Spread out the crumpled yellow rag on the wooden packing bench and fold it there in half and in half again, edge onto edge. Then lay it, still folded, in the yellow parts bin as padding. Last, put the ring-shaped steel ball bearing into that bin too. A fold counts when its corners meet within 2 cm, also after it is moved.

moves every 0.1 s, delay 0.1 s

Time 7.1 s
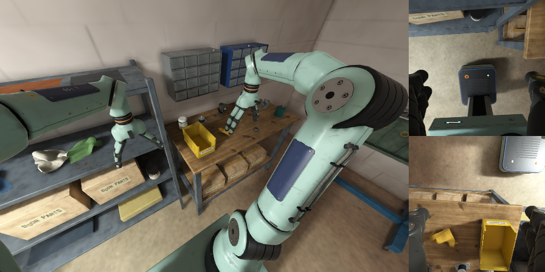C541 R548602392500600500415500448152t500408677i515590678m485590678e562526304 L427612350500600500585500552152t500592677i515409678m485409678e420530262

hold
R500497500 L500497500
R500491500e500491500 L500491500e500491500
R500484500e500483500 L500484500e500483500
R500483500e500481500 L500484500e500482500
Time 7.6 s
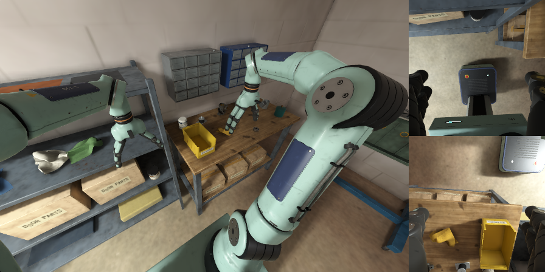C541 R548602392500600500415500448152t500408677i515590678m485590678e562526304 L428612350500600500586500552152t500592677i515409678m485409678e420530262

R500490499e500489500 L500491500e500489500
R500497500 L499497500
hold
R500500500
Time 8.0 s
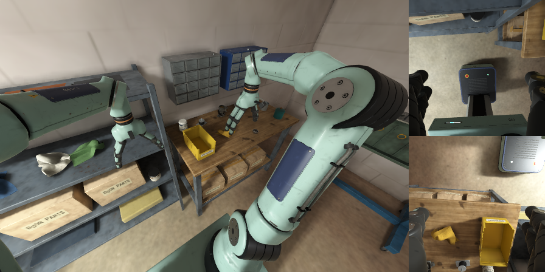C541 R548602392500600500415500448152t500408677i515590678m485590678e562526304 L427612350500600500585501552152t500592677i515409678m485409678e420531262

hold
hold
R500503503t500502500i500498500m500498500 L504501500503502500500t500498500i500502500m500502500
R500506507501501500500t500505500i500495500m500495500 L508502501506505500500t500494500i500506500m500506500
R501512512502502501500t500508500i500492500m500492500 L515503501510510500500t500491500i500509500m500509500
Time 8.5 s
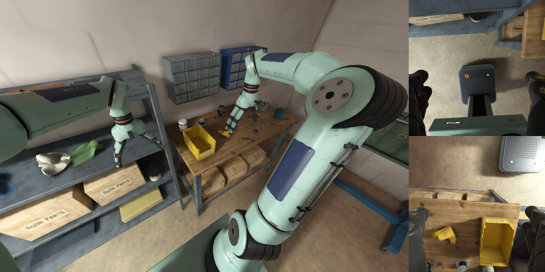C541 R548603393500600500415500448152t500410677i515589678m485589678e562527305 L428613350500600502587499550152t500591677i515411678m485411678e420530260

R501516516502503501500t500510500i500490500m500490500 L521504501514514500500t500490500i500510500m500510500
R501521520503504501500t500510500i500490500m500490500 L526506502519517499500t500490500i500510500m500510500e490490469
R501523523504504501500t500509500i500490500m500490500 L528507502521519499500t500492500i500510500m500510500e488491468
R500524524504504501500t500507499i500490499m500490499 L528507502522519499500t500494500i500510500m500510500
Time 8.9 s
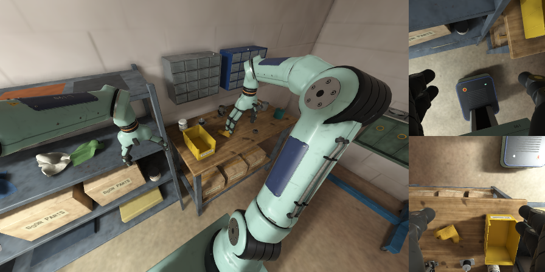C541 R549610400499600503412501452131t500422677i515576679m485576679e562529312 L437615352503597524595490529131t500578677i515424678m485424678e417526249

R501523524504504501500t500505499i500490499m500490499 L528507503522519499500t500494500i500511500m500511500
R501523524504504501500t500506500i500490500m500490500 L528508503521519499500t500494500i500511500m500511500
R501524524504504501500t500507500i500490500m500490500 L528508503521519499500t500493500i500511500m500511500
R501523524504504501500t500508500i500489500m500489500 L527509503521519499500t500493500i500511500m500511500
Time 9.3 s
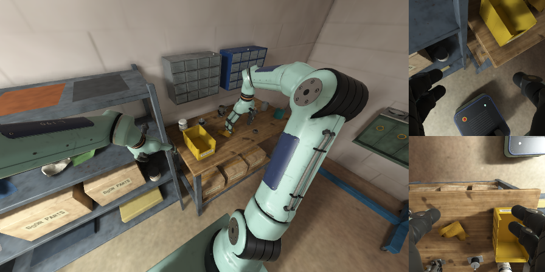C541 R549620410498600508410501457111t500430677i515564678m485564678e562532320 L450618354514586549599485498110t500570677i515437678m485437678e414524241

R501523524504504501500t500508500i500488500m500488500 L527509504521519499500t500492500i500511500m500511500
R501523523504504501500t500509500i500488500m500488500 L526509504521519499500t500492500i500511500m500511500
R501523523503504501500t500509500i500488500m500488500 L525509504521519499500t500491500i500512500m500512500
R501522522503504502500t500509500i500489500m500489500 L524510503521518499500t500491500i500512500m500512500
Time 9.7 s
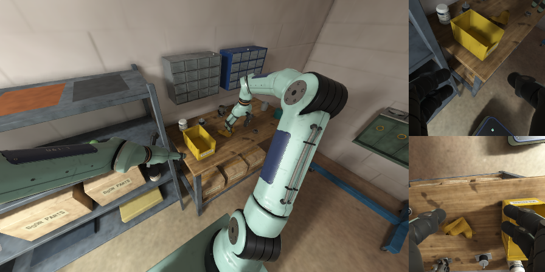C541 R550630420497599513407502463087t500440677i515549678m485549678e562537328 L462621356531568566594489467088t500561677i515451678m485451678e411525241

R500521521504504501500t500509500i500495500m500495500 L522512502520516497500t500491500i500512500m500512500e487511523
R501519520504504501500t500509500i500496500m500496500 L519514501518514495500t500491500i500505500m500505500e479517530
R500518518504504501500t500510500 L513516499517511492500t500490500i500505500m500505500e472523536
R501517517504504501500t500501500 L510518497516509490500t500490500e466530541
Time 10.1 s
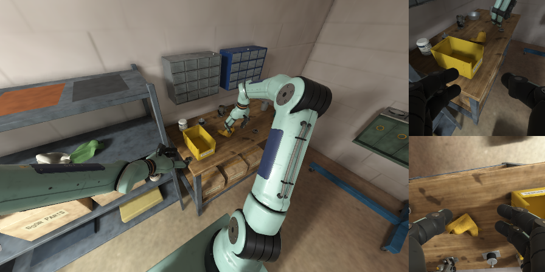C541 R550639429496598517405502468068t500451677i515542678m485542678e562541335 L471625356549547573584497446065t500549677i515462678m485462678e404531253

R501516516504504501500t500509499i500491499m500491499 L508519496516507488500t500489500e462538544
R501514516504504501500t500502500i500499500m500499500 L506520496515506487500t500494499i500506499m500506499
R500514515503504501500t500505500i500498500m500498500 L505520496514506487500t500499500i500501500m500501500
R501514515503504501500t500500501i500504500m500504500 L505520495514506487500t500498500
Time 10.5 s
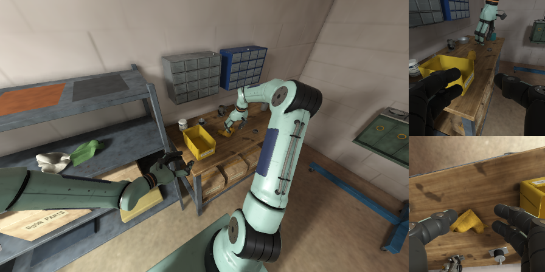C541 R550645436496597522403502474057t500458676i515537678m485537678e561545340 L475632355562522576578497437050t500539677i515466678m485466678e391547271

R501515514503504501500i500503500m500503500 L506520495514506487500t500498500i500498500m500498500
R500514515504503501500 L506521496514506487500e476565541
R500514516504503501500 L506522496514506487500e488565540
R501516516504504501500t500500499 L507523496515506486500e497564540
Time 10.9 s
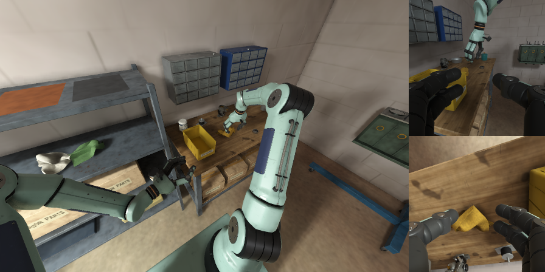C541 R551652443496596526402501479060t500458677i515540678m485540678e561549344 L478639353570495572572496430050t500537677i515465678m485465678e381573287

R501517516503505501500 L508523495515506486500e503565537
R500515516503504501500 L508522495515506486500e508563533
R500513515504504501500 L507520495514505487500e505562524
R501512512504503501500 L506517496512505489500e504556516
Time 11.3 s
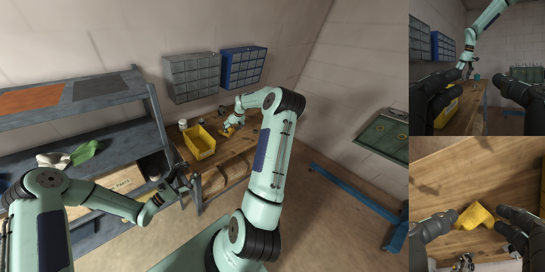C541 R551658450496595531401501485060t500458676i515540678m485540678e561554349 L481648350572467562565498424050t500537677i515465678m485465678e384599300

R500509508502502501500 L504513497508503492500e500540508
R500505506501502501500 L503508498505502495500
R500502503501501500500 L502503499503501498500
hold
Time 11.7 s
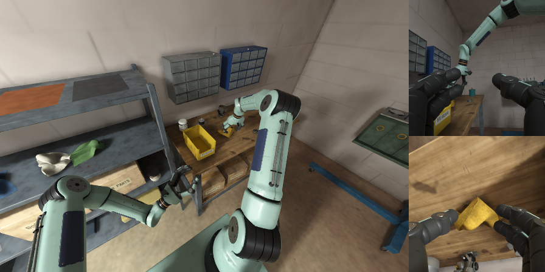C541 R551662453496594534401500489060t500458676i515540678m485540678e560556351 L482652349570453554561500421050t500537677i515465678m485465678e384611303

L500500500
hold
hold
R500501500
R500504501
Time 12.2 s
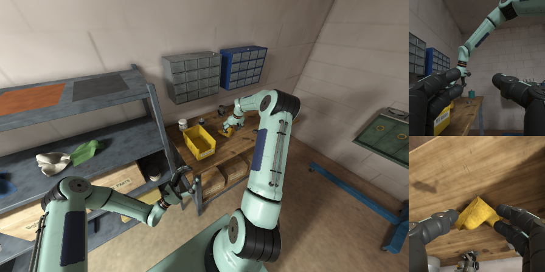C541 R551662453496594534401500489060t500458676i515540678m485540678e560556351 L483652349570453554561500421050t500537677i515465678m485465678e384611303

R500509503
R499513505
R499517506
R499520507
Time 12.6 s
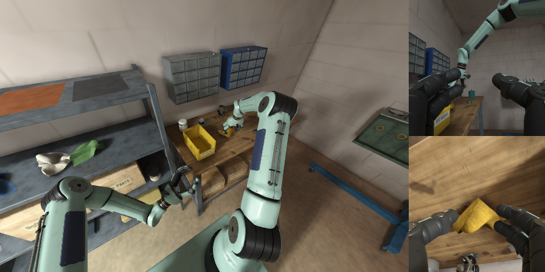C541 R551667455496594534401500489060t500458676i515540678m485540678e560559354 L483652349570453554561500421050t500537677i515465678m485465678e384611303

R499522507
R499522508
R499522508
R499522507
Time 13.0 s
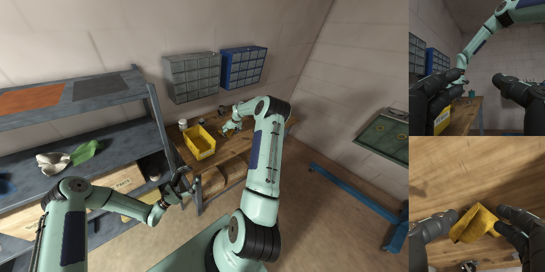C541 R550676458496594534401500489060t500458676i515540678m485540678e559566359 L483652349570453554561500421050t500537677i515465678m485465678e384611303

R499520507
R499518506
R500513505
R500509503
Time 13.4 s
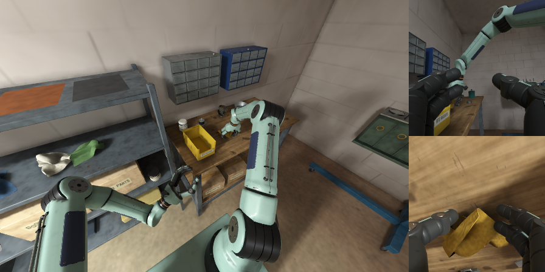C541 R550684461496594534401500489060t500458676i515540678m485540678e559571362 L483652349570453554561500421050t500537677i515465678m485465678e384611303

R500505501
hold
R500500500
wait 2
Rt500502500i500498500m500498500
Rt500505500i500495500m500495500
hold
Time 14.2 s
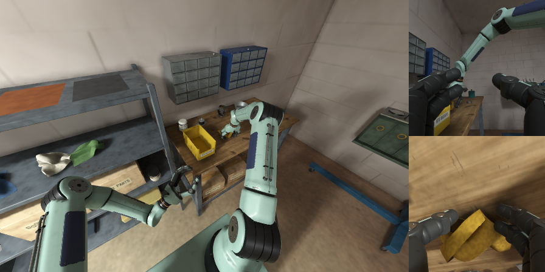C541 R550685461496594534401500489058t500459676i515540678m485540678e559572363 L483652349570453554561500421050t500537677i515465678m485465678e384611303

Rt500504500i500495500m500495500
Rt500504500i500495500m500495500
Rt500504500
Rt500504500i500496500m500496500
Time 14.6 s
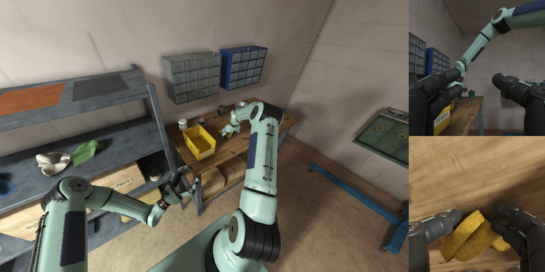C541 R550685461496594534401500489047t500464676i515533678m485533678e559572363 L483652349570453554561500421050t500537677i515465678m485465678e384611303

Rt500504500i500496500m500496500
Rt500504500i500496500m500496500
Rt500504500i500496500m500496500
Rt500504500i500496500m500496500
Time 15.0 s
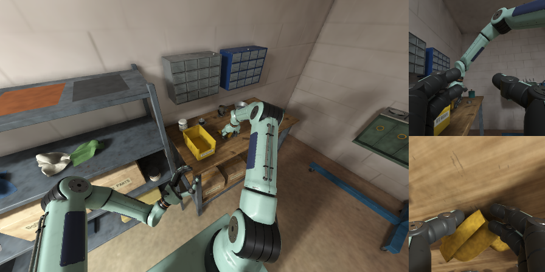C541 R550685461496594534401500489037t500469676i515529678m485529678e559572363 L483652349570453554561500421050t500537677i515465678m485465678e384611303

Rt500504500i500496500m500496500
Rt500504500i500496500m500496500
Rt500504500i500496500m500496500
Rt500504500i500496500m500496500
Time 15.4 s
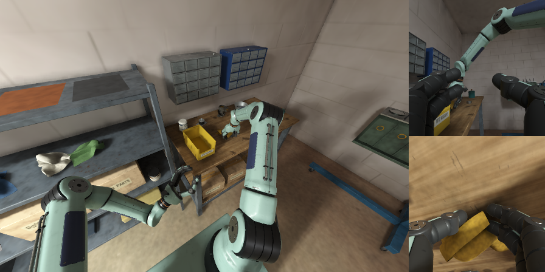C541 R550685461496594534401500489028t500474676i515524678m485524678e559572363 L483652349570453554561500421050t500537677i515465678m485465678e384611303

Rt500504500i500496500m500496500
Rt500504500i500496500m500496500
Rt500504500i500496500m500496500
Rt500504500i500496500m500496500
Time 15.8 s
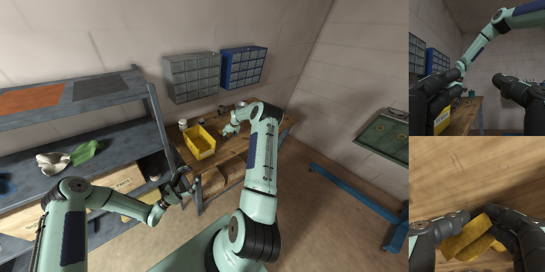C541 R550685461496594534401500489018t500479676i515520678m485520678e559572363 L483652349570453554561500421050t500537677i515465678m485465678e384611303

Rt500504500i500496500m500496500
Rt500504500i500496500m500496500
Rt500504500i500496500m500495500
Rt500504500i500496500m500495500
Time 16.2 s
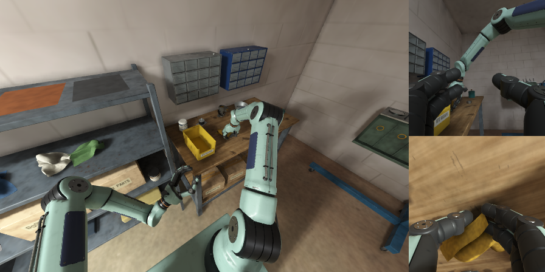C541 R550685461496594534401500489009t500483676i515515678m485516678e559572363 L483652349570453554561500421050t500537677i515465678m485465678e384611303

Rt500504500i500496500m500495500
Rt500504500i500496500m500495500
Rt500505500i500496500m500494500
Rt500505500i500496500m500494500
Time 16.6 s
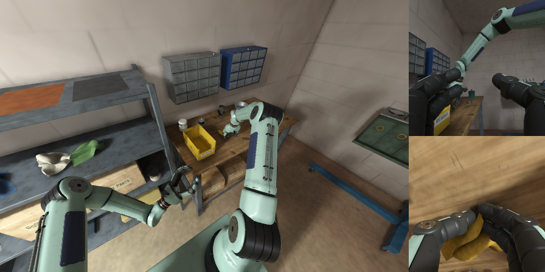C541 R550685461496594534401500489001t500487677i515510678m485511679e559572363 L483652349570453554561500421050t500537677i515465678m485465678e384611303

Rt500505500i500495500m500493499
Rt500506500i500495500m500493499
Rt500506499i500495500
Rt500506497i500498499m500493497
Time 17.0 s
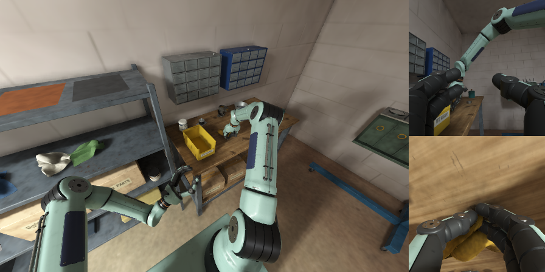C541 R550685461496594534401500489000t500490678i515505678m485509680e559572363 L483652349570453554561500421050t500537677i515465678m485465678e384611303

Rt500511495i500494497m500488495
Rt500515493i500491496m500485494
Rm500485494
hold
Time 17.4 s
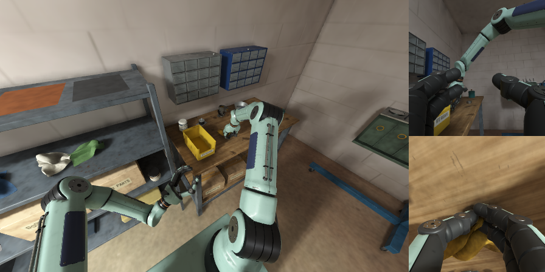C541 R550685461496594534401500489000t500491678i515502677m485509680e559572363 L483652349570453554561500421050t500537677i515465678m485465678e384611303

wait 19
R500496500
R500492500
R500486499
R500481498
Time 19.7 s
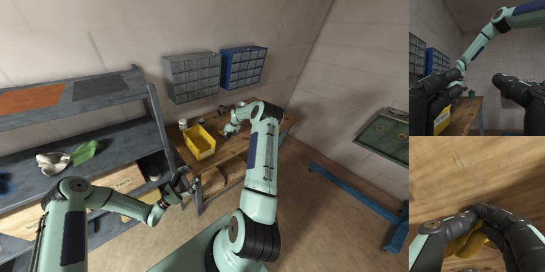C541 R550682461496594534401500489000t500491677i515502677m485509680e559571362 L483652349570453554561500421050t500537677i515465678m485465678e384611303

R501475498
R501470498
R500464496500501500500
R500459494500503501500
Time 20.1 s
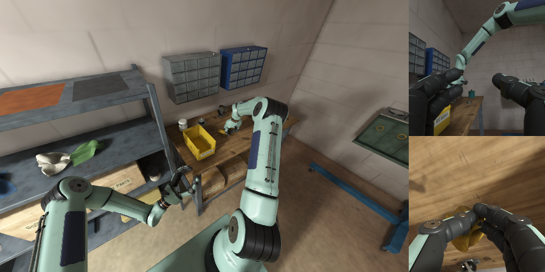C541 R550670460496594534401500489000t500491677i515502677m485509680e559564358 L482652349570453554561500421050t500537677i515465678m485465678e384611303

R499454490499505502500
R497452487499507502500
R495452484499510502500
R494452481498513503500
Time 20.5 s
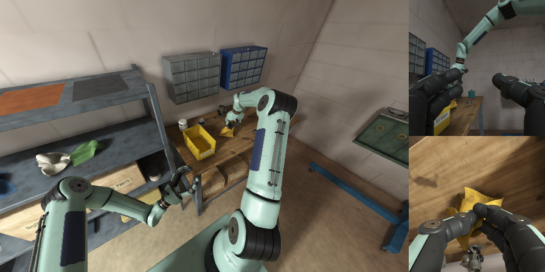C541 R549651455497594534400497499000t500491677i515502677m485509680e558553349 L482652349570453554561500421050t500537677i515465678m485465678e384611303

R492453477498516504500
R491454474498518505500
R489455470497521506500
R488456468497523506500
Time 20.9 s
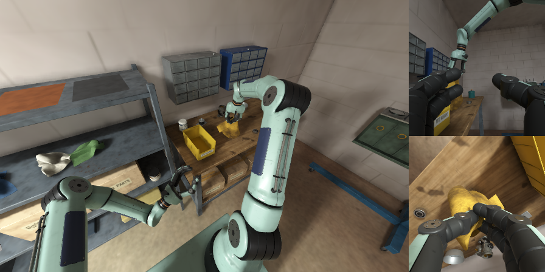C541 R546631444499595532404491525000t500491677i515502677m485509680e556541337 L483652349570453554561500421050t500537677i515465678m485465678e384611303

R487456467497524506500
R487457466497524506500
R486457467498524507500
R486460467498524507500
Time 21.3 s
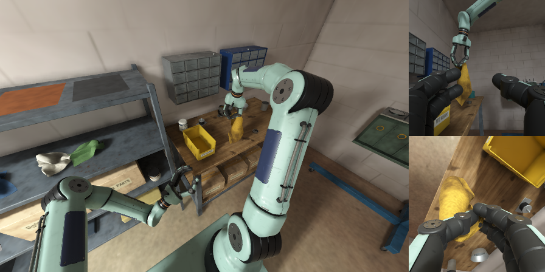C541 R540613430501595530419483556000t500491677i515502677m485509680e555532323 L483652349570453554561500421050t500537677i515465678m485465678e384611303

R485462467497525507500
R484466467497525507500
R484469469498525506500
R484472469498524506500
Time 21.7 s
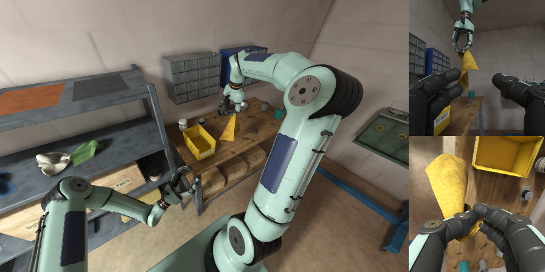C541 R534599417502596527446478581000t500491677i515502677m485509680e557528312 L483652349570453554561500421050t500537677i515465678m485465678e384611303

R482476469499524507500
R481479470499525507500
R481481471499525507500
R481484471499525507500
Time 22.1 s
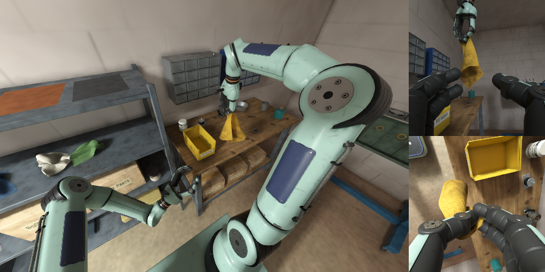C541 R526589404501597526480475595000t500491677i515502677m485509680e560525304 L483652349570453554561500421050t500537677i515465678m485465678e384611303

R481486472500523506500
R482487473500521505500
R483488475500519505500
R484490476499516505500
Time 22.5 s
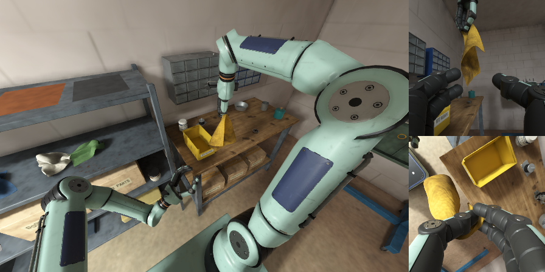C541 R519584393502596526512474596000t500491677i515502677m485509680e562525298 L483652349570453554561500421050t500537677i515465678m485465678e384611303

R486490478499513504500
R487491480500511503500
R487494483500508502500
R489495485500505501500
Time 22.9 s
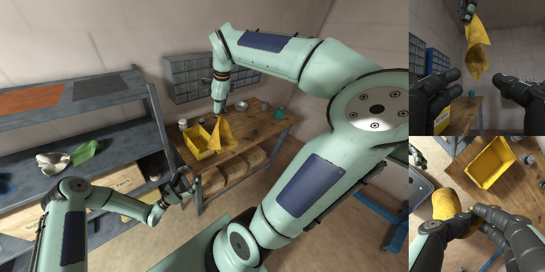C541 R513580384501597526529475592000t500491677i515502677m485509680e563524294 L483652349570453554561500421050t500537677i515465678m485465678e384611303

R492496489
R494497491499501501500
R495499493
R496499494
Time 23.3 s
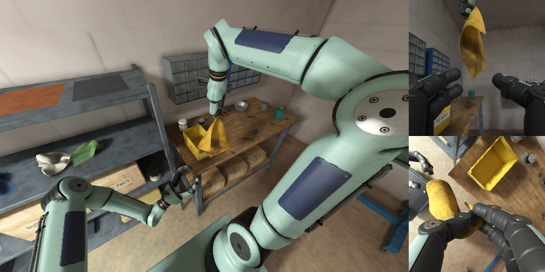C541 R510579380501597526532475592000t500491677i515502677m485509680e564524293 L483652349570453554561500421050t500537677i515465678m485465678e384611303

R497499496
R498499497
hold
hold
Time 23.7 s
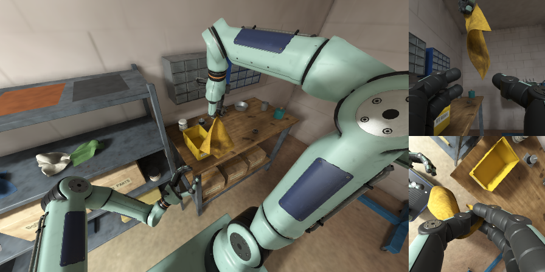C541 R509579379501597525532476592000t500491677i515502677m485509680e564524293 L483652349570453554561500421050t500537677i515465678m485465678e384611303

hold
hold
hold
hold
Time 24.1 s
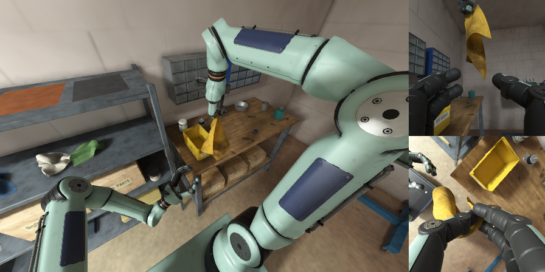C541 R509579379501597525532476592000t500491677i515502677m485509680e564524293 L483652349570453554561500421050t500537677i515465678m485465678e384611303

hold
hold
hold
hold
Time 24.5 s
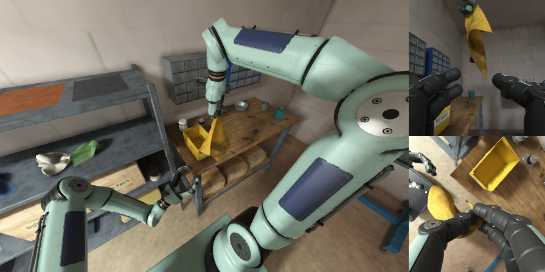C541 R509579379501597525532476592000t500491677i515502677m485509680e564524293 L483652349570453554561500421050t500537677i515465678m485465678e384611303

hold
hold
hold
hold
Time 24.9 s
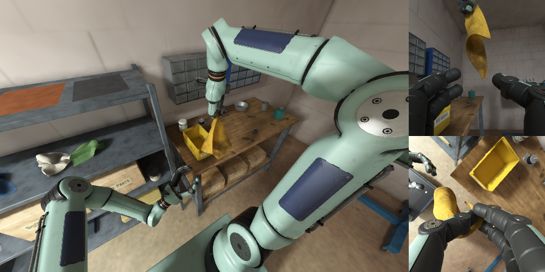C541 R509579379501597525532476592000t500491677i515502677m485509680e564524293 L483652349570453554561500421050t500537677i515465678m485465678e384611303

hold
hold
hold
hold
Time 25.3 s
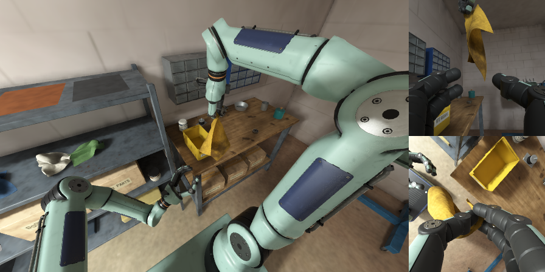C541 R509579379501597525532476592000t500491677i515502677m485509680e564524293 L483652349570453554561500421050t500537677i515465678m485465678e384611303

hold
hold
hold
hold
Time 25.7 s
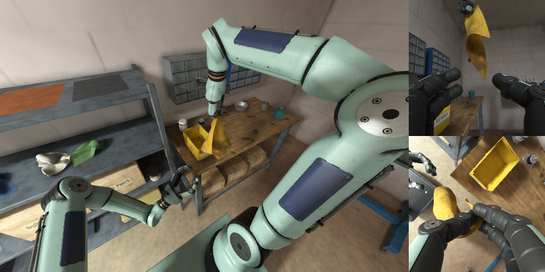C541 R509579379501597525532476592000t500491677i515502677m485509680e564524293 L483652349570453554561500421050t500537677i515465678m485465678e384611303

hold
hold
hold
hold
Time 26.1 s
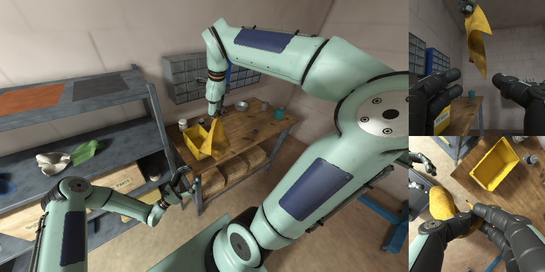C541 R509579379501597525532476592000t500491677i515502677m485509680e564524293 L483652349570453554561500421050t500537677i515465678m485465678e384611303

hold
hold
hold
hold
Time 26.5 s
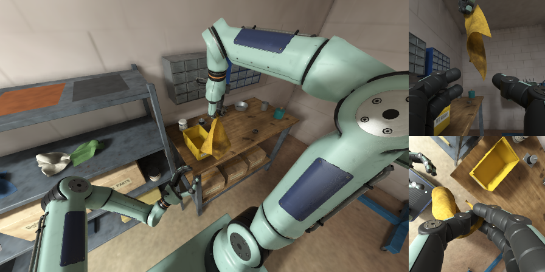C541 R509579379501597525532476592000t500491677i515502677m485509680e564524293 L483652349570453554561500421050t500537677i515465678m485465678e384611303

hold
hold
hold
hold
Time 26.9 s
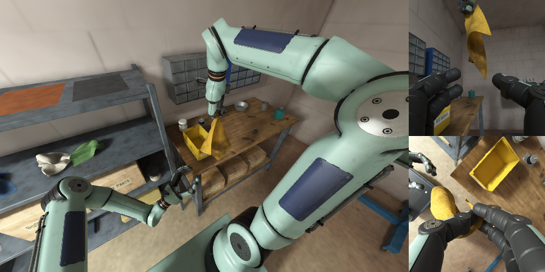C541 R509579379501597525532476592000t500491677i515502677m485509680e564524293 L483652349570453554561500421050t500537677i515465678m485465678e384611303

hold
hold
hold
hold
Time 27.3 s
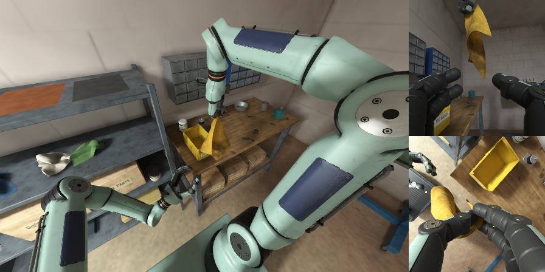C541 R509579379501597525532476592000t500491677i515502677m485509680e564524293 L483652349570453554561500421050t500537677i515465678m485465678e384611303

hold
hold
hold
hold
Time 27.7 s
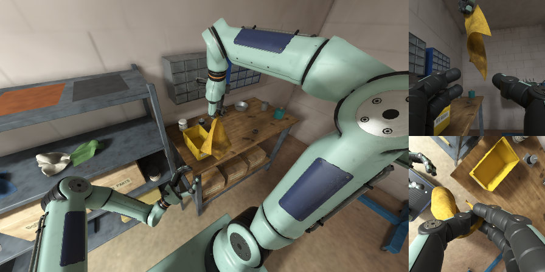C541 R509579379501597525532476592000t500491677i515502677m485509680e564524293 L483652349570453554561500421050t500537677i515465678m485465678e384611303

hold
hold
hold
hold
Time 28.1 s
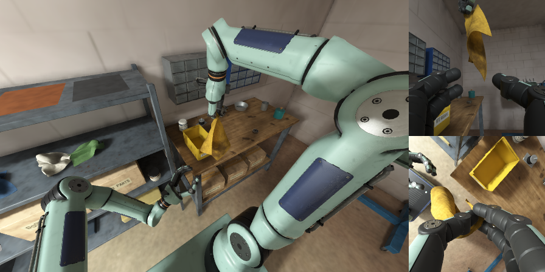C541 R509579379501597525532476592000t500491677i515502677m485509680e564524293 L483652349570453554561500421050t500537677i515465678m485465678e384611303

hold
hold
hold
hold
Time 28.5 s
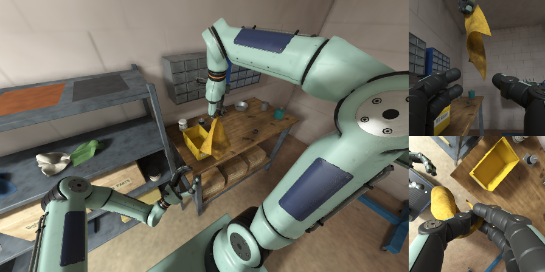C541 R509579379501597525532476592000t500491677i515502677m485509680e564524293 L483652349570453554561500421050t500537677i515465678m485465678e384611303

hold
hold
L503500502501500498500
L508501505503500496500
L515503508505500493500
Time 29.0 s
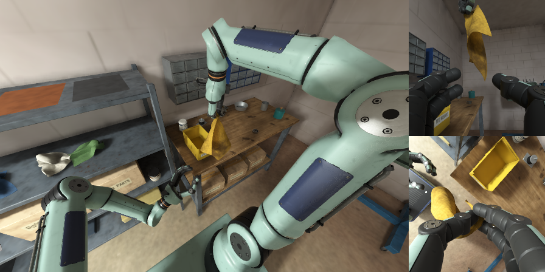C541 R509579379501597525532476592000t500491677i515502677m485509680e564524293 L483652350569451553561500421050t500537677i515465678m485465678e385614304

L522504512507500491500
L528505515509501488500
L532506517510501487500e535554512
L533506519510500486500e541554510
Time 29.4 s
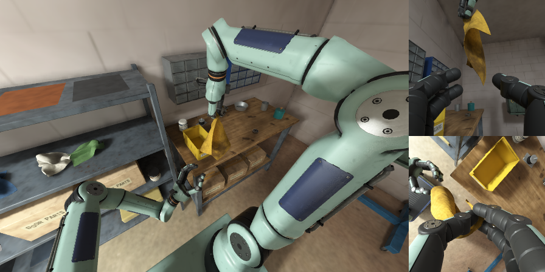C541 R509579379501597525532476592000t500491677i515502677m485509680e564524293 L493653355562436546560500420050t500537677i515465678m485465678e395634308

L533505519510500486500e545554506
L530505516509500487500e544549502
L525505514508500489500e541540499
L518504510506500492500
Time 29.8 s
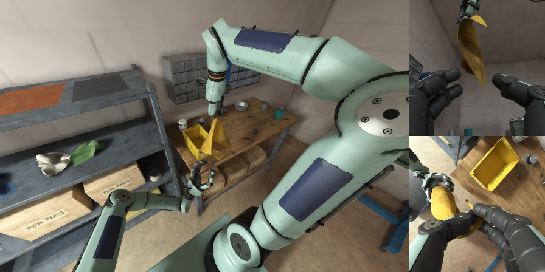C541 R509579379501597525532476592000t500491677i515502677m485509680e564524293 L506655362548419535560500420050t500537677i515465678m485465678e414654310

L512502507503500495500
hold
hold
hold
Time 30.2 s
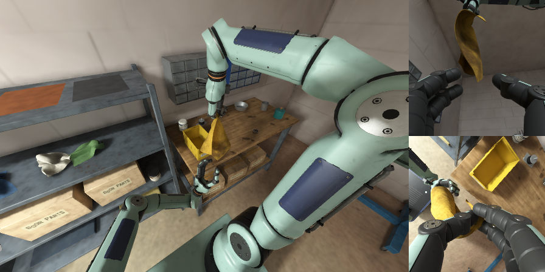C541 R509579379501597525532476592000t500491677i515502677m485509680e564524293 L510656364542415531560500420050t500537677i515465678m485465678e419659309

hold
hold
L501498501
L503496502
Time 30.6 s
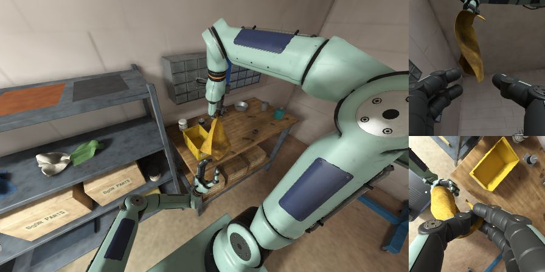C541 R509579379501597525532476592000t500491677i515502677m485509680e564524293 L510656364543415532560500420050t500537677i515465678m485465678e419659309

L505493503
L506491504
L507488505
L508486506
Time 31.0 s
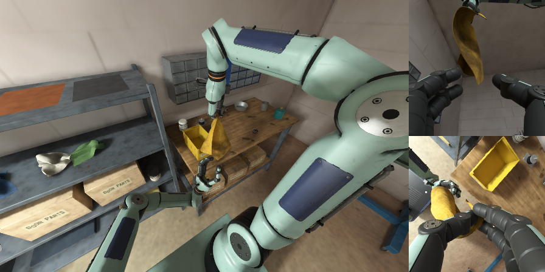C541 R509579379501597525532476592000t500491677i515502677m485509680e564524293 L512652366543415532560500420050t500537677i515465678m485465678e421656310

L509485506
L509485506
L507486505
L506488504
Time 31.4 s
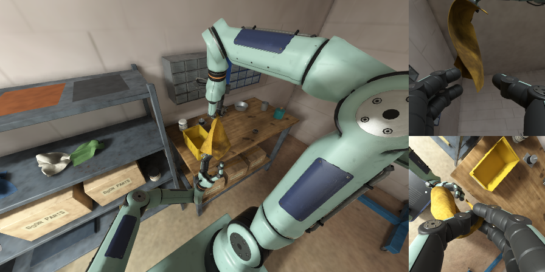C541 R509579379501597525532476592000t500491677i515502677m485509680e564524293 L516646368543415532560500420050t500537677i515465678m485465678e423652312

L505492503
L504495503
hold
L500499500
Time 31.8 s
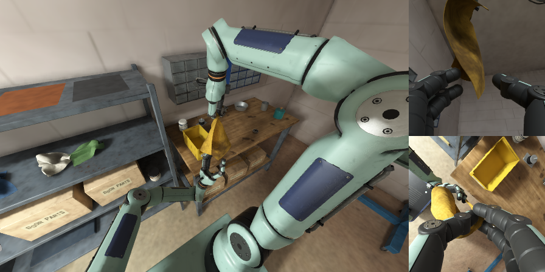C541 R509579379501597525532476592000t500491677i515502677m485509680e564524293 L518644369543415532560500420050t500537677i515465678m485465678e424651313

hold
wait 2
Lt500496500i500503500m500503500
Lt500495500i500505500m500505500
Lt500495500i500505500m500505500
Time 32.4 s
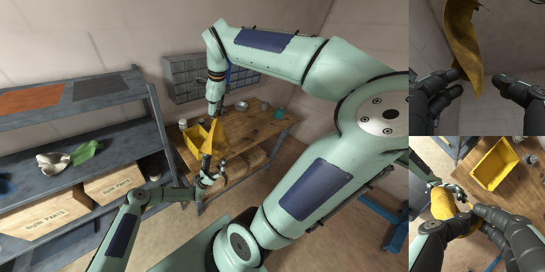C541 R509579379501597525532476592000t500491677i515502677m485509680e564524293 L518644369543415532560500420044t500534677i515467678m485467678e424651313

Lt500495500i500505500m500505500
Lt500495500i500505500m500505500
Lt500495500i500505500m500505500
Lt500495500i500505500m500505500
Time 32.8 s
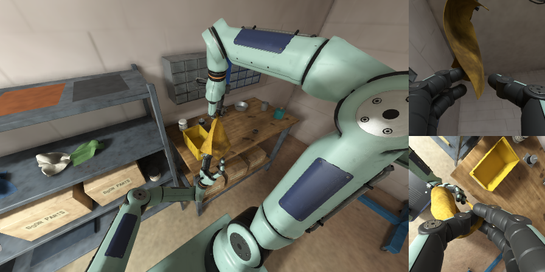C541 R509579379501597525532476592000t500491677i515502677m485509680e564524293 L518644369543415532560500420032t500528677i515473678m485473678e424651313

Lt500495500i500505500m500505500
Lt500495500i500505500m500505500
Lt500495500i500505500m500505500
Lt500495500i500505500m500505500
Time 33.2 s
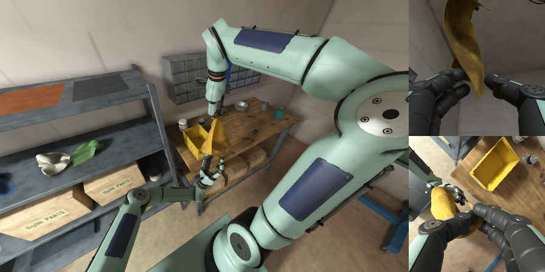C541 R509579379501597525532476592000t500491677i515502677m485509680e564524293 L518644369543415532560500420021t500522677i515479678m485479678e424651313

Lt500495500i500505500m500505500
Lt500495500i500505500m500505500
Lt500495500i500505500m500505500
Lt500495500i500505500m500505500
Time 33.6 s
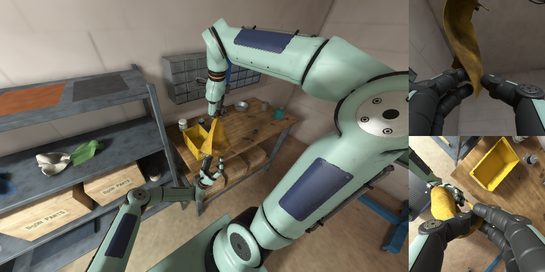C541 R509579379501597525532476592000t500491677i515502677m485509680e564524293 L518644369543415532560500420009t500516677i515485678m485485678e424651313

Lt500495500i500505500m500505500
Lt500495500i500505500m500505500
Lt500495500i500505500m500505500
Lt500495500i500505500m500505500
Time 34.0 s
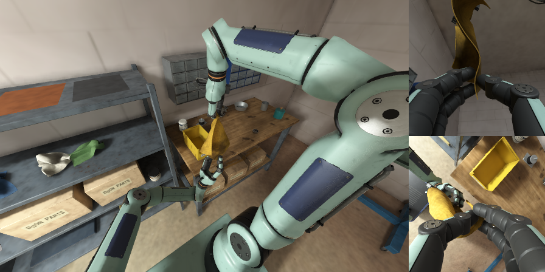C541 R509579379501597525532476592000t500491677i515502677m485509680e564524293 L518644369543415532560500420000t500511677i515489679m485490679e424651313

Lt500494499i500506499m500506499
Lt500498499i500507499m500507499
Lt500494497i500505498m500505498
Lt500487495i500510496m500509496
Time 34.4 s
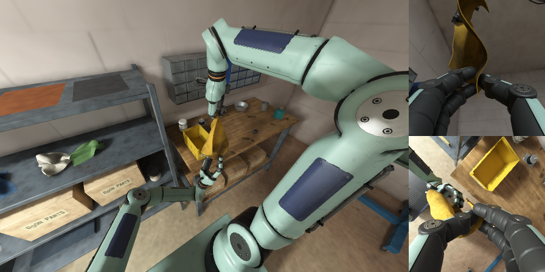C541 R509579379501597525532476592000t500491677i515502677m485509680e564524293 L518644369543415532560500420000t500512678i515491680m485491679e424651313

Lt500481492i500513494m500513494
Lt500481491i500514493
hold
hold
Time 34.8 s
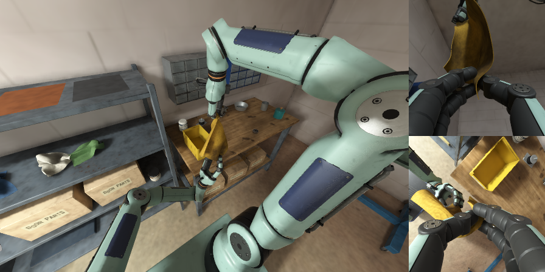C541 R509579379501597525532476592000t500491677i515502677m485509680e564524293 L518644369543415532560500420000t500509677i515491679m485492679e424651313

Lm500513494
hold
hold
hold
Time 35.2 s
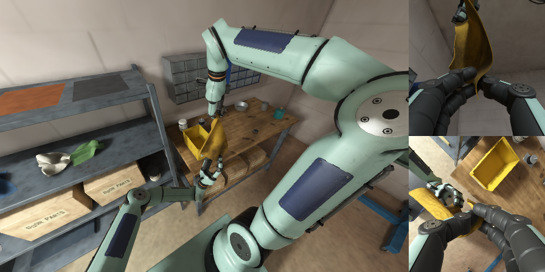C541 R509579379501597525532476592000t500491677i515502677m485509680e564524293 L518644369543415532560500420000t500508677i515491679m485492679e424651313

hold
hold
hold
hold
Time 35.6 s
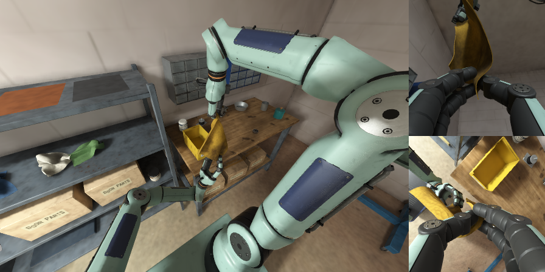C541 R509579379501597525532476592000t500491677i515502677m485509680e564524293 L518644369543415532560500420000t500508677i515491679m485492679e424651313

hold
hold
hold
hold
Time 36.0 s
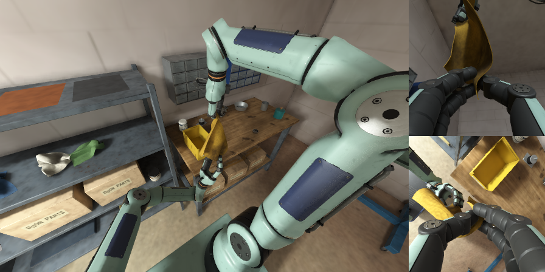C541 R509579379501597525532476592000t500491677i515502677m485509680e564524293 L518644369543415532560500420000t500508677i515491679m485492679e424651313

hold
hold
hold
hold
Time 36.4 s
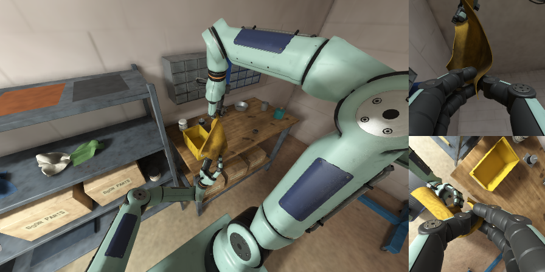C541 R509579379501597525532476592000t500491677i515502677m485509680e564524293 L518644369543415532560500420000t500508677i515491679m485492679e424651313

hold
hold
hold
hold
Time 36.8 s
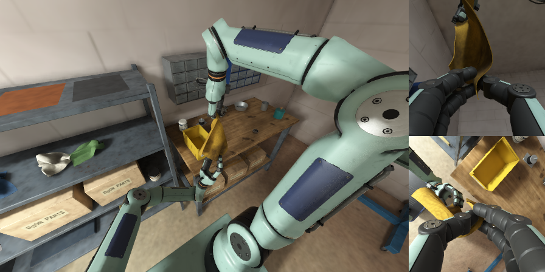C541 R509579379501597525532476592000t500491677i515502677m485509680e564524293 L518644369543415532560500420000t500508677i515491679m485492679e424651313

hold
hold
hold
hold
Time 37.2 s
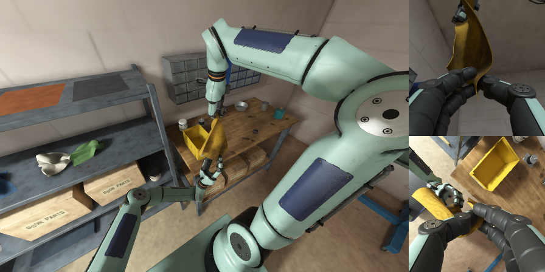C541 R509579379501597525532476592000t500491677i515502677m485509680e564524293 L518644369543415532560500420000t500508677i515491679m485492679e424651313

hold
hold
hold
hold
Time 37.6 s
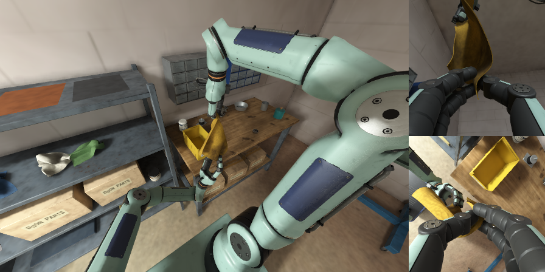C541 R509579379501597525532476592000t500491677i515502677m485509680e564524293 L518644369543415532560500420000t500508677i515491679m485492679e424651313

hold
hold
hold
hold
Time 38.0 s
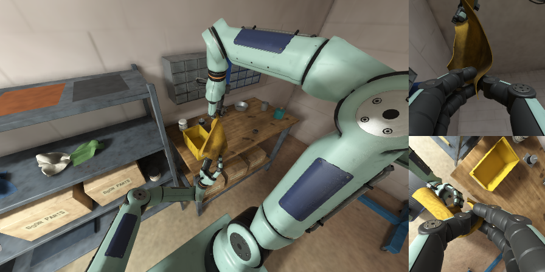C541 R509579379501597525532476592000t500491677i515502677m485509680e564524293 L518644369543415532560500420000t500508677i515491679m485492679e424651313

hold
hold
hold
hold
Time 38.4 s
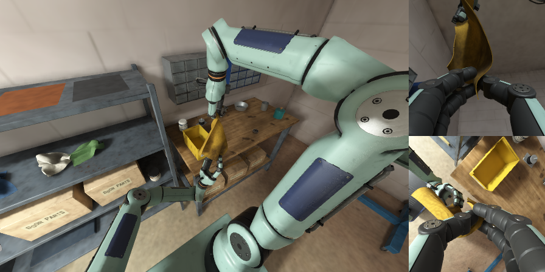C541 R509579379501597525532476592000t500491677i515502677m485509680e564524293 L518644369543415532560500420000t500508677i515491679m485492679e424651313

L499499500
R502501501501498499500 L498496499498500503500
R505502502501495498500 L495493498495499506500
R509504503500492498500 L491489497492498510500
R512505504499490498500 L489486495490498513500
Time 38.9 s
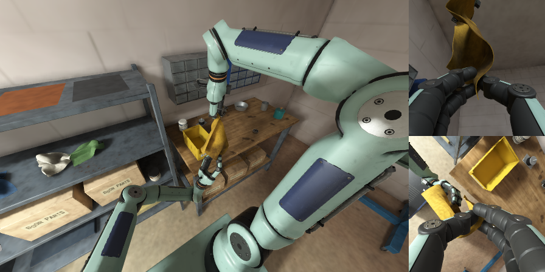C541 R511580380501597526525474593000t500492677i515502677m485509680e565524292 L516641369549421538561499421000t500508677i515491679m485492679e417642314

R513505505500489498500 L488484494489499515500
R513505506500488497500 L488484494488499515500
R513506505500488497500 L488483494488498515500
R512506505500488497500 L488483495488498515500
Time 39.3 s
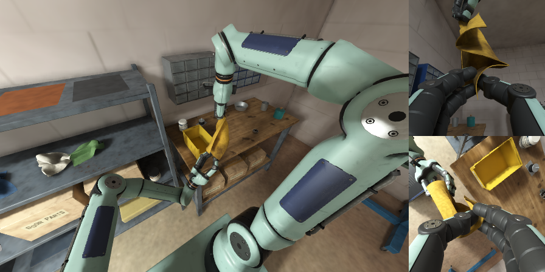C541 R517582382501597526508474596000t500492677i515502677m485509680e566525291 L511635367562441551563499422000t500508677i515491679m485492679e403617313

R513506505500489498500 L489483495488499514500
R512505505500489498500 L489484495488499514500
R512506505500488497500 L490484495488498514500m500513494
R511506505501487497500 L490483496486498512500
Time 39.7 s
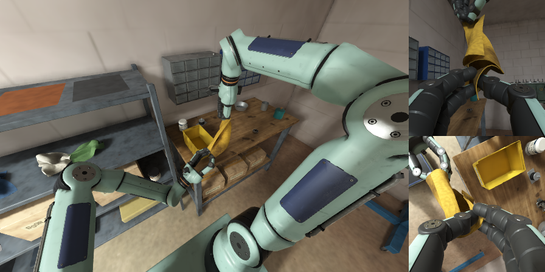C541 R522585384500597525491475596000t500492677i515502677m485509680e567525290 L506629365571465561565499424000t500508677i515491679m485492679e397591306

R510507504501486497500 L491482496484497510500
R509508504500484497500 L491482496483497509500e504435467
R508510504500482496500 L492483496482496508500
R507511503501480496500 L493483497479495506500
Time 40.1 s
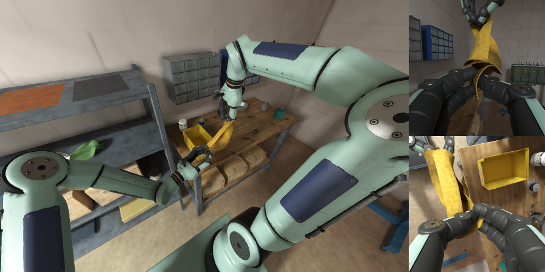C541 R526589386498597526468475591000t500492677i515502677m485509680e568525289 L503623364571490570569490429000t500508677i515491679m485492679e397564292

R505512502501479496500 L494482497477494504500
R504512502501478496500 L494481497476493503500
R504512503501477495500 L494482498476493502500
R504512502501477495500 L495483498476493502500e524455450
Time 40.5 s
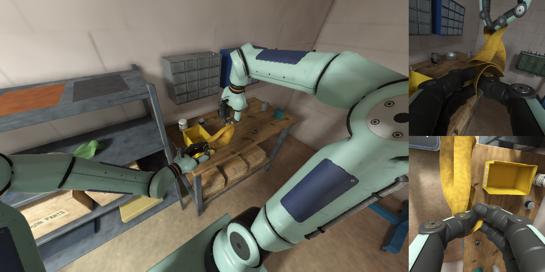C541 R528594387496596526439477576000t500492677i515502677m485509680e569525289 L500616363564518575576471442000t500508677i515492679m485492678e402543274

R503512502501478496500 L495483498477493502500e529460452
R504511501501480496500 L495483499478493502500
R503510502501481496500 L495486499479492502500
R501509502501484497500 L495489499482492501500
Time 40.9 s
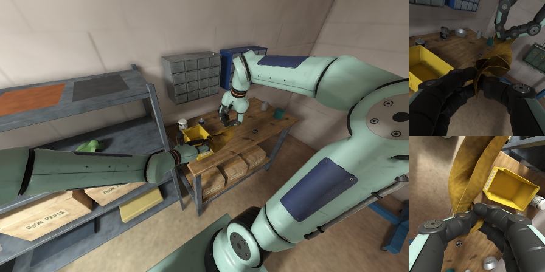C541 R529598388494596526418481554000t500492677i515502677m485509680e569526289 L497610363555543571582458462000t500508677i515492679m485492678e411530257

R501508501501486497500 L497490499485492500500
R501507500501486497500 L497491499486492500500
R500507500501487498500 L497493499487491500500
R499506500501490499500 L498495499490491500500
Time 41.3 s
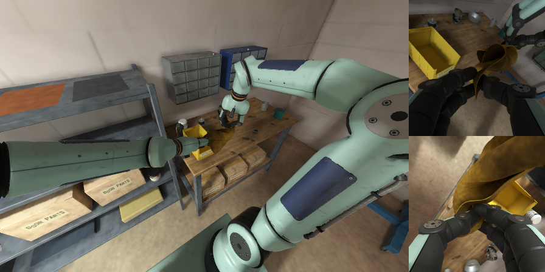C541 R529602388492596525408483536000t500492677i515502677m485509680e570526290 L496607362548557567585451481000t500508677i515492679m485492678e421525249

R500505500501492499500 L499496499492491500500
R500504500501493498500 L498496500493491500500
R499504500501492498500 L498497500493491499500
R499504500501492499500 L498497500493491499500
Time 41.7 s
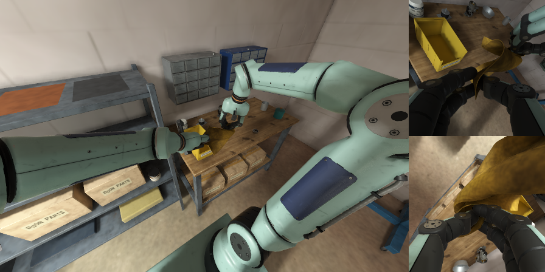C541 R529604388492596526404485524000t500492677i515503677m485509680e570526290 L495606362540564566586449497000t500508677i515492679m485492678e432522244

R499504500502492499500 L498497500493490499500
R498504499502491498500 L499497499493489499500
R498505499502491498500 L499497499492488499500
R498505500502491499500 L498497500492487499500
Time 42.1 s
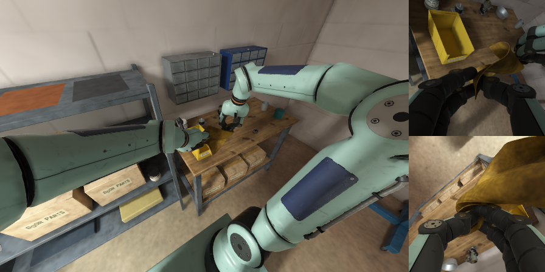C541 R528606388491596527402487512000t500492677i515503677m485509680e570526289 L494604361531570564584448516000t500508677i515492679m485492678e442521241

R498506500502489498500 L498496500491484499500
R497508500503485497500 L497495500487479498500
R497510499503482497500 L497494500484475498500
R496511500503480497500 L496493500483473497500
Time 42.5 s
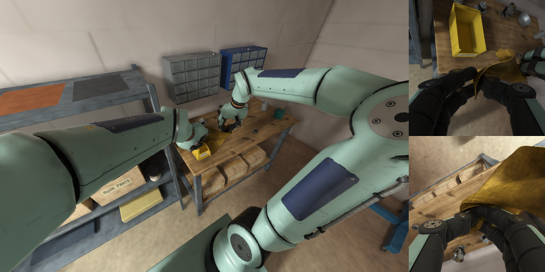C541 R527609388488595528401490491000t500492677i515503677m485509680e571526289 L492603361516580558573451548000t500508677i515492679m485492678e458522239

R496511500504480497500 L496493500483472497500
R496511499504480497500 L496494501483472497500
R496511499503481497500 L496495501484474498500
R497510500503483497500 L496496501485477498500
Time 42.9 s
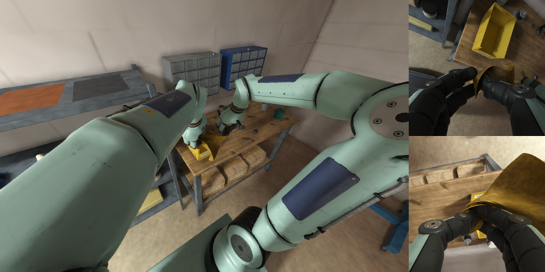C541 R525614388484594529407496463000t500492677i515503677m485509680e572527290 L490600361500592540545464582000t500508677i515492678m485492678e472528246

R497508500503486497500 L496496500487480498500
R498506499502490498500 L495497500491485498500
R500503500501493499500 L497498500494491499500
R501502500
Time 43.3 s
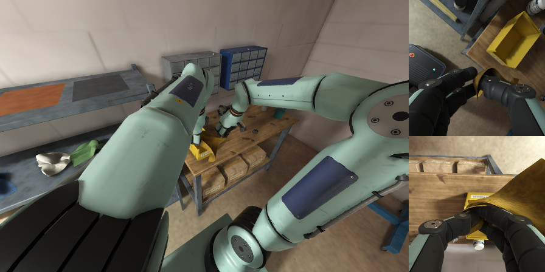C541 R524616388482594529414500448000t500492677i515503678m485509680e572527290 L489599361495596526525476594000t500508677i515492678m485492678e477534255

L498500500499499500500
hold
hold
hold
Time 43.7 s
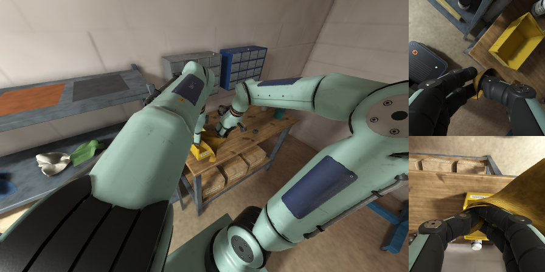C541 R524616388482594529415500448000t500492677i515503678m485509680e572527290 L489599361495597525524477594000t500508677i515492678m485492678e477534256

hold
Rt500512494i500494497m500487494
Rt500501497i500504499m500498496
Rt500486499i500518500m500512498
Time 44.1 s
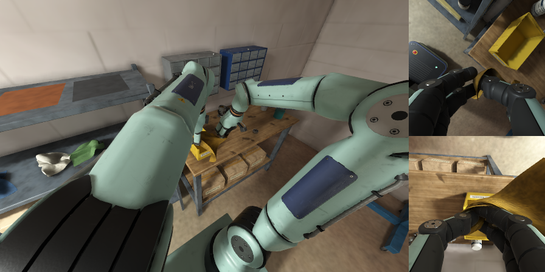C541 R524616388482594529415500448000t500492677i515504677m485509680e572527290 L489599361495597525524477594000t500508677i515492678m485492678e477534256

Rt500484500m500519499
Rt500477501i500522501m500519500
Rt500483501i500517501m500512500
Rt500493500i500509500m500504500
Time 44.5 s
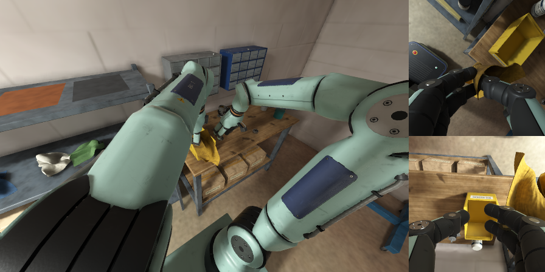C541 R525617388482594529415500448034t500471676i515527678m485528678e572527290 L489599361495597525524477594000t500508677i515492678m485492678e477534255

Ri500501500
Rt500502500m500499500
hold
hold
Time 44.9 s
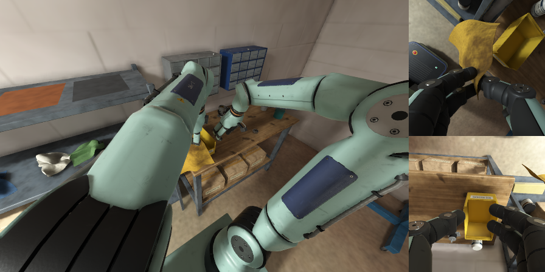C541 R525616388482594529415500448036t500470677i515529678m485528678e572527290 L489599361495597525524477594000t500508677i515492678m485492678e477534255

hold
R501499502
R504499507
R509498514
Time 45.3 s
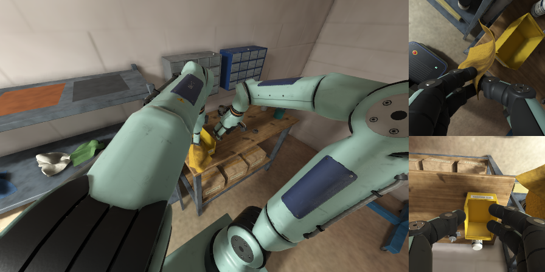C541 R525616389482594529415500448035t500470677i515528678m485528678e572527291 L489599361495597525524477594000t500508677i515492678m485492678e477534255

R515497524
R517498532501500500500
R515504538
R509512538502500501500
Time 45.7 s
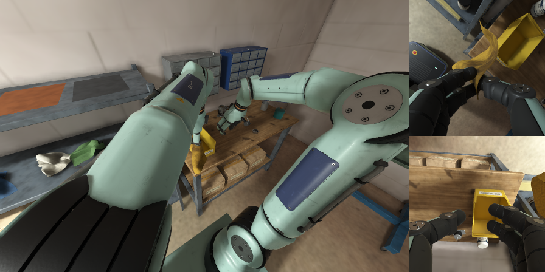C541 R531616402482594529415500448035t500470677i515528678m485528678e566526299 L489599361495597526524476594000t500508677i515492678m485492678e477534255

R498522535503500501500
R488531530505500502500
R479538526506500503500
R475543524506500503500
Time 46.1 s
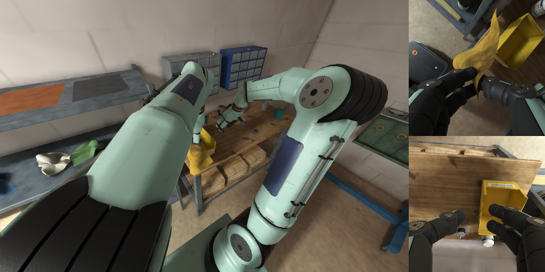C541 R528628415479592534415500447035t500470677i515528678m485528678e557527312 L489599361495597526524476594000t500508677i515492678m485492678e477534255

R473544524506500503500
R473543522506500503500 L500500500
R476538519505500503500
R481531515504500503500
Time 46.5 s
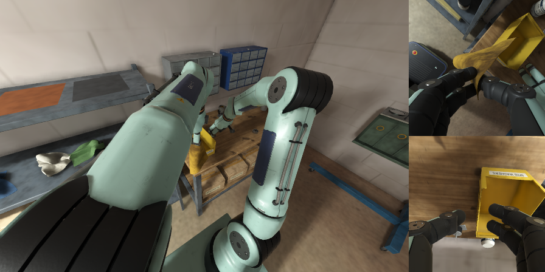C541 R517645425476589539415500447035t500470677i515528678m485528678e548532326 L489599360495597526524476594000t500508677i515492678m485492678e477534255

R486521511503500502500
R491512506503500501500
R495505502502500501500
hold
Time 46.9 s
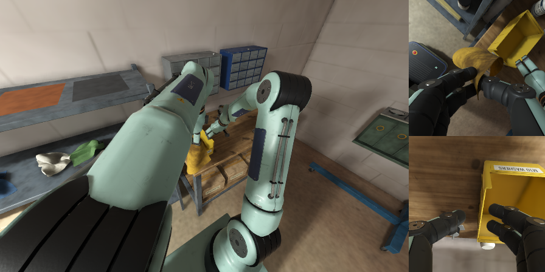C541 R513652428474587542415500447035t500470677i515528678m485528678e547535332 L489599360495597525524477594000t500508677i515492678m485492678e477534255

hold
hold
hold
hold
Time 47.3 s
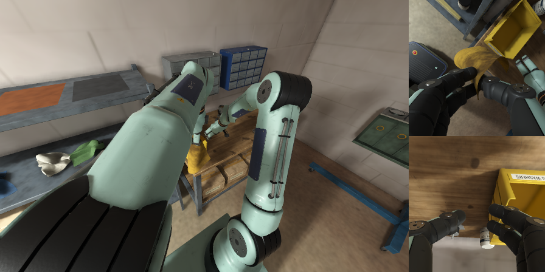C541 R513652428474587543415500447035t500470677i515528678m485528678e547535332 L489599360495597525524477594000t500508677i515492678m485492678e477534255

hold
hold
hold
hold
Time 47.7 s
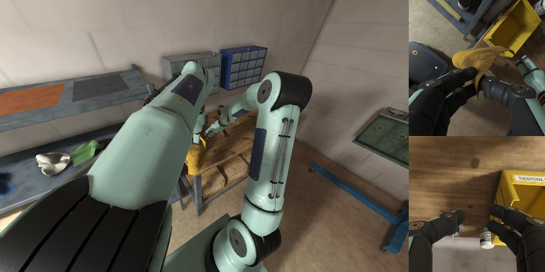C541 R513652428474587543415500447035t500470677i515528678m485528678e547535332 L489599361495597525524477594000t500508677i515492678m485492678e477534255

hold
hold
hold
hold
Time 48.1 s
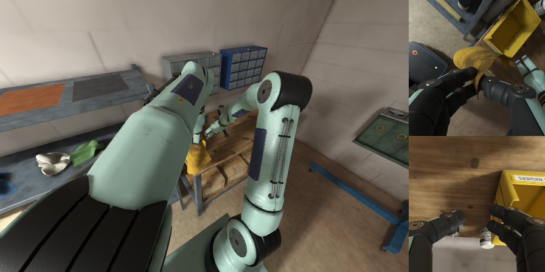C541 R513652428474587543415500447035t500470677i515528678m485528678e547535332 L489599360495597525524477594000t500508677i515492678m485492678e477534255

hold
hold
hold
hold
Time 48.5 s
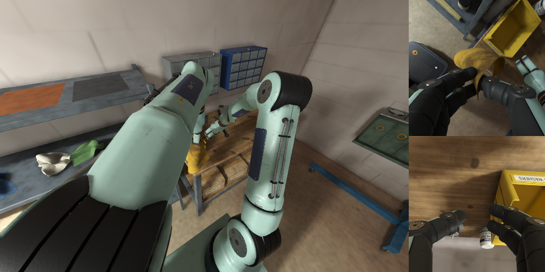C541 R513652428474587543415500447035t500470677i515528678m485528678e547535332 L489599360495597525524477594000t500508677i515492678m485492678e477534255

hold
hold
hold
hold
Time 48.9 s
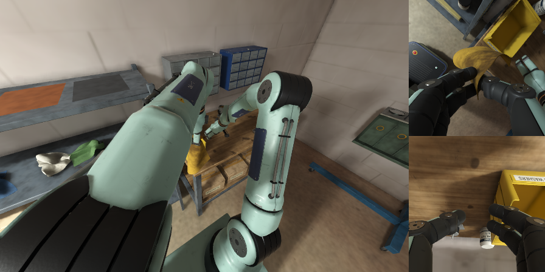C541 R513652428474587543415500447035t500470677i515528678m485528678e547535332 L489599360495597525524477594000t500508677i515492678m485492678e477534255

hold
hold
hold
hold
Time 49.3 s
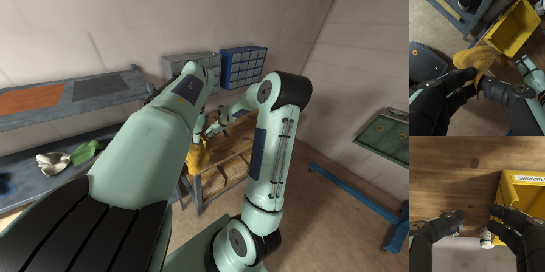C541 R513652428474587543415500447035t500470677i515528678m485528678e547535332 L489599361495597525524477594000t500508677i515492678m485492678e477534255

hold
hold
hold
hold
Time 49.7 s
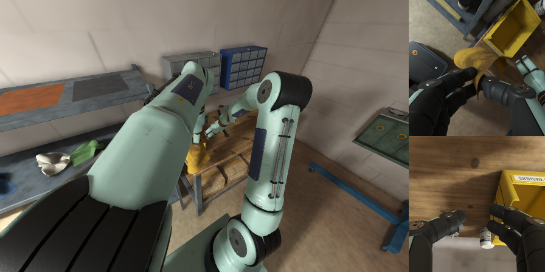C541 R513652428474587543415500447035t500470677i515528678m485528678e547535332 L489599360495597525524477594000t500508677i515492678m485492678e477534255

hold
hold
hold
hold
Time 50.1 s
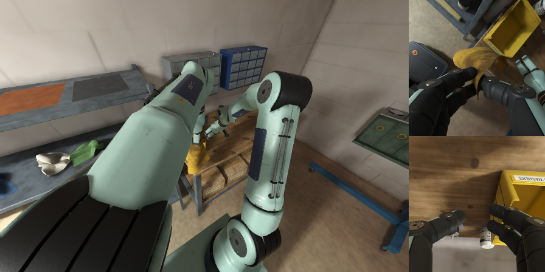C541 R513652428474587543415500447035t500470677i515528678m485528678e547535332 L489599360495597525524477594000t500508677i515492678m485492678e477534255

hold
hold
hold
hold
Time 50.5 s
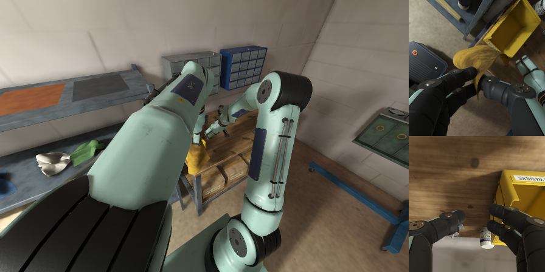C541 R513652428474587543415500447035t500470677i515528678m485528678e547535332 L489599360495597525524477594000t500508677i515492678m485492678e477534255

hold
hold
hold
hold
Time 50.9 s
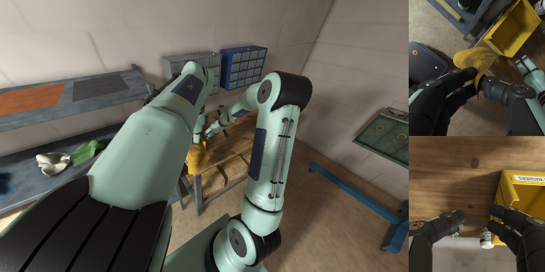C541 R513652428474587543415500447035t500470677i515528678m485528678e547535332 L489599360495597525524477594000t500508677i515492678m485492678e477534255

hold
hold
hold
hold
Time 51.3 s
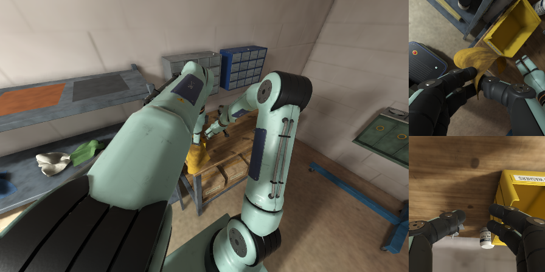C541 R513652428474587543415500447035t500470677i515528678m485528678e547535332 L489599360495597525524477594000t500508677i515492678m485492678e477534255

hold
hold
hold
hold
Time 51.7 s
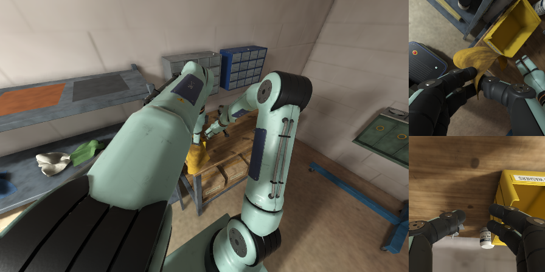C541 R513652428474587543415500447035t500470677i515528678m485528678e547535332 L489599360495597525524477594000t500508677i515492678m485492678e477534255

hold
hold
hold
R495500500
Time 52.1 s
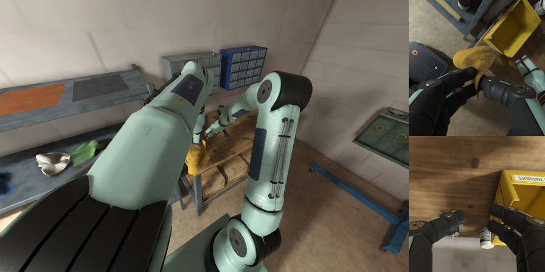C541 R513652428474587543415500447035t500470677i515528678m485528678e547535332 L489599360495597525524477594000t500508677i515492678m485492678e477534255

R490500499
R482501499
R475503498
R471506500
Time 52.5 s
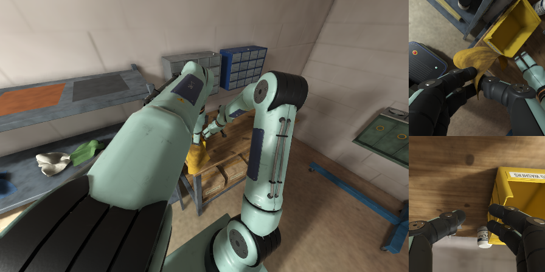C541 R506652428474587543415500447035t500470677i515528678m485528678e543535332 L489599361495597525524477594000t500508677i515492678m485492678e477534255

R471509502
R476514505
R482517507
R488519509
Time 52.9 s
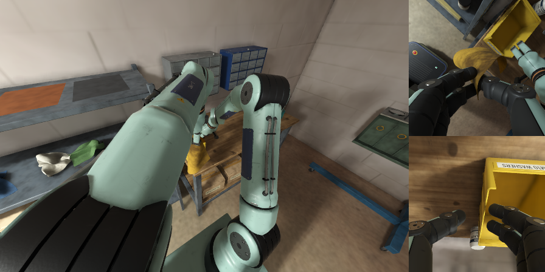C541 R496658430474587542415500447035t500470677i515528678m485528678e536538337 L489599361495597525524477594000t500508677i515492678m485492678e477534255

R493520509
R495517508
R496514507
R496510504500499500500
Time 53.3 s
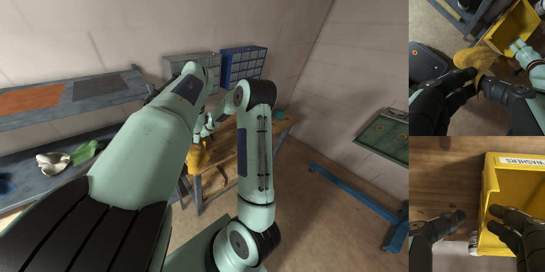C541 R494665433474587542415500447035t500470677i515528678m485528678e534543343 L489599360495597525524476594000t500508677i515492678m485492678e477534255

R498506503
hold
hold
R499500500
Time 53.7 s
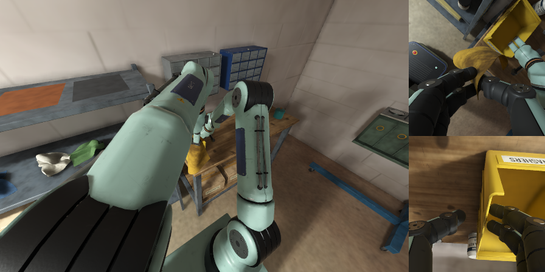C541 R493667434474587542415500447035t500470677i515528678m485528678e533545345 L489599360495597525524477594000t500508677i515492678m485492678e477534255

hold
hold
Rt500502500i500499500m500498500
Rt500505500i500495500m500495500
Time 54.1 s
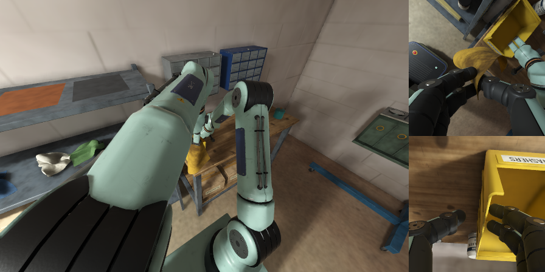C541 R493667434474587542415500447035t500471677i515528678m485528678e533545345 L489599360495597525524477594000t500508677i515492678m485492678e477534255

Rm500495500
Rt500505500i500495500m500495500
Rt500505500i500495500m500495500
Rt500505500i500495500m500495500
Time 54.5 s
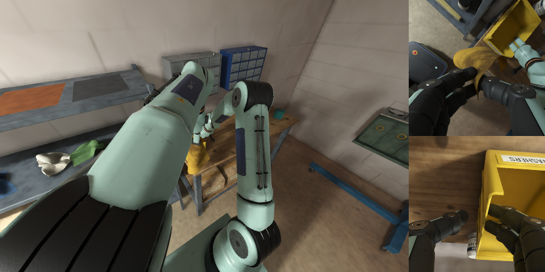C541 R493667434474587542415500447022t500477677i515522678m485522678e533545345 L489599360495597525524477594000t500508677i515492678m485492678e477534255

Rt500505500i500495500m500495500
Rt500505500i500495500m500495500
Rt500505500i500501500m500499500
Rt500505500i500501500m500501500
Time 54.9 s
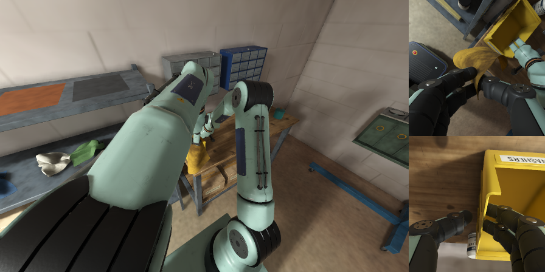C541 R493667434474587542415500447012t500483676i515518678m485517678e533545345 L489599361495597525524477594000t500508677i515492678m485492678e477534255

Rt500505500
Rt500505500
Rt500505500
Rt500501500i500499500m500498500
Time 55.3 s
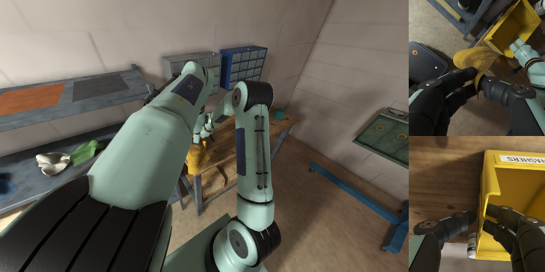C541 R493667434474587542415500447007t500489677i515519678m485519678e533545345 L489599360495597525524477594000t500508677i515492678m485492678e477534255

Rt500504498i500495499m500494498
Rt500501500i500498500m500498500
Rt500502501i500496500
Ri500496500
Ri500495500
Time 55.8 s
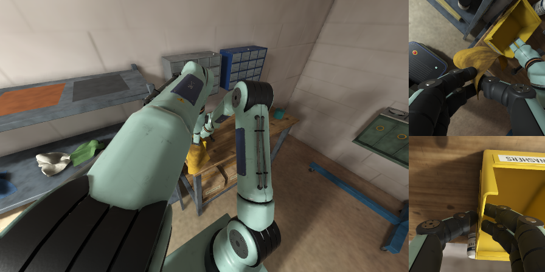C541 R493667434474587542415500447002t500492677i515516678m485517678e533545345 L489599360495597525524477594000t500508677i515492678m485492678e477534255

Rt500505498i500497499m500495499
Rt500512494i500492496m500490496
Rt500518490i500487494m500486494
Ri500486494m500487494
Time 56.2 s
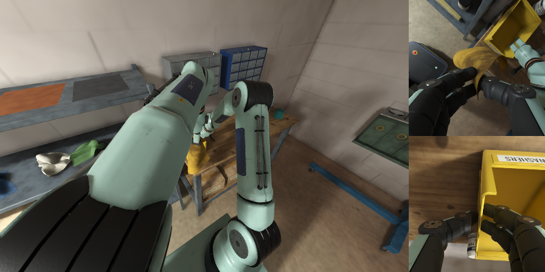C541 R493667434474587542415500447000t500493676i515514678m485514678e533545345 L489599360495597525524477594000t500508677i515492678m485492678e477534255

Rt500518491m500486495
Rt500517491
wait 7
R501499500 L500500500
R503499501 L500500501500501500500
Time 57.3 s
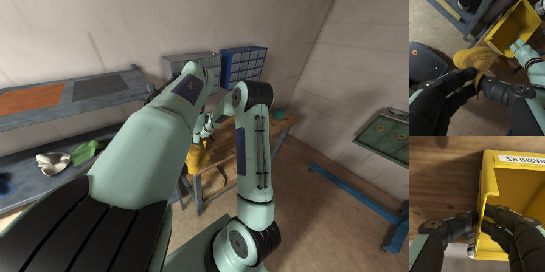C541 R493667434474587542415500447000t500494676i515514677m485514678e534545345 L489599360495597525524477594000t500508677i515492678m485492678e477534255

R508499503 L500501503500502501500
R512499505 L500502504499503501500
R518499507 L500504506499504501500
R521499508e511502502 L500505508499506502500
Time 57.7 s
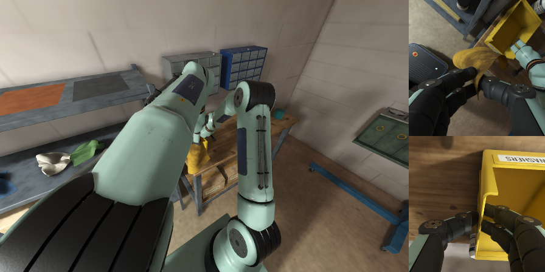C541 R497667436474587542415500447000t500494676i515514677m485514678e537545346 L489600362495597525527478594000t500508677i515492678m485492678e477535258

R525499509 L500505510499507502500
R530498512 L500506511499508503500
R535499514 L501507513499509503500
R538499515 L502508514499510503500
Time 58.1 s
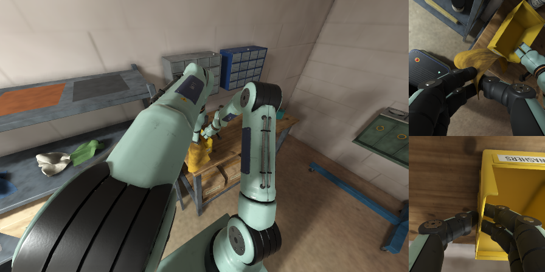C541 R508667440474587542415500447000t500494676i515514677m485514678e544547347 L489602366493597524538480590000t500508677i515492678m485492678e477538263

R540499516 L501508515499511503500
R541499517 L500508516499511504500
R541499516500501500500 L500508516499511504500
R541499516 L501509515498511503500
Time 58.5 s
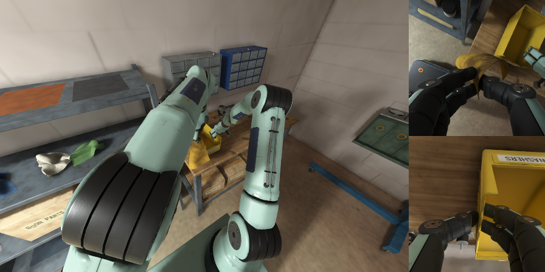C541 R525667447474587542415500447000t500494676i515514677m485514678e554551349 L489606373492597523553485584000t500508677i515492678m485492678e477542271

R541500516 L501508515498511503500
R540500516e515512506 L500508516499511504500
R541499516e514513506 L501509516499511504500
R541498516 L501509515499511503500
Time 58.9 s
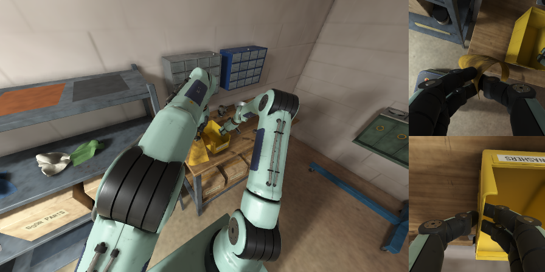C541 R542667454474587542415500447000t500494676i515514677m485514678e561557351 L490609379490597522566490575000t500508677i515492678m485492678e476548279

R541499516 L500508515498511503500
R539499516e520518506 L501507515499511503500
R535500515501501500500 L501508514499510503500
R532499513 L501507512499509503500
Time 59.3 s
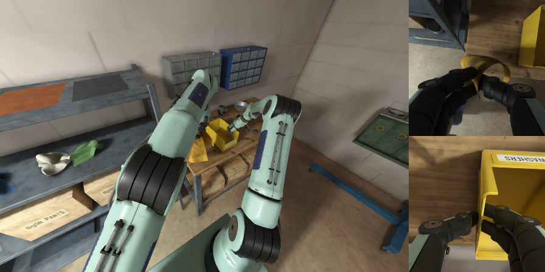C541 R558667460474587542415500447000t500494676i515514677m485514678e568564354 L490613386489597521577495563000t500508677i515492678m485492678e476555286

R526499510e515515504 L500505510499507503500
R523499509e514515504 L499504508499506502500
R519500507 L501504506499505501500
R514500505 L501503505500504501500
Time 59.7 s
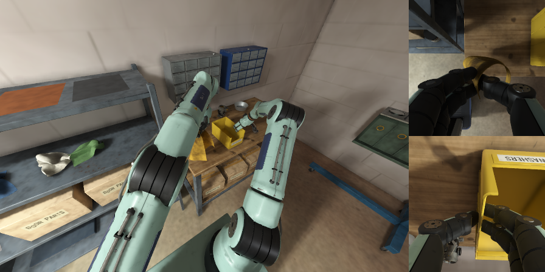C541 R569667465474587543415500448000t500494676i515514677m485514678e573570356 L490615390488597520584499555000t500508677i515492678m485492678e475560291

R508500503 L499501503
R505499502 L499500502500501500500
L500500501500501500500
R501499500
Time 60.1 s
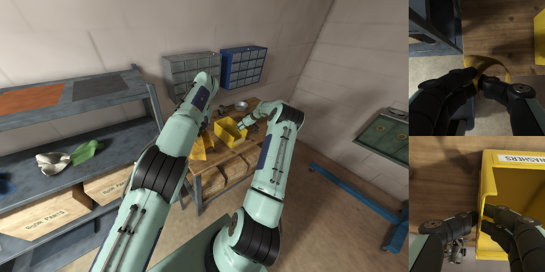C541 R573667466474586543415500448000t500494676i515514677m485514678e574572356 L490615391488597520585500553000t500508677i515492678m485492678e475562292

hold
hold
hold
hold
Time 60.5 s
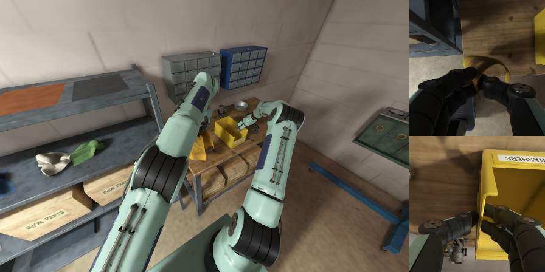C541 R573667466474586543415500448000t500494676i515514677m485514678e574572356 L491616391488597521585500552000t500508677i515492678m485492678e475562292

hold
R498499500
hold
hold
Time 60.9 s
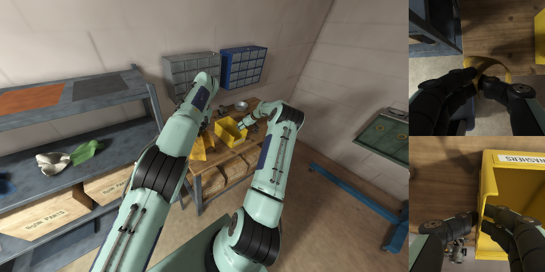C541 R572667466474586543415500448000t500494676i515514677m485514678e574571356 L491615391488597521585500552000t500508677i515492678m485492678e475562292

hold
hold
hold
R500500499t500510496i500491497m500491497
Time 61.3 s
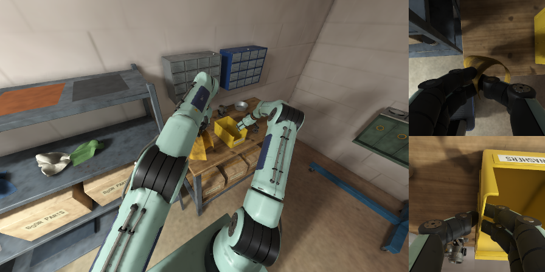C541 R572667466474586543415500448000t500494676i515514677m485514678e574571356 L491615391488597521585500552000t500508677i515492678m485492678e475562292

Rt500502499i500498499m500498499
Rt500499500i500501500m500501500
hold
Rt500500499i500501500m500501500
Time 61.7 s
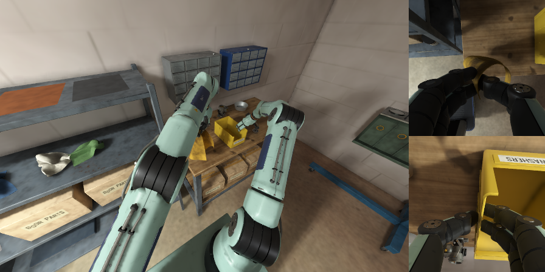C541 R573667466474586543415500448001t500492677i515515678m485515678e574571356 L491615391488597521585500552000t500508677i515492678m485492678e475562292

Rt500500499m500501500
Rt500497500i500504500m500504500
Rt500488500i500508500m500507500
Rt500483500i500511500m500510500
Rt500484500i500512500m500512500
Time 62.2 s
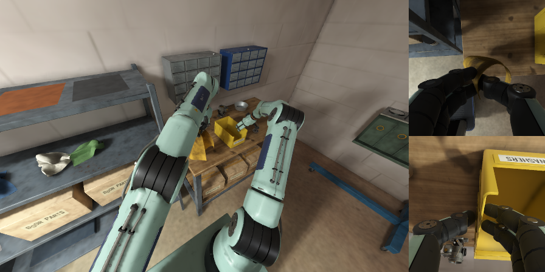C541 R573667466474586543415500448018t500481676i515523678m485522678e574571356 L491615391488597521585500552000t500508677i515492678m485492678e475562292

R500500500t500487500i500512500m500512500
Rt500490500i500511500m500511500
Ri500507500m500507500
Ri500502500m500503500
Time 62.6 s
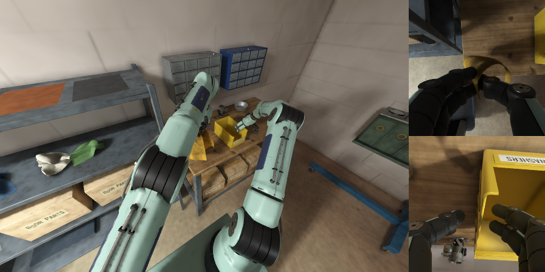C541 R573667466474586543415500448046t500467676i515536678m485535678e574571356 L491615391488597521585500552000t500508677i515492678m485492678e475562292

Ri500499500m500499500
Ri500498500m500498500
Ri500497500m500498500
R500498499
R501496498
R502492496
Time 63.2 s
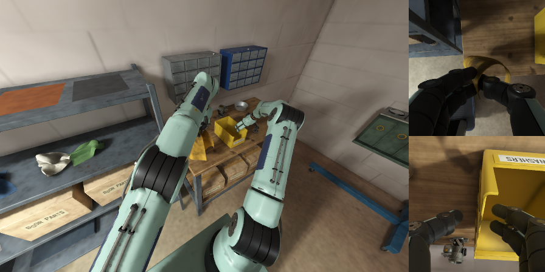C541 R573666466474586543415500448045t500466676i515533678m485533678e574571356 L491616391488597521585500552000t500508677i515492678m485492678e475562292

R504486493
R505480490
R505477486499501501500
R503476481497504504500
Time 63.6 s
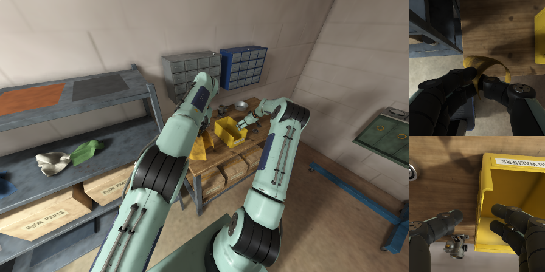C541 R575659462474586543414500448045t500466676i515533678m485533678e575565352 L491616391488597521585500552000t500508677i515492678m485492678e475562292

R501478476496509508500
R497481470494514513500
R493483464492517516500
R490485461491520519500
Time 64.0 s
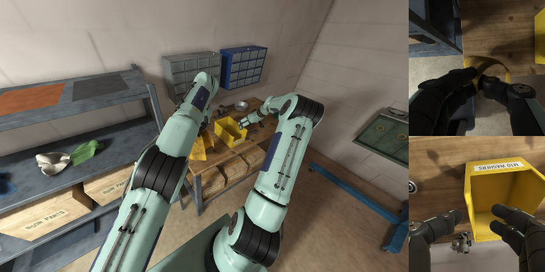C541 R573651450468585542408482466045t500466676i515533678m485533678e576555342 L491616391488597521585500552000t500508677i515492678m485492678e475562292

R489486459490522520500
R488487458490522521500
R488487458490522521500
R488487458490522521500
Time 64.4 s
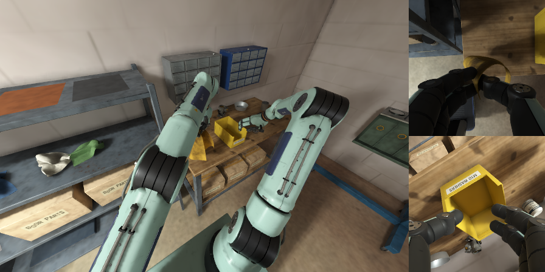C541 R568645433457579543412453500045t500466676i515533678m485533678e577544329 L491616391488597521585500552000t500508677i515492678m485492678e475562292

R488488459490522521500
R489490461489520521500
R490494465487518522500
R491500470485516523500
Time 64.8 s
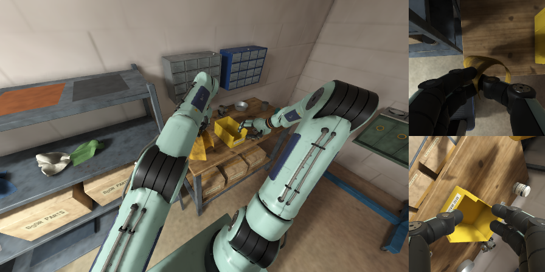C541 R564640417448572546435432533045t500466676i515533678m485533678e575537318 L491615391488597521585500552000t500508677i515492678m485492678e475562293

R492506475483513523500 L500500500
R494510479482511524500
R494513481481509524500
R495514482481509525500
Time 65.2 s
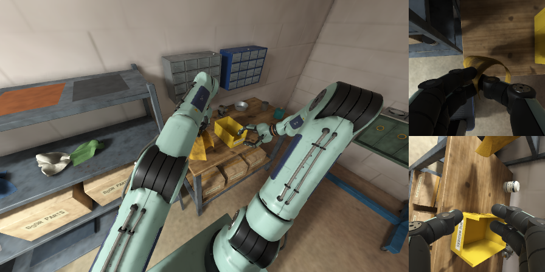C541 R560644407433562540468427560045t500466676i515533678m485533678e578540321 L491615391488597521585500552000t500508677i515492678m485492678e475561292

R494514482482509525500
R494514481482509524500
R494514481481509524500
R494514481481509524500
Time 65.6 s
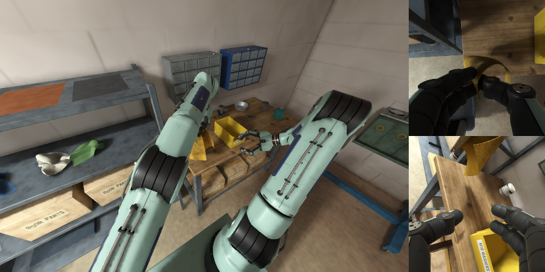C541 R557649399419546535502441581045t500466676i515533678m485533678e585548327 L491615391488597521585500552000t500508677i515492678m485492678e475561292

R494515480482509525500
R494514480482510525500
R493514480482509524500
R491514481482508524500
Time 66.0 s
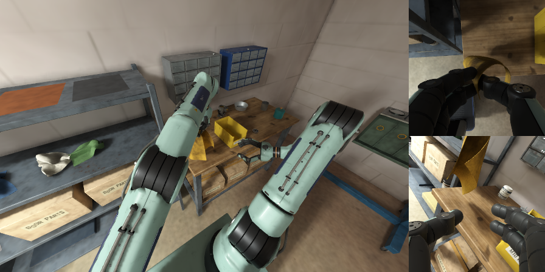C541 R555654391411525538530470590045t500466676i515533678m485533678e593558331 L491615391488597521585500552000t500508677i515492678m485492678e475561292

R489516481484505524500
R484519483489499523500
R479520485494494522500
R476520487499490519500
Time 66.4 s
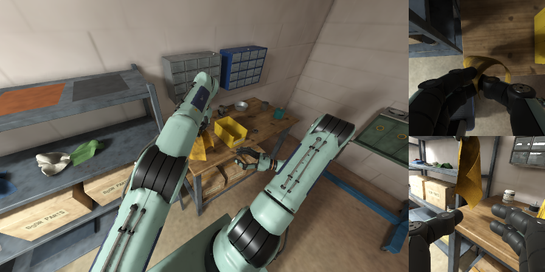C541 R548661384407501536536497593045t500466676i515533678m485533678e602575337 L491615391488597521585500552000t500508677i515492678m485492678e475561292

R478517490502489516500
R483512494503491511500
R489508496502494507500
R494503498
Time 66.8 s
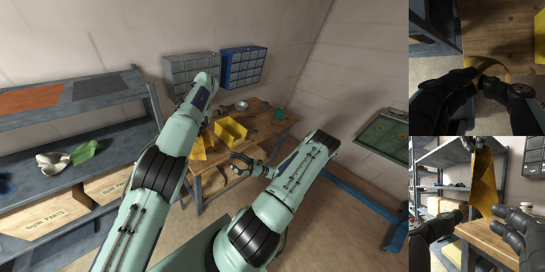C541 R541666380404483524524500597045t500466676i515533678m485533678e607592341 L491616391488597521585500552000t500508677i515492678m485492678e475561292

hold
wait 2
R500500500
R499500500
R495500500500499500500
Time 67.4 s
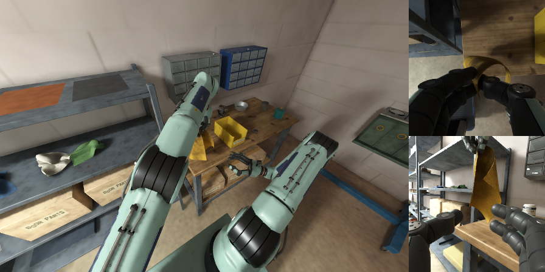C541 R540667380404483523524500597045t500466676i515533678m485533678e607593341 L491616391488597521585500552000t500508677i515492678m485492678e475561292

R489499501
R481498501500499500500
R475498502500499500500
R469498502500498500500
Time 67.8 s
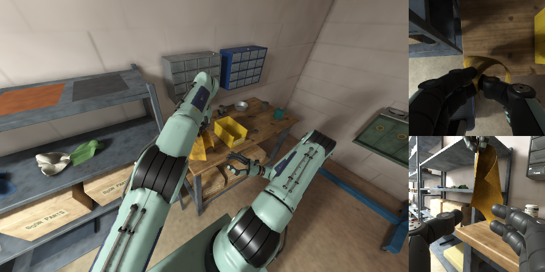C541 R535666381404482522522500598045t500466676i515533678m485533678e604592344 L491616391488597521585500552000t500508677i515492678m485492678e475561292

R465497502
R464497502500498500500
R465497502e482496515
R469498502500499499500
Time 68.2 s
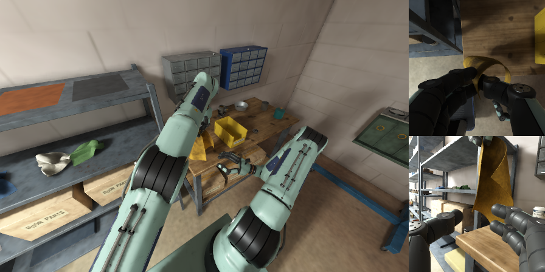C541 R520665382404482519520500598045t500466676i515533678m485533678e598592350 L491615391488597521585500552000t500508677i515492678m485492678e475561292

R474498502500499499500
R482498501
R489498501500499500500
R495499500
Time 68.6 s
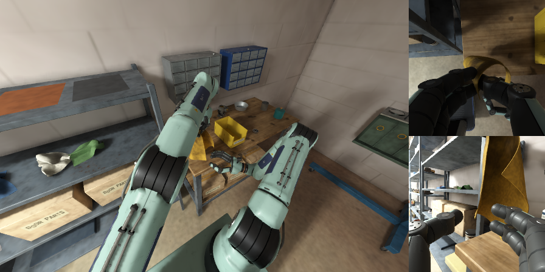C541 R511664382403483518518500598045t500466676i515533678m485533678e594591353 L491616391488597521585500552000t500508677i515492678m485492678e475561292

hold
hold
R500500500
hold
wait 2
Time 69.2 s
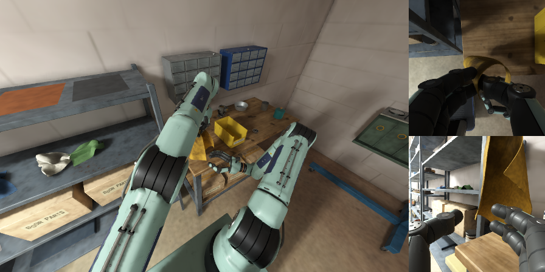C541 R510664383403483518518500598045t500466676i515533678m485533678e594591353 L491616391488597521585500552000t500508677i515492678m485492678e475561292

R501500500
hold
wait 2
R497499500
R495499500
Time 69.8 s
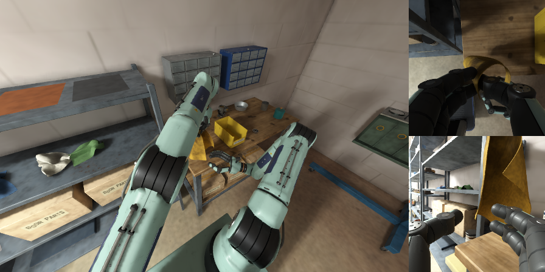C541 R510664383403483518518500598045t500466676i515533678m485533678e594591353 L491616391488597521585500552000t500508677i515492678m485492678e475561292

R491498501
R487498502
R483497503
R482497503
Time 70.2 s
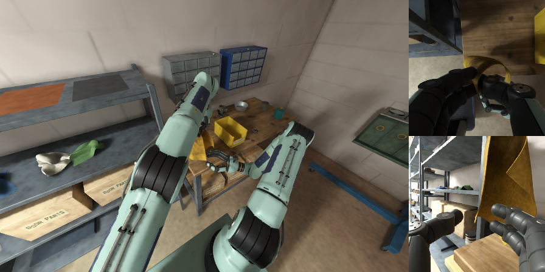C541 R505664383403482517518500598045t500466676i515533678m485533678e591590355 L491616391488597521585500552000t500508677i515492678m485492678e475561292

R483497503
R486498502
R489498501
R493499501
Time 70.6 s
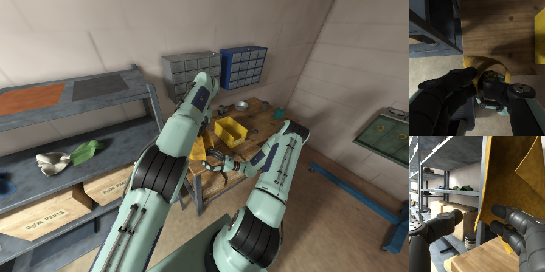C541 R499663384403482517518500598045t500466676i515533678m485533678e588590357 L491616391488597521585500552000t500508677i515492678m485492678e475561292

R497499501
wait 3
Rt500503500i500497500m500497500
Rt500504500i500495500m500495500
Rt500504500m500495500
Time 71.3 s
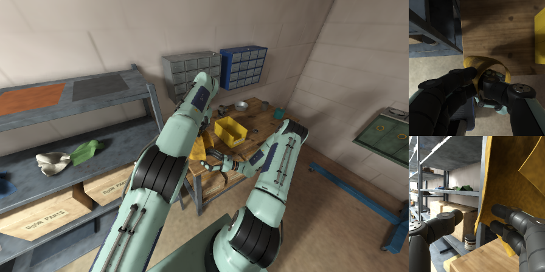C541 R498662385403483518518500598042t500467676i515532678m485532678e588590357 L491616391488597521585500552000t500508677i515492678m485492678e475561292

Rt500504500i500495500m500495500
Rt500504500i500495500m500495500
Rt500504500i500495500m500495500
Rt500504500i500495500m500495500
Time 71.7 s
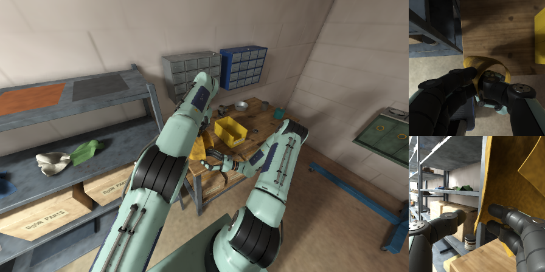C541 R498662385403483518518500598031t500472676i515525678m485526678e588590357 L491616391488597521585500552000t500508677i515492678m485492678e475561292

Rt500504500i500495500m500495500
Rt500504500i500495500m500495500
Rt500504500i500495500m500495500
Rt500504500i500495500m500495500
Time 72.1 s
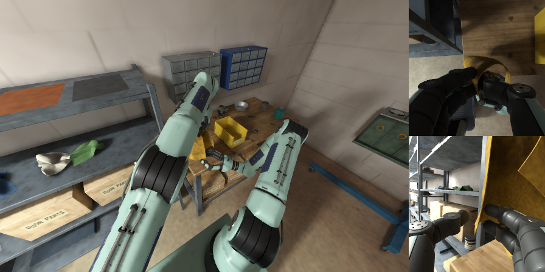C541 R498662385403483518518500598020t500477676i515520678m485520678e588590357 L491616391488597521585500552000t500508677i515492678m485492678e475561292

Rt500504500i500495500m500495500
Rt500504500i500495500m500495500
Rt500504500i500495500m500495500
Rt500504500i500495500m500495500
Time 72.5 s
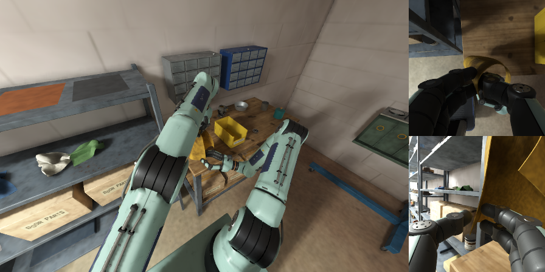C541 R498662385403483518518500598009t500482676i515514678m485514678e588590357 L491616391488597521585500552000t500508677i515492678m485492678e475561292

Rt500504500i500495500m500495500
Rt500504500i500495500m500495500
Rt500504501i500495500m500495500
Rt500504501i500495500m500495500
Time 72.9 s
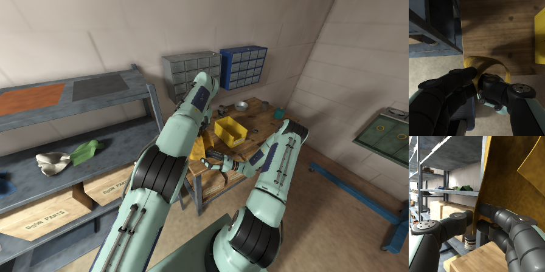C541 R498662385403483518518500598000t500487676i515508678m485508678e588590357 L491616391488597521585500552000t500508677i515492678m485492678e475561292

Rt500505500i500495500m500495500
Rt500506499
Rt500505498i500496498m500496498
Rt500511495i500491496m500491496
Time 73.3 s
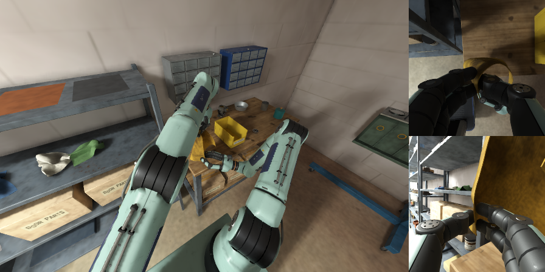C541 R498662385403483518518500598000t500488678i515507680m485506680e588590357 L491616391488597521585500552000t500508677i515492678m485492678e475561292

Rt500516493i500487494m500487494
Rt500518491i500485493m500486493
Rt500517492
hold
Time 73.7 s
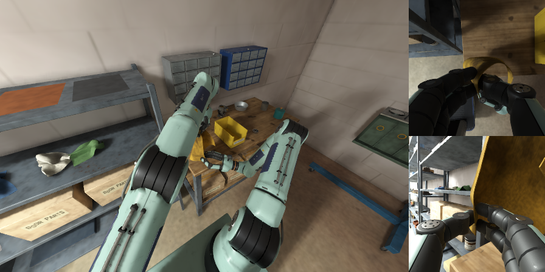C541 R498662385403483518518500598000t500489677i515506679m485506679e588590357 L491616391488597521585500552000t500508677i515492678m485492678e475561292

hold
hold
hold
hold
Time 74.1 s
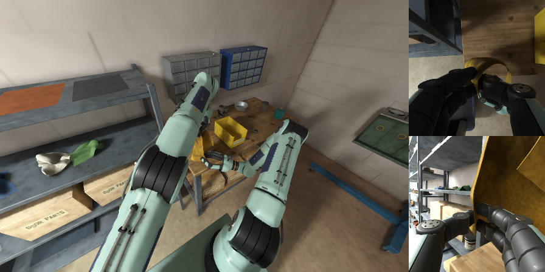C541 R498662385403482518518500598000t500489677i515506679m485505679e588590357 L491616391488597521585500552000t500508677i515492678m485492678e475561292

hold
hold
hold
hold
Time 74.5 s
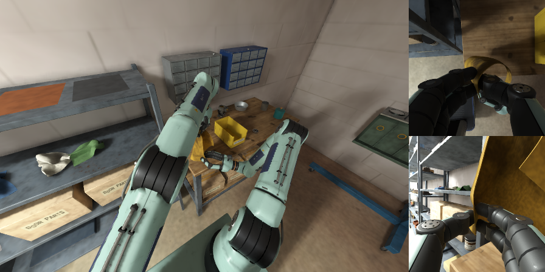C541 R498662385403482518518500598000t500489677i515506679m485505679e588590357 L491616391488597521585500552000t500508677i515492678m485492678e475561292

hold
hold
hold
hold
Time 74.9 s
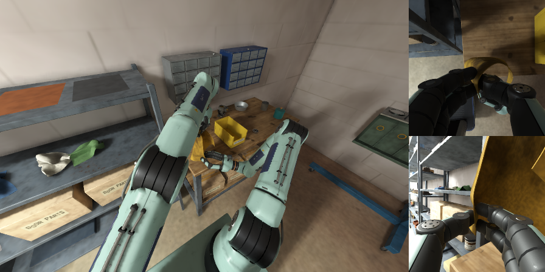C541 R498662385403482518518500598000t500489677i515506679m485505679e588590357 L491616391488597521585500552000t500508677i515492678m485492678e475561292

hold
hold
hold
hold
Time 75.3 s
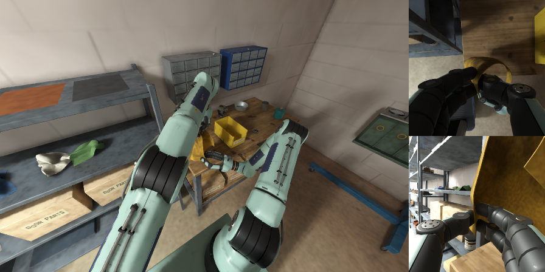C541 R498662385403482518518500598000t500489677i515506679m485505679e588590357 L491616391488597521585500552000t500508677i515492678m485492678e475561292

hold
hold
hold
hold
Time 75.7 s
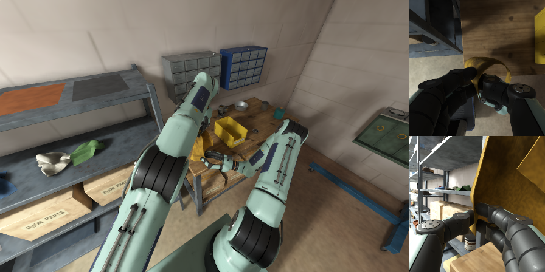C541 R498662385403482518518500598000t500489677i515506679m485505679e588590357 L491616391488597521585500552000t500508677i515492678m485492678e475561292

hold
hold
hold
hold
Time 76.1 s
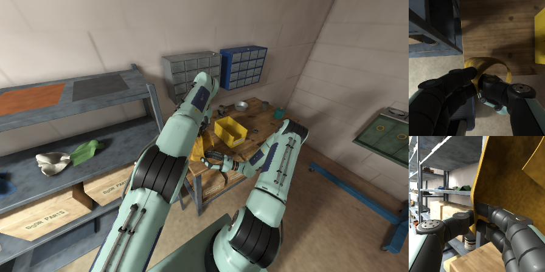C541 R498662385403482518518500598000t500489677i515506679m485505679e588590357 L491616391488597521585500552000t500508677i515492678m485492678e475561292

hold
hold
hold
R503499500501501498500 L500500498500498499500
R507497500501502494500 L502500497500495497500
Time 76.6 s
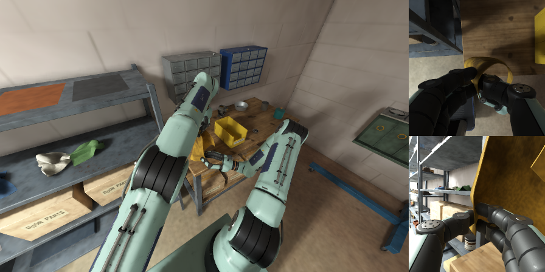C541 R498662385403483518518500598000t500489677i515506679m485505679e588589357 L491616391488597521585500552000t500508677i515492678m485492678e475561292

R514494500502503490500 L504500494501492495500
R519492500503504486500 L505500491501489493500
R524490500504505482500 L507501489501485491500
R527488500505505479500 L508501488501483489500
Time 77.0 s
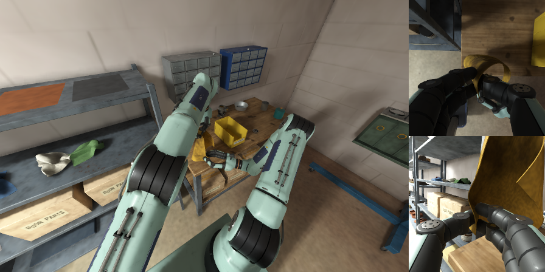C541 R505660385403498522522493597000t500490677i515506679m485505679e586573350 L492616388493598520577493563000t500508677i515492678m485492678e475557288

R529488501505506478500 L508501487501483488500
R529488501505506478500 L507501487501483489500
R529488501505506478500 L508502487501482489500
R529488501505506478500 L509502487502482489500
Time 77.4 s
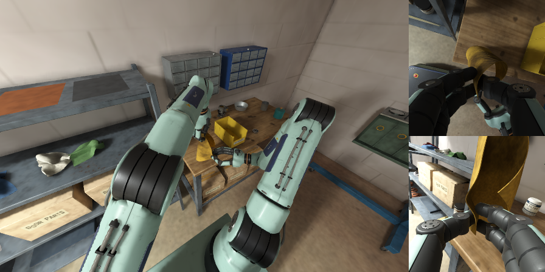C541 R517656386409526531526479594000t500490677i515506679m485505678e580551336 L496617383503598521557481580000t500508677i515492678m485492678e475549281

R528489501505506478500 L509502486502482488500
R526488500504505478500m500487494 L508501487501483489500
R523488502503503479500 L506502489501483489500
R520487504502500479500 L506503490501484489500
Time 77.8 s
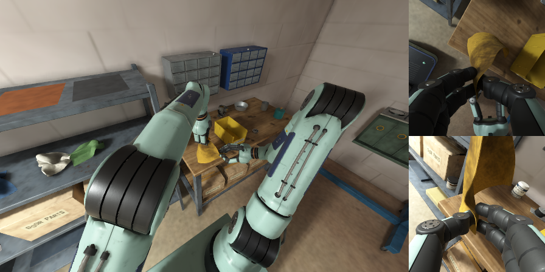C541 R529652386423550540524465590000t500490677i515506679m485505678e573536319 L500618378513596525531472591000t500508677i515492678m485492678e475542273

R515486505500495479500 L504505491501485490500
R511485506499492479500 L502505493501485491500
R507485508498491480500 L502506494501486491500e506494487
R505485509497490482500 L501506495501487492500e510496487
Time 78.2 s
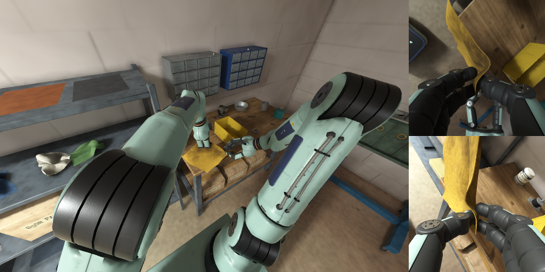C541 R535647388438570535506459591000t500490677i515506679m485505678e567529307 L502620375520593531505468595000t500508677i515492678m485492678e475539266

R504485508496490482500 L501506495501488492500e512498488
R504486508496490482500 L501506496501488492500e513500488
R503486507496490482500 L500506496501488492500e513501488
R503486507496490483500 L501506495501487493500e514501488
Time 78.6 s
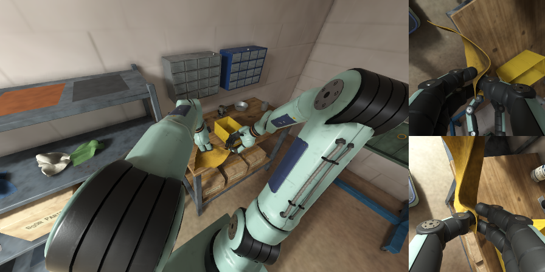C541 R537641391454586523483466592000t500490677i515506679m485505678e565527305 L502623373525590536484467593000t500508677i515492678m485492678e481538261

R504485507497489482500 L501506495501487492500e515502488
R505485508496489481500 L502506495501487492500e517503488
R504485508496489480500 L501507495501487492500e519505488
R504486508496488480500 L501507495501486491500e520506487
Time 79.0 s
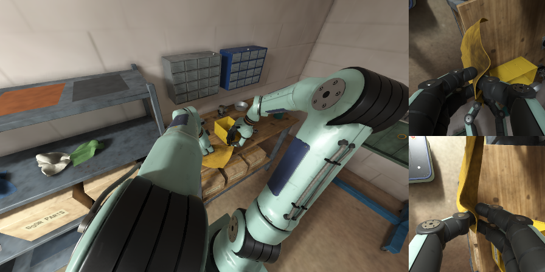C541 R540635394475596513461478589000t500490677i515506679m485505678e563527307 L503625371528586542463469588000t500508677i515492678m485492678e487540256

R504487507496489480500 L501507495501486491500e520508488
R504487507497490482500 L501506495501488493500e518508489
R503490506497492485500i500486494 L500504496500491494500e512505492
R503493504498494490500 L500503497500493496500e506502495
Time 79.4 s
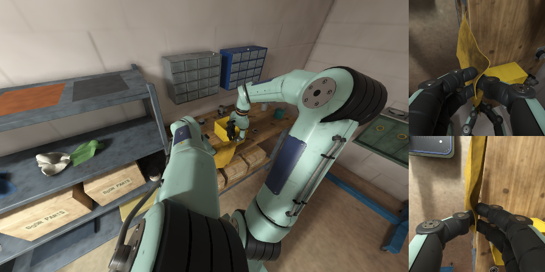C541 R542630397499600506444494583000t500489677i515506679m485505678e561529312 L504627370530582549444473579000t500508677i515492678m485492678e494542252

R503496503499496493500 L498502498500496498500
L498501498500498499500
hold
hold
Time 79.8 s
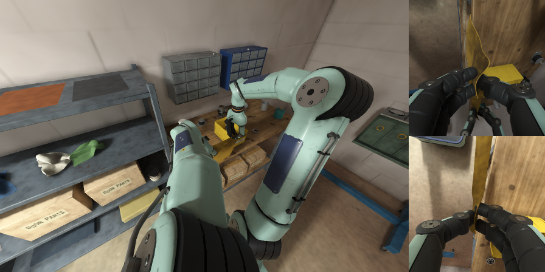C541 R542628398507600505441500580000t500489677i515505679m485505678e560529314 L504628369530581551439475575000t500508677i515492678m485492678e495542251

hold
R502501501 L498500499
R502506503 L499505500
R503513505500498500500 L500512501
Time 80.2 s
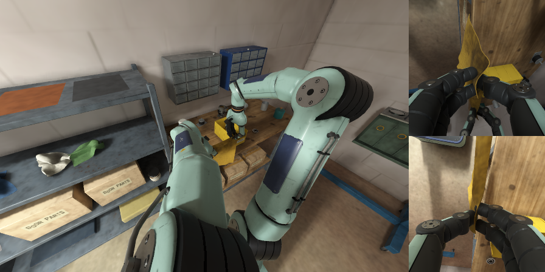C541 R542628398507600505441500580000t500489677i515505679m485505678e560529315 L504628369530581551439475575000t500508677i515492678m485492678e495543251

R503525508500496500500 L501523502
R503534510501495500500 L502533504
R500539514501494500500 L501539506
R498540516500494500500 L499540507
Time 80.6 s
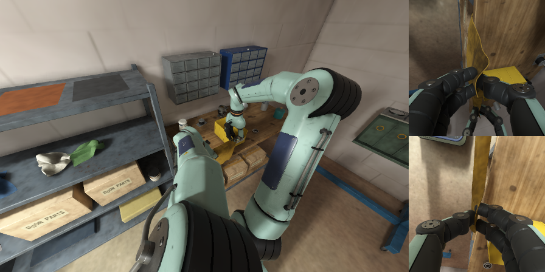C541 R542639401506600505437500577000t500489677i515505679m485505678e560533322 L506639371530581551439476575000t500508677i515492678m485492678e497547257

R493538518500494500500 L495537509e505516521
R489534518501494500500 L491533510
R486529519501494500500 L488529511
R485526519501495499500 L486526511
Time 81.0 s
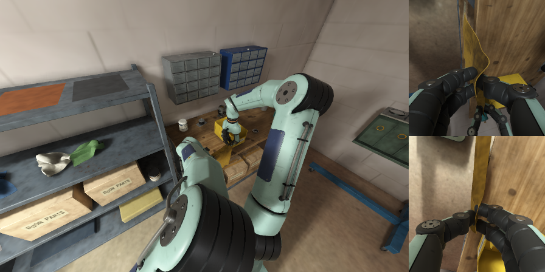C541 R538653408506600505430501572000t500489677i515505679m485505678e558539334 L504654375530581551439476575000t500508677i515492678m485492678e498553266

R484525520500496499500 L484524513499498500500
R483524520500496499500 L483523514499496499500
R482523521499497498500 L482523515498494497500
R481522521498497497500 L480522516498492496500
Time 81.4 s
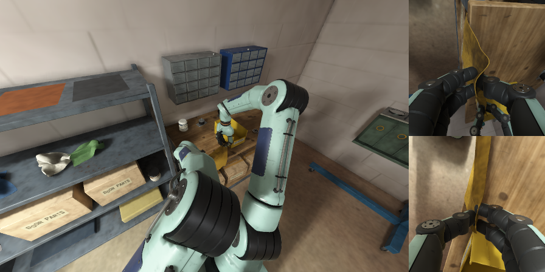C541 R530663416507600504426502568000t500489677i515505679m485505678e553547345 L499663381529581551435477573000t500508677i515492678m485492678e496559275

R480521522498498497500 L478521517497490495500
R480521522498498497500 L478520517497490495500e494518522
R480520522498499497500 L478519518497490496500
R480520522497499497500 L478519518497491496500
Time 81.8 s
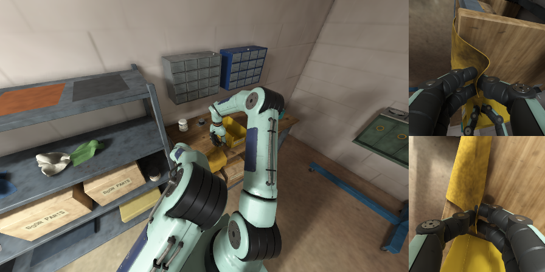C541 R521672425511599500425508566000t500489677i515505679m485505678e544558357 L491672389528581552424485564000t500508677i515492678m485492678e494566284

R480518522 L477518518498493497500
R481517521499499499500 L476516518499495498500
R481514520500499499500 L477514518
R481513520 L477513518
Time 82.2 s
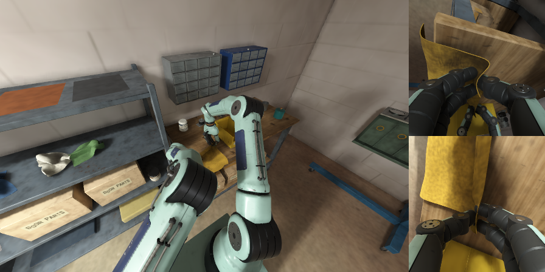C541 R512679433513599496425512565000t500489677i515505679m485505678e535570365 L482679397526581553418490557000t500508677i515492678m485492678e488572293

R481512520 L477512518
R482511520 L478510517e485515517
R483510518 L479509516
R484509517 L480508515
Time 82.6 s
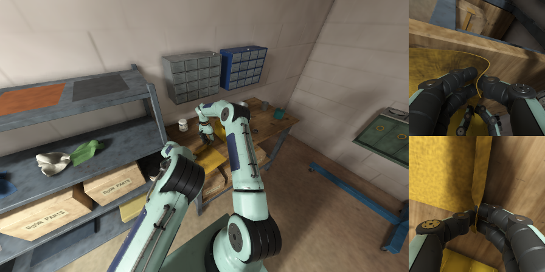C541 R504683441514599496425513565000t500489677i515505679m485505678e527580370 L474683405526581553418490557000t500508677i515492678m485492678e482578300

R487507515 L481506513
R490505512 L485504510
R494504509 L489502506
R497504507 L491503504
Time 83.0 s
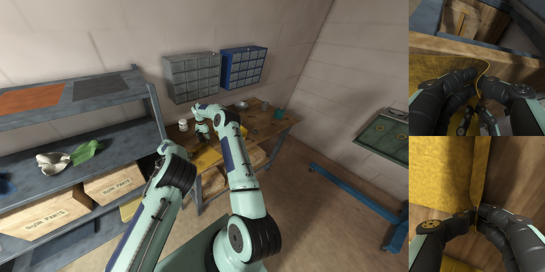C541 R498685446514599497425513565000t500489677i515505678m485505679e521587372 L468685410527581553418490557000t500508677i515492678m485492678e477582304

hold
hold
hold
hold
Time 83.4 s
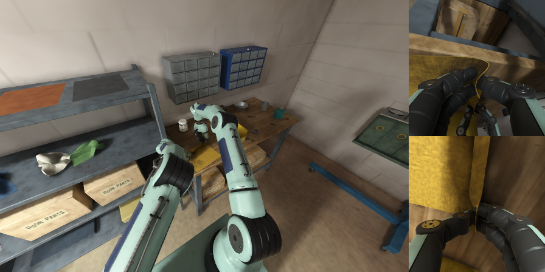C541 R497685447514599497425512565000t500489677i515505678m485506679e520588372 L467685411527580553418490556000t500508677i515492678m485492678e476582304

hold
R503500501 L497499499
R503496500501500500500 L498496499
R504490499501501500500 L498490499
R505484497500502500500 L499483498
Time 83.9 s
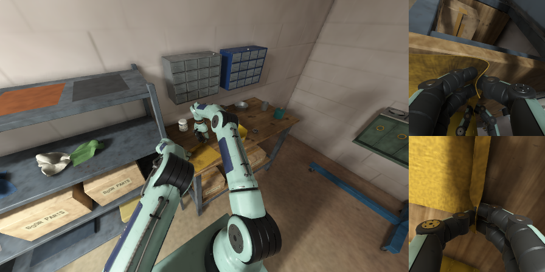C541 R497683447513599497426512566000t500489677i515505679m485505679e521586371 L466683411526581553418490557000t500508677i515492678m485492678e476581303

R507481494501502501500 L500478497500502502500
R508479492502503502500 L501478496501504503500e505488492
R510480490503503504500e525470489 L503480494503508506500
R512483488505503506500 L505483492504511508500
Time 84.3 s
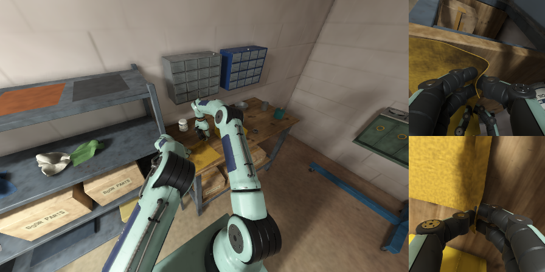C541 R499675444511599499428508569000t500489677i515505679m485505679e527576368 L467675410526580553422485561000t500508677i515492678m485492678e478576300

R514486486507503508500 L507485490505515511500
R515488485507502510500 L507488489506517513500
R516489484508502511500 L508488488507518513500
R516491484508502511500 L508491488507519513500
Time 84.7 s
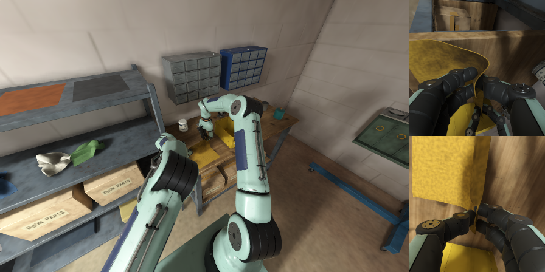C541 R504669438498600510431492572000t500489677i515505679m485505679e541562360 L470670406525580555441467574000t500508677i515492678m485492678e480570296

R516495483508503510500 L508494488507519514500
R516499483508503510500 L508498488507519514500
R516504483509503510500 L509503487507518514500
R516508483509503510500 L509508486507519513500e506496492
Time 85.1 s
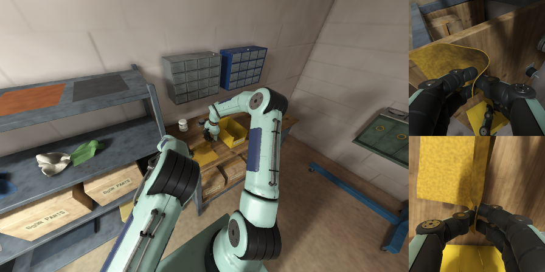C541 R509669432485596522436474572000t500489677i515505679m485505678e554553350 L474669401524579557470451581000t500508677i515492678m485492678e481565291

R516511482509503510500 L509510486507519513500
R516512482509502510500 L508511487507518513500
R515511483508502509500 L508510488507517512500
R514509485507502507500 L508509489506515511500
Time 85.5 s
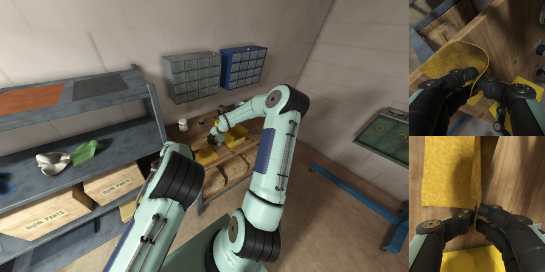C541 R514672425474590534443457570000t500489677i515505679m485505678e563549344 L478672396525577559500439579000t500508677i515492678m485492678e484564289

R510507490505502505500 L505507492504511508500
R507505493503502503500 L503505494502507505500
R505503496501501502500
hold
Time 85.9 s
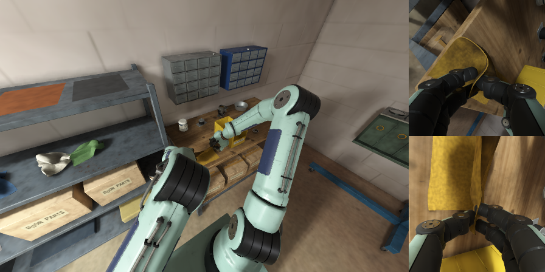C541 R517674422470587539447450569000t500489677i515505679m485505678e567549341 L480674394526576559513437576000t500508677i515492678m485492678e486565288

L500500500500501501500
hold
hold
L499499499500500500500
R502501499 L499500499
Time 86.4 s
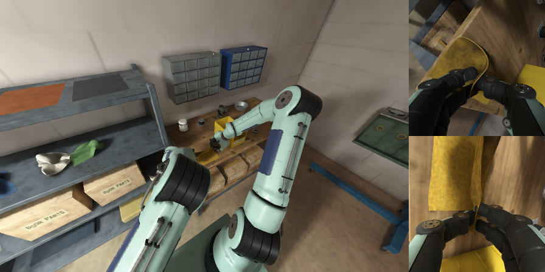C541 R517674422469587539447450569000t500489677i515505679m485505678e567549341 L480674394525577559514437576000t500508677i515492678m485492678e487565288

R502504498 L498502499
R502507495 L496506500
R502511491 L494510500
R502513488 L492513499
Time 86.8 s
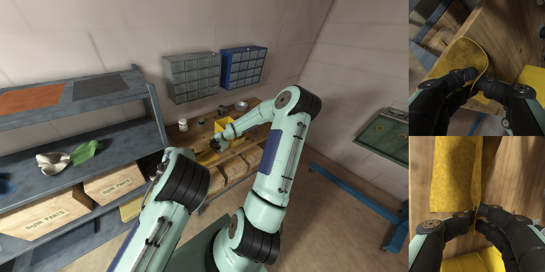C541 R516676421469587539447450569000t500489677i515505679m485505678e566549342 L479676394525576559514436576000t500508677i515492678m485492678e486566289

R503516488 L492515498
R503516488 L493515498
R504515491 L496514498
R504512494 L498511498
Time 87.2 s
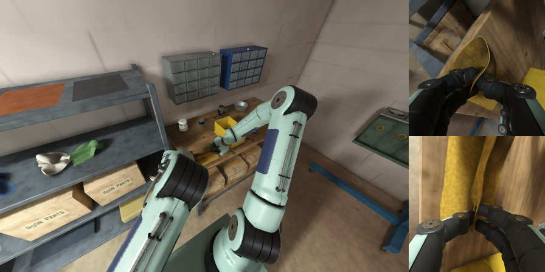C541 R517682416469587539447450569000t500489677i515506679m485505678e564550344 L476682393526576559514436576000t500508677i515492678m485492678e486570292

R504508496 L499508498
R504505498 L500505498
hold
hold
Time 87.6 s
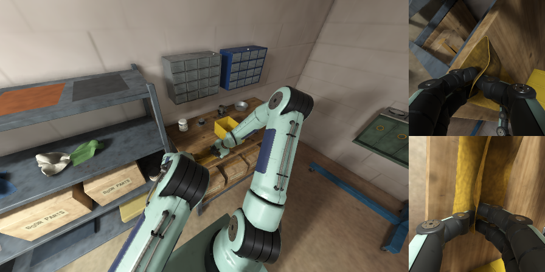C541 R517685415469587539447450569000t500489677i515506679m485505678e564551345 L476685393526576559514436576000t500508677i515492678m485492678e486571293

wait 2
Ri500487494m500488495 Lt500485493i500512495m500512495
Rt500508495i500495496m500496497 Lt500493495i500504497m500504497
Rt500496498i500508498m500508499 Lt500506498i500494499m500493499
Rt500489499i500514499m500515500 Lt500513500i500488500m500488500
Rt500488500i500514500m500516500 Lt500514501i500487501m500487501
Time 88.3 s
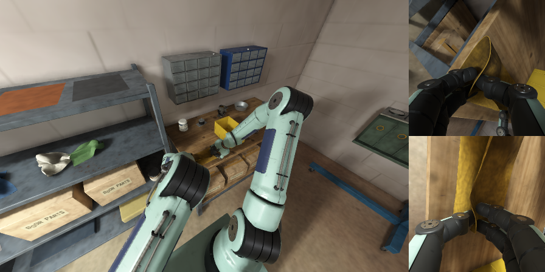C541 R517685415469587539447450569000t500488676i515509677m485508677e564551345 L476685393525576559514437576000t500511675i515490677m485490677e486571293

Rt500492501m500510501 Li500491501m500492501
R500500499t500496501i500504500 Lt500503500i500496500
Rt500497501 L500500500
Ri500499500 Li500497501
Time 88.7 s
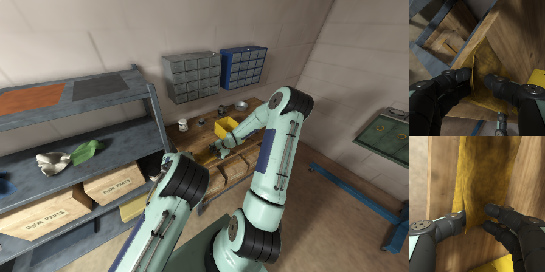C541 R518685415469587539447450569019t500480676i515521678m485521678e564551345 L476685393525577559514437576020t500522676i515481677m485479678e486571293

R500500499t500496501 Li500496501
L500499500
R500499500 Li500496501e503501499
R500499500t500496502 L500499500
R500499500 L500499500i500497501
R502499500 L499499499
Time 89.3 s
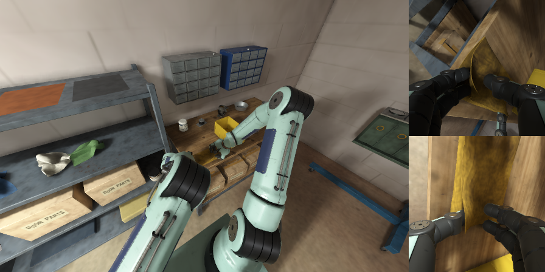C541 R518684415469587539447450569021t500477677i515520678m485521678e564550344 L476684393525577559514437576021t500522676i515479678m485479678e487571292

R506499502t500498501 L496499495
R510499504 L493499491
R514499506t500499500 L490498488
R517499507t500500499 L487499487i500500501
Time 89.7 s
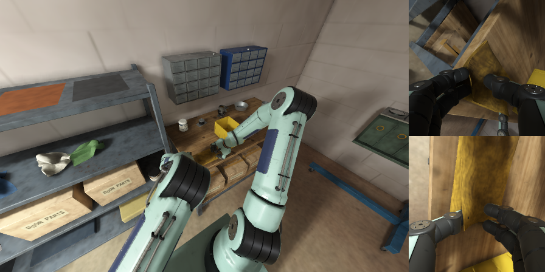C541 R521684416469587539447450569022t500476678i515520678m485521678e568551343 L474684390525577559514437576021t500522676i515477678m485479678e486569292

R518499507t500501499 L486499486i500502500
R517498506t500502499 L487499485
R516495504 L489495485i500502499
R515490500 L491490486
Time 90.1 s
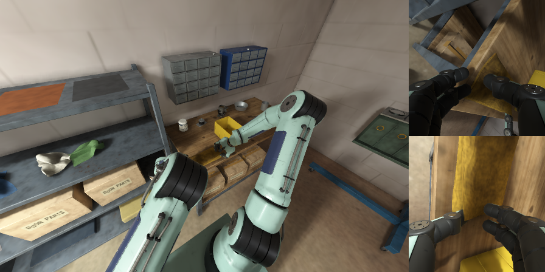C541 R528683418469587539447450569021t500477677i515520678m485521678e576554341 L468683384525576559514436576021t500522676i515479679m485479678e485566290

R513485496 L492485486e498485490
R511482494 L493482486e498484488
R509485494 L496485488
R506489496 L498489493
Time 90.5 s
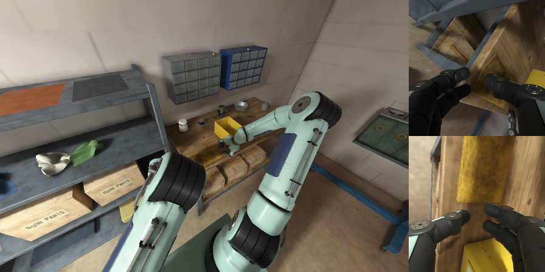C541 R533677417469587539447450569021t500477676i515520678m485521678e581551335 L465677378526576559514436576020t500522676i515479678m485479678e484560286

L498495497
hold
hold
L500500500
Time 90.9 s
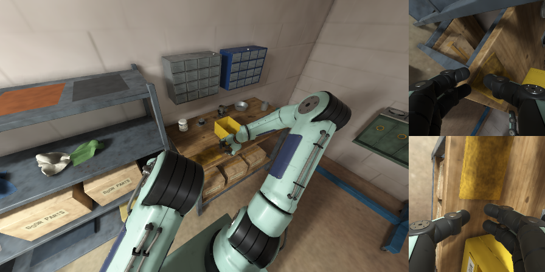C541 R534675416469587539447450569021t500477676i515520678m485521678e582550333 L465675377526577559514437576020t500522676i515479678m485479678e483558285

Rt500499500i500501500m500501500
R499498500500498499500t500496500i500505500m500504500 L498498496499500500500
R497496500500495497500t500492500i500508500m500508500 L495495492498500501500
R493493500498491494500t500490500i500511500m500510500 L490490483497500502500
R489490499497486490500t500489500i500511500m500511500 L486486475495500502500
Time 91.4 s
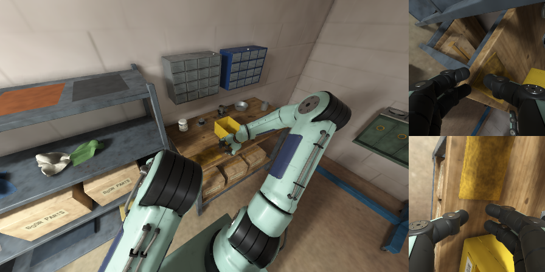C541 R534674416470588537442452566031t500472676i515526678m485526678e580550334 L464674375525578558515438577020t500522676i515479678m485479678e482555283

R485486499496481487500t500489500i500512500m500511500 L482482467493500502500
R483483499496477485500t500490500i500511500m500510500 L478479462492500503500e486470475
R481483498496476485500i500507500 L476478458491500504500e487471472
R481485498496476484500 L475479458490500504500e488474472
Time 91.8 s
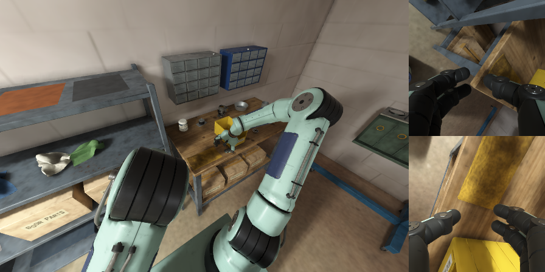C541 R528669415478594525418468548057t500459677i515539678m485539678e574548336 L456666360522584550517446582020t500522676i515479678m485479678e476543273

R478489496496477483500e481502514 L472483459490500504500e488479475
R474493494496479483500 L469489460491500504500e489484481
R470500490497481484500 L466495462491500504500
R466506488499483484500 L463501464491500504500
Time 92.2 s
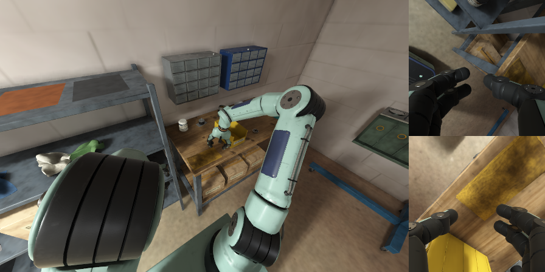C541 R519665413494599515402492520061t500457676i515541678m485541678e565549343 L444660343517590540519457588020t500522676i515479678m485479678e470535264

R463510486500485483500 L460505465491500504500
R462511485500485483500 L459508465491500504500
R462512484500485483500 L459509465491500504500
R462512484500485483500 L459509466491500504500
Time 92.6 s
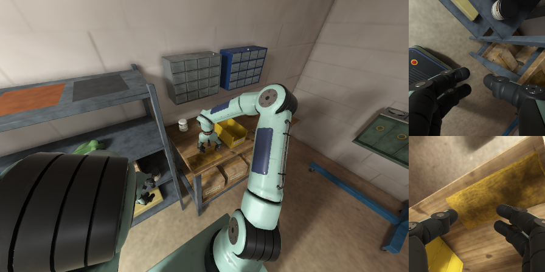C541 R504669407515598515401515497061t500457676i515541678m485541678e548552351 L427662328512595529521469593020t500522676i515479678m485479678e464533265

R462513484500486484500 L459508466491500504500
R462513484500486484500 L459508466491500504500
R463513483501485483500e447517511 L460508465491500504500
R462512483501485483500 L460508466491500503500
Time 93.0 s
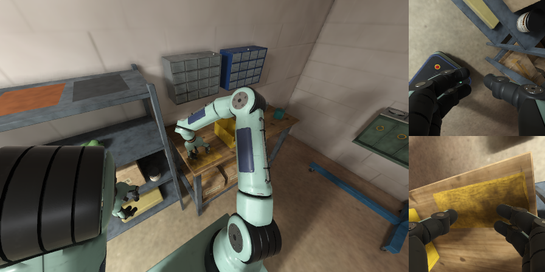C541 R489674401534592520410538477061t500457676i515541678m485541678e527558357 L410666314507598517523482596020t500522676i515479678m485479678e456534269

R465514485500486485500m500501500 L463508468491500503500
R469516486500488487500 L466507472493500503500
R478518489500491490500 L475505478494500503500
R485518492500493493500 L483503485496500502500
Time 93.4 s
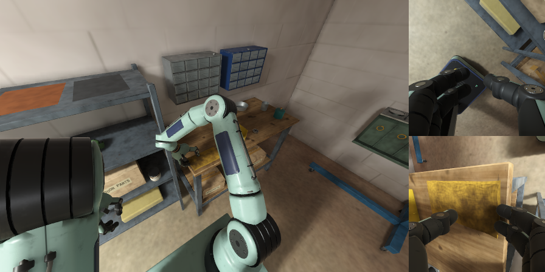C541 R476680395547583528426555461062t500457676i515541678m485541678e506565357 L395669301503600506523493597020t500522676i515479678m485479678e450535273

R492515496500496496500 L491502492
R497511498 L497501497499500501500
R499506500
hold
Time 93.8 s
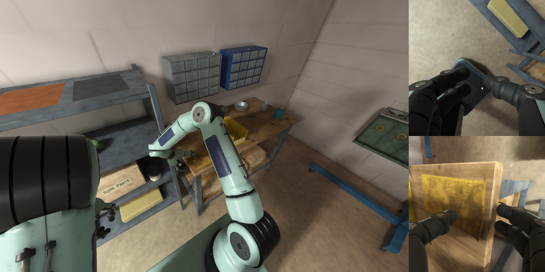C541 R472686393550581531431559457062t500457676i515541678m485542678e501569358 L392669298502600504523496597020t500522676i515479678m485479678e449536274

hold
hold
R501505500
R501510500
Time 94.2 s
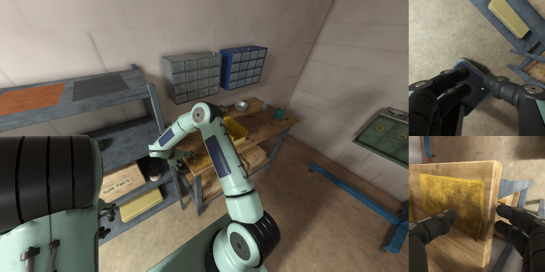C541 R472687394550581531431559458062t500457676i515541678m485542678e501570358 L392669298501600503523496597020t500522676i515479678m485479678e449536274

R502516501
R501518501e498514507
R501517501
R501512501
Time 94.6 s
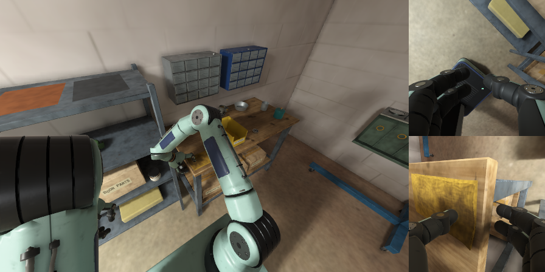C541 R473693394550581530431559458062t500457676i515541678m485542678e500574361 L392669298501600503523496597020t500522676i515479678m485479678e449536274

R500508500
R500507499
R501506500t500504500
L500500501
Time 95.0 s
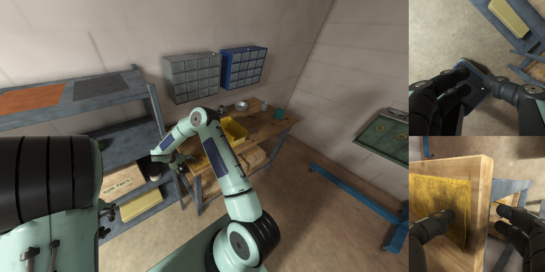C541 R473695394551580531432560458066t500452676i515541678m485542678e498576361 L392669298501600503523496597020t500522676i515479678m485479678e449536275

Rt500507500
hold
Rt500508500
R500505500t500509500
R497505498t500510500
R493505495
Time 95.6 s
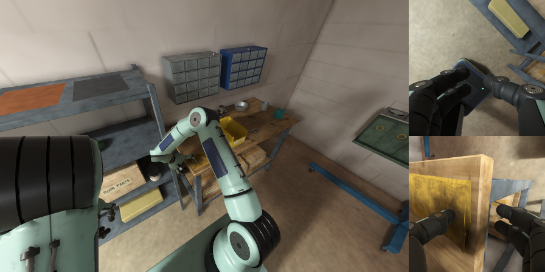C541 R472695394551580532432560459066t500452677i515541678m485542678e497576361 L391669298501600503523496597020t500522676i515479678m485479678e449536275

R489505492t500512500
R486505490t500514500
R484505489 L500500501
R486505490t500516499
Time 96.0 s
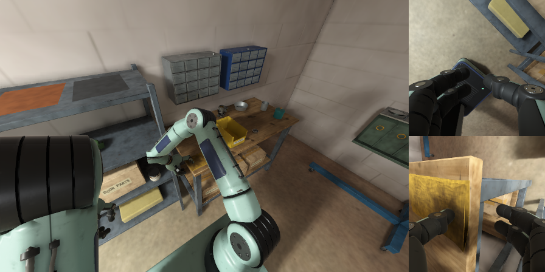C541 R467695391551580532432560459067t500452678i515541678m485542678e493577359 L391669298501600503523496597020t500522676i515479678m485479678e449536275

R489505493t500516498
R493506495t500517498
Rt500517498
R499506498t500517498
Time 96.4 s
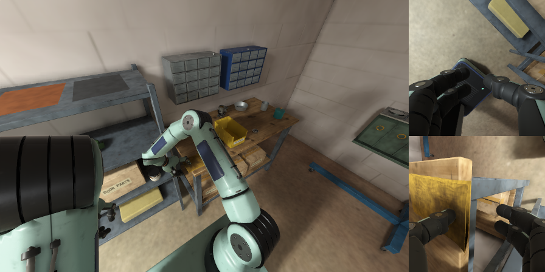C541 R464694389551580532432561459065t500454677i515541678m485542678e491577358 L392669298501600503523496597020t500522676i515479678m485479678e449536275

Rt500518497
hold
Rt500518497
hold
R501507499500500499500t500506499i500497500m500497499
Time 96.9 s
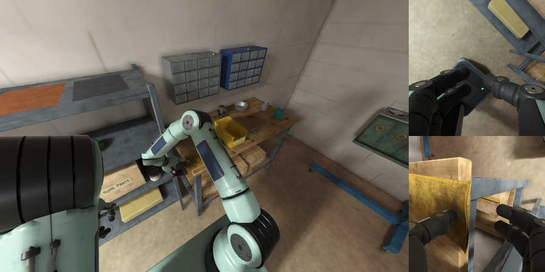C541 R464694389552580532432561459063t500456677i515541678m485542678e491577358 L391669298501600503523496597020t500522676i515479678m485479678e449536275

R502509500503500493500t500501500i500495500m500495500
R503511501506500488500m500495500e471519492 L499500500
R505510502508500485500t500500501i500495500m500495500e466523489
R506508503510500485500t500501500i500495500m500495500
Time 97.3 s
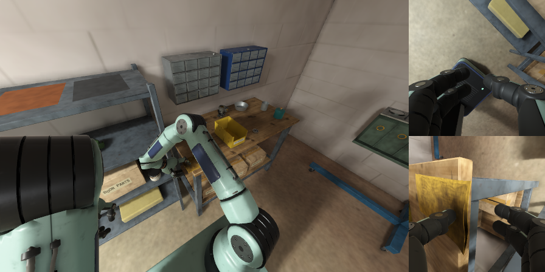C541 R465696389561570537441572463061t500453676i515537678m485537678e480583354 L392669298501600503523496597020t500522676i515479678m485479678e449536275

R505507503510500484500t500501500i500495500m500495500
R504505502510500484500t500501500i500495500m500495500
R503503502510499484500i500495500m500495500
R502502501510499485500i500495500m500495500
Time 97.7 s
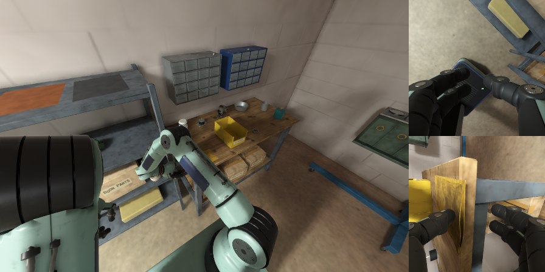C541 R467698390575548545459588475055t500453677i515531678m485531678e465595346 L392669298501600503523496597020t500522676i515479678m485479678e449536274

R499501499508500488500i500495500m500495500
R497499498505500492500i500495500m500495500
R497497498502500496500i500495500m500495500
R498497499i500495500m500495500
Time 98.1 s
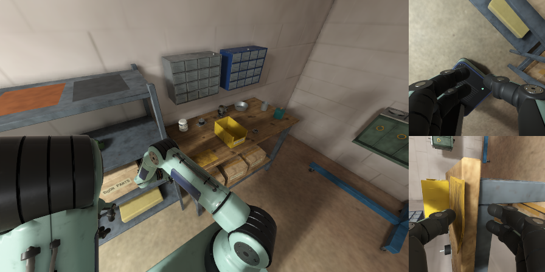C541 R467698390581532549473595483049t500454677i515525678m485525678e457602340 L391669298501600503523496597020t500522676i515479678m485479678e449536274

R499497499i500495500m500495500
R500497500i500495500m500495500
R500497499i500495500m500495500
R499497499i500495500m500495500
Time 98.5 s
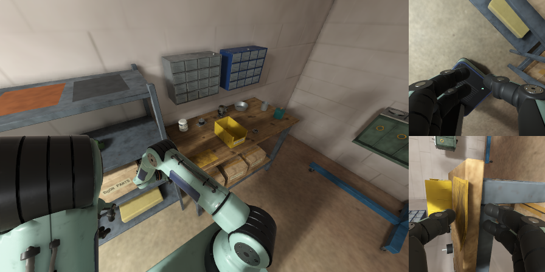C541 R466696390581531549474595483043t500454677i515519678m485519678e457601339 L391669298501600503523496597020t500522676i515479678m485479678e449536274

R499497500i500495500m500495500
R500497500i500495500m500495500
R500497500i500495500m500495500
R500497500i500495500m500495500
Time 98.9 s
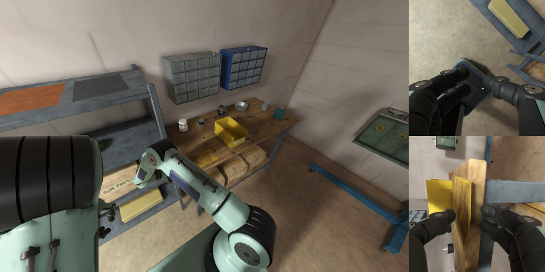C541 R466695390581531549473595483037t500454677i515514678m485514678e457600339 L391669298501600503523496597020t500522676i515479678m485479678e449536274

R500497500i500495500m500495500
R501497500t500501500i500499500m500499500
R501496500t500506499i500497498m500497498
R500496500t500502500i500498500m500497500e502498502
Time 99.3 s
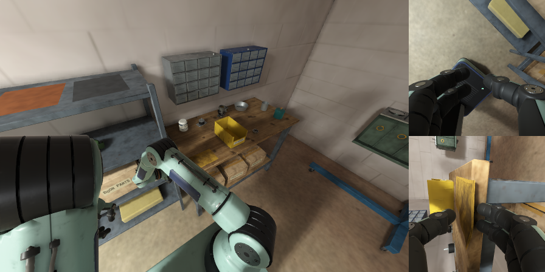C541 R466694390581531549473595483033t500454677i515509678m485509678e457598339 L391669298501600503523496597020t500522676i515479678m485479678e449536274

R500496500t500505500i500498500e502498502
R500496500t500505500e501498501
R500496500i500496500m500496500
R500496500t500505500i500496500m500496500
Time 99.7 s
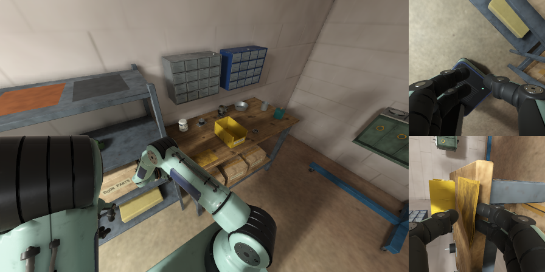C541 R466692390581531549474595483024t500460676i515507678m485507678e458597340 L391669298501600503523496597020t500522676i515479678m485479678e449536274

Rt500505500i500496500
Rt500505500
Rt500505500
Rt500505500
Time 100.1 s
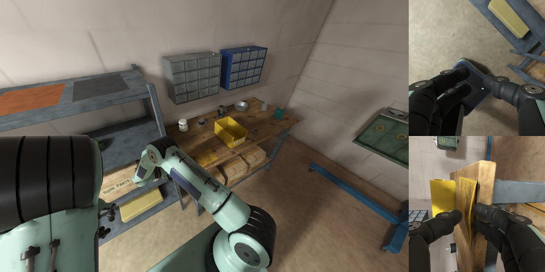C541 R466691390581531549473595483014t500466676i515503678m485503678e458597340 L391669298501600503523496597020t500522676i515479678m485479678e449536274

Rt500505500
Rt500505500
Rt500505500
Rt500505500
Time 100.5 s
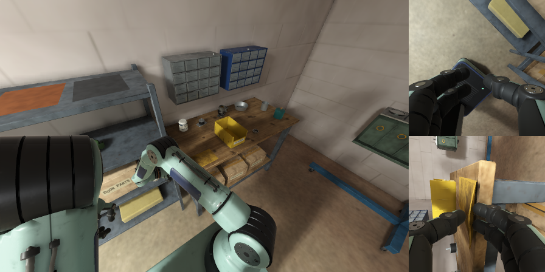C541 R466691390581531549474595483008t500472676i515503678m485503678e458597340 L391669298501600503523496597020t500522676i515479678m485479678e449536274

Rt500505500
Rt500505500
Rt500505500
Rt500505500
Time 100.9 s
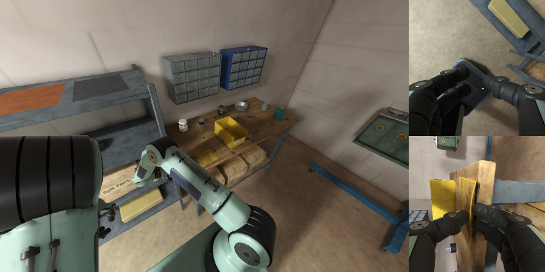C541 R466691390581531549474595483002t500478676i515503678m485503678e458597340 L391669298501600503523496597020t500522676i515479678m485479678e449536274

Rt500505500
Rt500505500
Rt500505500
Rt500505500
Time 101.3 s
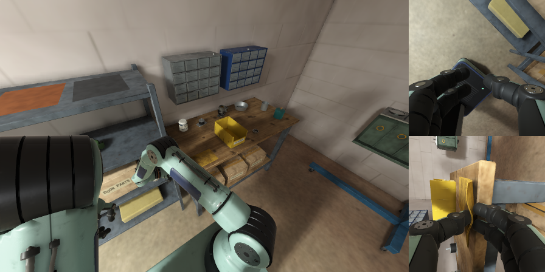C541 R466691390581531549474595483000t500483677i515504678m485503678e458597340 L391669298501600503523496597020t500522676i515479678m485479678e449536274

Rt500506500
Rt500504499i500497499m500497499
Rt500509496i500492497m500493497
Rt500514493i500488495m500489495
Rt500515493i500488494m500488494
hold
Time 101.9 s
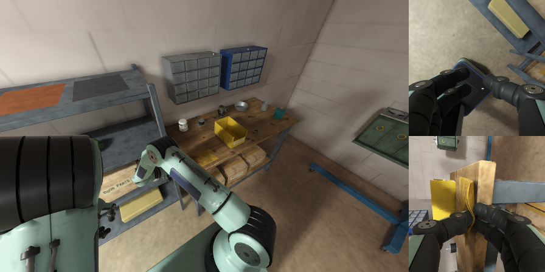C541 R466691390581531549474595483000t500486677i515503678m485503678e458597340 L391669298501600503523496597020t500522676i515479678m485479678e449536274

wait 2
R501497501499500502500
R503492501498500505500
R505484503495500509500
R508478504492501512500
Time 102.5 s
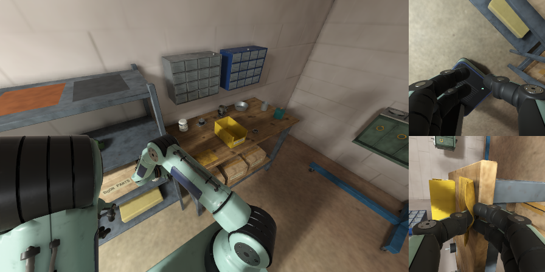C541 R467689390580536549469593481000t500486677i515503678m485503678e463590342 L392669298501600503523496597020t500522676i515479678m485479678e449536274

R510474506491501515500
R512473507490501517500
R514473509489501518500e562455520
R517474510488501519500
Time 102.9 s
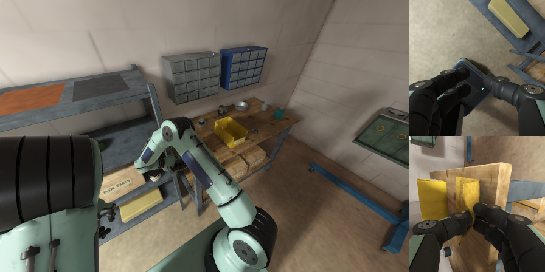C541 R471679392569559542450581470000t500486677i515503678m485503678e484570350 L391669298502600503523496597020t500522676i515479678m485479678e449536275

R520477512488501520500
R521479512488501520500
R521484512488501519500
R522488513488501519500 L500500500
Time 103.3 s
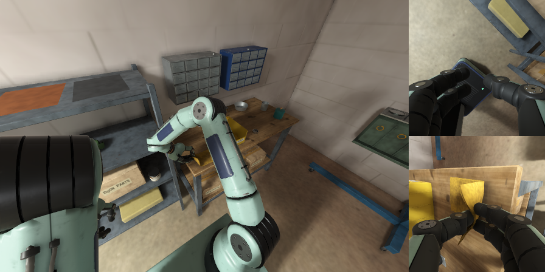C541 R478671397550582529430558459000t500486677i515503678m485503678e512557353 L391669298502600503523496597020t500522676i515479678m485479678e449536275

R523492514488501519500
R524495514488501520500
R524498514488501520500
R524501514488501520500
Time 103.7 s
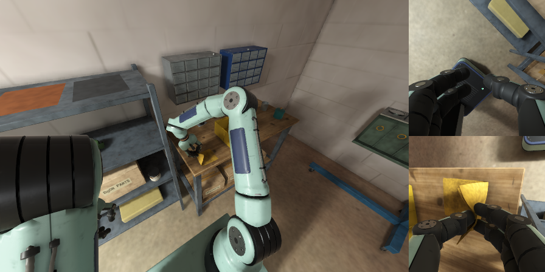C541 R487668402525596514417529452000t500486677i515503678m485503678e536553353 L391669298502600503523496597020t500522676i515479678m485479678e449536275

R524504514489500520500
R525507515489500519500e548515504
R525510515489500519500
R525514515488500520500
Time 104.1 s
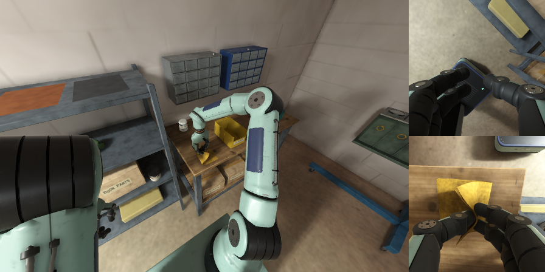C541 R496669407498600498413497450000t500486677i515503678m485503678e555558355 L391669298502600503523496597020t500522676i515479678m485479678e449536275

R522516513489500519500
R519516511491500517500
R514512508493500513500
R510508506496500508500
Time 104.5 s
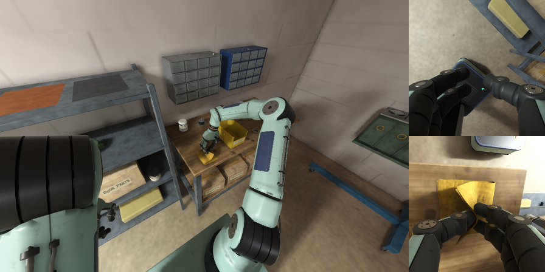C541 R504675412473595484418469453000t500486677i515503678m485503678e569570358 L391669298501600503523496597020t500522676i515479678m485479678e449536274

R505505502498500504500
hold
hold
hold
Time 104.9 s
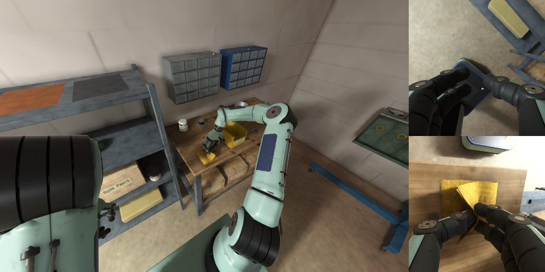C541 R506677413468593482420463454000t500486677i515503678m485503678e571572359 L391669298501600503523496597020t500522676i515479678m485479678e449536274

hold
hold
R501501501499500501500
R502503502499500502500
R505506503498500503500
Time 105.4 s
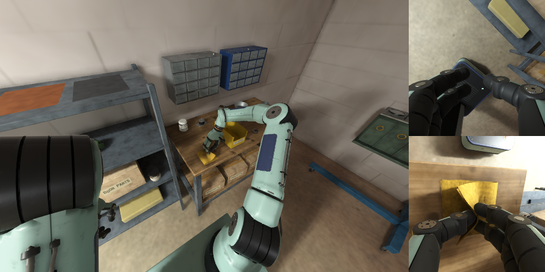C541 R507678413467592481420461454000t500486677i515503678m485503678e572574359 L391669298501600503523496597020t500522676i515479678m485479678e449536274

R507508504498500503500
R509510505498499504500
R510512506497499505500
R511512506497500505500
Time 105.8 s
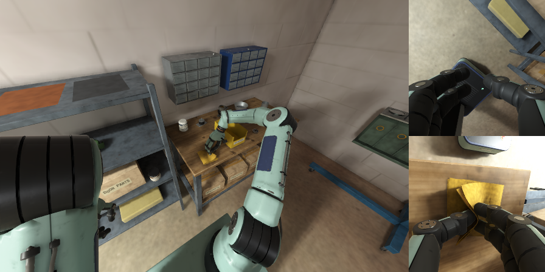C541 R510681415462589477423455455000t500486677i515503678m485504678e574580361 L391669298501600503523496597020t500522676i515479678m485479678e449536274

R509510505498500505500
R506506503498500503500
R503504502499499502500
hold
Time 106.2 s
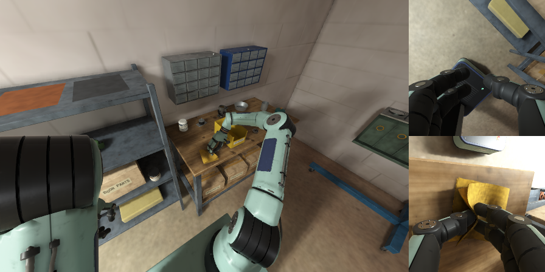C541 R513684417457587474425450456000t500486677i515503678m485504678e576585362 L391669298501600503523496597020t500522676i515479678m485479678e449536274

R501502500500500500500
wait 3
Ri500489495m500489495
R500500500t500507496i500498497m500497497
Rt500494499i500513500m500513500
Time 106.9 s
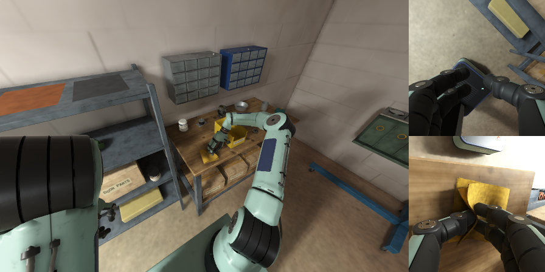C541 R513685417457587474425450456000t500486677i515504678m485504678e576585362 L391669298501600503523496597020t500522676i515479678m485479678e449536274

Rt500485500i500524500m500520499
Rt500482501i500524501m500524500
R499499500t500488501i500515501m500516501
Rt500490501
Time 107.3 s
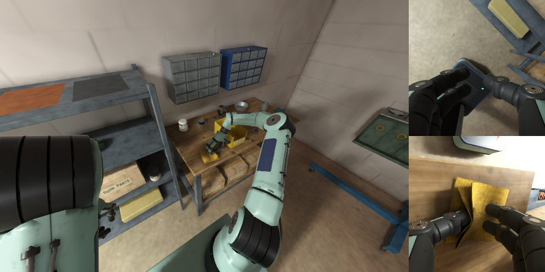C541 R513684417457587475426450456029t500475675i515527678m485526678e576585362 L391669298501600503523496597020t500522676i515479678m485479678e449536275

Rt500491502
Rt500491502
R501501500
R501501500t500491503
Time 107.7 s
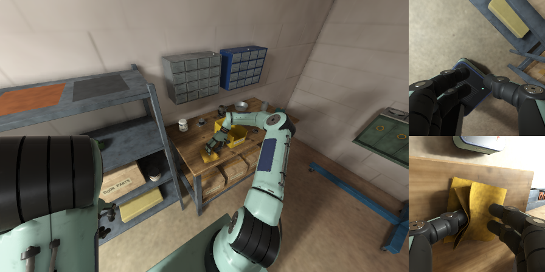C541 R513684417457587475425450456034t500472675i515528678m485528678e576585362 L391669298501600503523496597020t500522676i515479678m485479678e449536275

R501500500t500491503
R500500500
R500500500t500492502
R500500500
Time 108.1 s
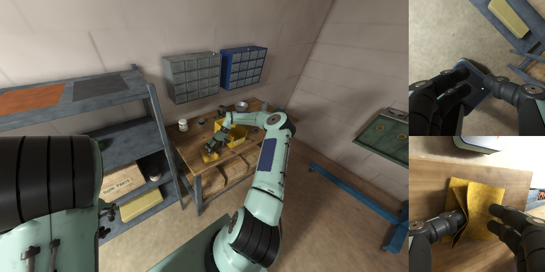C541 R513683417457587475425450456036t500469677i515528678m485528678e576584362 L391669298501600503523496597020t500522676i515479678m485479678e449536275

R501499500
R501498500
R500497500
R500495500t500497501
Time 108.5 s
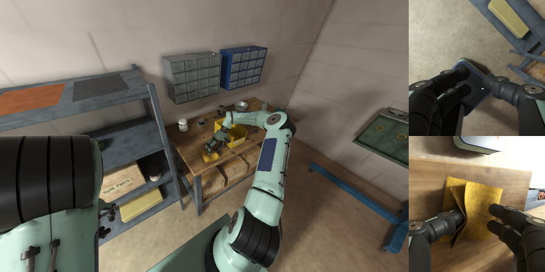C541 R513682417457587475425450456040t500465678i515528678m485528678e576584362 L391669298501600503523496597020t500522676i515479678m485479678e449536274

R500488500t500499501
R500480499t500503500
R499473499t500506499
R499472500
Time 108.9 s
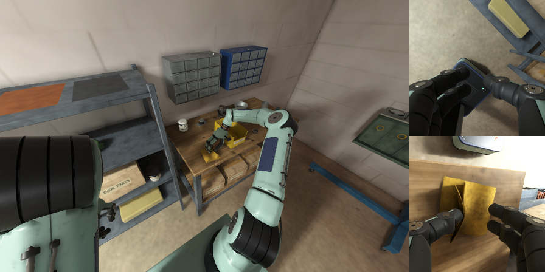C541 R513675417457587475425450456039t500467678i515528678m485528678e576579360 L391669298501600503523496597020t500522676i515479678m485479678e449536274

R500476500t500503499
R500483500
R500491500
hold
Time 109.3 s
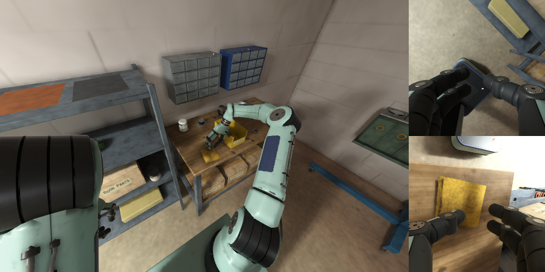C541 R513667417457587475425450456036t500470677i515528678m485529678e575575358 L391669298501600503523496597020t500522676i515479678m485479678e449536274

hold
hold
R501501500501501498500t500498500i500503500m500503500
R502503501502501496500t500494500i500506500m500506500
R504506502504502492500i500507500m500506500
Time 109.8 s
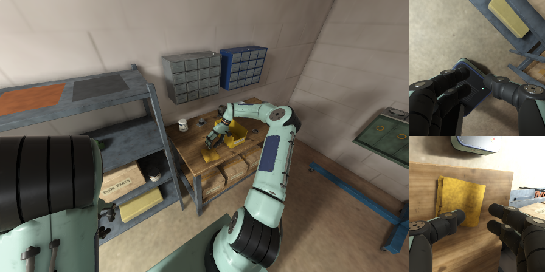C541 R513668417458588476424452456039t500468677i515530678m485530678e575574358 L391669298501600503523496597020t500522676i515479678m485479678e449536274

R505509503506504488500e494488496
R506511503508505485500
R507513504509505483500
R507514504509505482500
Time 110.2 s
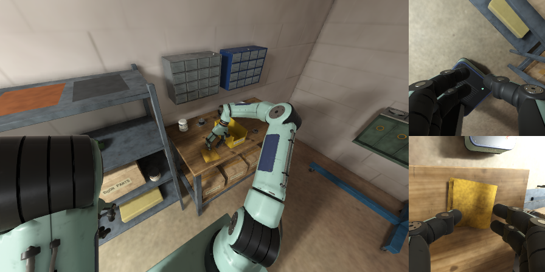C541 R516672419474595486415470457049t500464677i515536678m485535678e570569356 L391669298501600503523496597020t500522676i515479678m485479678e449536274

R506515504508505483500
R506516503507504486500
R505518503506503489500
R503519502504502493500
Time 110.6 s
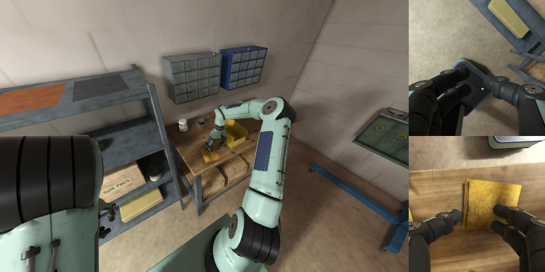C541 R519679420495600497408494461049t500464677i515536678m485535678e563565357 L391669298501600503523496597020t500522676i515479678m485479678e449536274

R501518500502501496500
R500515499
R500511500
R500506500
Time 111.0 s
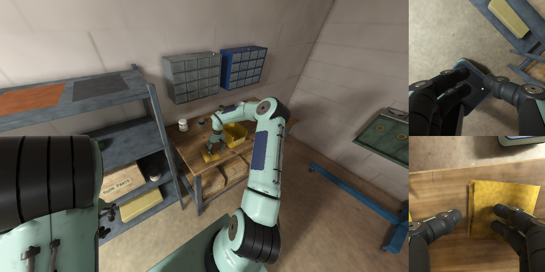C541 R520686421500600500407500462049t500464677i515536678m485535678e561567359 L391669298501600503523496597020t500522676i515479678m485479678e449536274

R501504500m500501500
R501505500
hold
hold
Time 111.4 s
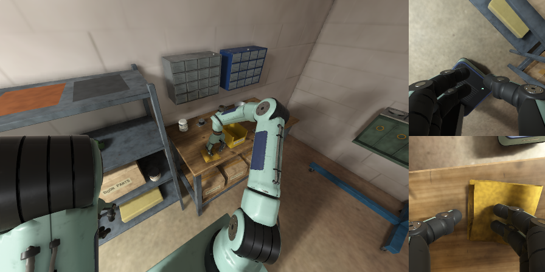C541 R520686421499600500408499462049t500464677i515535678m485535678e561568360 L391669298501600503523496597020t500522676i515479678m485479678e449536275

R501504499500503499500m500502500
R503504497500506499500
R505504495500510499500
R507504493500514499500
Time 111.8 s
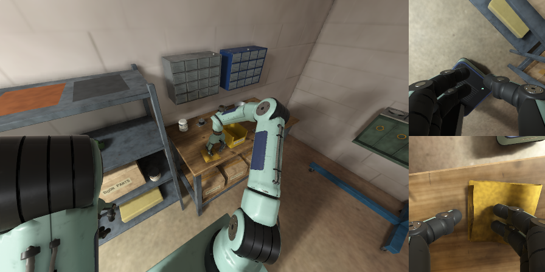C541 R520686420499600500406499467049t500464677i515535678m485536678e562567359 L391669298501600503523496597020t500522676i515479678m485479678e449536275

R509504490500518499500
R510504488500520499500
R510504488500521499500m500499501
R510504488500522499500m500498500
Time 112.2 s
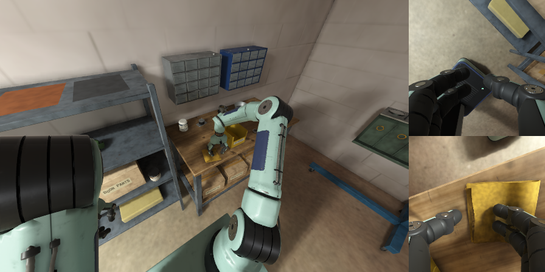C541 R523686417499600500400499492050t500464677i515535678m485538678e562563356 L392669298501600503523496597020t500522676i515479678m485479678e449536275

R511504488500522499500i500501501m500497500e503494494
R511504488499522498500e503494495
R511504488499522499500m500496500
R510504488499522499500
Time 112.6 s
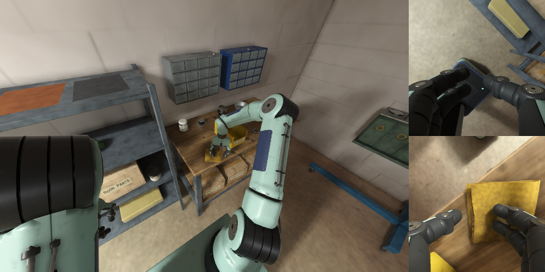C541 R527686412499600500403499524050t500464677i515535678m485537678e564560354 L391669298501600503523496597020t500522676i515479678m485479678e449536275

R511504487499522499500i500501501
R511504488499522498500
R511504488499522499500m500497500
R510504488499522499500
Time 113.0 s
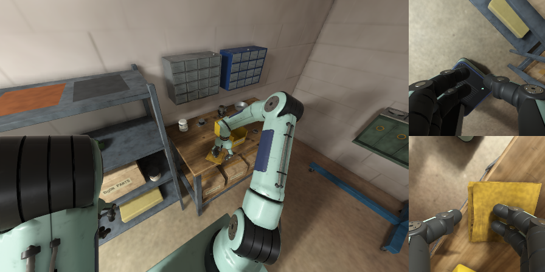C541 R530687408499600501415499552049t500464677i515536678m485536678e564557351 L391670298501600503523496597020t500522676i515479678m485479678e449536275

R511504488499522499500
R510504488499521499500i500501501
R510504489499519499500
R508504490498517499500m500499500
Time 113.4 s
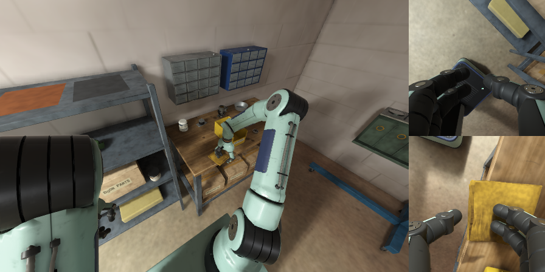C541 R534687404499600501434498575049t500464677i515536678m485535678e564553348 L392670298501600503523496597020t500522676i515479678m485479678e449536275

R507504492498513499500i500500501
R505504495499508498500
R503504497499504498500
hold
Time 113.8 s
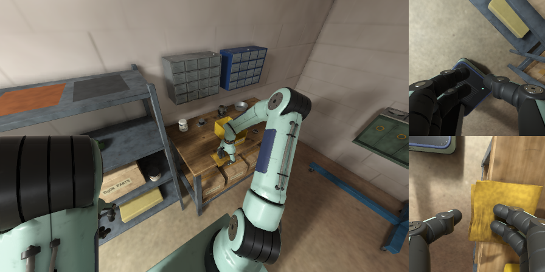C541 R536687401499600502447498585049t500464677i515536678m485534678e564552346 L391670298501600503523496597020t500522676i515479678m485479678e449536275

Rm500500501
hold
hold
hold
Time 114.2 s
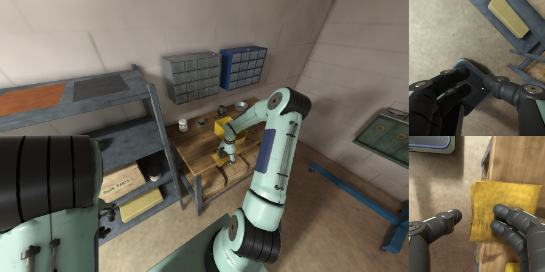C541 R536687401499600501447498585049t500464677i515536678m485535679e564552346 L392670298501600503523496597020t500522676i515479678m485479678e449536275

Ri500499501m500501500
R502505498501500501500
R503508496507500505500
R504510495512500507500e515495487
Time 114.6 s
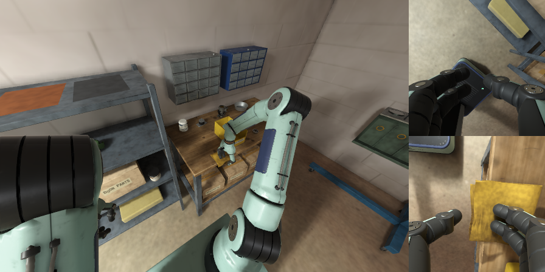C541 R536687401497600504447495585049t500464677i515536678m485534678e566551344 L392670298501600503523496597020t500522676i515479678m485479678e449536275

R504510495514501508500m500502500
R504510496514501509500i500499500
R503510497511500508500
R502509497509500506500
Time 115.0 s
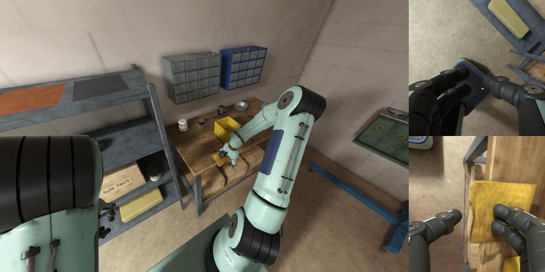C541 R537689400485596525450471581050t500464677i515537678m485536678e570548339 L391669298501600503523496597020t500522676i515479678m485479678e449536275

R501508497508500505500
R500507497508500505500i500497500e477497507
R500508498510500506500e483502510
R502508499511500507500i500496500m500499500e492507511
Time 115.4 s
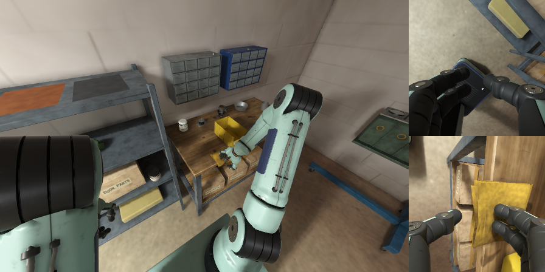C541 R537691399476590537453456576051t500464677i515538678m485537678e563547341 L392669298501600503523496597020t500522676i515479678m485479678e449536274

R503506499508500504500e497506509
Ri500495500m500498500
hold
Ri500495499
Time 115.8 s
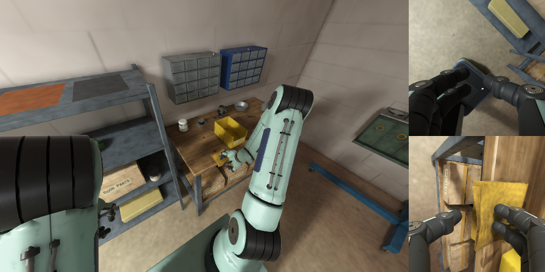C541 R537692399471584546456446571051t500464677i515537679m485537678e562548343 L391669298501600503523496597020t500522676i515479678m485479678e449536275

R501502500i500494499m500497500
hold
R501503500502500501500t500504500i500497500m500497500
R500505501508500505500t500506500i500499500m500494500
R500506501513500508500t500506500
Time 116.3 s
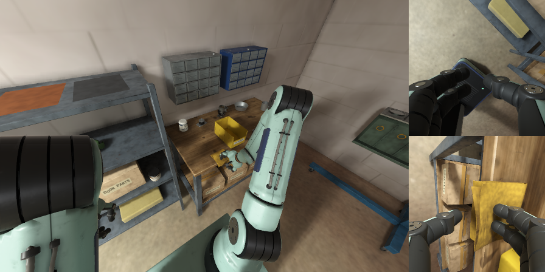C541 R537692400469581550457441568046t500467677i515536678m485535678e563550345 L392669298501600503523496597020t500522676i515479678m485479678e449536275

R500506501515500510500t500506500m500494500
R500506501516501510500t500506500m500494500
R500505501517501510500t500506500m500494500
R500504502517500510500t500506500m500494500
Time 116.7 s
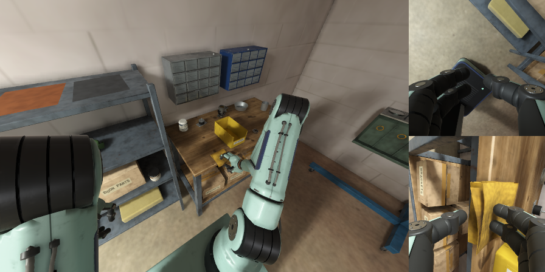C541 R536694401459562567467422553037t500474677i515536678m485531679e571562351 L391669298501600503523496597020t500522676i515479678m485479678e449536275

R501504501517500510500t500506500m500494500
R502503499517500511500t500506500m500493500
R503503497516500511500t500506499m500493499
R504502496514500509500t500506500m500492499
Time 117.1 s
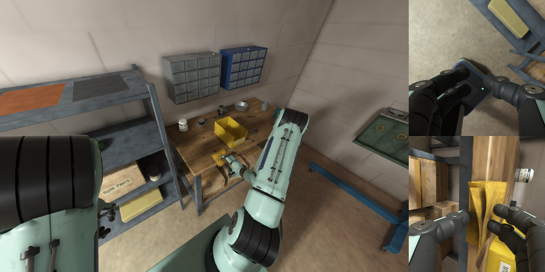C541 R536694401451539578480408533027t500481677i515536678m485527679e584580356 L391669298502600503523496597020t500522676i515479678m485479678e449536274

R503499497t500506500m500492499
R502497498t500505500
R500497499501500500500t500506500m500493500
R500498500t500506500m500494500
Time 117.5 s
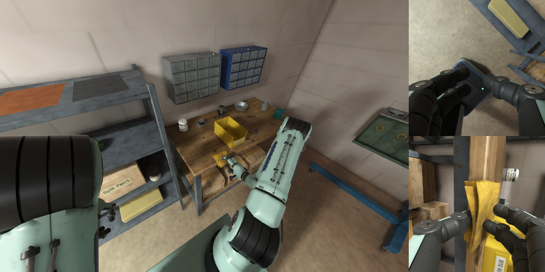C541 R537693400450531581483405527018t500488677i515536678m485520679e588585355 L392669298501600503523496597020t500522676i515479678m485479678e449536275

R500497501t500506500m500493500
R500497501t500507499m500496498
R499497501t500506497i500495499m500492497
R499497501t500511494i500491498m500488495
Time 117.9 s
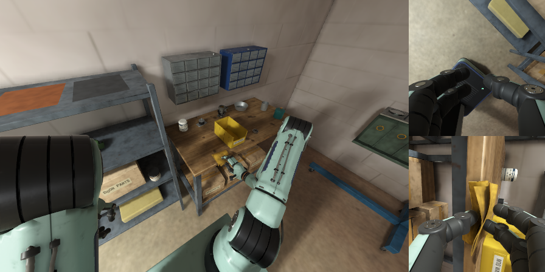C541 R537692400450531581483405526013t500492677i515535678m485521680e588583355 L391669298501600503523496597020t500522676i515479678m485479678e449536275

R500497501t500514492i500487497m500483494
R500496501t500513494
R500496501
R499497501
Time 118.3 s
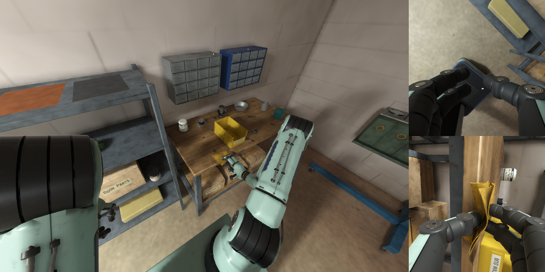C541 R537690400450531581483405526003t500497675i515526676m485519679e587582354 L391669298501600503523496597020t500522676i515479678m485479678e449536275

R499497500
R499497500
hold
R499499501
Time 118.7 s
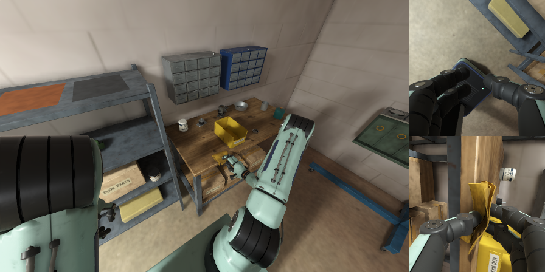C541 R537689400450531581483405526003t500496675i515525676m485518679e587580354 L391669298501600503523496597020t500522676i515479678m485479678e449536274

hold
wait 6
R498497502499500500500
R498494503497500499500
R496491506495500496500
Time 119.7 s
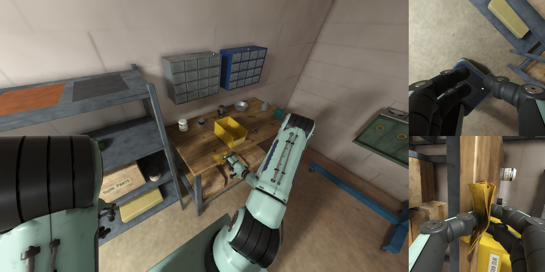C541 R536688400450533580483406528002t500497675i515525676m485518679e586578353 L391669298501600503523496597020t500522676i515479678m485479678e449536274

R493490509492500494500t500510495
R491490513489500493500
R489491516487500492500m500485495
R489493518486500491500t500509496i500498500
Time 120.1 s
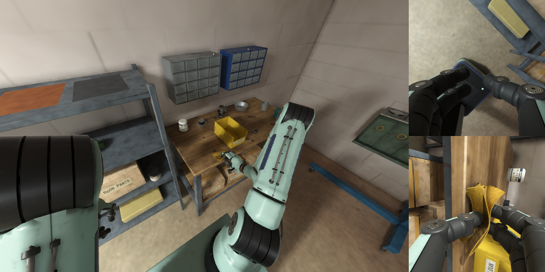C541 R533685405454549574474413541000t500498674i515523676m485517679e575563350 L391669298501600503523496597020t500522676i515479678m485479678e449536274

R489494518485500491500
R490496517484501490500i500498500
R490498515484501490500e470476490
R491499513484500490500t500510495i500498499e474482492
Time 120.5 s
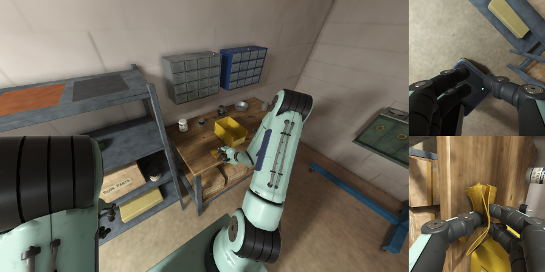C541 R529684412462569561464428559000t500498674i515523676m485517679e563551345 L391669298501600503523496597020t500522676i515479678m485479678e449536275

R493500511484500490500m500485494e483487493
R496500507486500491500m500485495e493493495
R498500504490501494500
R500501502493501495500
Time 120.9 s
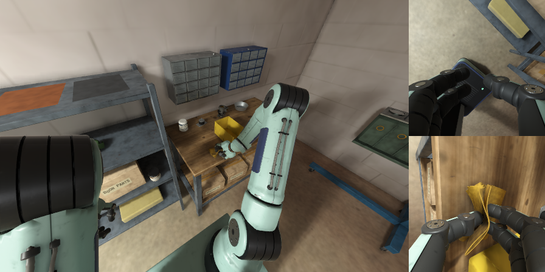C541 R527684415471583547456445571000t500499674i515522675m485517679e559547343 L391669298501600503523496597020t500522676i515479678m485479678e449536274

R500501501494500496500
R499502501494500496500
R500502501494500496500i500498500
R500502502492500495500
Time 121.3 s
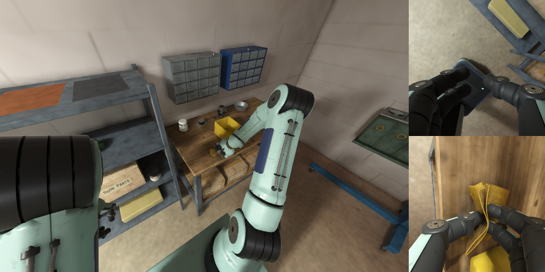C541 R527684415476589540453453575000t500499674i515522675m485517679e564549343 L391669298501600503523496597020t500522676i515479678m485479678e449536275

R500501502490500494500
R499502502489500494500e511513507
R498503501491500496500
R498503500495500498500
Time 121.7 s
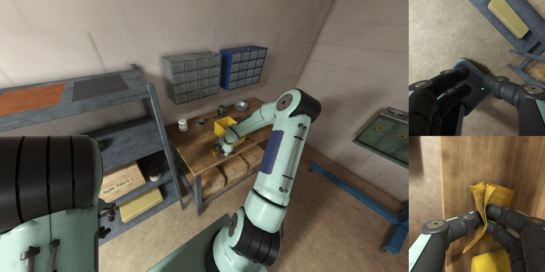C541 R527684416483594528450467580000t500499675i515522676m485517679e570553345 L391669298501600503523496597020t500522676i515479678m485479678e449536274

hold
hold
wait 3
Rt500499499i500502501m500493497
Rt500480502i500509502m500507499
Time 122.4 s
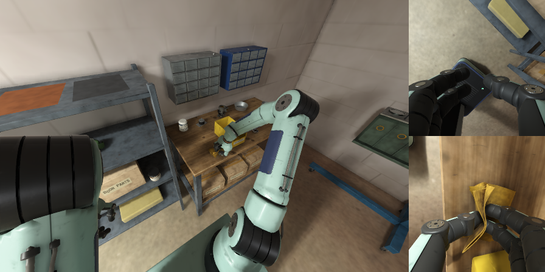C541 R527684416484595527450469581000t500498675i515522676m485517679e570554345 L391669298501600503523496597020t500522676i515479678m485479678e449536275

Rt500469502i500513502m500518499
Rt500471502m500521500
Rt500481500m500514500
R500500499t500488500m500505500
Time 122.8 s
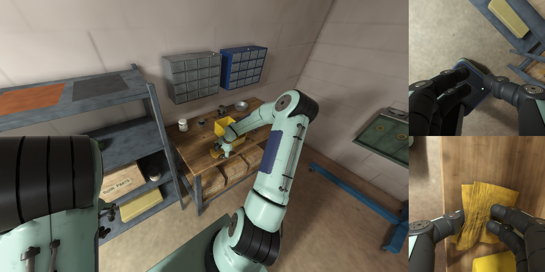C541 R527685416484595526450469581040t500471676i515534678m485533678e570554345 L391669298501600503523496597020t500522676i515479678m485479678e449536274

Rt500491501
Rt500492501
R500501499
Rt500493501
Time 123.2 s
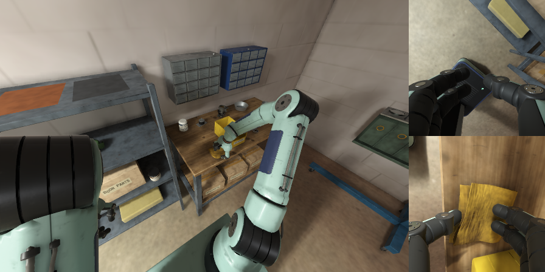C541 R527684416484595526450469581049t500464676i515535678m485536678e570554345 L391669298501600503523496597020t500522676i515479678m485479678e449536274

R500501499t500493501
hold
R500500499t500495502
hold
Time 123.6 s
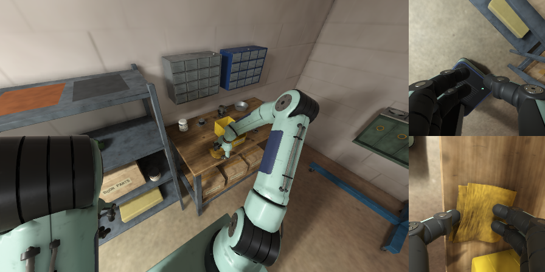C541 R527684416484595526450469581051t500461676i515535678m485536678e570554345 L391669298501600503523496597020t500522676i515479678m485479678e449536274

hold
R501501499t500498501
R500500499
R500499500499500499500
R500495500496500497500t500499500
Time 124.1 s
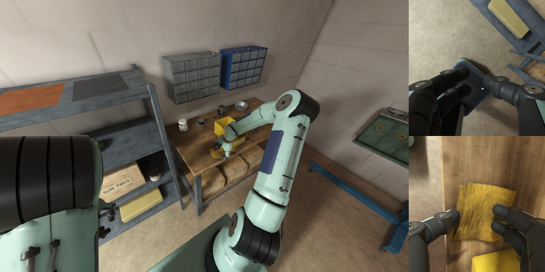C541 R527684415484595526450470581053t500460678i515535678m485536678e570553345 L391669298501600503523496597020t500522676i515479678m485479678e449536274

R500489501494500496500t500502499
R499483502491500495500t500503499
R499481502489500493500t500503499
R498485501490500494500
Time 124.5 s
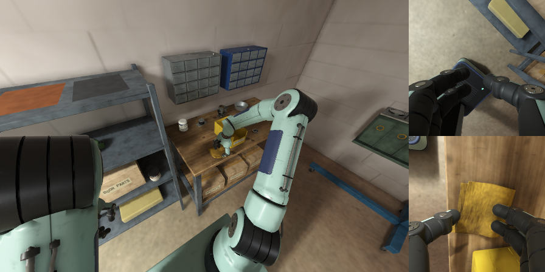C541 R527678416491599514448484584051t500462677i515535678m485536678e568553346 L391669298501600503523496597020t500522676i515479678m485479678e449536274

R498490501493500496500
R500495500496500498500
hold
hold
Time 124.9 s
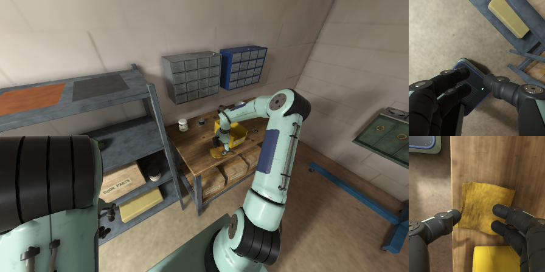C541 R527675416495600507448491585050t500463676i515535678m485536678e566554347 L391669298501600503523496597020t500522676i515479678m485479678e449536274

hold
R501500498502500501500
R503500496505500502500
R505500494509500505500
R507500492512500507500
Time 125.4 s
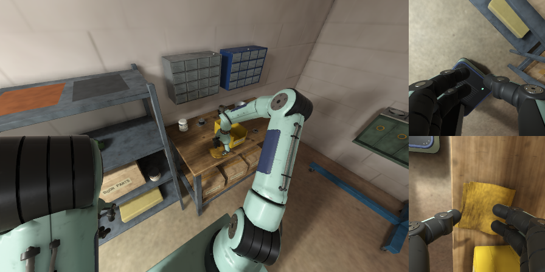C541 R528675415493599512448486584050t500463676i515535678m485536678e568552344 L391669298501600503523496597020t500522676i515479678m485479678e449536274

R509501489514500509500e520487476
R509501488515500510500
R509501489514500509500
R507500491512500508500
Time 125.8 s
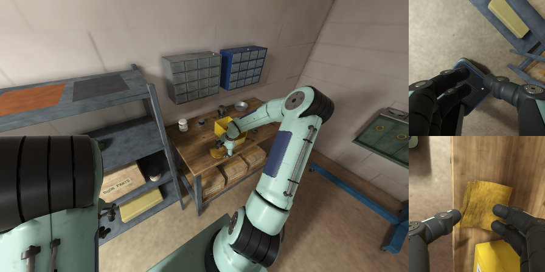C541 R531676411481593531451463579050t500463676i515535678m485536678e573546334 L391669298501600503523497597020t500522676i515479678m485479678e448536275

R505501492511500508500
R506502491512500508500e491491493
R507501490513499508500e493494495
R508501491514500508500e504500497
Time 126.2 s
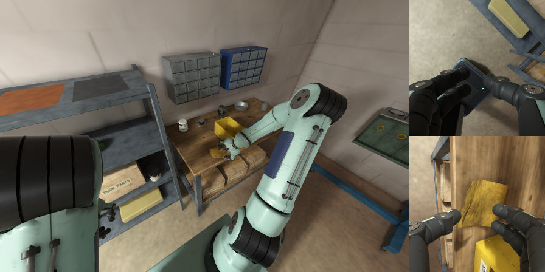C541 R533676408471584547456445571050t500463676i515535678m485536678e571543331 L391669298501600503523496597020t500522676i515479678m485479678e449536274

R509502490514500509500e515508500
R510503490515500509500e521513503
R509502490516499509500
R507502490515500509500
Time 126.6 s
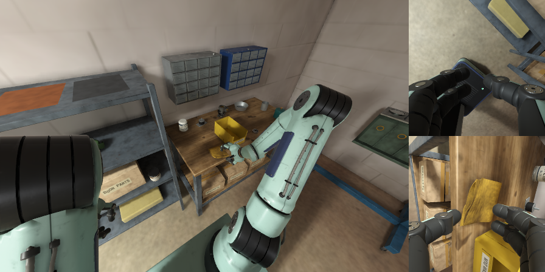C541 R537676404462568562464427558050t500463676i515535678m485536678e579547332 L391669298501600503523496597020t500522676i515479678m485479678e449536274

R506501492512500508500
R504501495508500506500
R501500497505499503500
R500500499
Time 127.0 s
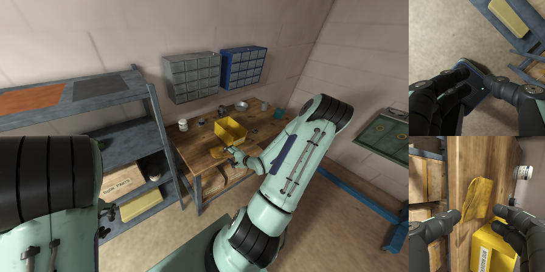C541 R539676401456554572472416546050t500463676i515535678m485536678e585553334 L391669298501600503523496597020t500522676i515479678m485479678e449536274

hold
hold
hold
R499500501498501499500
R498500503495502498500
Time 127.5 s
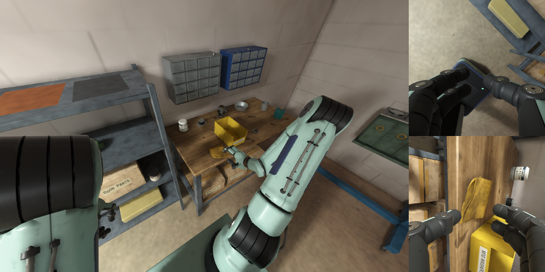C541 R539676401455553572472415545050t500463676i515535678m485536678e585553334 L391669298501600503523496597020t500522676i515479678m485479678e449536274

R496499505490502495500
R496499506486503493500
R495499508484504492500
R494500509482504492500
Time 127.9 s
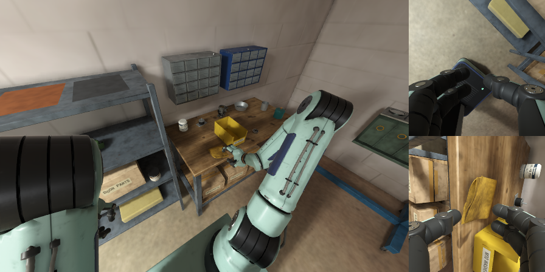C541 R538677403462567564468426559050t500463676i515535678m485536678e577546331 L391669298501600503523496597020t500522676i515479678m485479678e449536275

R494500509482504492500
R495500508482504491500
R494500508482504491500
R494500509481504491500
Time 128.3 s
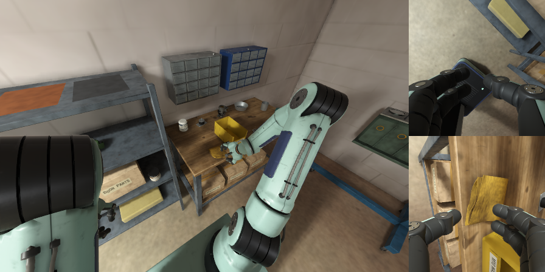C541 R536677406474585547464447577050t500463676i515535678m485536678e569542332 L391669298501600503523496597020t500522676i515479678m485479678e449536275

R495500509481505491500
R495501509481505491500e476506520
R494502509481504490500e471509524
R494504509482504491500e471513527
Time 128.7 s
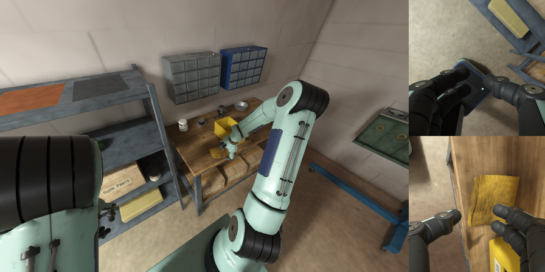C541 R534678410488597523465474590050t500463676i515535678m485536678e560545340 L391669298501600503523496597020t500522676i515479678m485479678e449536274

R495507508484504492500
R496511506487503494500
R497515504491502495500
R499516502
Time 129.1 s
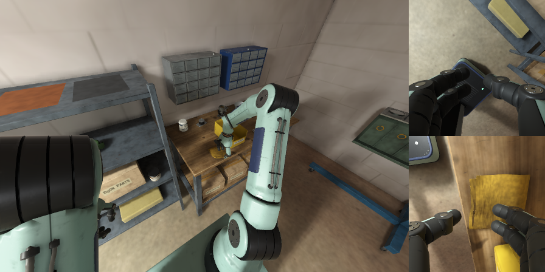C541 R532681412498600502468497595050t500463676i515535678m485536678e552552350 L391669298501600503523496597020t500522676i515479678m485479678e449536274

R500515500499500499500
R501511499
R501506499
R500504499i500501501
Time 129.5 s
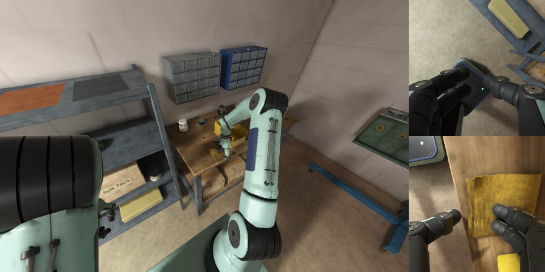C541 R532686413500600500468500595050t500463676i515534677m485535678e551554352 L391669298501600503523496597020t500522676i515479678m485479678e449536275

hold
Ri500502501
hold
Ri500503501
R501503499
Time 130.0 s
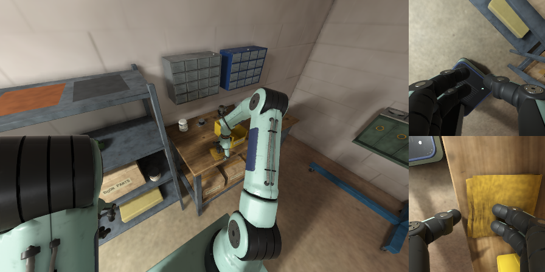C541 R532687413500600501468499595049t500463676i515534678m485535678e551554352 L391669298501600503523496597020t500522676i515479678m485479678e449536275

R503503496498498500500
R506503492499495500500i500504501
R509504488499492499500m500501500
R511504485499490499500
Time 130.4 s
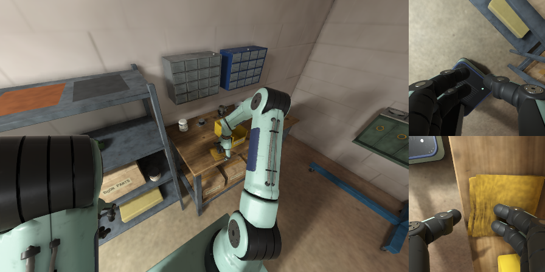C541 R534686411500600501462499592052t500463676i515538678m485536678e553553351 L391669298501600503523496597020t500522676i515479678m485479678e449536275

R511504483499489500500
R512504484500490501500i500499500m500499500
R510506486505492503500i500498501m500498501
R508508489510495506500i500497501
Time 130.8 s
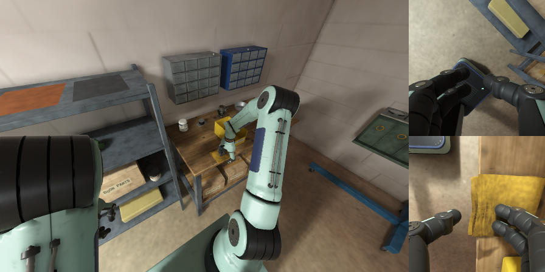C541 R538687405497600505449494586053t500463676i515539678m485537678e558550347 L392669298501600503523496597020t500522676i515479678m485479678e449536275

R505510491514498509500
R504511493516499510500i500496500m500497500
R503511494516500510500i500495500
R502511495516500511500i500494499
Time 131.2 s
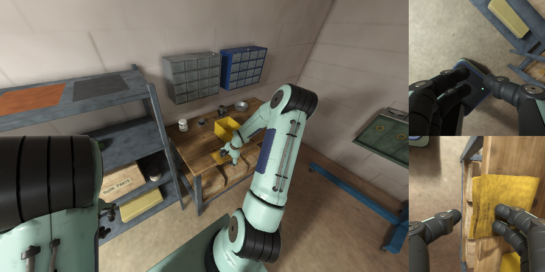C541 R539690404483595528450467580053t500463676i515539679m485538679e566548341 L391669298501600503523496597020t500522676i515479678m485479678e449536275

R502511496517500511500m500496499
R502511496517500511500i500494499m500496499e527516501
R501510497517500511500i500494499m500496499e526521505
R501510498517500512500i500494499m500496499e529527507
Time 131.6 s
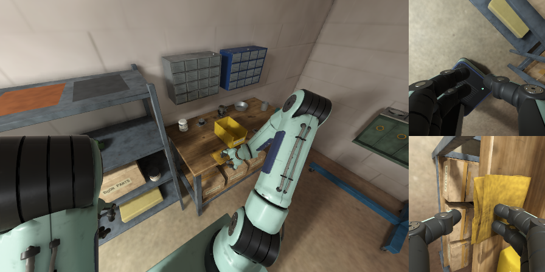C541 R539692403470581550457441569051t500463676i515537678m485536678e577553341 L391669298501600503523496597020t500522676i515479678m485479678e449536275

R501510498518500512500i500494499e532534510
R500510498519500512500i500494499m500496500
R500510499520500512500i500493499
R499510500521500513500
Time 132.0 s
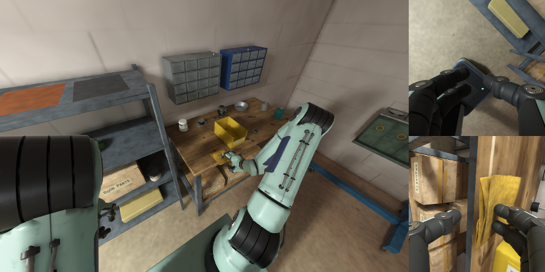C541 R538695404457558569469419549051t500463676i515537678m485536678e590569344 L392670298501600503523496597020t500522676i515479678m485479678e449536275

R500509500520500513500
R500508500516500511500
R500506500512500508500i500492499m500495499
R500504499507500504500
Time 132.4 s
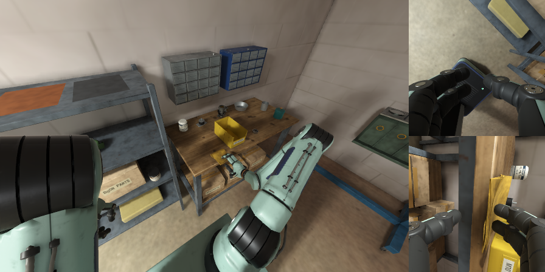C541 R538697404450533580483406528051t500463676i515537678m485537679e603590345 L391669298501600503523496597020t500522676i515479678m485479678e449536275

hold
Ri500491499
hold
Ri500491498m500495499
Rt500502500i500495499m500497499
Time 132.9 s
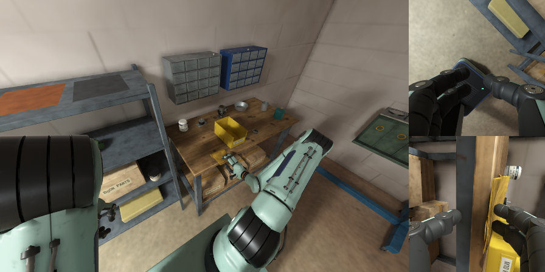C541 R538697404450531581484405526051t500463676i515536679m485536678e604593345 L391669298501600503523496597020t500522676i515479678m485479678e449536275

R501500499t500505500i500498499m500499500
R502499498i500499500
R502498498t500505500m500499500
R501497498t500505500
R500497499t500505500
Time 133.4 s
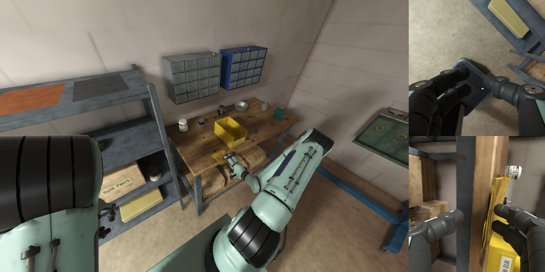C541 R538696404450531581484405526045t500468676i515537679m485536678e604591344 L391669298501600503523496597020t500522676i515479678m485479678e449536275

R500497499t500505500
R501496499t500504500
R501496499t500504500
R500496499t500504500
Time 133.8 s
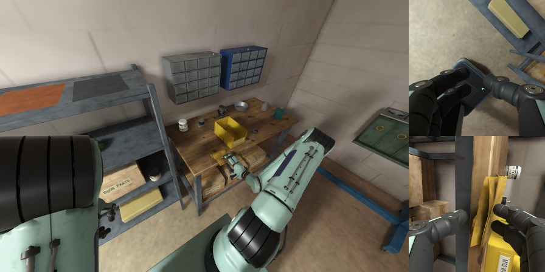C541 R539695403450531581483405526039t500474676i515536679m485536678e604590343 L391669298501600503523496597020t500522676i515479678m485479678e449536274

R500497499t500504500
R500497499t500504500
R501497499t500504501
R501497499t500504501
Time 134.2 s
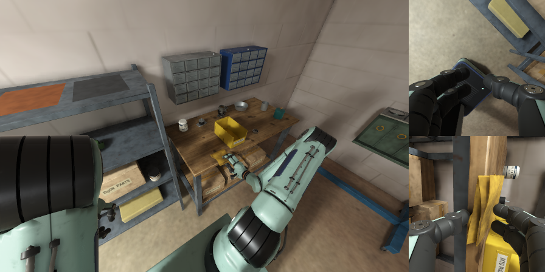C541 R539694403450531581483405526034t500479676i515536679m485536678e604588343 L391669298501600503523496597020t500522676i515479678m485479678e449536275

R500497499t500505500
R500497499t500506500
R500496499t500506500
R501497499t500506500
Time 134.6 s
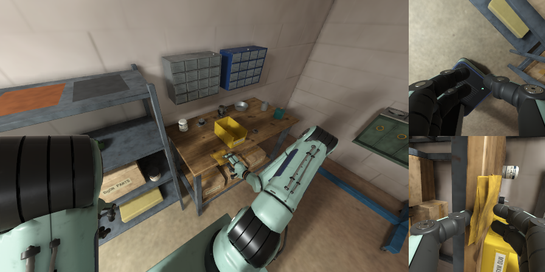C541 R539692402450531581484405526028t500485677i515536679m485536678e604587342 L391669298501600503523496597020t500522676i515479678m485479678e449536275

R501497499t500506500
R500497499t500506500
R500496500t500506500
R500496500t500503498i500496499m500497499
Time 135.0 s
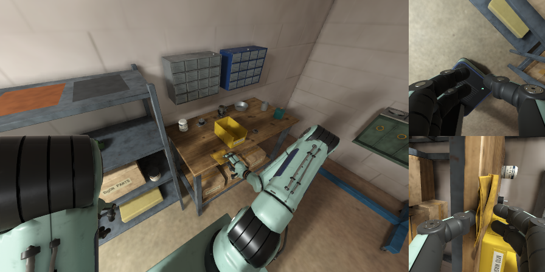C541 R539691402450531581483405526021t500493677i515536679m485536678e604586342 L391669298501600503523496597020t500522676i515479678m485479678e449536275

R500496500t500506497i500492499m500493499
R500496500t500501500i500496500m500497500
R500496500i500495500m500496500
Ri500496500m500496500
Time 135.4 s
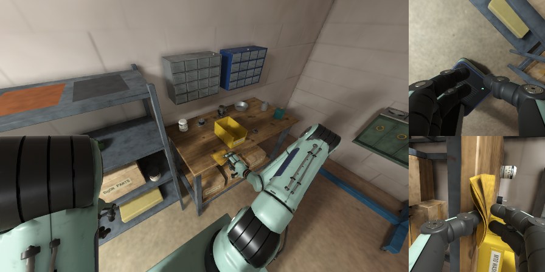C541 R539689402450531581483405526012t500497676i515530678m485531678e603584341 L391669298501600503523496597020t500522676i515479678m485479678e449536275

Ri500495500m500496500
Ri500495500m500496500
Ri500495500m500496500
Ri500495500m500496500
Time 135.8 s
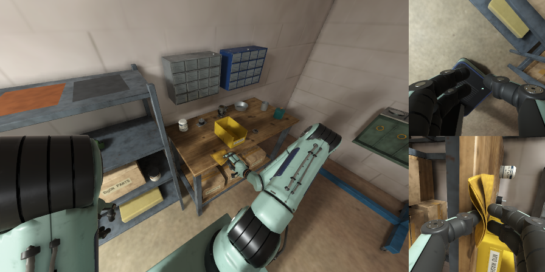C541 R539689402450531581483405526008t500495677i515525678m485527678e603584341 L391669298501600503523496597020t500522676i515479678m485479678e449536275

Ri500495500m500496500
Ri500495500m500496501
Ri500495500m500496501
Ri500494500m500495500
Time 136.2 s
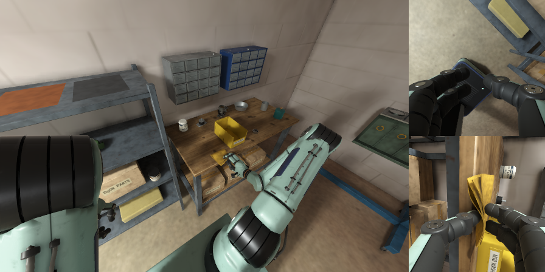C541 R539689402450531581483405526005t500494677i515521678m485523678e603584341 L391669298501600503523496597020t500522676i515479678m485479678e449536275

Ri500494499m500494499
Ri500493499m500493499
Ri500493499
Ri500497499m500494499
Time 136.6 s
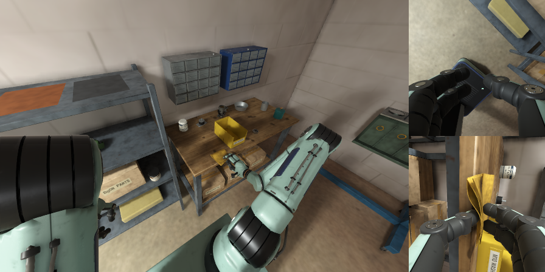C541 R539689402450531581484405526004t500492678i515518679m485519679e603584341 L391669298501600503523496597020t500522676i515479678m485479678e449536275

Rm500493500
R500498500m500493499
R500495500m500492499
R500490500498500499500i500497499m500491499
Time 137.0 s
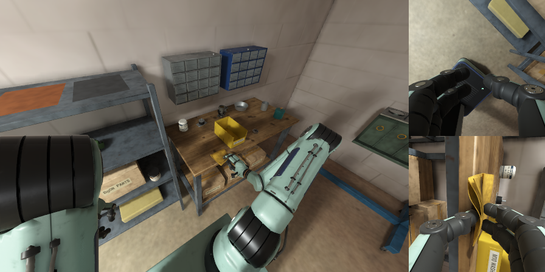C541 R539688402450531581483405526003t500492678i515519679m485516680e603583341 L391669298501600503523496597020t500522676i515479678m485479678e449536275

R499484500497500498500t500506497i500495498m500495498
R499478500497500498500t500512495i500490497m500491496
R500475500496500497500t500517492i500486495m500488494
R501472503495500497500t500518491i500485495m500486494
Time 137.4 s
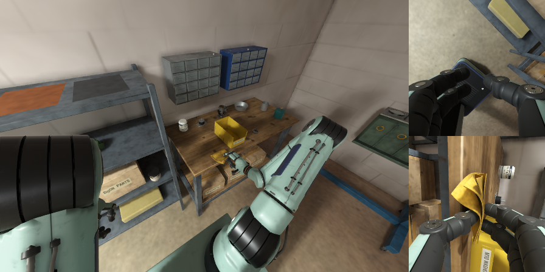C541 R539680402451537579480407531002t500492678i515519679m485515679e598570338 L391670298501600503523496597020t500522676i515479678m485479678e449536275

R501469505495500497500
R502465508495500497500
R503462511495500497500
R504460514495500497500
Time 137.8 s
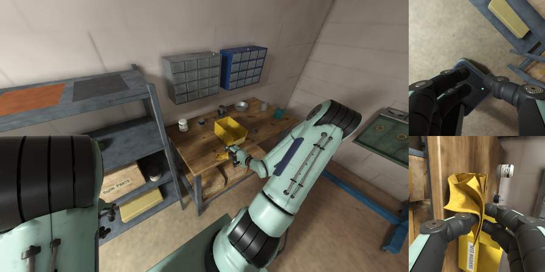C541 R540667405453545576477410538002t500492678i515518679m485515679e587551329 L391670298501600503523497597020t500522676i515479678m485479678e449536275

R504460515495500497500
R505459516495500497500
R504459516495500497500
R505461519495500497500
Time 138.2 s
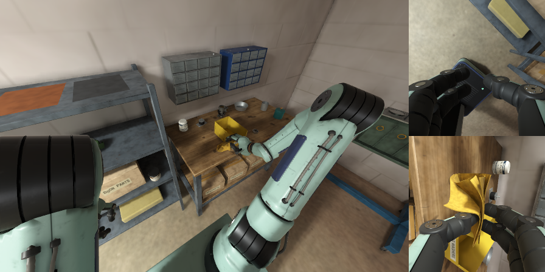C541 R542650412455552573473415544002t500492678i515518679m485515679e576537317 L391670298501600503523496597020t500522676i515479678m485479678e449536275

R506466523495500497500
R509473530496500497500
R511481537497500497500
R513488543497500498500
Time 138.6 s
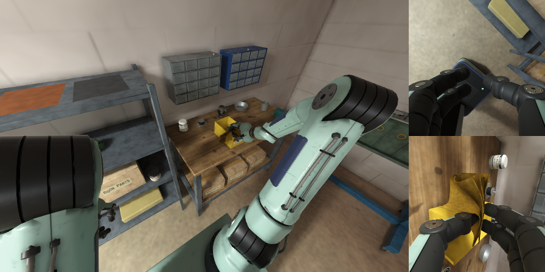C541 R546638424457558569469419549002t500492678i515518679m485515679e573534314 L391669298501600503523496597020t500522676i515479678m485479678e449536275

R514493547497500499500
R515496549498500499500
R515497550498500498500
R513497547498501498500
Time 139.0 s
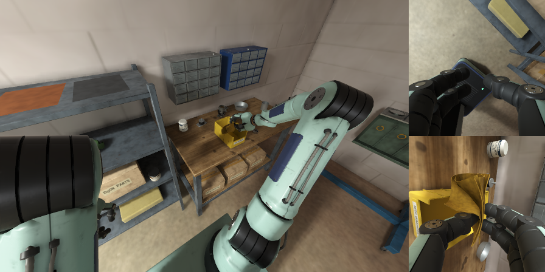C541 R552636444458562566467421552002t500492678i515518679m485515679e576541326 L391669298501600503523496597020t500522676i515479678m485479678e448536274

R512497541498501499500
R509498531499501499500
R507498521
R503499511500500499500
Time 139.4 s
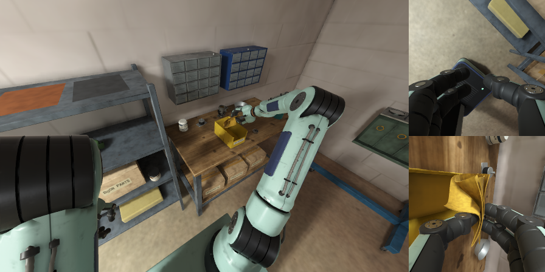C541 R556635458460564565466423555002t500492678i515518679m485515679e575547335 L391669298501600503523496597020t500522676i515479678m485479678e449536274

R501499504
hold
R500500499500501500500
R500500499
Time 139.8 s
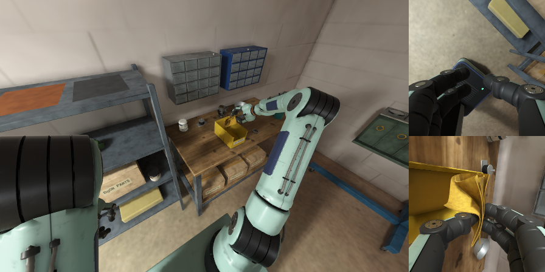C541 R556635459460564565466424555002t500492678i515518679m485515679e574548336 L391669298501600503523496597020t500522676i515479678m485479678e449536275

hold
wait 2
R500500500
R498503502e504504502
R496507505
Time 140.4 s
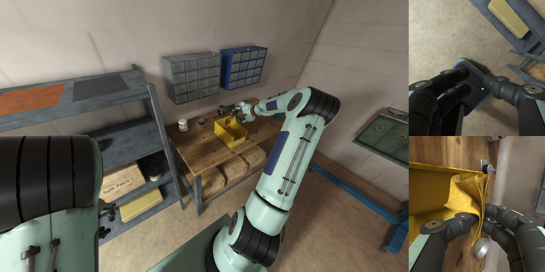C541 R556636459460564565466424555002t500492678i515518679m485515679e575548336 L391670298501600503523496597020t500522676i515479678m485479678e449536275

R493514510
R489519514
R485525517
R484528519
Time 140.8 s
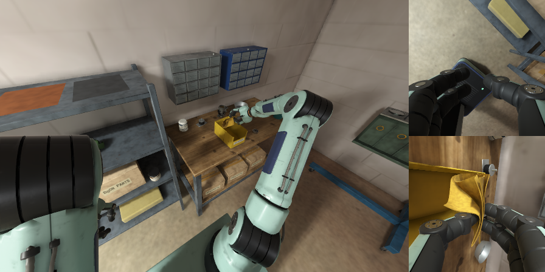C541 R552643464460565565466424555002t500492678i515518679m485515679e575554342 L391669298501600503523496597020t500522676i515479678m485479678e449536274

R486530518500499500500
R488530515
R492530511
R494529508
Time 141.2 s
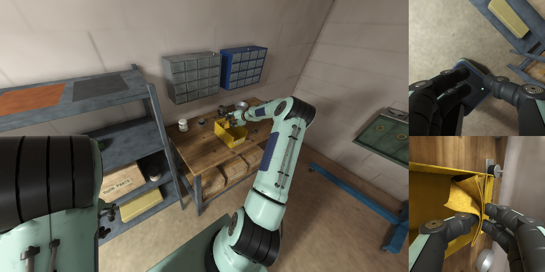C541 R547656471459565564465424555002t500492678i515518679m485515679e574564351 L391669298501600503523496597020t500522676i515479678m485479678e449536274

R497528504e508520509
R500526500500501500500e509517506
R503523496499501499500e507512504
R505519493498500499500e504507502
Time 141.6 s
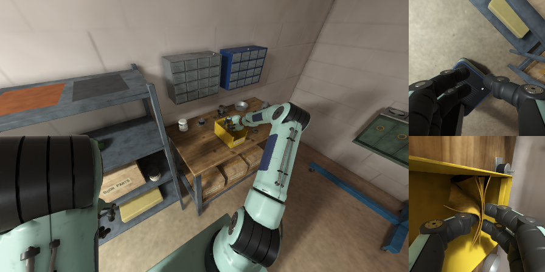C541 R547667471460565564465424555002t500492678i515518679m485515679e577570354 L391669298501600503523496597020t500522676i515479678m485479678e449536274

R506517490497500498500e502503501
R507516489497500498500
R507515492496500498500
R508514496496500498500
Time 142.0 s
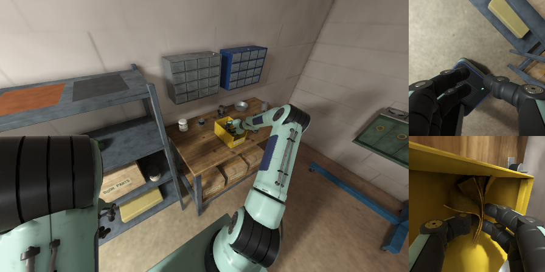C541 R550674468462569561464428559002t500492678i515518679m485515679e578572355 L391669298501600503523496597020t500522676i515479678m485479678e449536275

R506513501496500497500
R505513503496500497500
R504511505496500497500
R504509505497500498500
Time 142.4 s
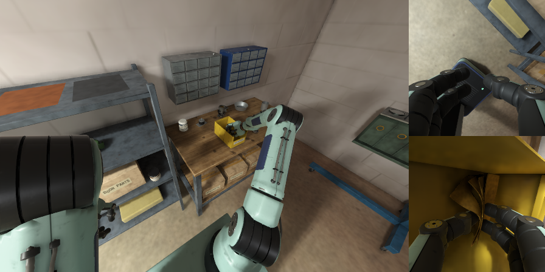C541 R552680468464574557461433563002t500492678i515518679m485515679e573574358 L391669298501600503523496597020t500522676i515479678m485479678e449536274

R503505505498500499500
R502504503499500499500
hold
hold
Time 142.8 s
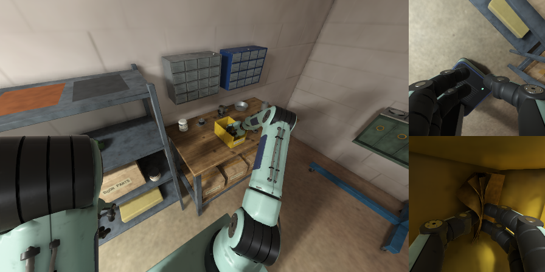C541 R553682470465575556460434564002t500492678i515518679m485515679e571576360 L391669298501600503523496597020t500522676i515479678m485479678e449536274

hold
hold
R500500500
hold
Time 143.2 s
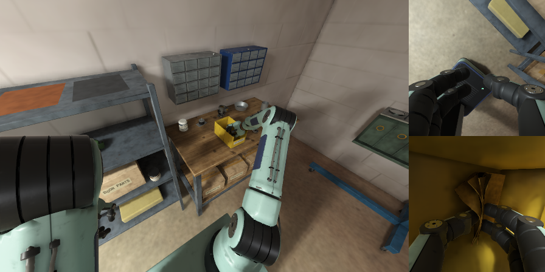C541 R553682470465575556460434564002t500492678i515518679m485515679e571576360 L391669298501600503523496597020t500522676i515479678m485479678e449536274

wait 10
R500501499498500499500
R501502498496500498500
R501503496493500496500
R502504494491500494500
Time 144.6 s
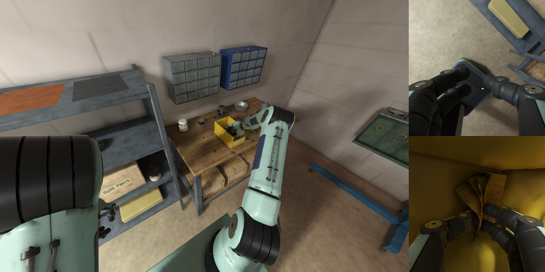C541 R553682469467578553459437566002t500492678i515518679m485515679e567575362 L391669298501600503523496597020t500522676i515479678m485479678e449536274

R502504494488500492500
R502505493486500491500
R501505494487500491500
R501504494489500492500
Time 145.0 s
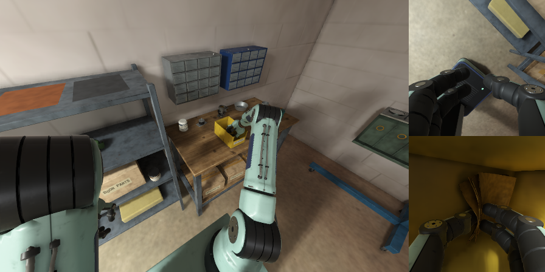C541 R554684466475589539453454575003t500491678i515518679m485514678e555576366 L392669298501600503523496597020t500522676i515479678m485479678e449536274

R501503495491500495500
R501503497494500496500
hold
hold
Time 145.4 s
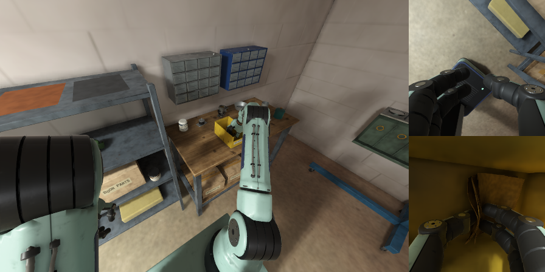C541 R555685465482594530450465579003t500490679i515518678m485514678e550578368 L391669298501600503523496597020t500522676i515479678m485479678e449536274

R500502499499500500500
hold
hold
Rt500517492i500489496m500490496
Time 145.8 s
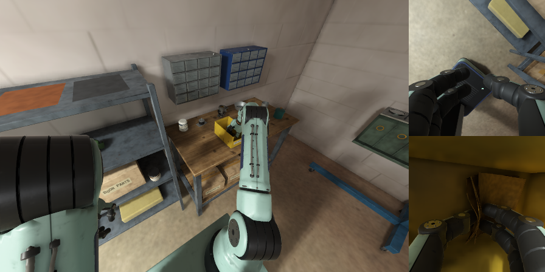C541 R555685465482594529450466580004t500490679i515517678m485514678e550578368 L391669298501600503523496597020t500522676i515479678m485479678e449536274

Rt500503495i500497498m500499498
Rt500487498i500507500m500510500
Rt500486498i500510500m500513500
Rt500481500i500511501m500513501
Rt500482500i500506500m500507500
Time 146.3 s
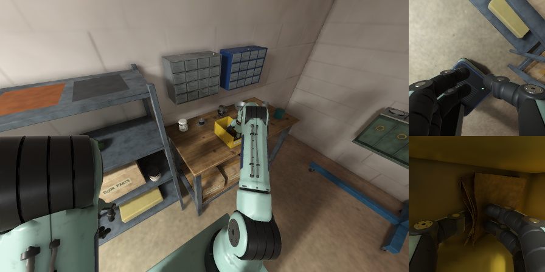C541 R555685465482594529450466580024t500479675i515526678m485526678e550578368 L391669298501600503523496597020t500522676i515479678m485479678e449536274

R500501500t500484501i500502500m500502500
Rt500486502
hold
R500503499
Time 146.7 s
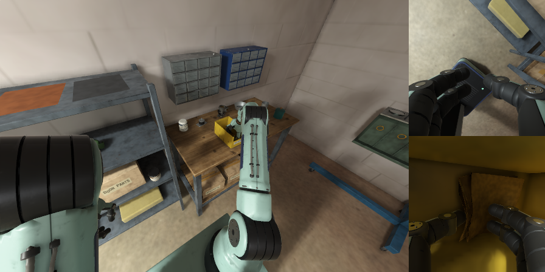C541 R555684465482594529450466580035t500470675i515528678m485528678e550578368 L392669298501600503523496597020t500522676i515479678m485479678e449536275

R500503499t500491503
hold
R500502499t500492503
Rt500493503
R501502499t500494503
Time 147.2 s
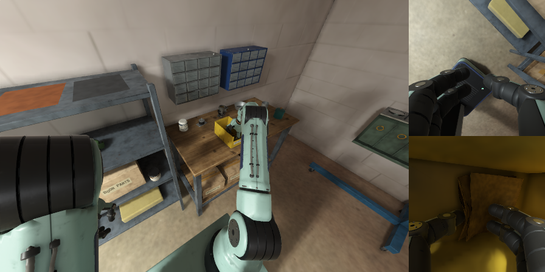C541 R555684465482594529450466580037t500468676i515528678m485528678e550577368 L392669298501600503523496597020t500522676i515479678m485479678e449536275

Rt500495503
R501500499
R500497500499500499500t500496502
R500490500497500498500e490499501
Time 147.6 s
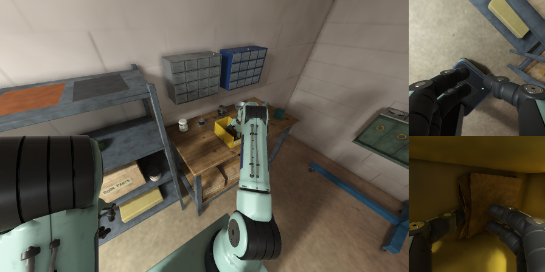C541 R555683465482594529450466580038t500467678i515528678m485528678e549577368 L391669298501600503523496597020t500522676i515479678m485479678e449536274

R499480500496500498500t500500499e485498502
R500469500496500498500t500505498
R500462499496500498500t500506498
R501455499
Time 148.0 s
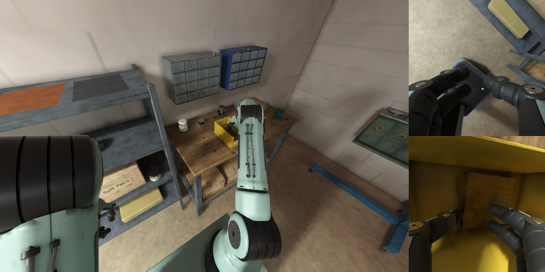C541 R555674464485596523449472582037t500468677i515528678m485528678e545575367 L391669298501600503523496597020t500522676i515479678m485479678e449536274

R501451498499500499500
R501450496
R502451496
R502459497
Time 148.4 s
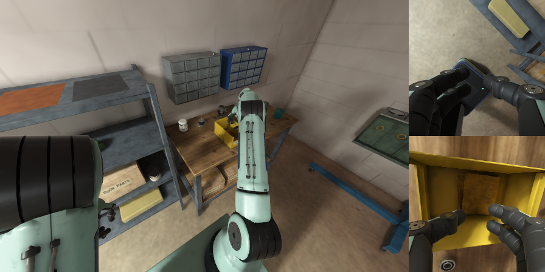C541 R556654463487597522449474582034t500471677i515528678m485528678e544567363 L391669298501600503523496597020t500522676i515479678m485479678e449536275

R502471498
R501484499
hold
hold
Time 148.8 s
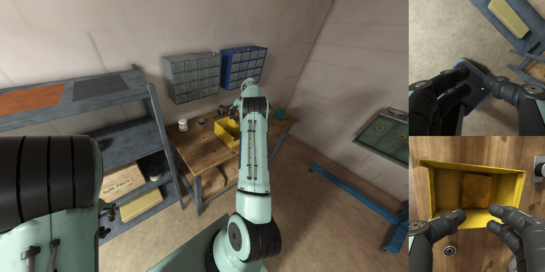C541 R556643462487597522449474582034t500471677i515528678m485528678e545565361 L391669298501600503523496597020t500522676i515479678m485479678e449536275

hold
hold
R497502501501500503500t500502500i500498500m500498500
R495504503502501506500t500505500i500495500m500495500
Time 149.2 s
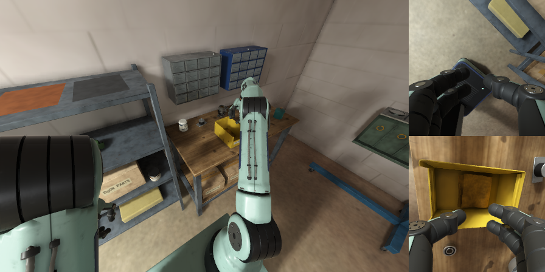C541 R556643463485596522449473582034t500471677i515527678m485527678e545565362 L391669298501600503523496597020t500522676i515479678m485479678e449536275

R491509505503502510500t500505500i500495500
R487513507505502513500t500505500i500495500m500495500
R483517510507502517500t500505500i500495500m500495500
R481518511508503520500t500505500i500495500m500495500
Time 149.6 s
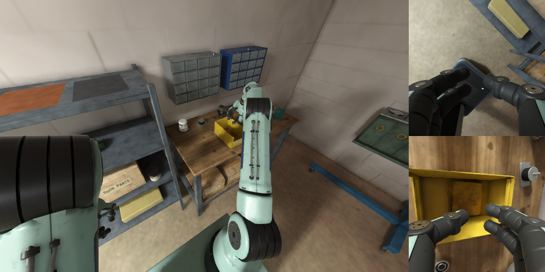C541 R550648466469591529457459581021t500477677i515521678m485522678e549566362 L392669298501600503523496597020t500522676i515479678m485479678e449536275

R481520511508503521500t500505500i500495500m500495500
R481521511508503520500t500505500i500495500m500495500
R483523510506503517500t500505500i500495500m500495500
R486524509505502514500t500505500i500495500m500495500
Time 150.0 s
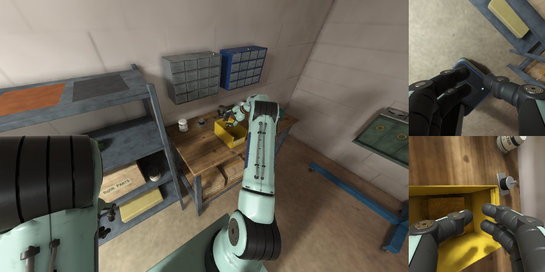C541 R542657471448576539474442578009t500484677i515516678m485516678e557572363 L391669298501600503523496597020t500522676i515479678m485479678e449536274

R490526508504501509500t500505500i500495500m500495500
R493528506502501505500t500505500i500495500m500495500
R495526505t500505500i500495500m500495500
R497522504t500501500i500499500m500499500
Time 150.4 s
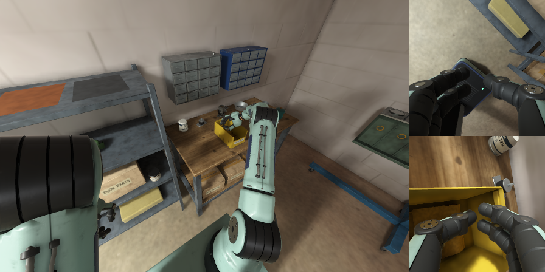C541 R538667474442569542481438576000t500490677i515510678m485510678e559580367 L391669298501600503523496597020t500522676i515479678m485479678e449536274

R499516503t500505498i500496498m500496498
R499510502t500509496i500493497m500493497
Rt500513494i500489496m500490496
R500501500t500509496i500493497m500493497
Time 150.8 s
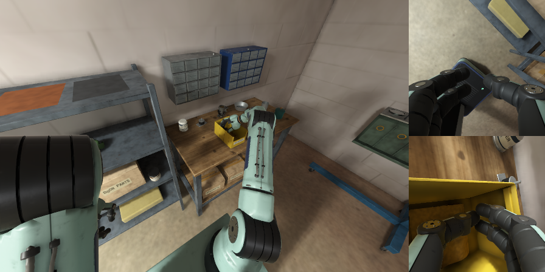C541 R538672475442569542481438576000t500494675i515506677m485506677e559584368 L391669298501600503523496597020t500522676i515479678m485479678e449536274

Rt500502500i500498500m500498500
Rt500499500i500501500m500500501
R500500500i500500501
R499503501t500501500i500499500
R498508502
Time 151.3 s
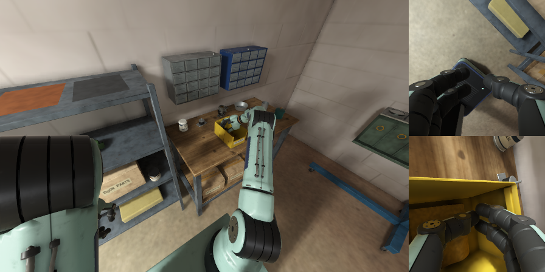C541 R538673475442569542481438576000t500493676i515507678m485507678e559584368 L391669298501600503523496597020t500522676i515479678m485479678e449536275

R497513504
R497515505
R497516504t500501500
R499513502
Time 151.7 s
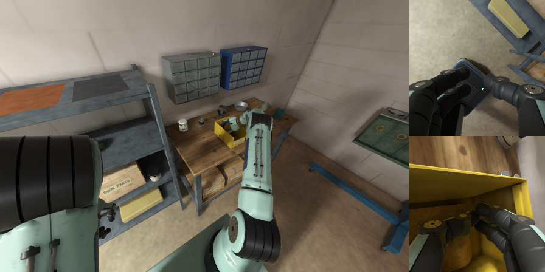C541 R537679476442569542481438576000t500493676i515507678m485507678e558589370 L391669298501600503523496597020t500522676i515479678m485479678e449536274

R500510499
R502507497t500504498i500496499m500496499
R502506495t500509496i500493497m500493497
R503505494t500513493i500490495m500490495
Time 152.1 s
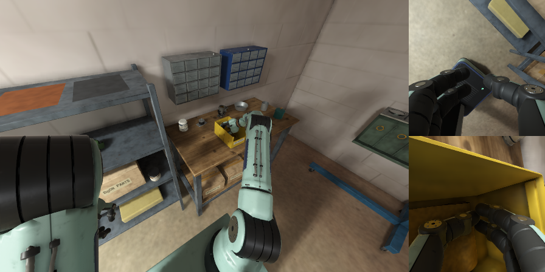C541 R537682476442569542481438576000t500494676i515506678m485506678e559591371 L391669298501600503523496597020t500522676i515479678m485479678e449536274

R504504494t500512494
R504505494m500491496
R504505494i500491496
R504505493
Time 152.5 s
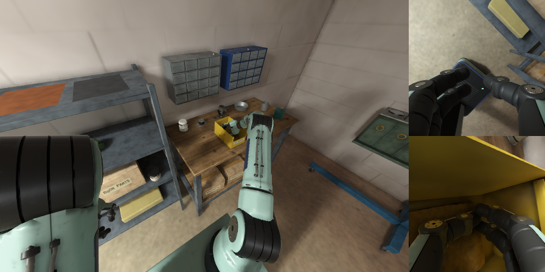C541 R539684473442569543481437576000t500496675i515505677m485505677e560589370 L391669298501600503523496597020t500522676i515479678m485479678e449536275

R504501494
R503497494
R503490494
R503481495
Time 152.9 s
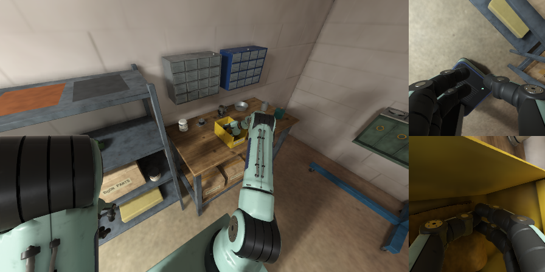C541 R540682471442569543481438576000t500496675i515505677m485505677e561586369 L391669298501600503523496597020t500522676i515479678m485479678e449536274

R504475494
R504472494
R503473494
R503476495
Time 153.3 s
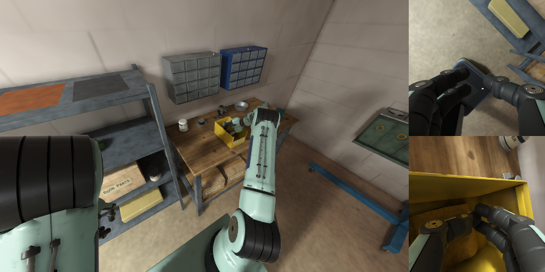C541 R542672468442569543481438576000t500496675i515505677m485505677e561578365 L391669298501600503523496597020t500522676i515479678m485479678e449536275

R502484496t500502499i500497499m500497499
R501493498
Rt500501500i500498500m500498500
Rt500499500i500500501m500500501
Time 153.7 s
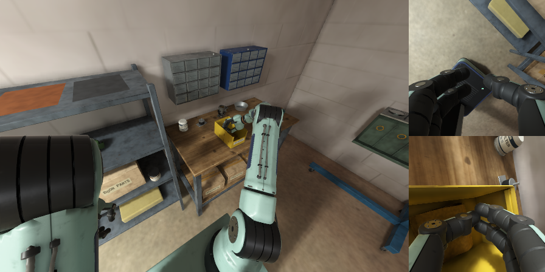C541 R542667467442569542481438576000t500494676i515506678m485506678e561575364 L391669298501600503523496597020t500522676i515479678m485479678e449536274

Rt500499500m500501500
Rt500499500i500501500
Ri500500499
Rm500499500
Rt500501500i500499500
Ri500499500
hold
Rt500499500i500500499
Ri500500499m500500499
Rt500500499
Rt500501500i500499500m500499500
Rt500502500i500498500m500498500
R500499500t500502500
R501495500500500499500t500493501i500507501m500508501
R503490500501499498500t500481502i500522502m500526502
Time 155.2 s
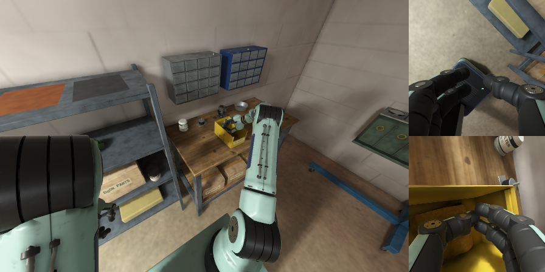C541 R542667467442570542481438576000t500493676i515506678m485506678e561575364 L391669298501600503523496597020t500522676i515479678m485479678e449536274

R506482499501498497500t500467501i500537501m500531501
R509475499501498496500t500466500i500530500m500533499
R514467500501497493500t500475498i500523498m500522498
R518464501502495490500
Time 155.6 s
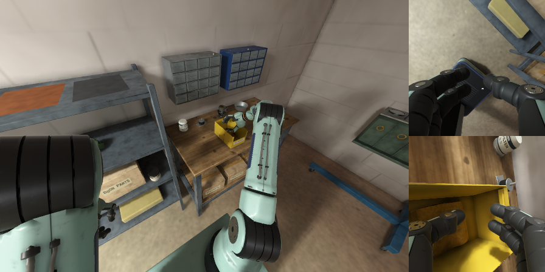C541 R545659467445572542476438574058t500459678i515539679m485539679e560570361 L391669298501600503523496597020t500522676i515479678m485479678e449536274

R524465504503493486500t500495499
R528470507503492484500
R533474510504491481500i500501500
R536479511505490479500
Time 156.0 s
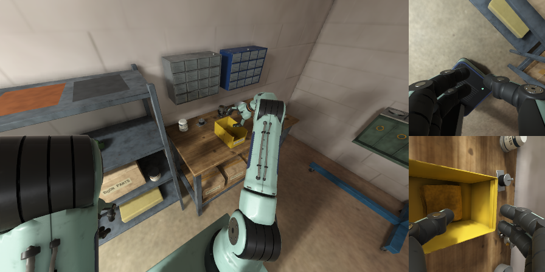C541 R556645469456580540456442568074t500451676i515548678m485548678e558567360 L391669298501600503523496597020t500522676i515479678m485479678e449536275

R538487509505490479500
R539496507504491480500
R541507505504492481500e505508503
R541517503504492482500
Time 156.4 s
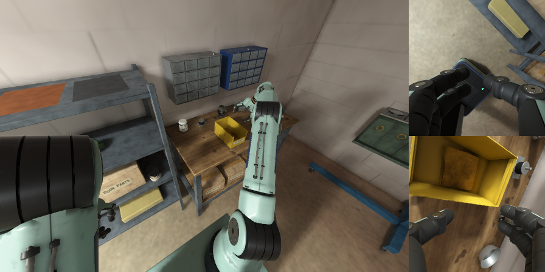C541 R573641473475588541432454557075t500451676i515548678m485548678e559571362 L391669298501600503523496597020t500522676i515479678m485479678e449536274

R542524501504492483500
R542527501504493484500
R542528500504493484500
R542528500504493483500
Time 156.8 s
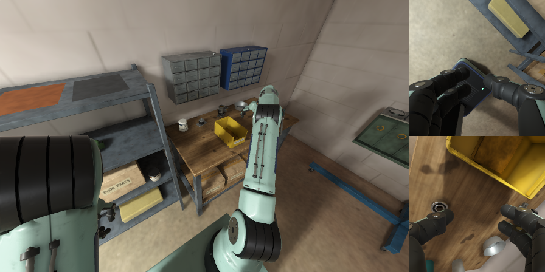C541 R591651473492590543417470546075t500451676i515548678m485548678e561575364 L391669298501600503523496597020t500522676i515479678m485479678e449536274

R538526499504493485500
R533522499503494487500
R524516500503496490500
R515510500502498493500
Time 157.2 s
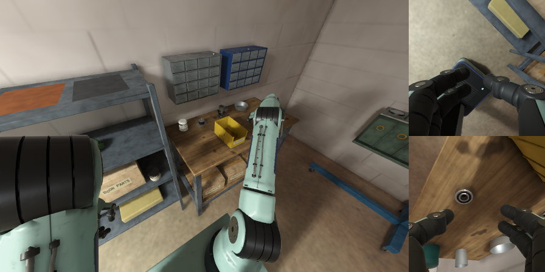C541 R606661473505588547408486536075t500451676i515548678m485548678e563578365 L391669298501600503523496597020t500522676i515479678m485479678e449536274

R508505500
hold
hold
hold
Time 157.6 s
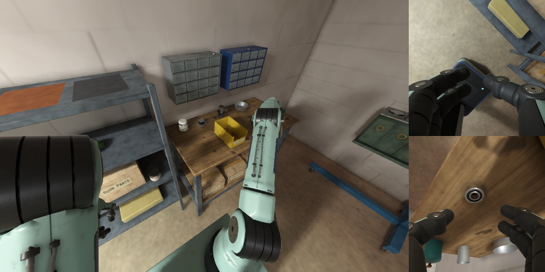C541 R610663473508587548407489535075t500451676i515548678m485548678e563578365 L391669298501600503523496597020t500522676i515479678m485479678e449536274

hold
R500503501
R501507503
R502513506
R502518508
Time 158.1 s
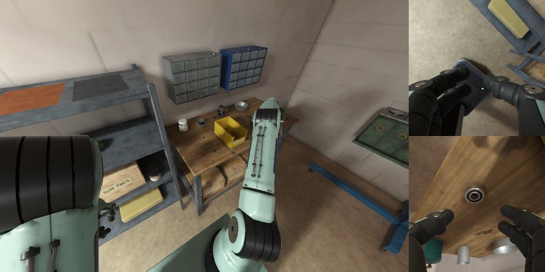C541 R610665474508587548407489535075t500451676i515548678m485548678e563581366 L391669298501600503523496597020t500522676i515479678m485479678e449536274

R502523511
R503525512
R504526512
R503524510
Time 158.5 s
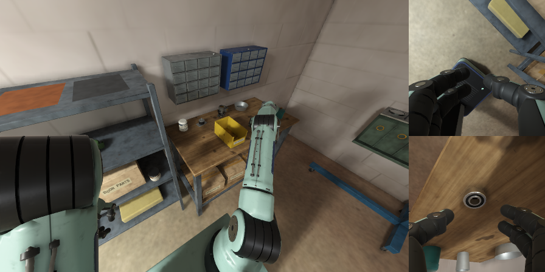C541 R611675479508587548407489535075t500451676i515548678m485548678e565594370 L391669298501600503523496597020t500522676i515479678m485479678e449536274

R502521507
R501517505
R501513503
R501509501
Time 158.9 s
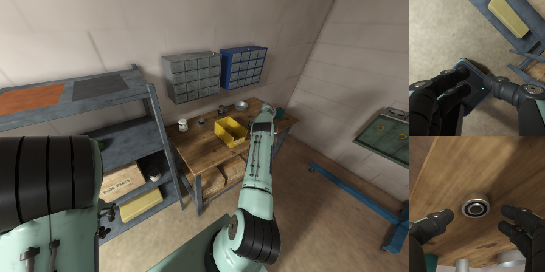C541 R612683482508587548407489535075t500451676i515548678m485548678e567603371 L391669298501600503523496597020t500522676i515479678m485479678e449536274

R500506500
R499504500
hold
hold
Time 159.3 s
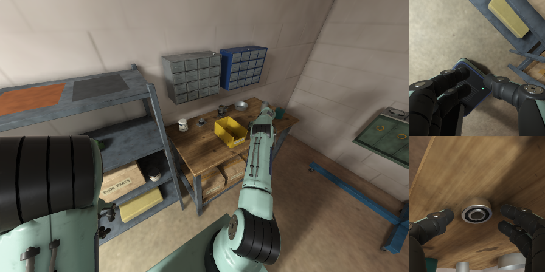C541 R612686482508587549407489535075t500450676i515548678m485548678e567604371 L391669298501600503523496597020t500522676i515479678m485479678e449536274

Rt500504500i500497500m500497500
Rt500507500i500493500m500493500
Rt500510500i500490500m500490500
Rt500512500i500489500m500489500
Rt500512500i500488500m500488500
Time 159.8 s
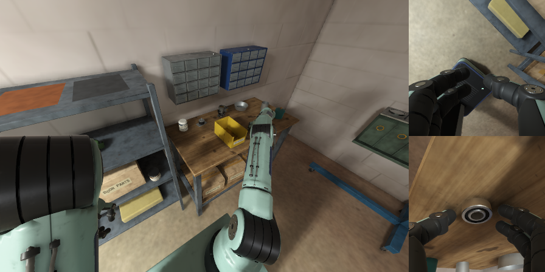C541 R612686482509587548407490535060t500457676i515540678m485540678e567604371 L391669298501600503523496597020t500522676i515479678m485479678e449536274

Rt500512500i500488500m500488500
Rt500499500i500501500m500501500
Rt500503499i500498499m500500499
Rt500511496i500492497m500495498
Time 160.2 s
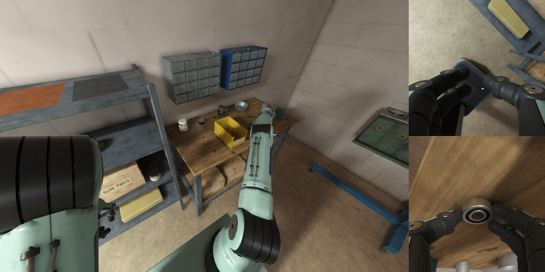C541 R612686482508587548407489535046t500465677i515534678m485532678e567604371 L391669298501600503523496597020t500522676i515479678m485479678e449536274

Rt500519494i500486496m500488496
Rt500517495
Rt500517495i500482496m500491498
Ri500481496m500491498
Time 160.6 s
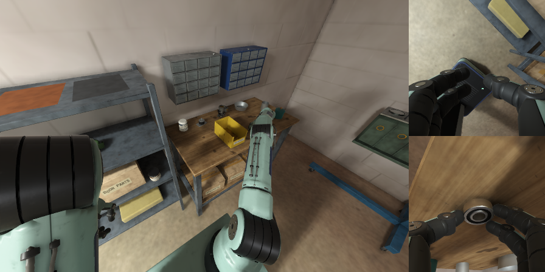C541 R612686482508587548407489535039t500469675i515534678m485526676e567604371 L391669298501600503523496597020t500522676i515479678m485479678e449536274

hold
hold
hold
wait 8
R500495500
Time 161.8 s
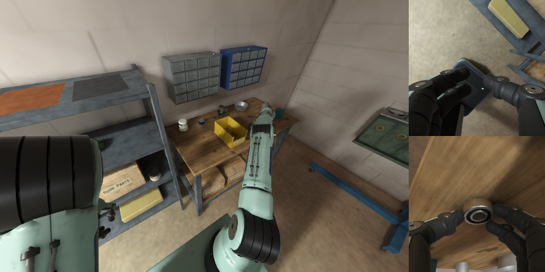C541 R612686482508587548407489535039t500469675i515534678m485526676e567604371 L391669298501600503523496597020t500522676i515479678m485479678e449536274

R500489500
R500479500
R499471500e501483496
R497464499500501500500
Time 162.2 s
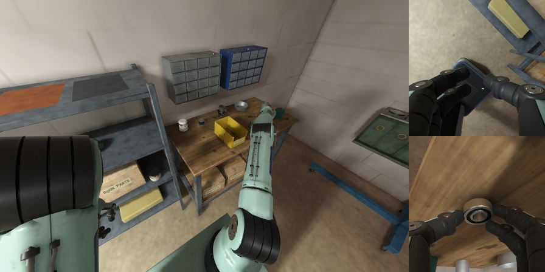C541 R612681482508587548407489535039t500469675i515534678m485526676e567599370 L391669298501600503523496597020t500522676i515479678m485479678e449536274

R494460498500503500500
R485459496499506500500t500516496m500490497
R476460493498508501500
R467461491498512501500
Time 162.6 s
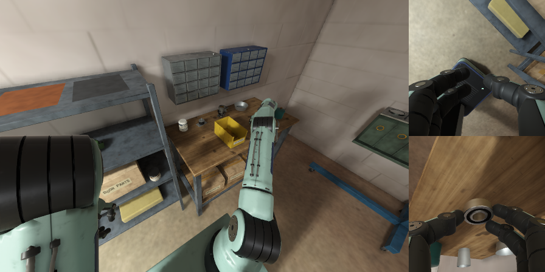C541 R607665481511587547409489541039t500468676i515534678m485526676e560586369 L391669298501600503523497597020t500522676i515479678m485479678e449536274

R462464489498515502500
R456468488498516502500
R454473487497516501500e459472491
R451480486497515501500
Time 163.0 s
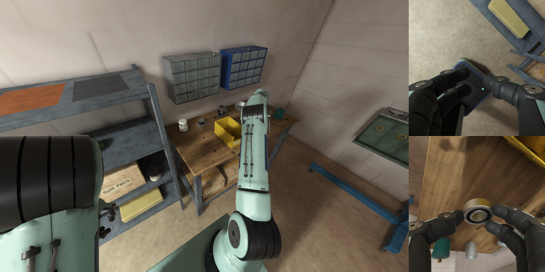C541 R592651476518589543420488559039t500468676i515534678m485525676e543571365 L391669298501600503523497597020t500522676i515479678m485479678e449536274

R449487486498515501500
R447494485498515501500e445493495
R445498485497514502500e443501496
R448503487497513501500e447507496
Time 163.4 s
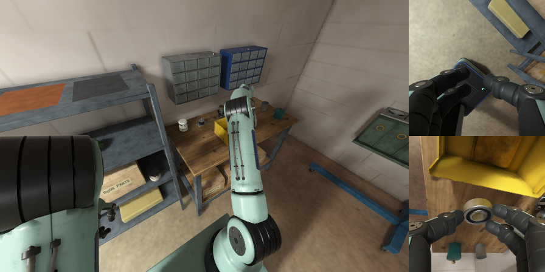C541 R571646470524590535435488575039t500468676i515534678m485525676e522567362 L391669298501600503523497597020t500522676i515479678m485479678e449536275

R455507488498512501500e457509496
R466517490499509501500
R477524493499506501500
R488533497
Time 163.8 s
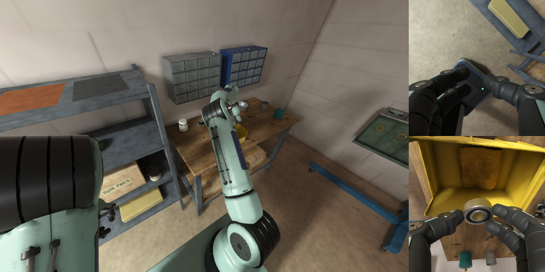C541 R554651465528591530447489584039t500468676i515534678m485525677e508570361 L392669298501600503523496597020t500522676i515479678m485479678e449536274

R495538499499501500500
R499541499
R500538500
R500534500
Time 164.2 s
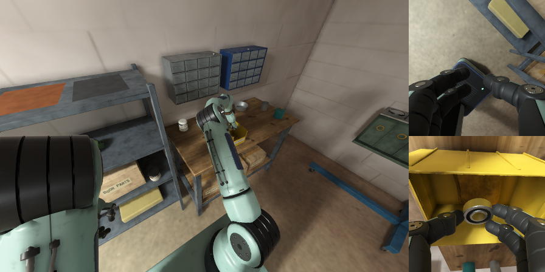C541 R552667464528592528449490585039t500468676i515534678m485525677e505578364 L391669298501600503523496597020t500522676i515479678m485479678e449536274

R500529499e500512506
R500522500e501508504
R500516500
R500513500
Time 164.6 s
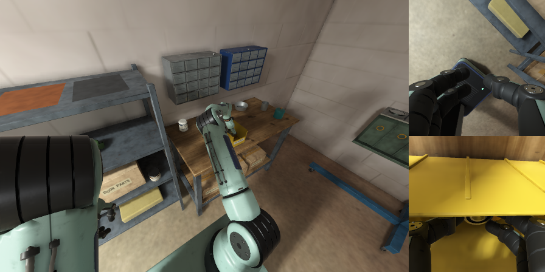C541 R552678465528592528448490585039t500468676i515534678m485525677e505583367 L391670298501600503523496597020t500522676i515479678m485479678e449536275

R500510499
R500507499
R499504500
Rt500519494
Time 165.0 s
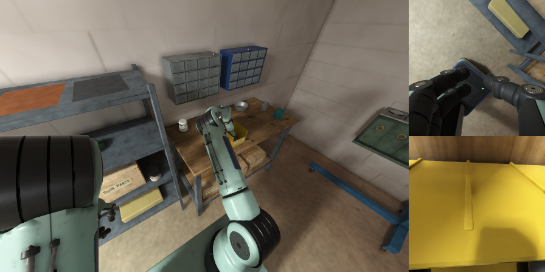C541 R552683464528592528448490585039t500468676i515534678m485525676e505585367 L391670298501600503523496597020t500522676i515479678m485479678e449536275

hold
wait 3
Rt500516495i500484496m500493498
Rt500505498i500494498m500503500
Rt500491500i500505499m500514501
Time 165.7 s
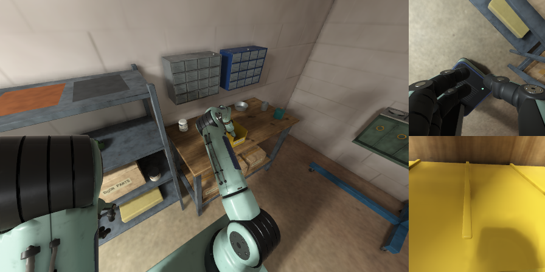C541 R552683465528592528448490585039t500468676i515534678m485526677e505585367 L391670298501600503523496597020t500522676i515479678m485479678e449536275

Rt500487501i500509500m500517501
Rt500486501i500510500m500515501
Rt500492501i500506501m500507501
Rt500498500i500502500
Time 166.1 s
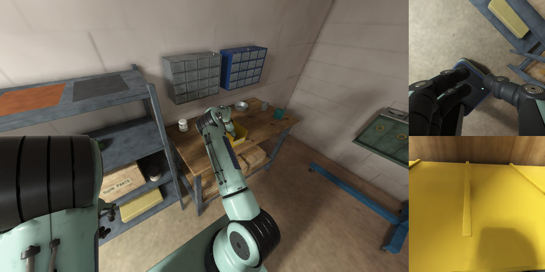C541 R552683465528592528448490585066t500455677i515543678m485543678e505585367 L391670298501600503523496597020t500522676i515479678m485479678e449536275

Rm500501500
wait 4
R500499500
R500496500
R500490500
R500482500
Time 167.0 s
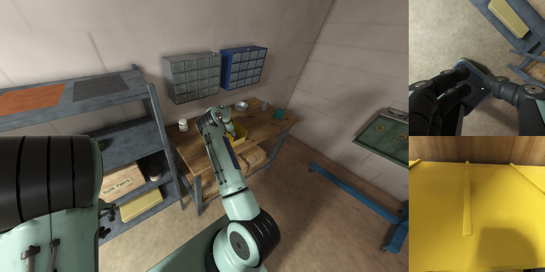C541 R552682465528592528448490585066t500455677i515543678m485544678e505584367 L391670298501600503523496597020t500522676i515479678m485479678e449536275

R501473499
R501464499
R500459500
R499457500e506479491
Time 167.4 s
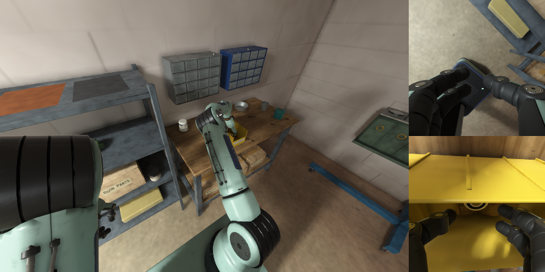C541 R552669465528592529448489585066t500455677i515543678m485544678e505577364 L391670298501600503523496597020t500522676i515479678m485479678e449536275

R500457500
R501457500
R500460500
R500464500
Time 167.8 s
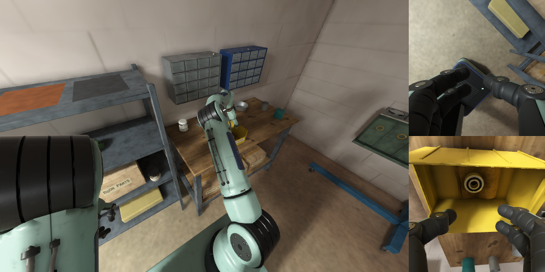C541 R552651465528592529448489585066t500455677i515543678m485544678e507570361 L391669298501600503523496597020t500522676i515479678m485479678e449536274

R500472500
R500481500
R500489500
hold
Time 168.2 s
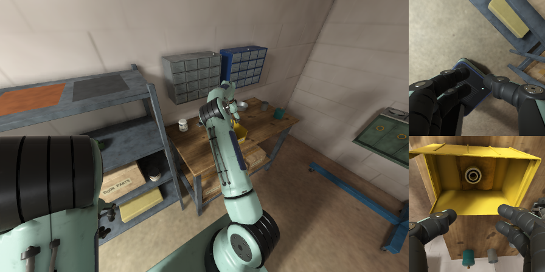C541 R552641465528592528448490585066t500455677i515543678m485544678e509567360 L391669298501600503523496597020t500522676i515479678m485479678e449536274

hold
hold
R502501500501497500500t500502500i500498500m500498500
R503501499501493499500t500505500i500495500m500495500
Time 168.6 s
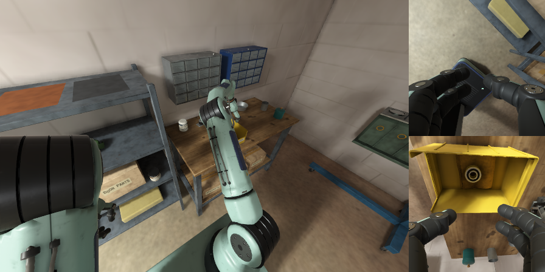C541 R552640465528592529448490585066t500455677i515543678m485544678e509566359 L391669298501600503523496597020t500522676i515479678m485479678e449536274

R506502498501488499500t500508500i500491500m500491500
R508503498501483498500t500510500i500489500m500489500
R512504498501478498500t500511500i500489500m500489500e518480490
R513504498502474498500t500505499i500497499m500496499e526478490
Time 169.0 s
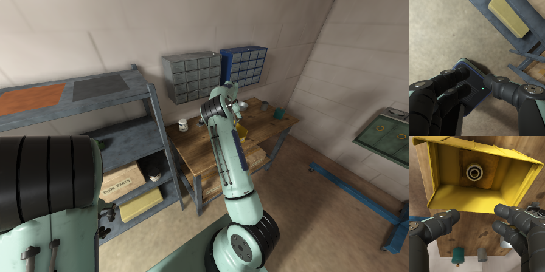C541 R555641464524591535432490573047t500464677i515534678m485534678e513561356 L391669298501600503523496597020t500522676i515479678m485479678e449536274

R514504497502473498500t500501500i500499500m500499500e531479490
R513505497502473497500t500502500i500498500m500498500e534482492
R514505498502473497500t500505499i500496499m500497499
R514505498502473498500t500512497i500491498m500491498
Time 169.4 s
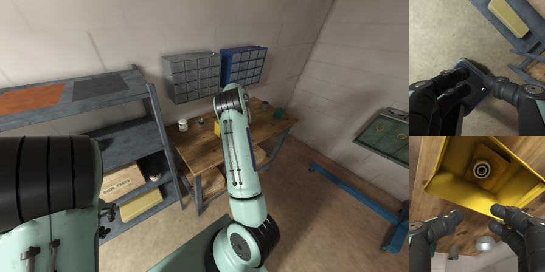C541 R560643464512589544409491541039t500469676i515530678m485530678e526553353 L391669298501600503523496597020t500522676i515479678m485479678e449536274

R514504498501473498500t500501500i500499500m500499500
R514504499502473498500t500504500i500497500m500497500
R514504499502472498500t500495502i500503501m500503501
R515504499502472498500i500502501m500502501
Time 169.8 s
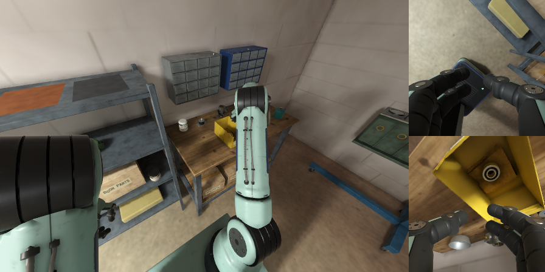C541 R565645463496588548400494504028t500475675i515526677m485526677e543552352 L391669298502600503523496597020t500522676i515479678m485479678e449536274

R515504499502473497500
R514505498502473498500
R511504498502476498500
R510504499502480498500
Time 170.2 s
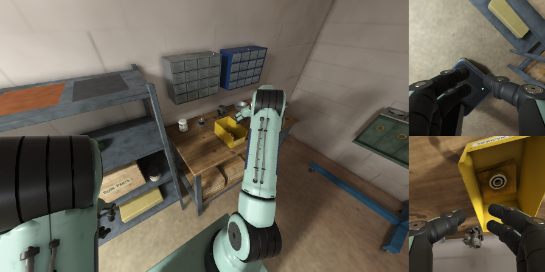C541 R571647463481587546406498465034t500471677i515528678m485528678e555556353 L392669298502600503523496597020t500522676i515479678m485479678e449536274

R507503500501485499500
R505502500500490500500
R502500500500495500500
R501500499
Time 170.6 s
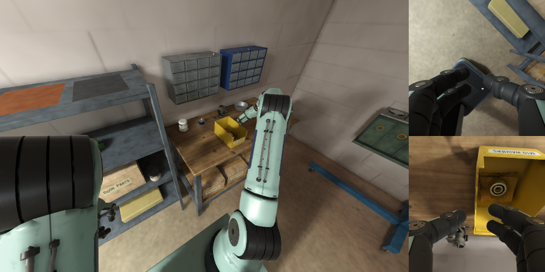C541 R573648462474587542415500447034t500471677i515528678m485528678e559560355 L391669298501600503523496597020t500522676i515479678m485479678e449536274

hold
hold
hold
R499504501
R498508503
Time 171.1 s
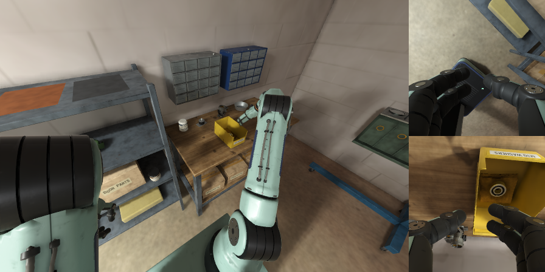C541 R573648462474587542415500447034t500471677i515528678m485528678e559560355 L391669298501600503523496597020t500522676i515479678m485479678e449536274

R496514505
R496517507
R495520508
R495521508e502513508
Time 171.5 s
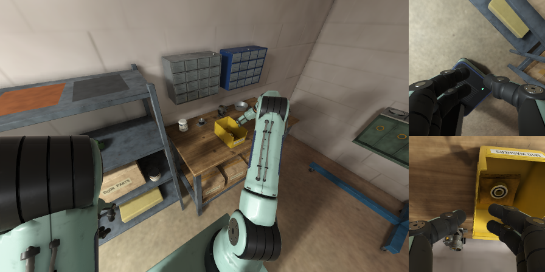C541 R572654465474587542415500447034t500471677i515528678m485528678e559565358 L391669298501600503523496597020t500522676i515479678m485479678e449536274

R494520508
R495517508
R496514507
R496512506
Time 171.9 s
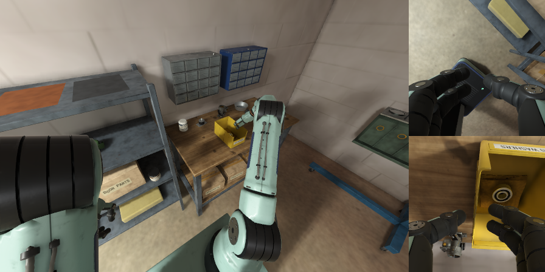C541 R570662468474587542415500447034t500471677i515528678m485528678e559570362 L391669298501600503523496597020t500522676i515479678m485479678e449536274

R497509505
R498506503
hold
hold
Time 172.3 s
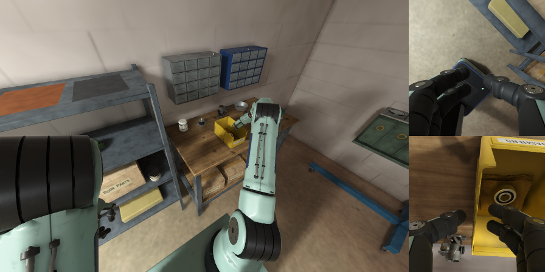C541 R569666470474587542415500447034t500471677i515528678m485528678e559572363 L391669298501600503523496597020t500522676i515479678m485479678e449536274

hold
Rt500504500i500497500m500497500
Rt500505500i500495500m500495500
Rt500505500i500495500m500495500
Rt500505500i500495500m500495500
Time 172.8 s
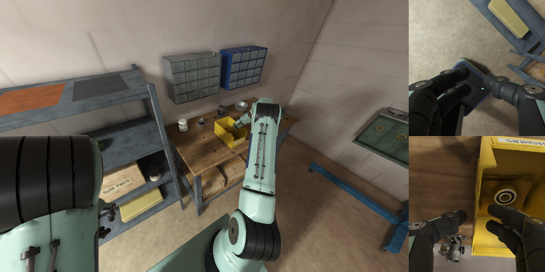C541 R569666470474587542415500447027t500475677i515525678m485525678e559572363 L391669298501600503523496597020t500522676i515479678m485479678e449536274

Rt500505500i500495500m500495500
Rt500505500i500495500m500495500
Rt500505500i500495500m500495500
Rt500505500i500495500m500495500
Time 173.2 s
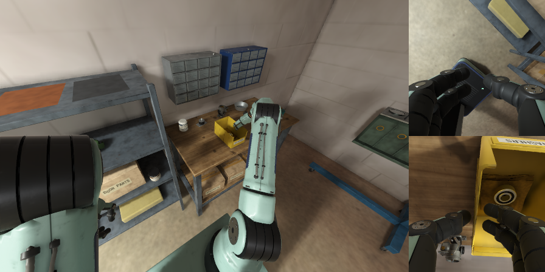C541 R569666470474587542415500447016t500481677i515519678m485519678e559572363 L391669298501600503523496597020t500522676i515479678m485479678e449536274

Rt500505500i500495500m500495500
Rt500505500i500495500m500495500
Rt500505500i500495500m500495500
Rt500499500i500495500m500495500
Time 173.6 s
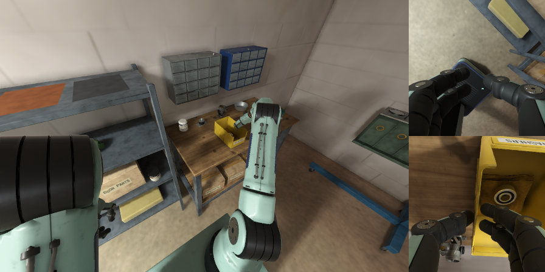C541 R569666470474587542415500447005t500486677i515513678m485513678e559572363 L391669298501600503523496597020t500522676i515479678m485479678e449536274

Rt500499500i500495500m500495500
Rt500505498i500498499m500498499
Rt500513495i500493497m500494497
Rt500519491i500489494m500489494
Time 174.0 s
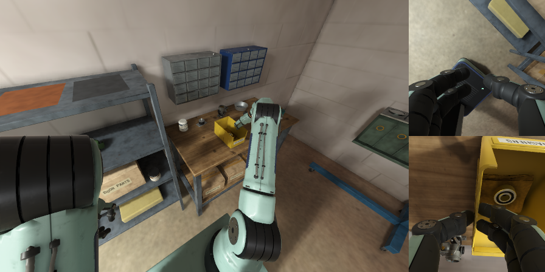C541 R569666470474587542415500447000t500487677i515510678m485509678e559572363 L391669298501600503523496597020t500522676i515479678m485479678e449536274

Rt500519491i500486493m500487494
Rm500487494
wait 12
R497498498
R494498497
R487497494
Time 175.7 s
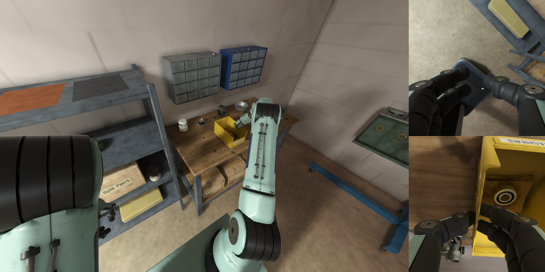C541 R568666469474587542415500447000t500489676i515509677m485508677e558571362 L391669298501600503523496597020t500522676i515479678m485479678e449536274

R480498491
R471498487
R465499484
R461498482
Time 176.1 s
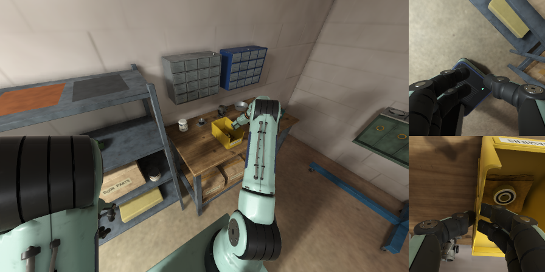C541 R559665465474587543415500447000t500489676i515509677m485508677e553564359 L391669298501600503523497597020t500522676i515479678m485479678e449536274

R459499481
R459499482
R459499482e486483489
R460499482
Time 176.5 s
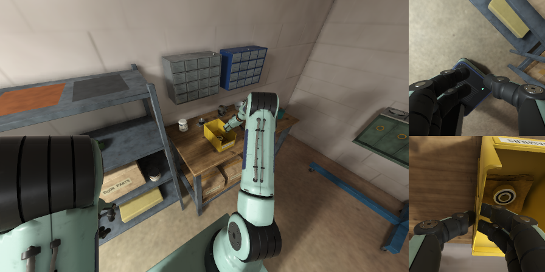C541 R542665458474587543415500447000t500489676i515509677m485508677e546556354 L391669298501600503523497597020t500522676i515479678m485479678e449536274

R460499482
R459499481
R459499481
R460499481
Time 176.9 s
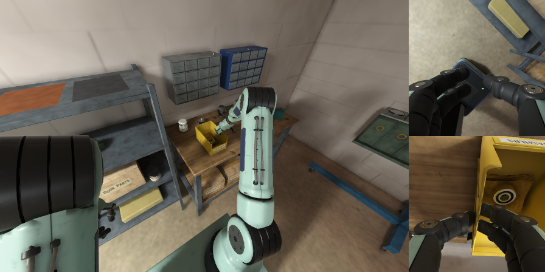C541 R525665450474587543415500447000t500489676i515509677m485508677e539550350 L391669298501600503523497597020t500522676i515479678m485479678e449536274

R461499482
R460499483
R462499483
R468500485
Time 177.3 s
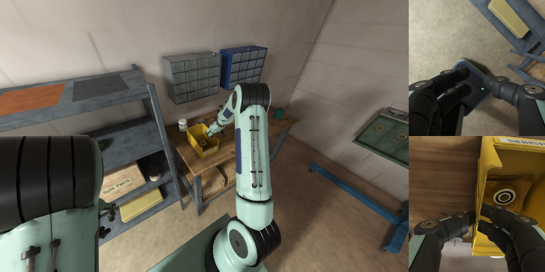C541 R508665443474587542415500447000t500489676i515509677m485508677e531546346 L391669298501600503523497597020t500522676i515479678m485479678e449536274

R475500488e491496495
R485501493
R491500497
hold
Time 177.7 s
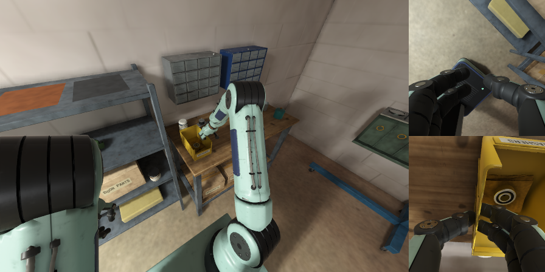C541 R499666439474587542415500447000t500489676i515509677m485508677e528545345 L391669298501600503523496597020t500522676i515479678m485479678e449536274

R499499499
hold
hold
hold
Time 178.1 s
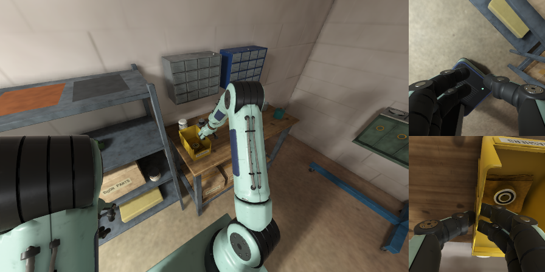C541 R499666439474587542415500447000t500489676i515509677m485508677e528545345 L391669298501600503523496597020t500522676i515479678m485479678e449536274

R499500500t500509496i500493497m500494497
Rt500501500i500499500m500499500
Rt500499500i500501500m500501500
hold
Rt500500499i500501499m500501499
Rt500500499
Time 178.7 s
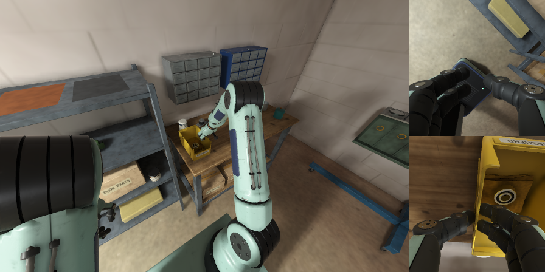C541 R499666439474587542415500447002t500486676i515511677m485510677e527545345 L391669298501600503523496597020t500522676i515479678m485479678e449536274

Rt500496499i500505500m500505500
Rt500491500i500509501m500509501
Rt500488500i500512501m500512501
Rt500488501i500512501m500513501
Ri500509500m500510500
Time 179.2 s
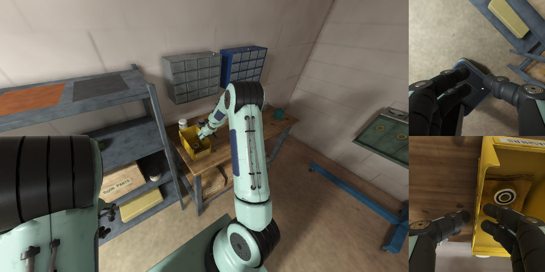C541 R499666439474587542415500447025t500474676i515523678m485522678e528545345 L391669298501600503523496597020t500522676i515479678m485479678e449536274

Rm500506500
hold
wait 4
R501499499
R502496498
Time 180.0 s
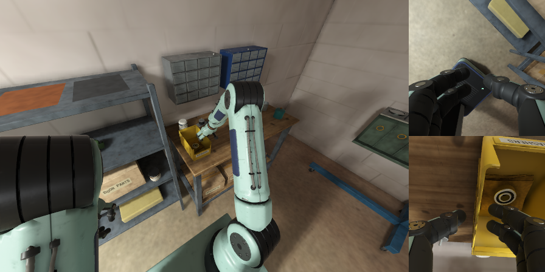C541 R499666439474587542415500447034t500471677i515528678m485528678e528545345 L391669298501600503523496597020t500522676i515479678m485479678e449536274

R503491496
R504485493
R506480490
R509476486
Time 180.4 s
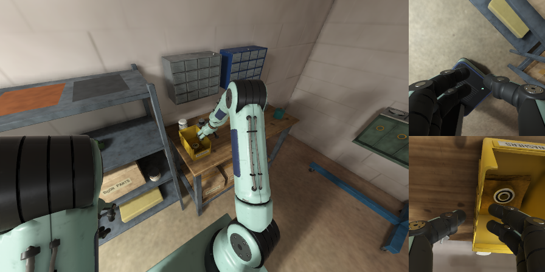C541 R500661436474587542415500447034t500471677i515528678m485528678e529541340 L391669298501600503523496597020t500522676i515479678m485479678e449536274

R513473483
R518470480
R522468477
R526468474e518480464
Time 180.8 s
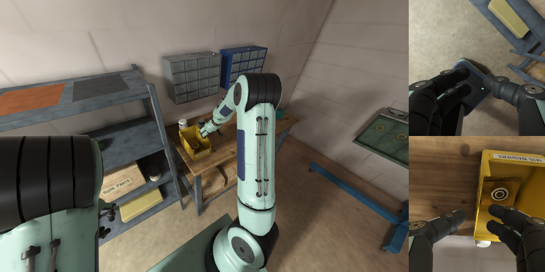C541 R506649429474587543415500447034t500471677i515528678m485528678e535533329 L391669298501600503523497597020t500522676i515479678m485479678e449536274

R530467472
R529469473
R526473477
R520480482
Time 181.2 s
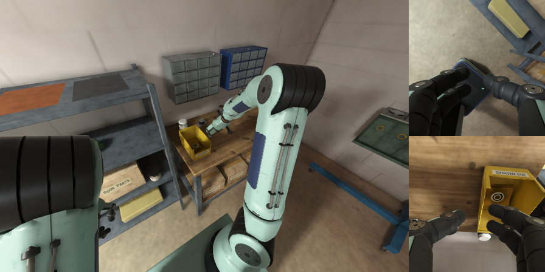C541 R518636418473586543415500447034t500471677i515528678m485528678e546526313 L391669298501600503523496597020t500522676i515479678m485479678e449536275

R514486487
R509491491e513497488
hold
hold
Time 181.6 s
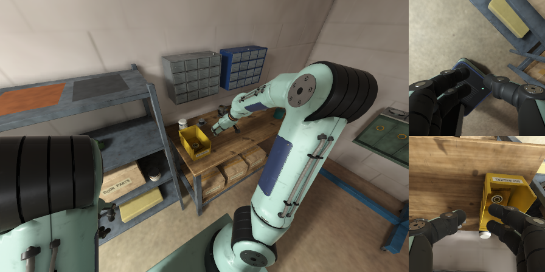C541 R523631413473587542415500447034t500471677i515528678m485528678e553525308 L391669298501600503523496597020t500522676i515479678m485479678e449536275

R500500501
hold
hold
hold
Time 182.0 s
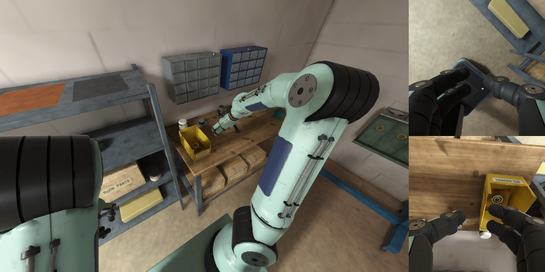C541 R524631413474587542415500447034t500471677i515528678m485528678e553525308 L391669298501600503523496597020t500522676i515479678m485479678e449536275

hold
hold
hold
hold
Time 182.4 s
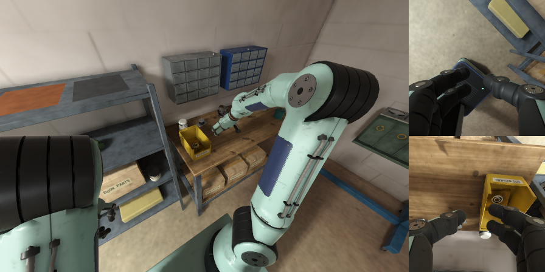C541 R523631413474587542415500447034t500471677i515528678m485528678e553525308 L391669298501600503523496597020t500522676i515479678m485479678e449536274

hold
hold
hold
hold
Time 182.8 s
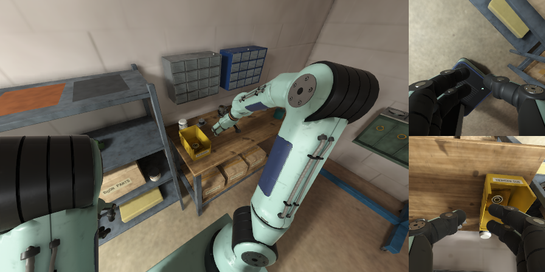C541 R524631413474587542415500447034t500471677i515528678m485528678e553525308 L391669298501600503523496597020t500522676i515479678m485479678e449536274

done
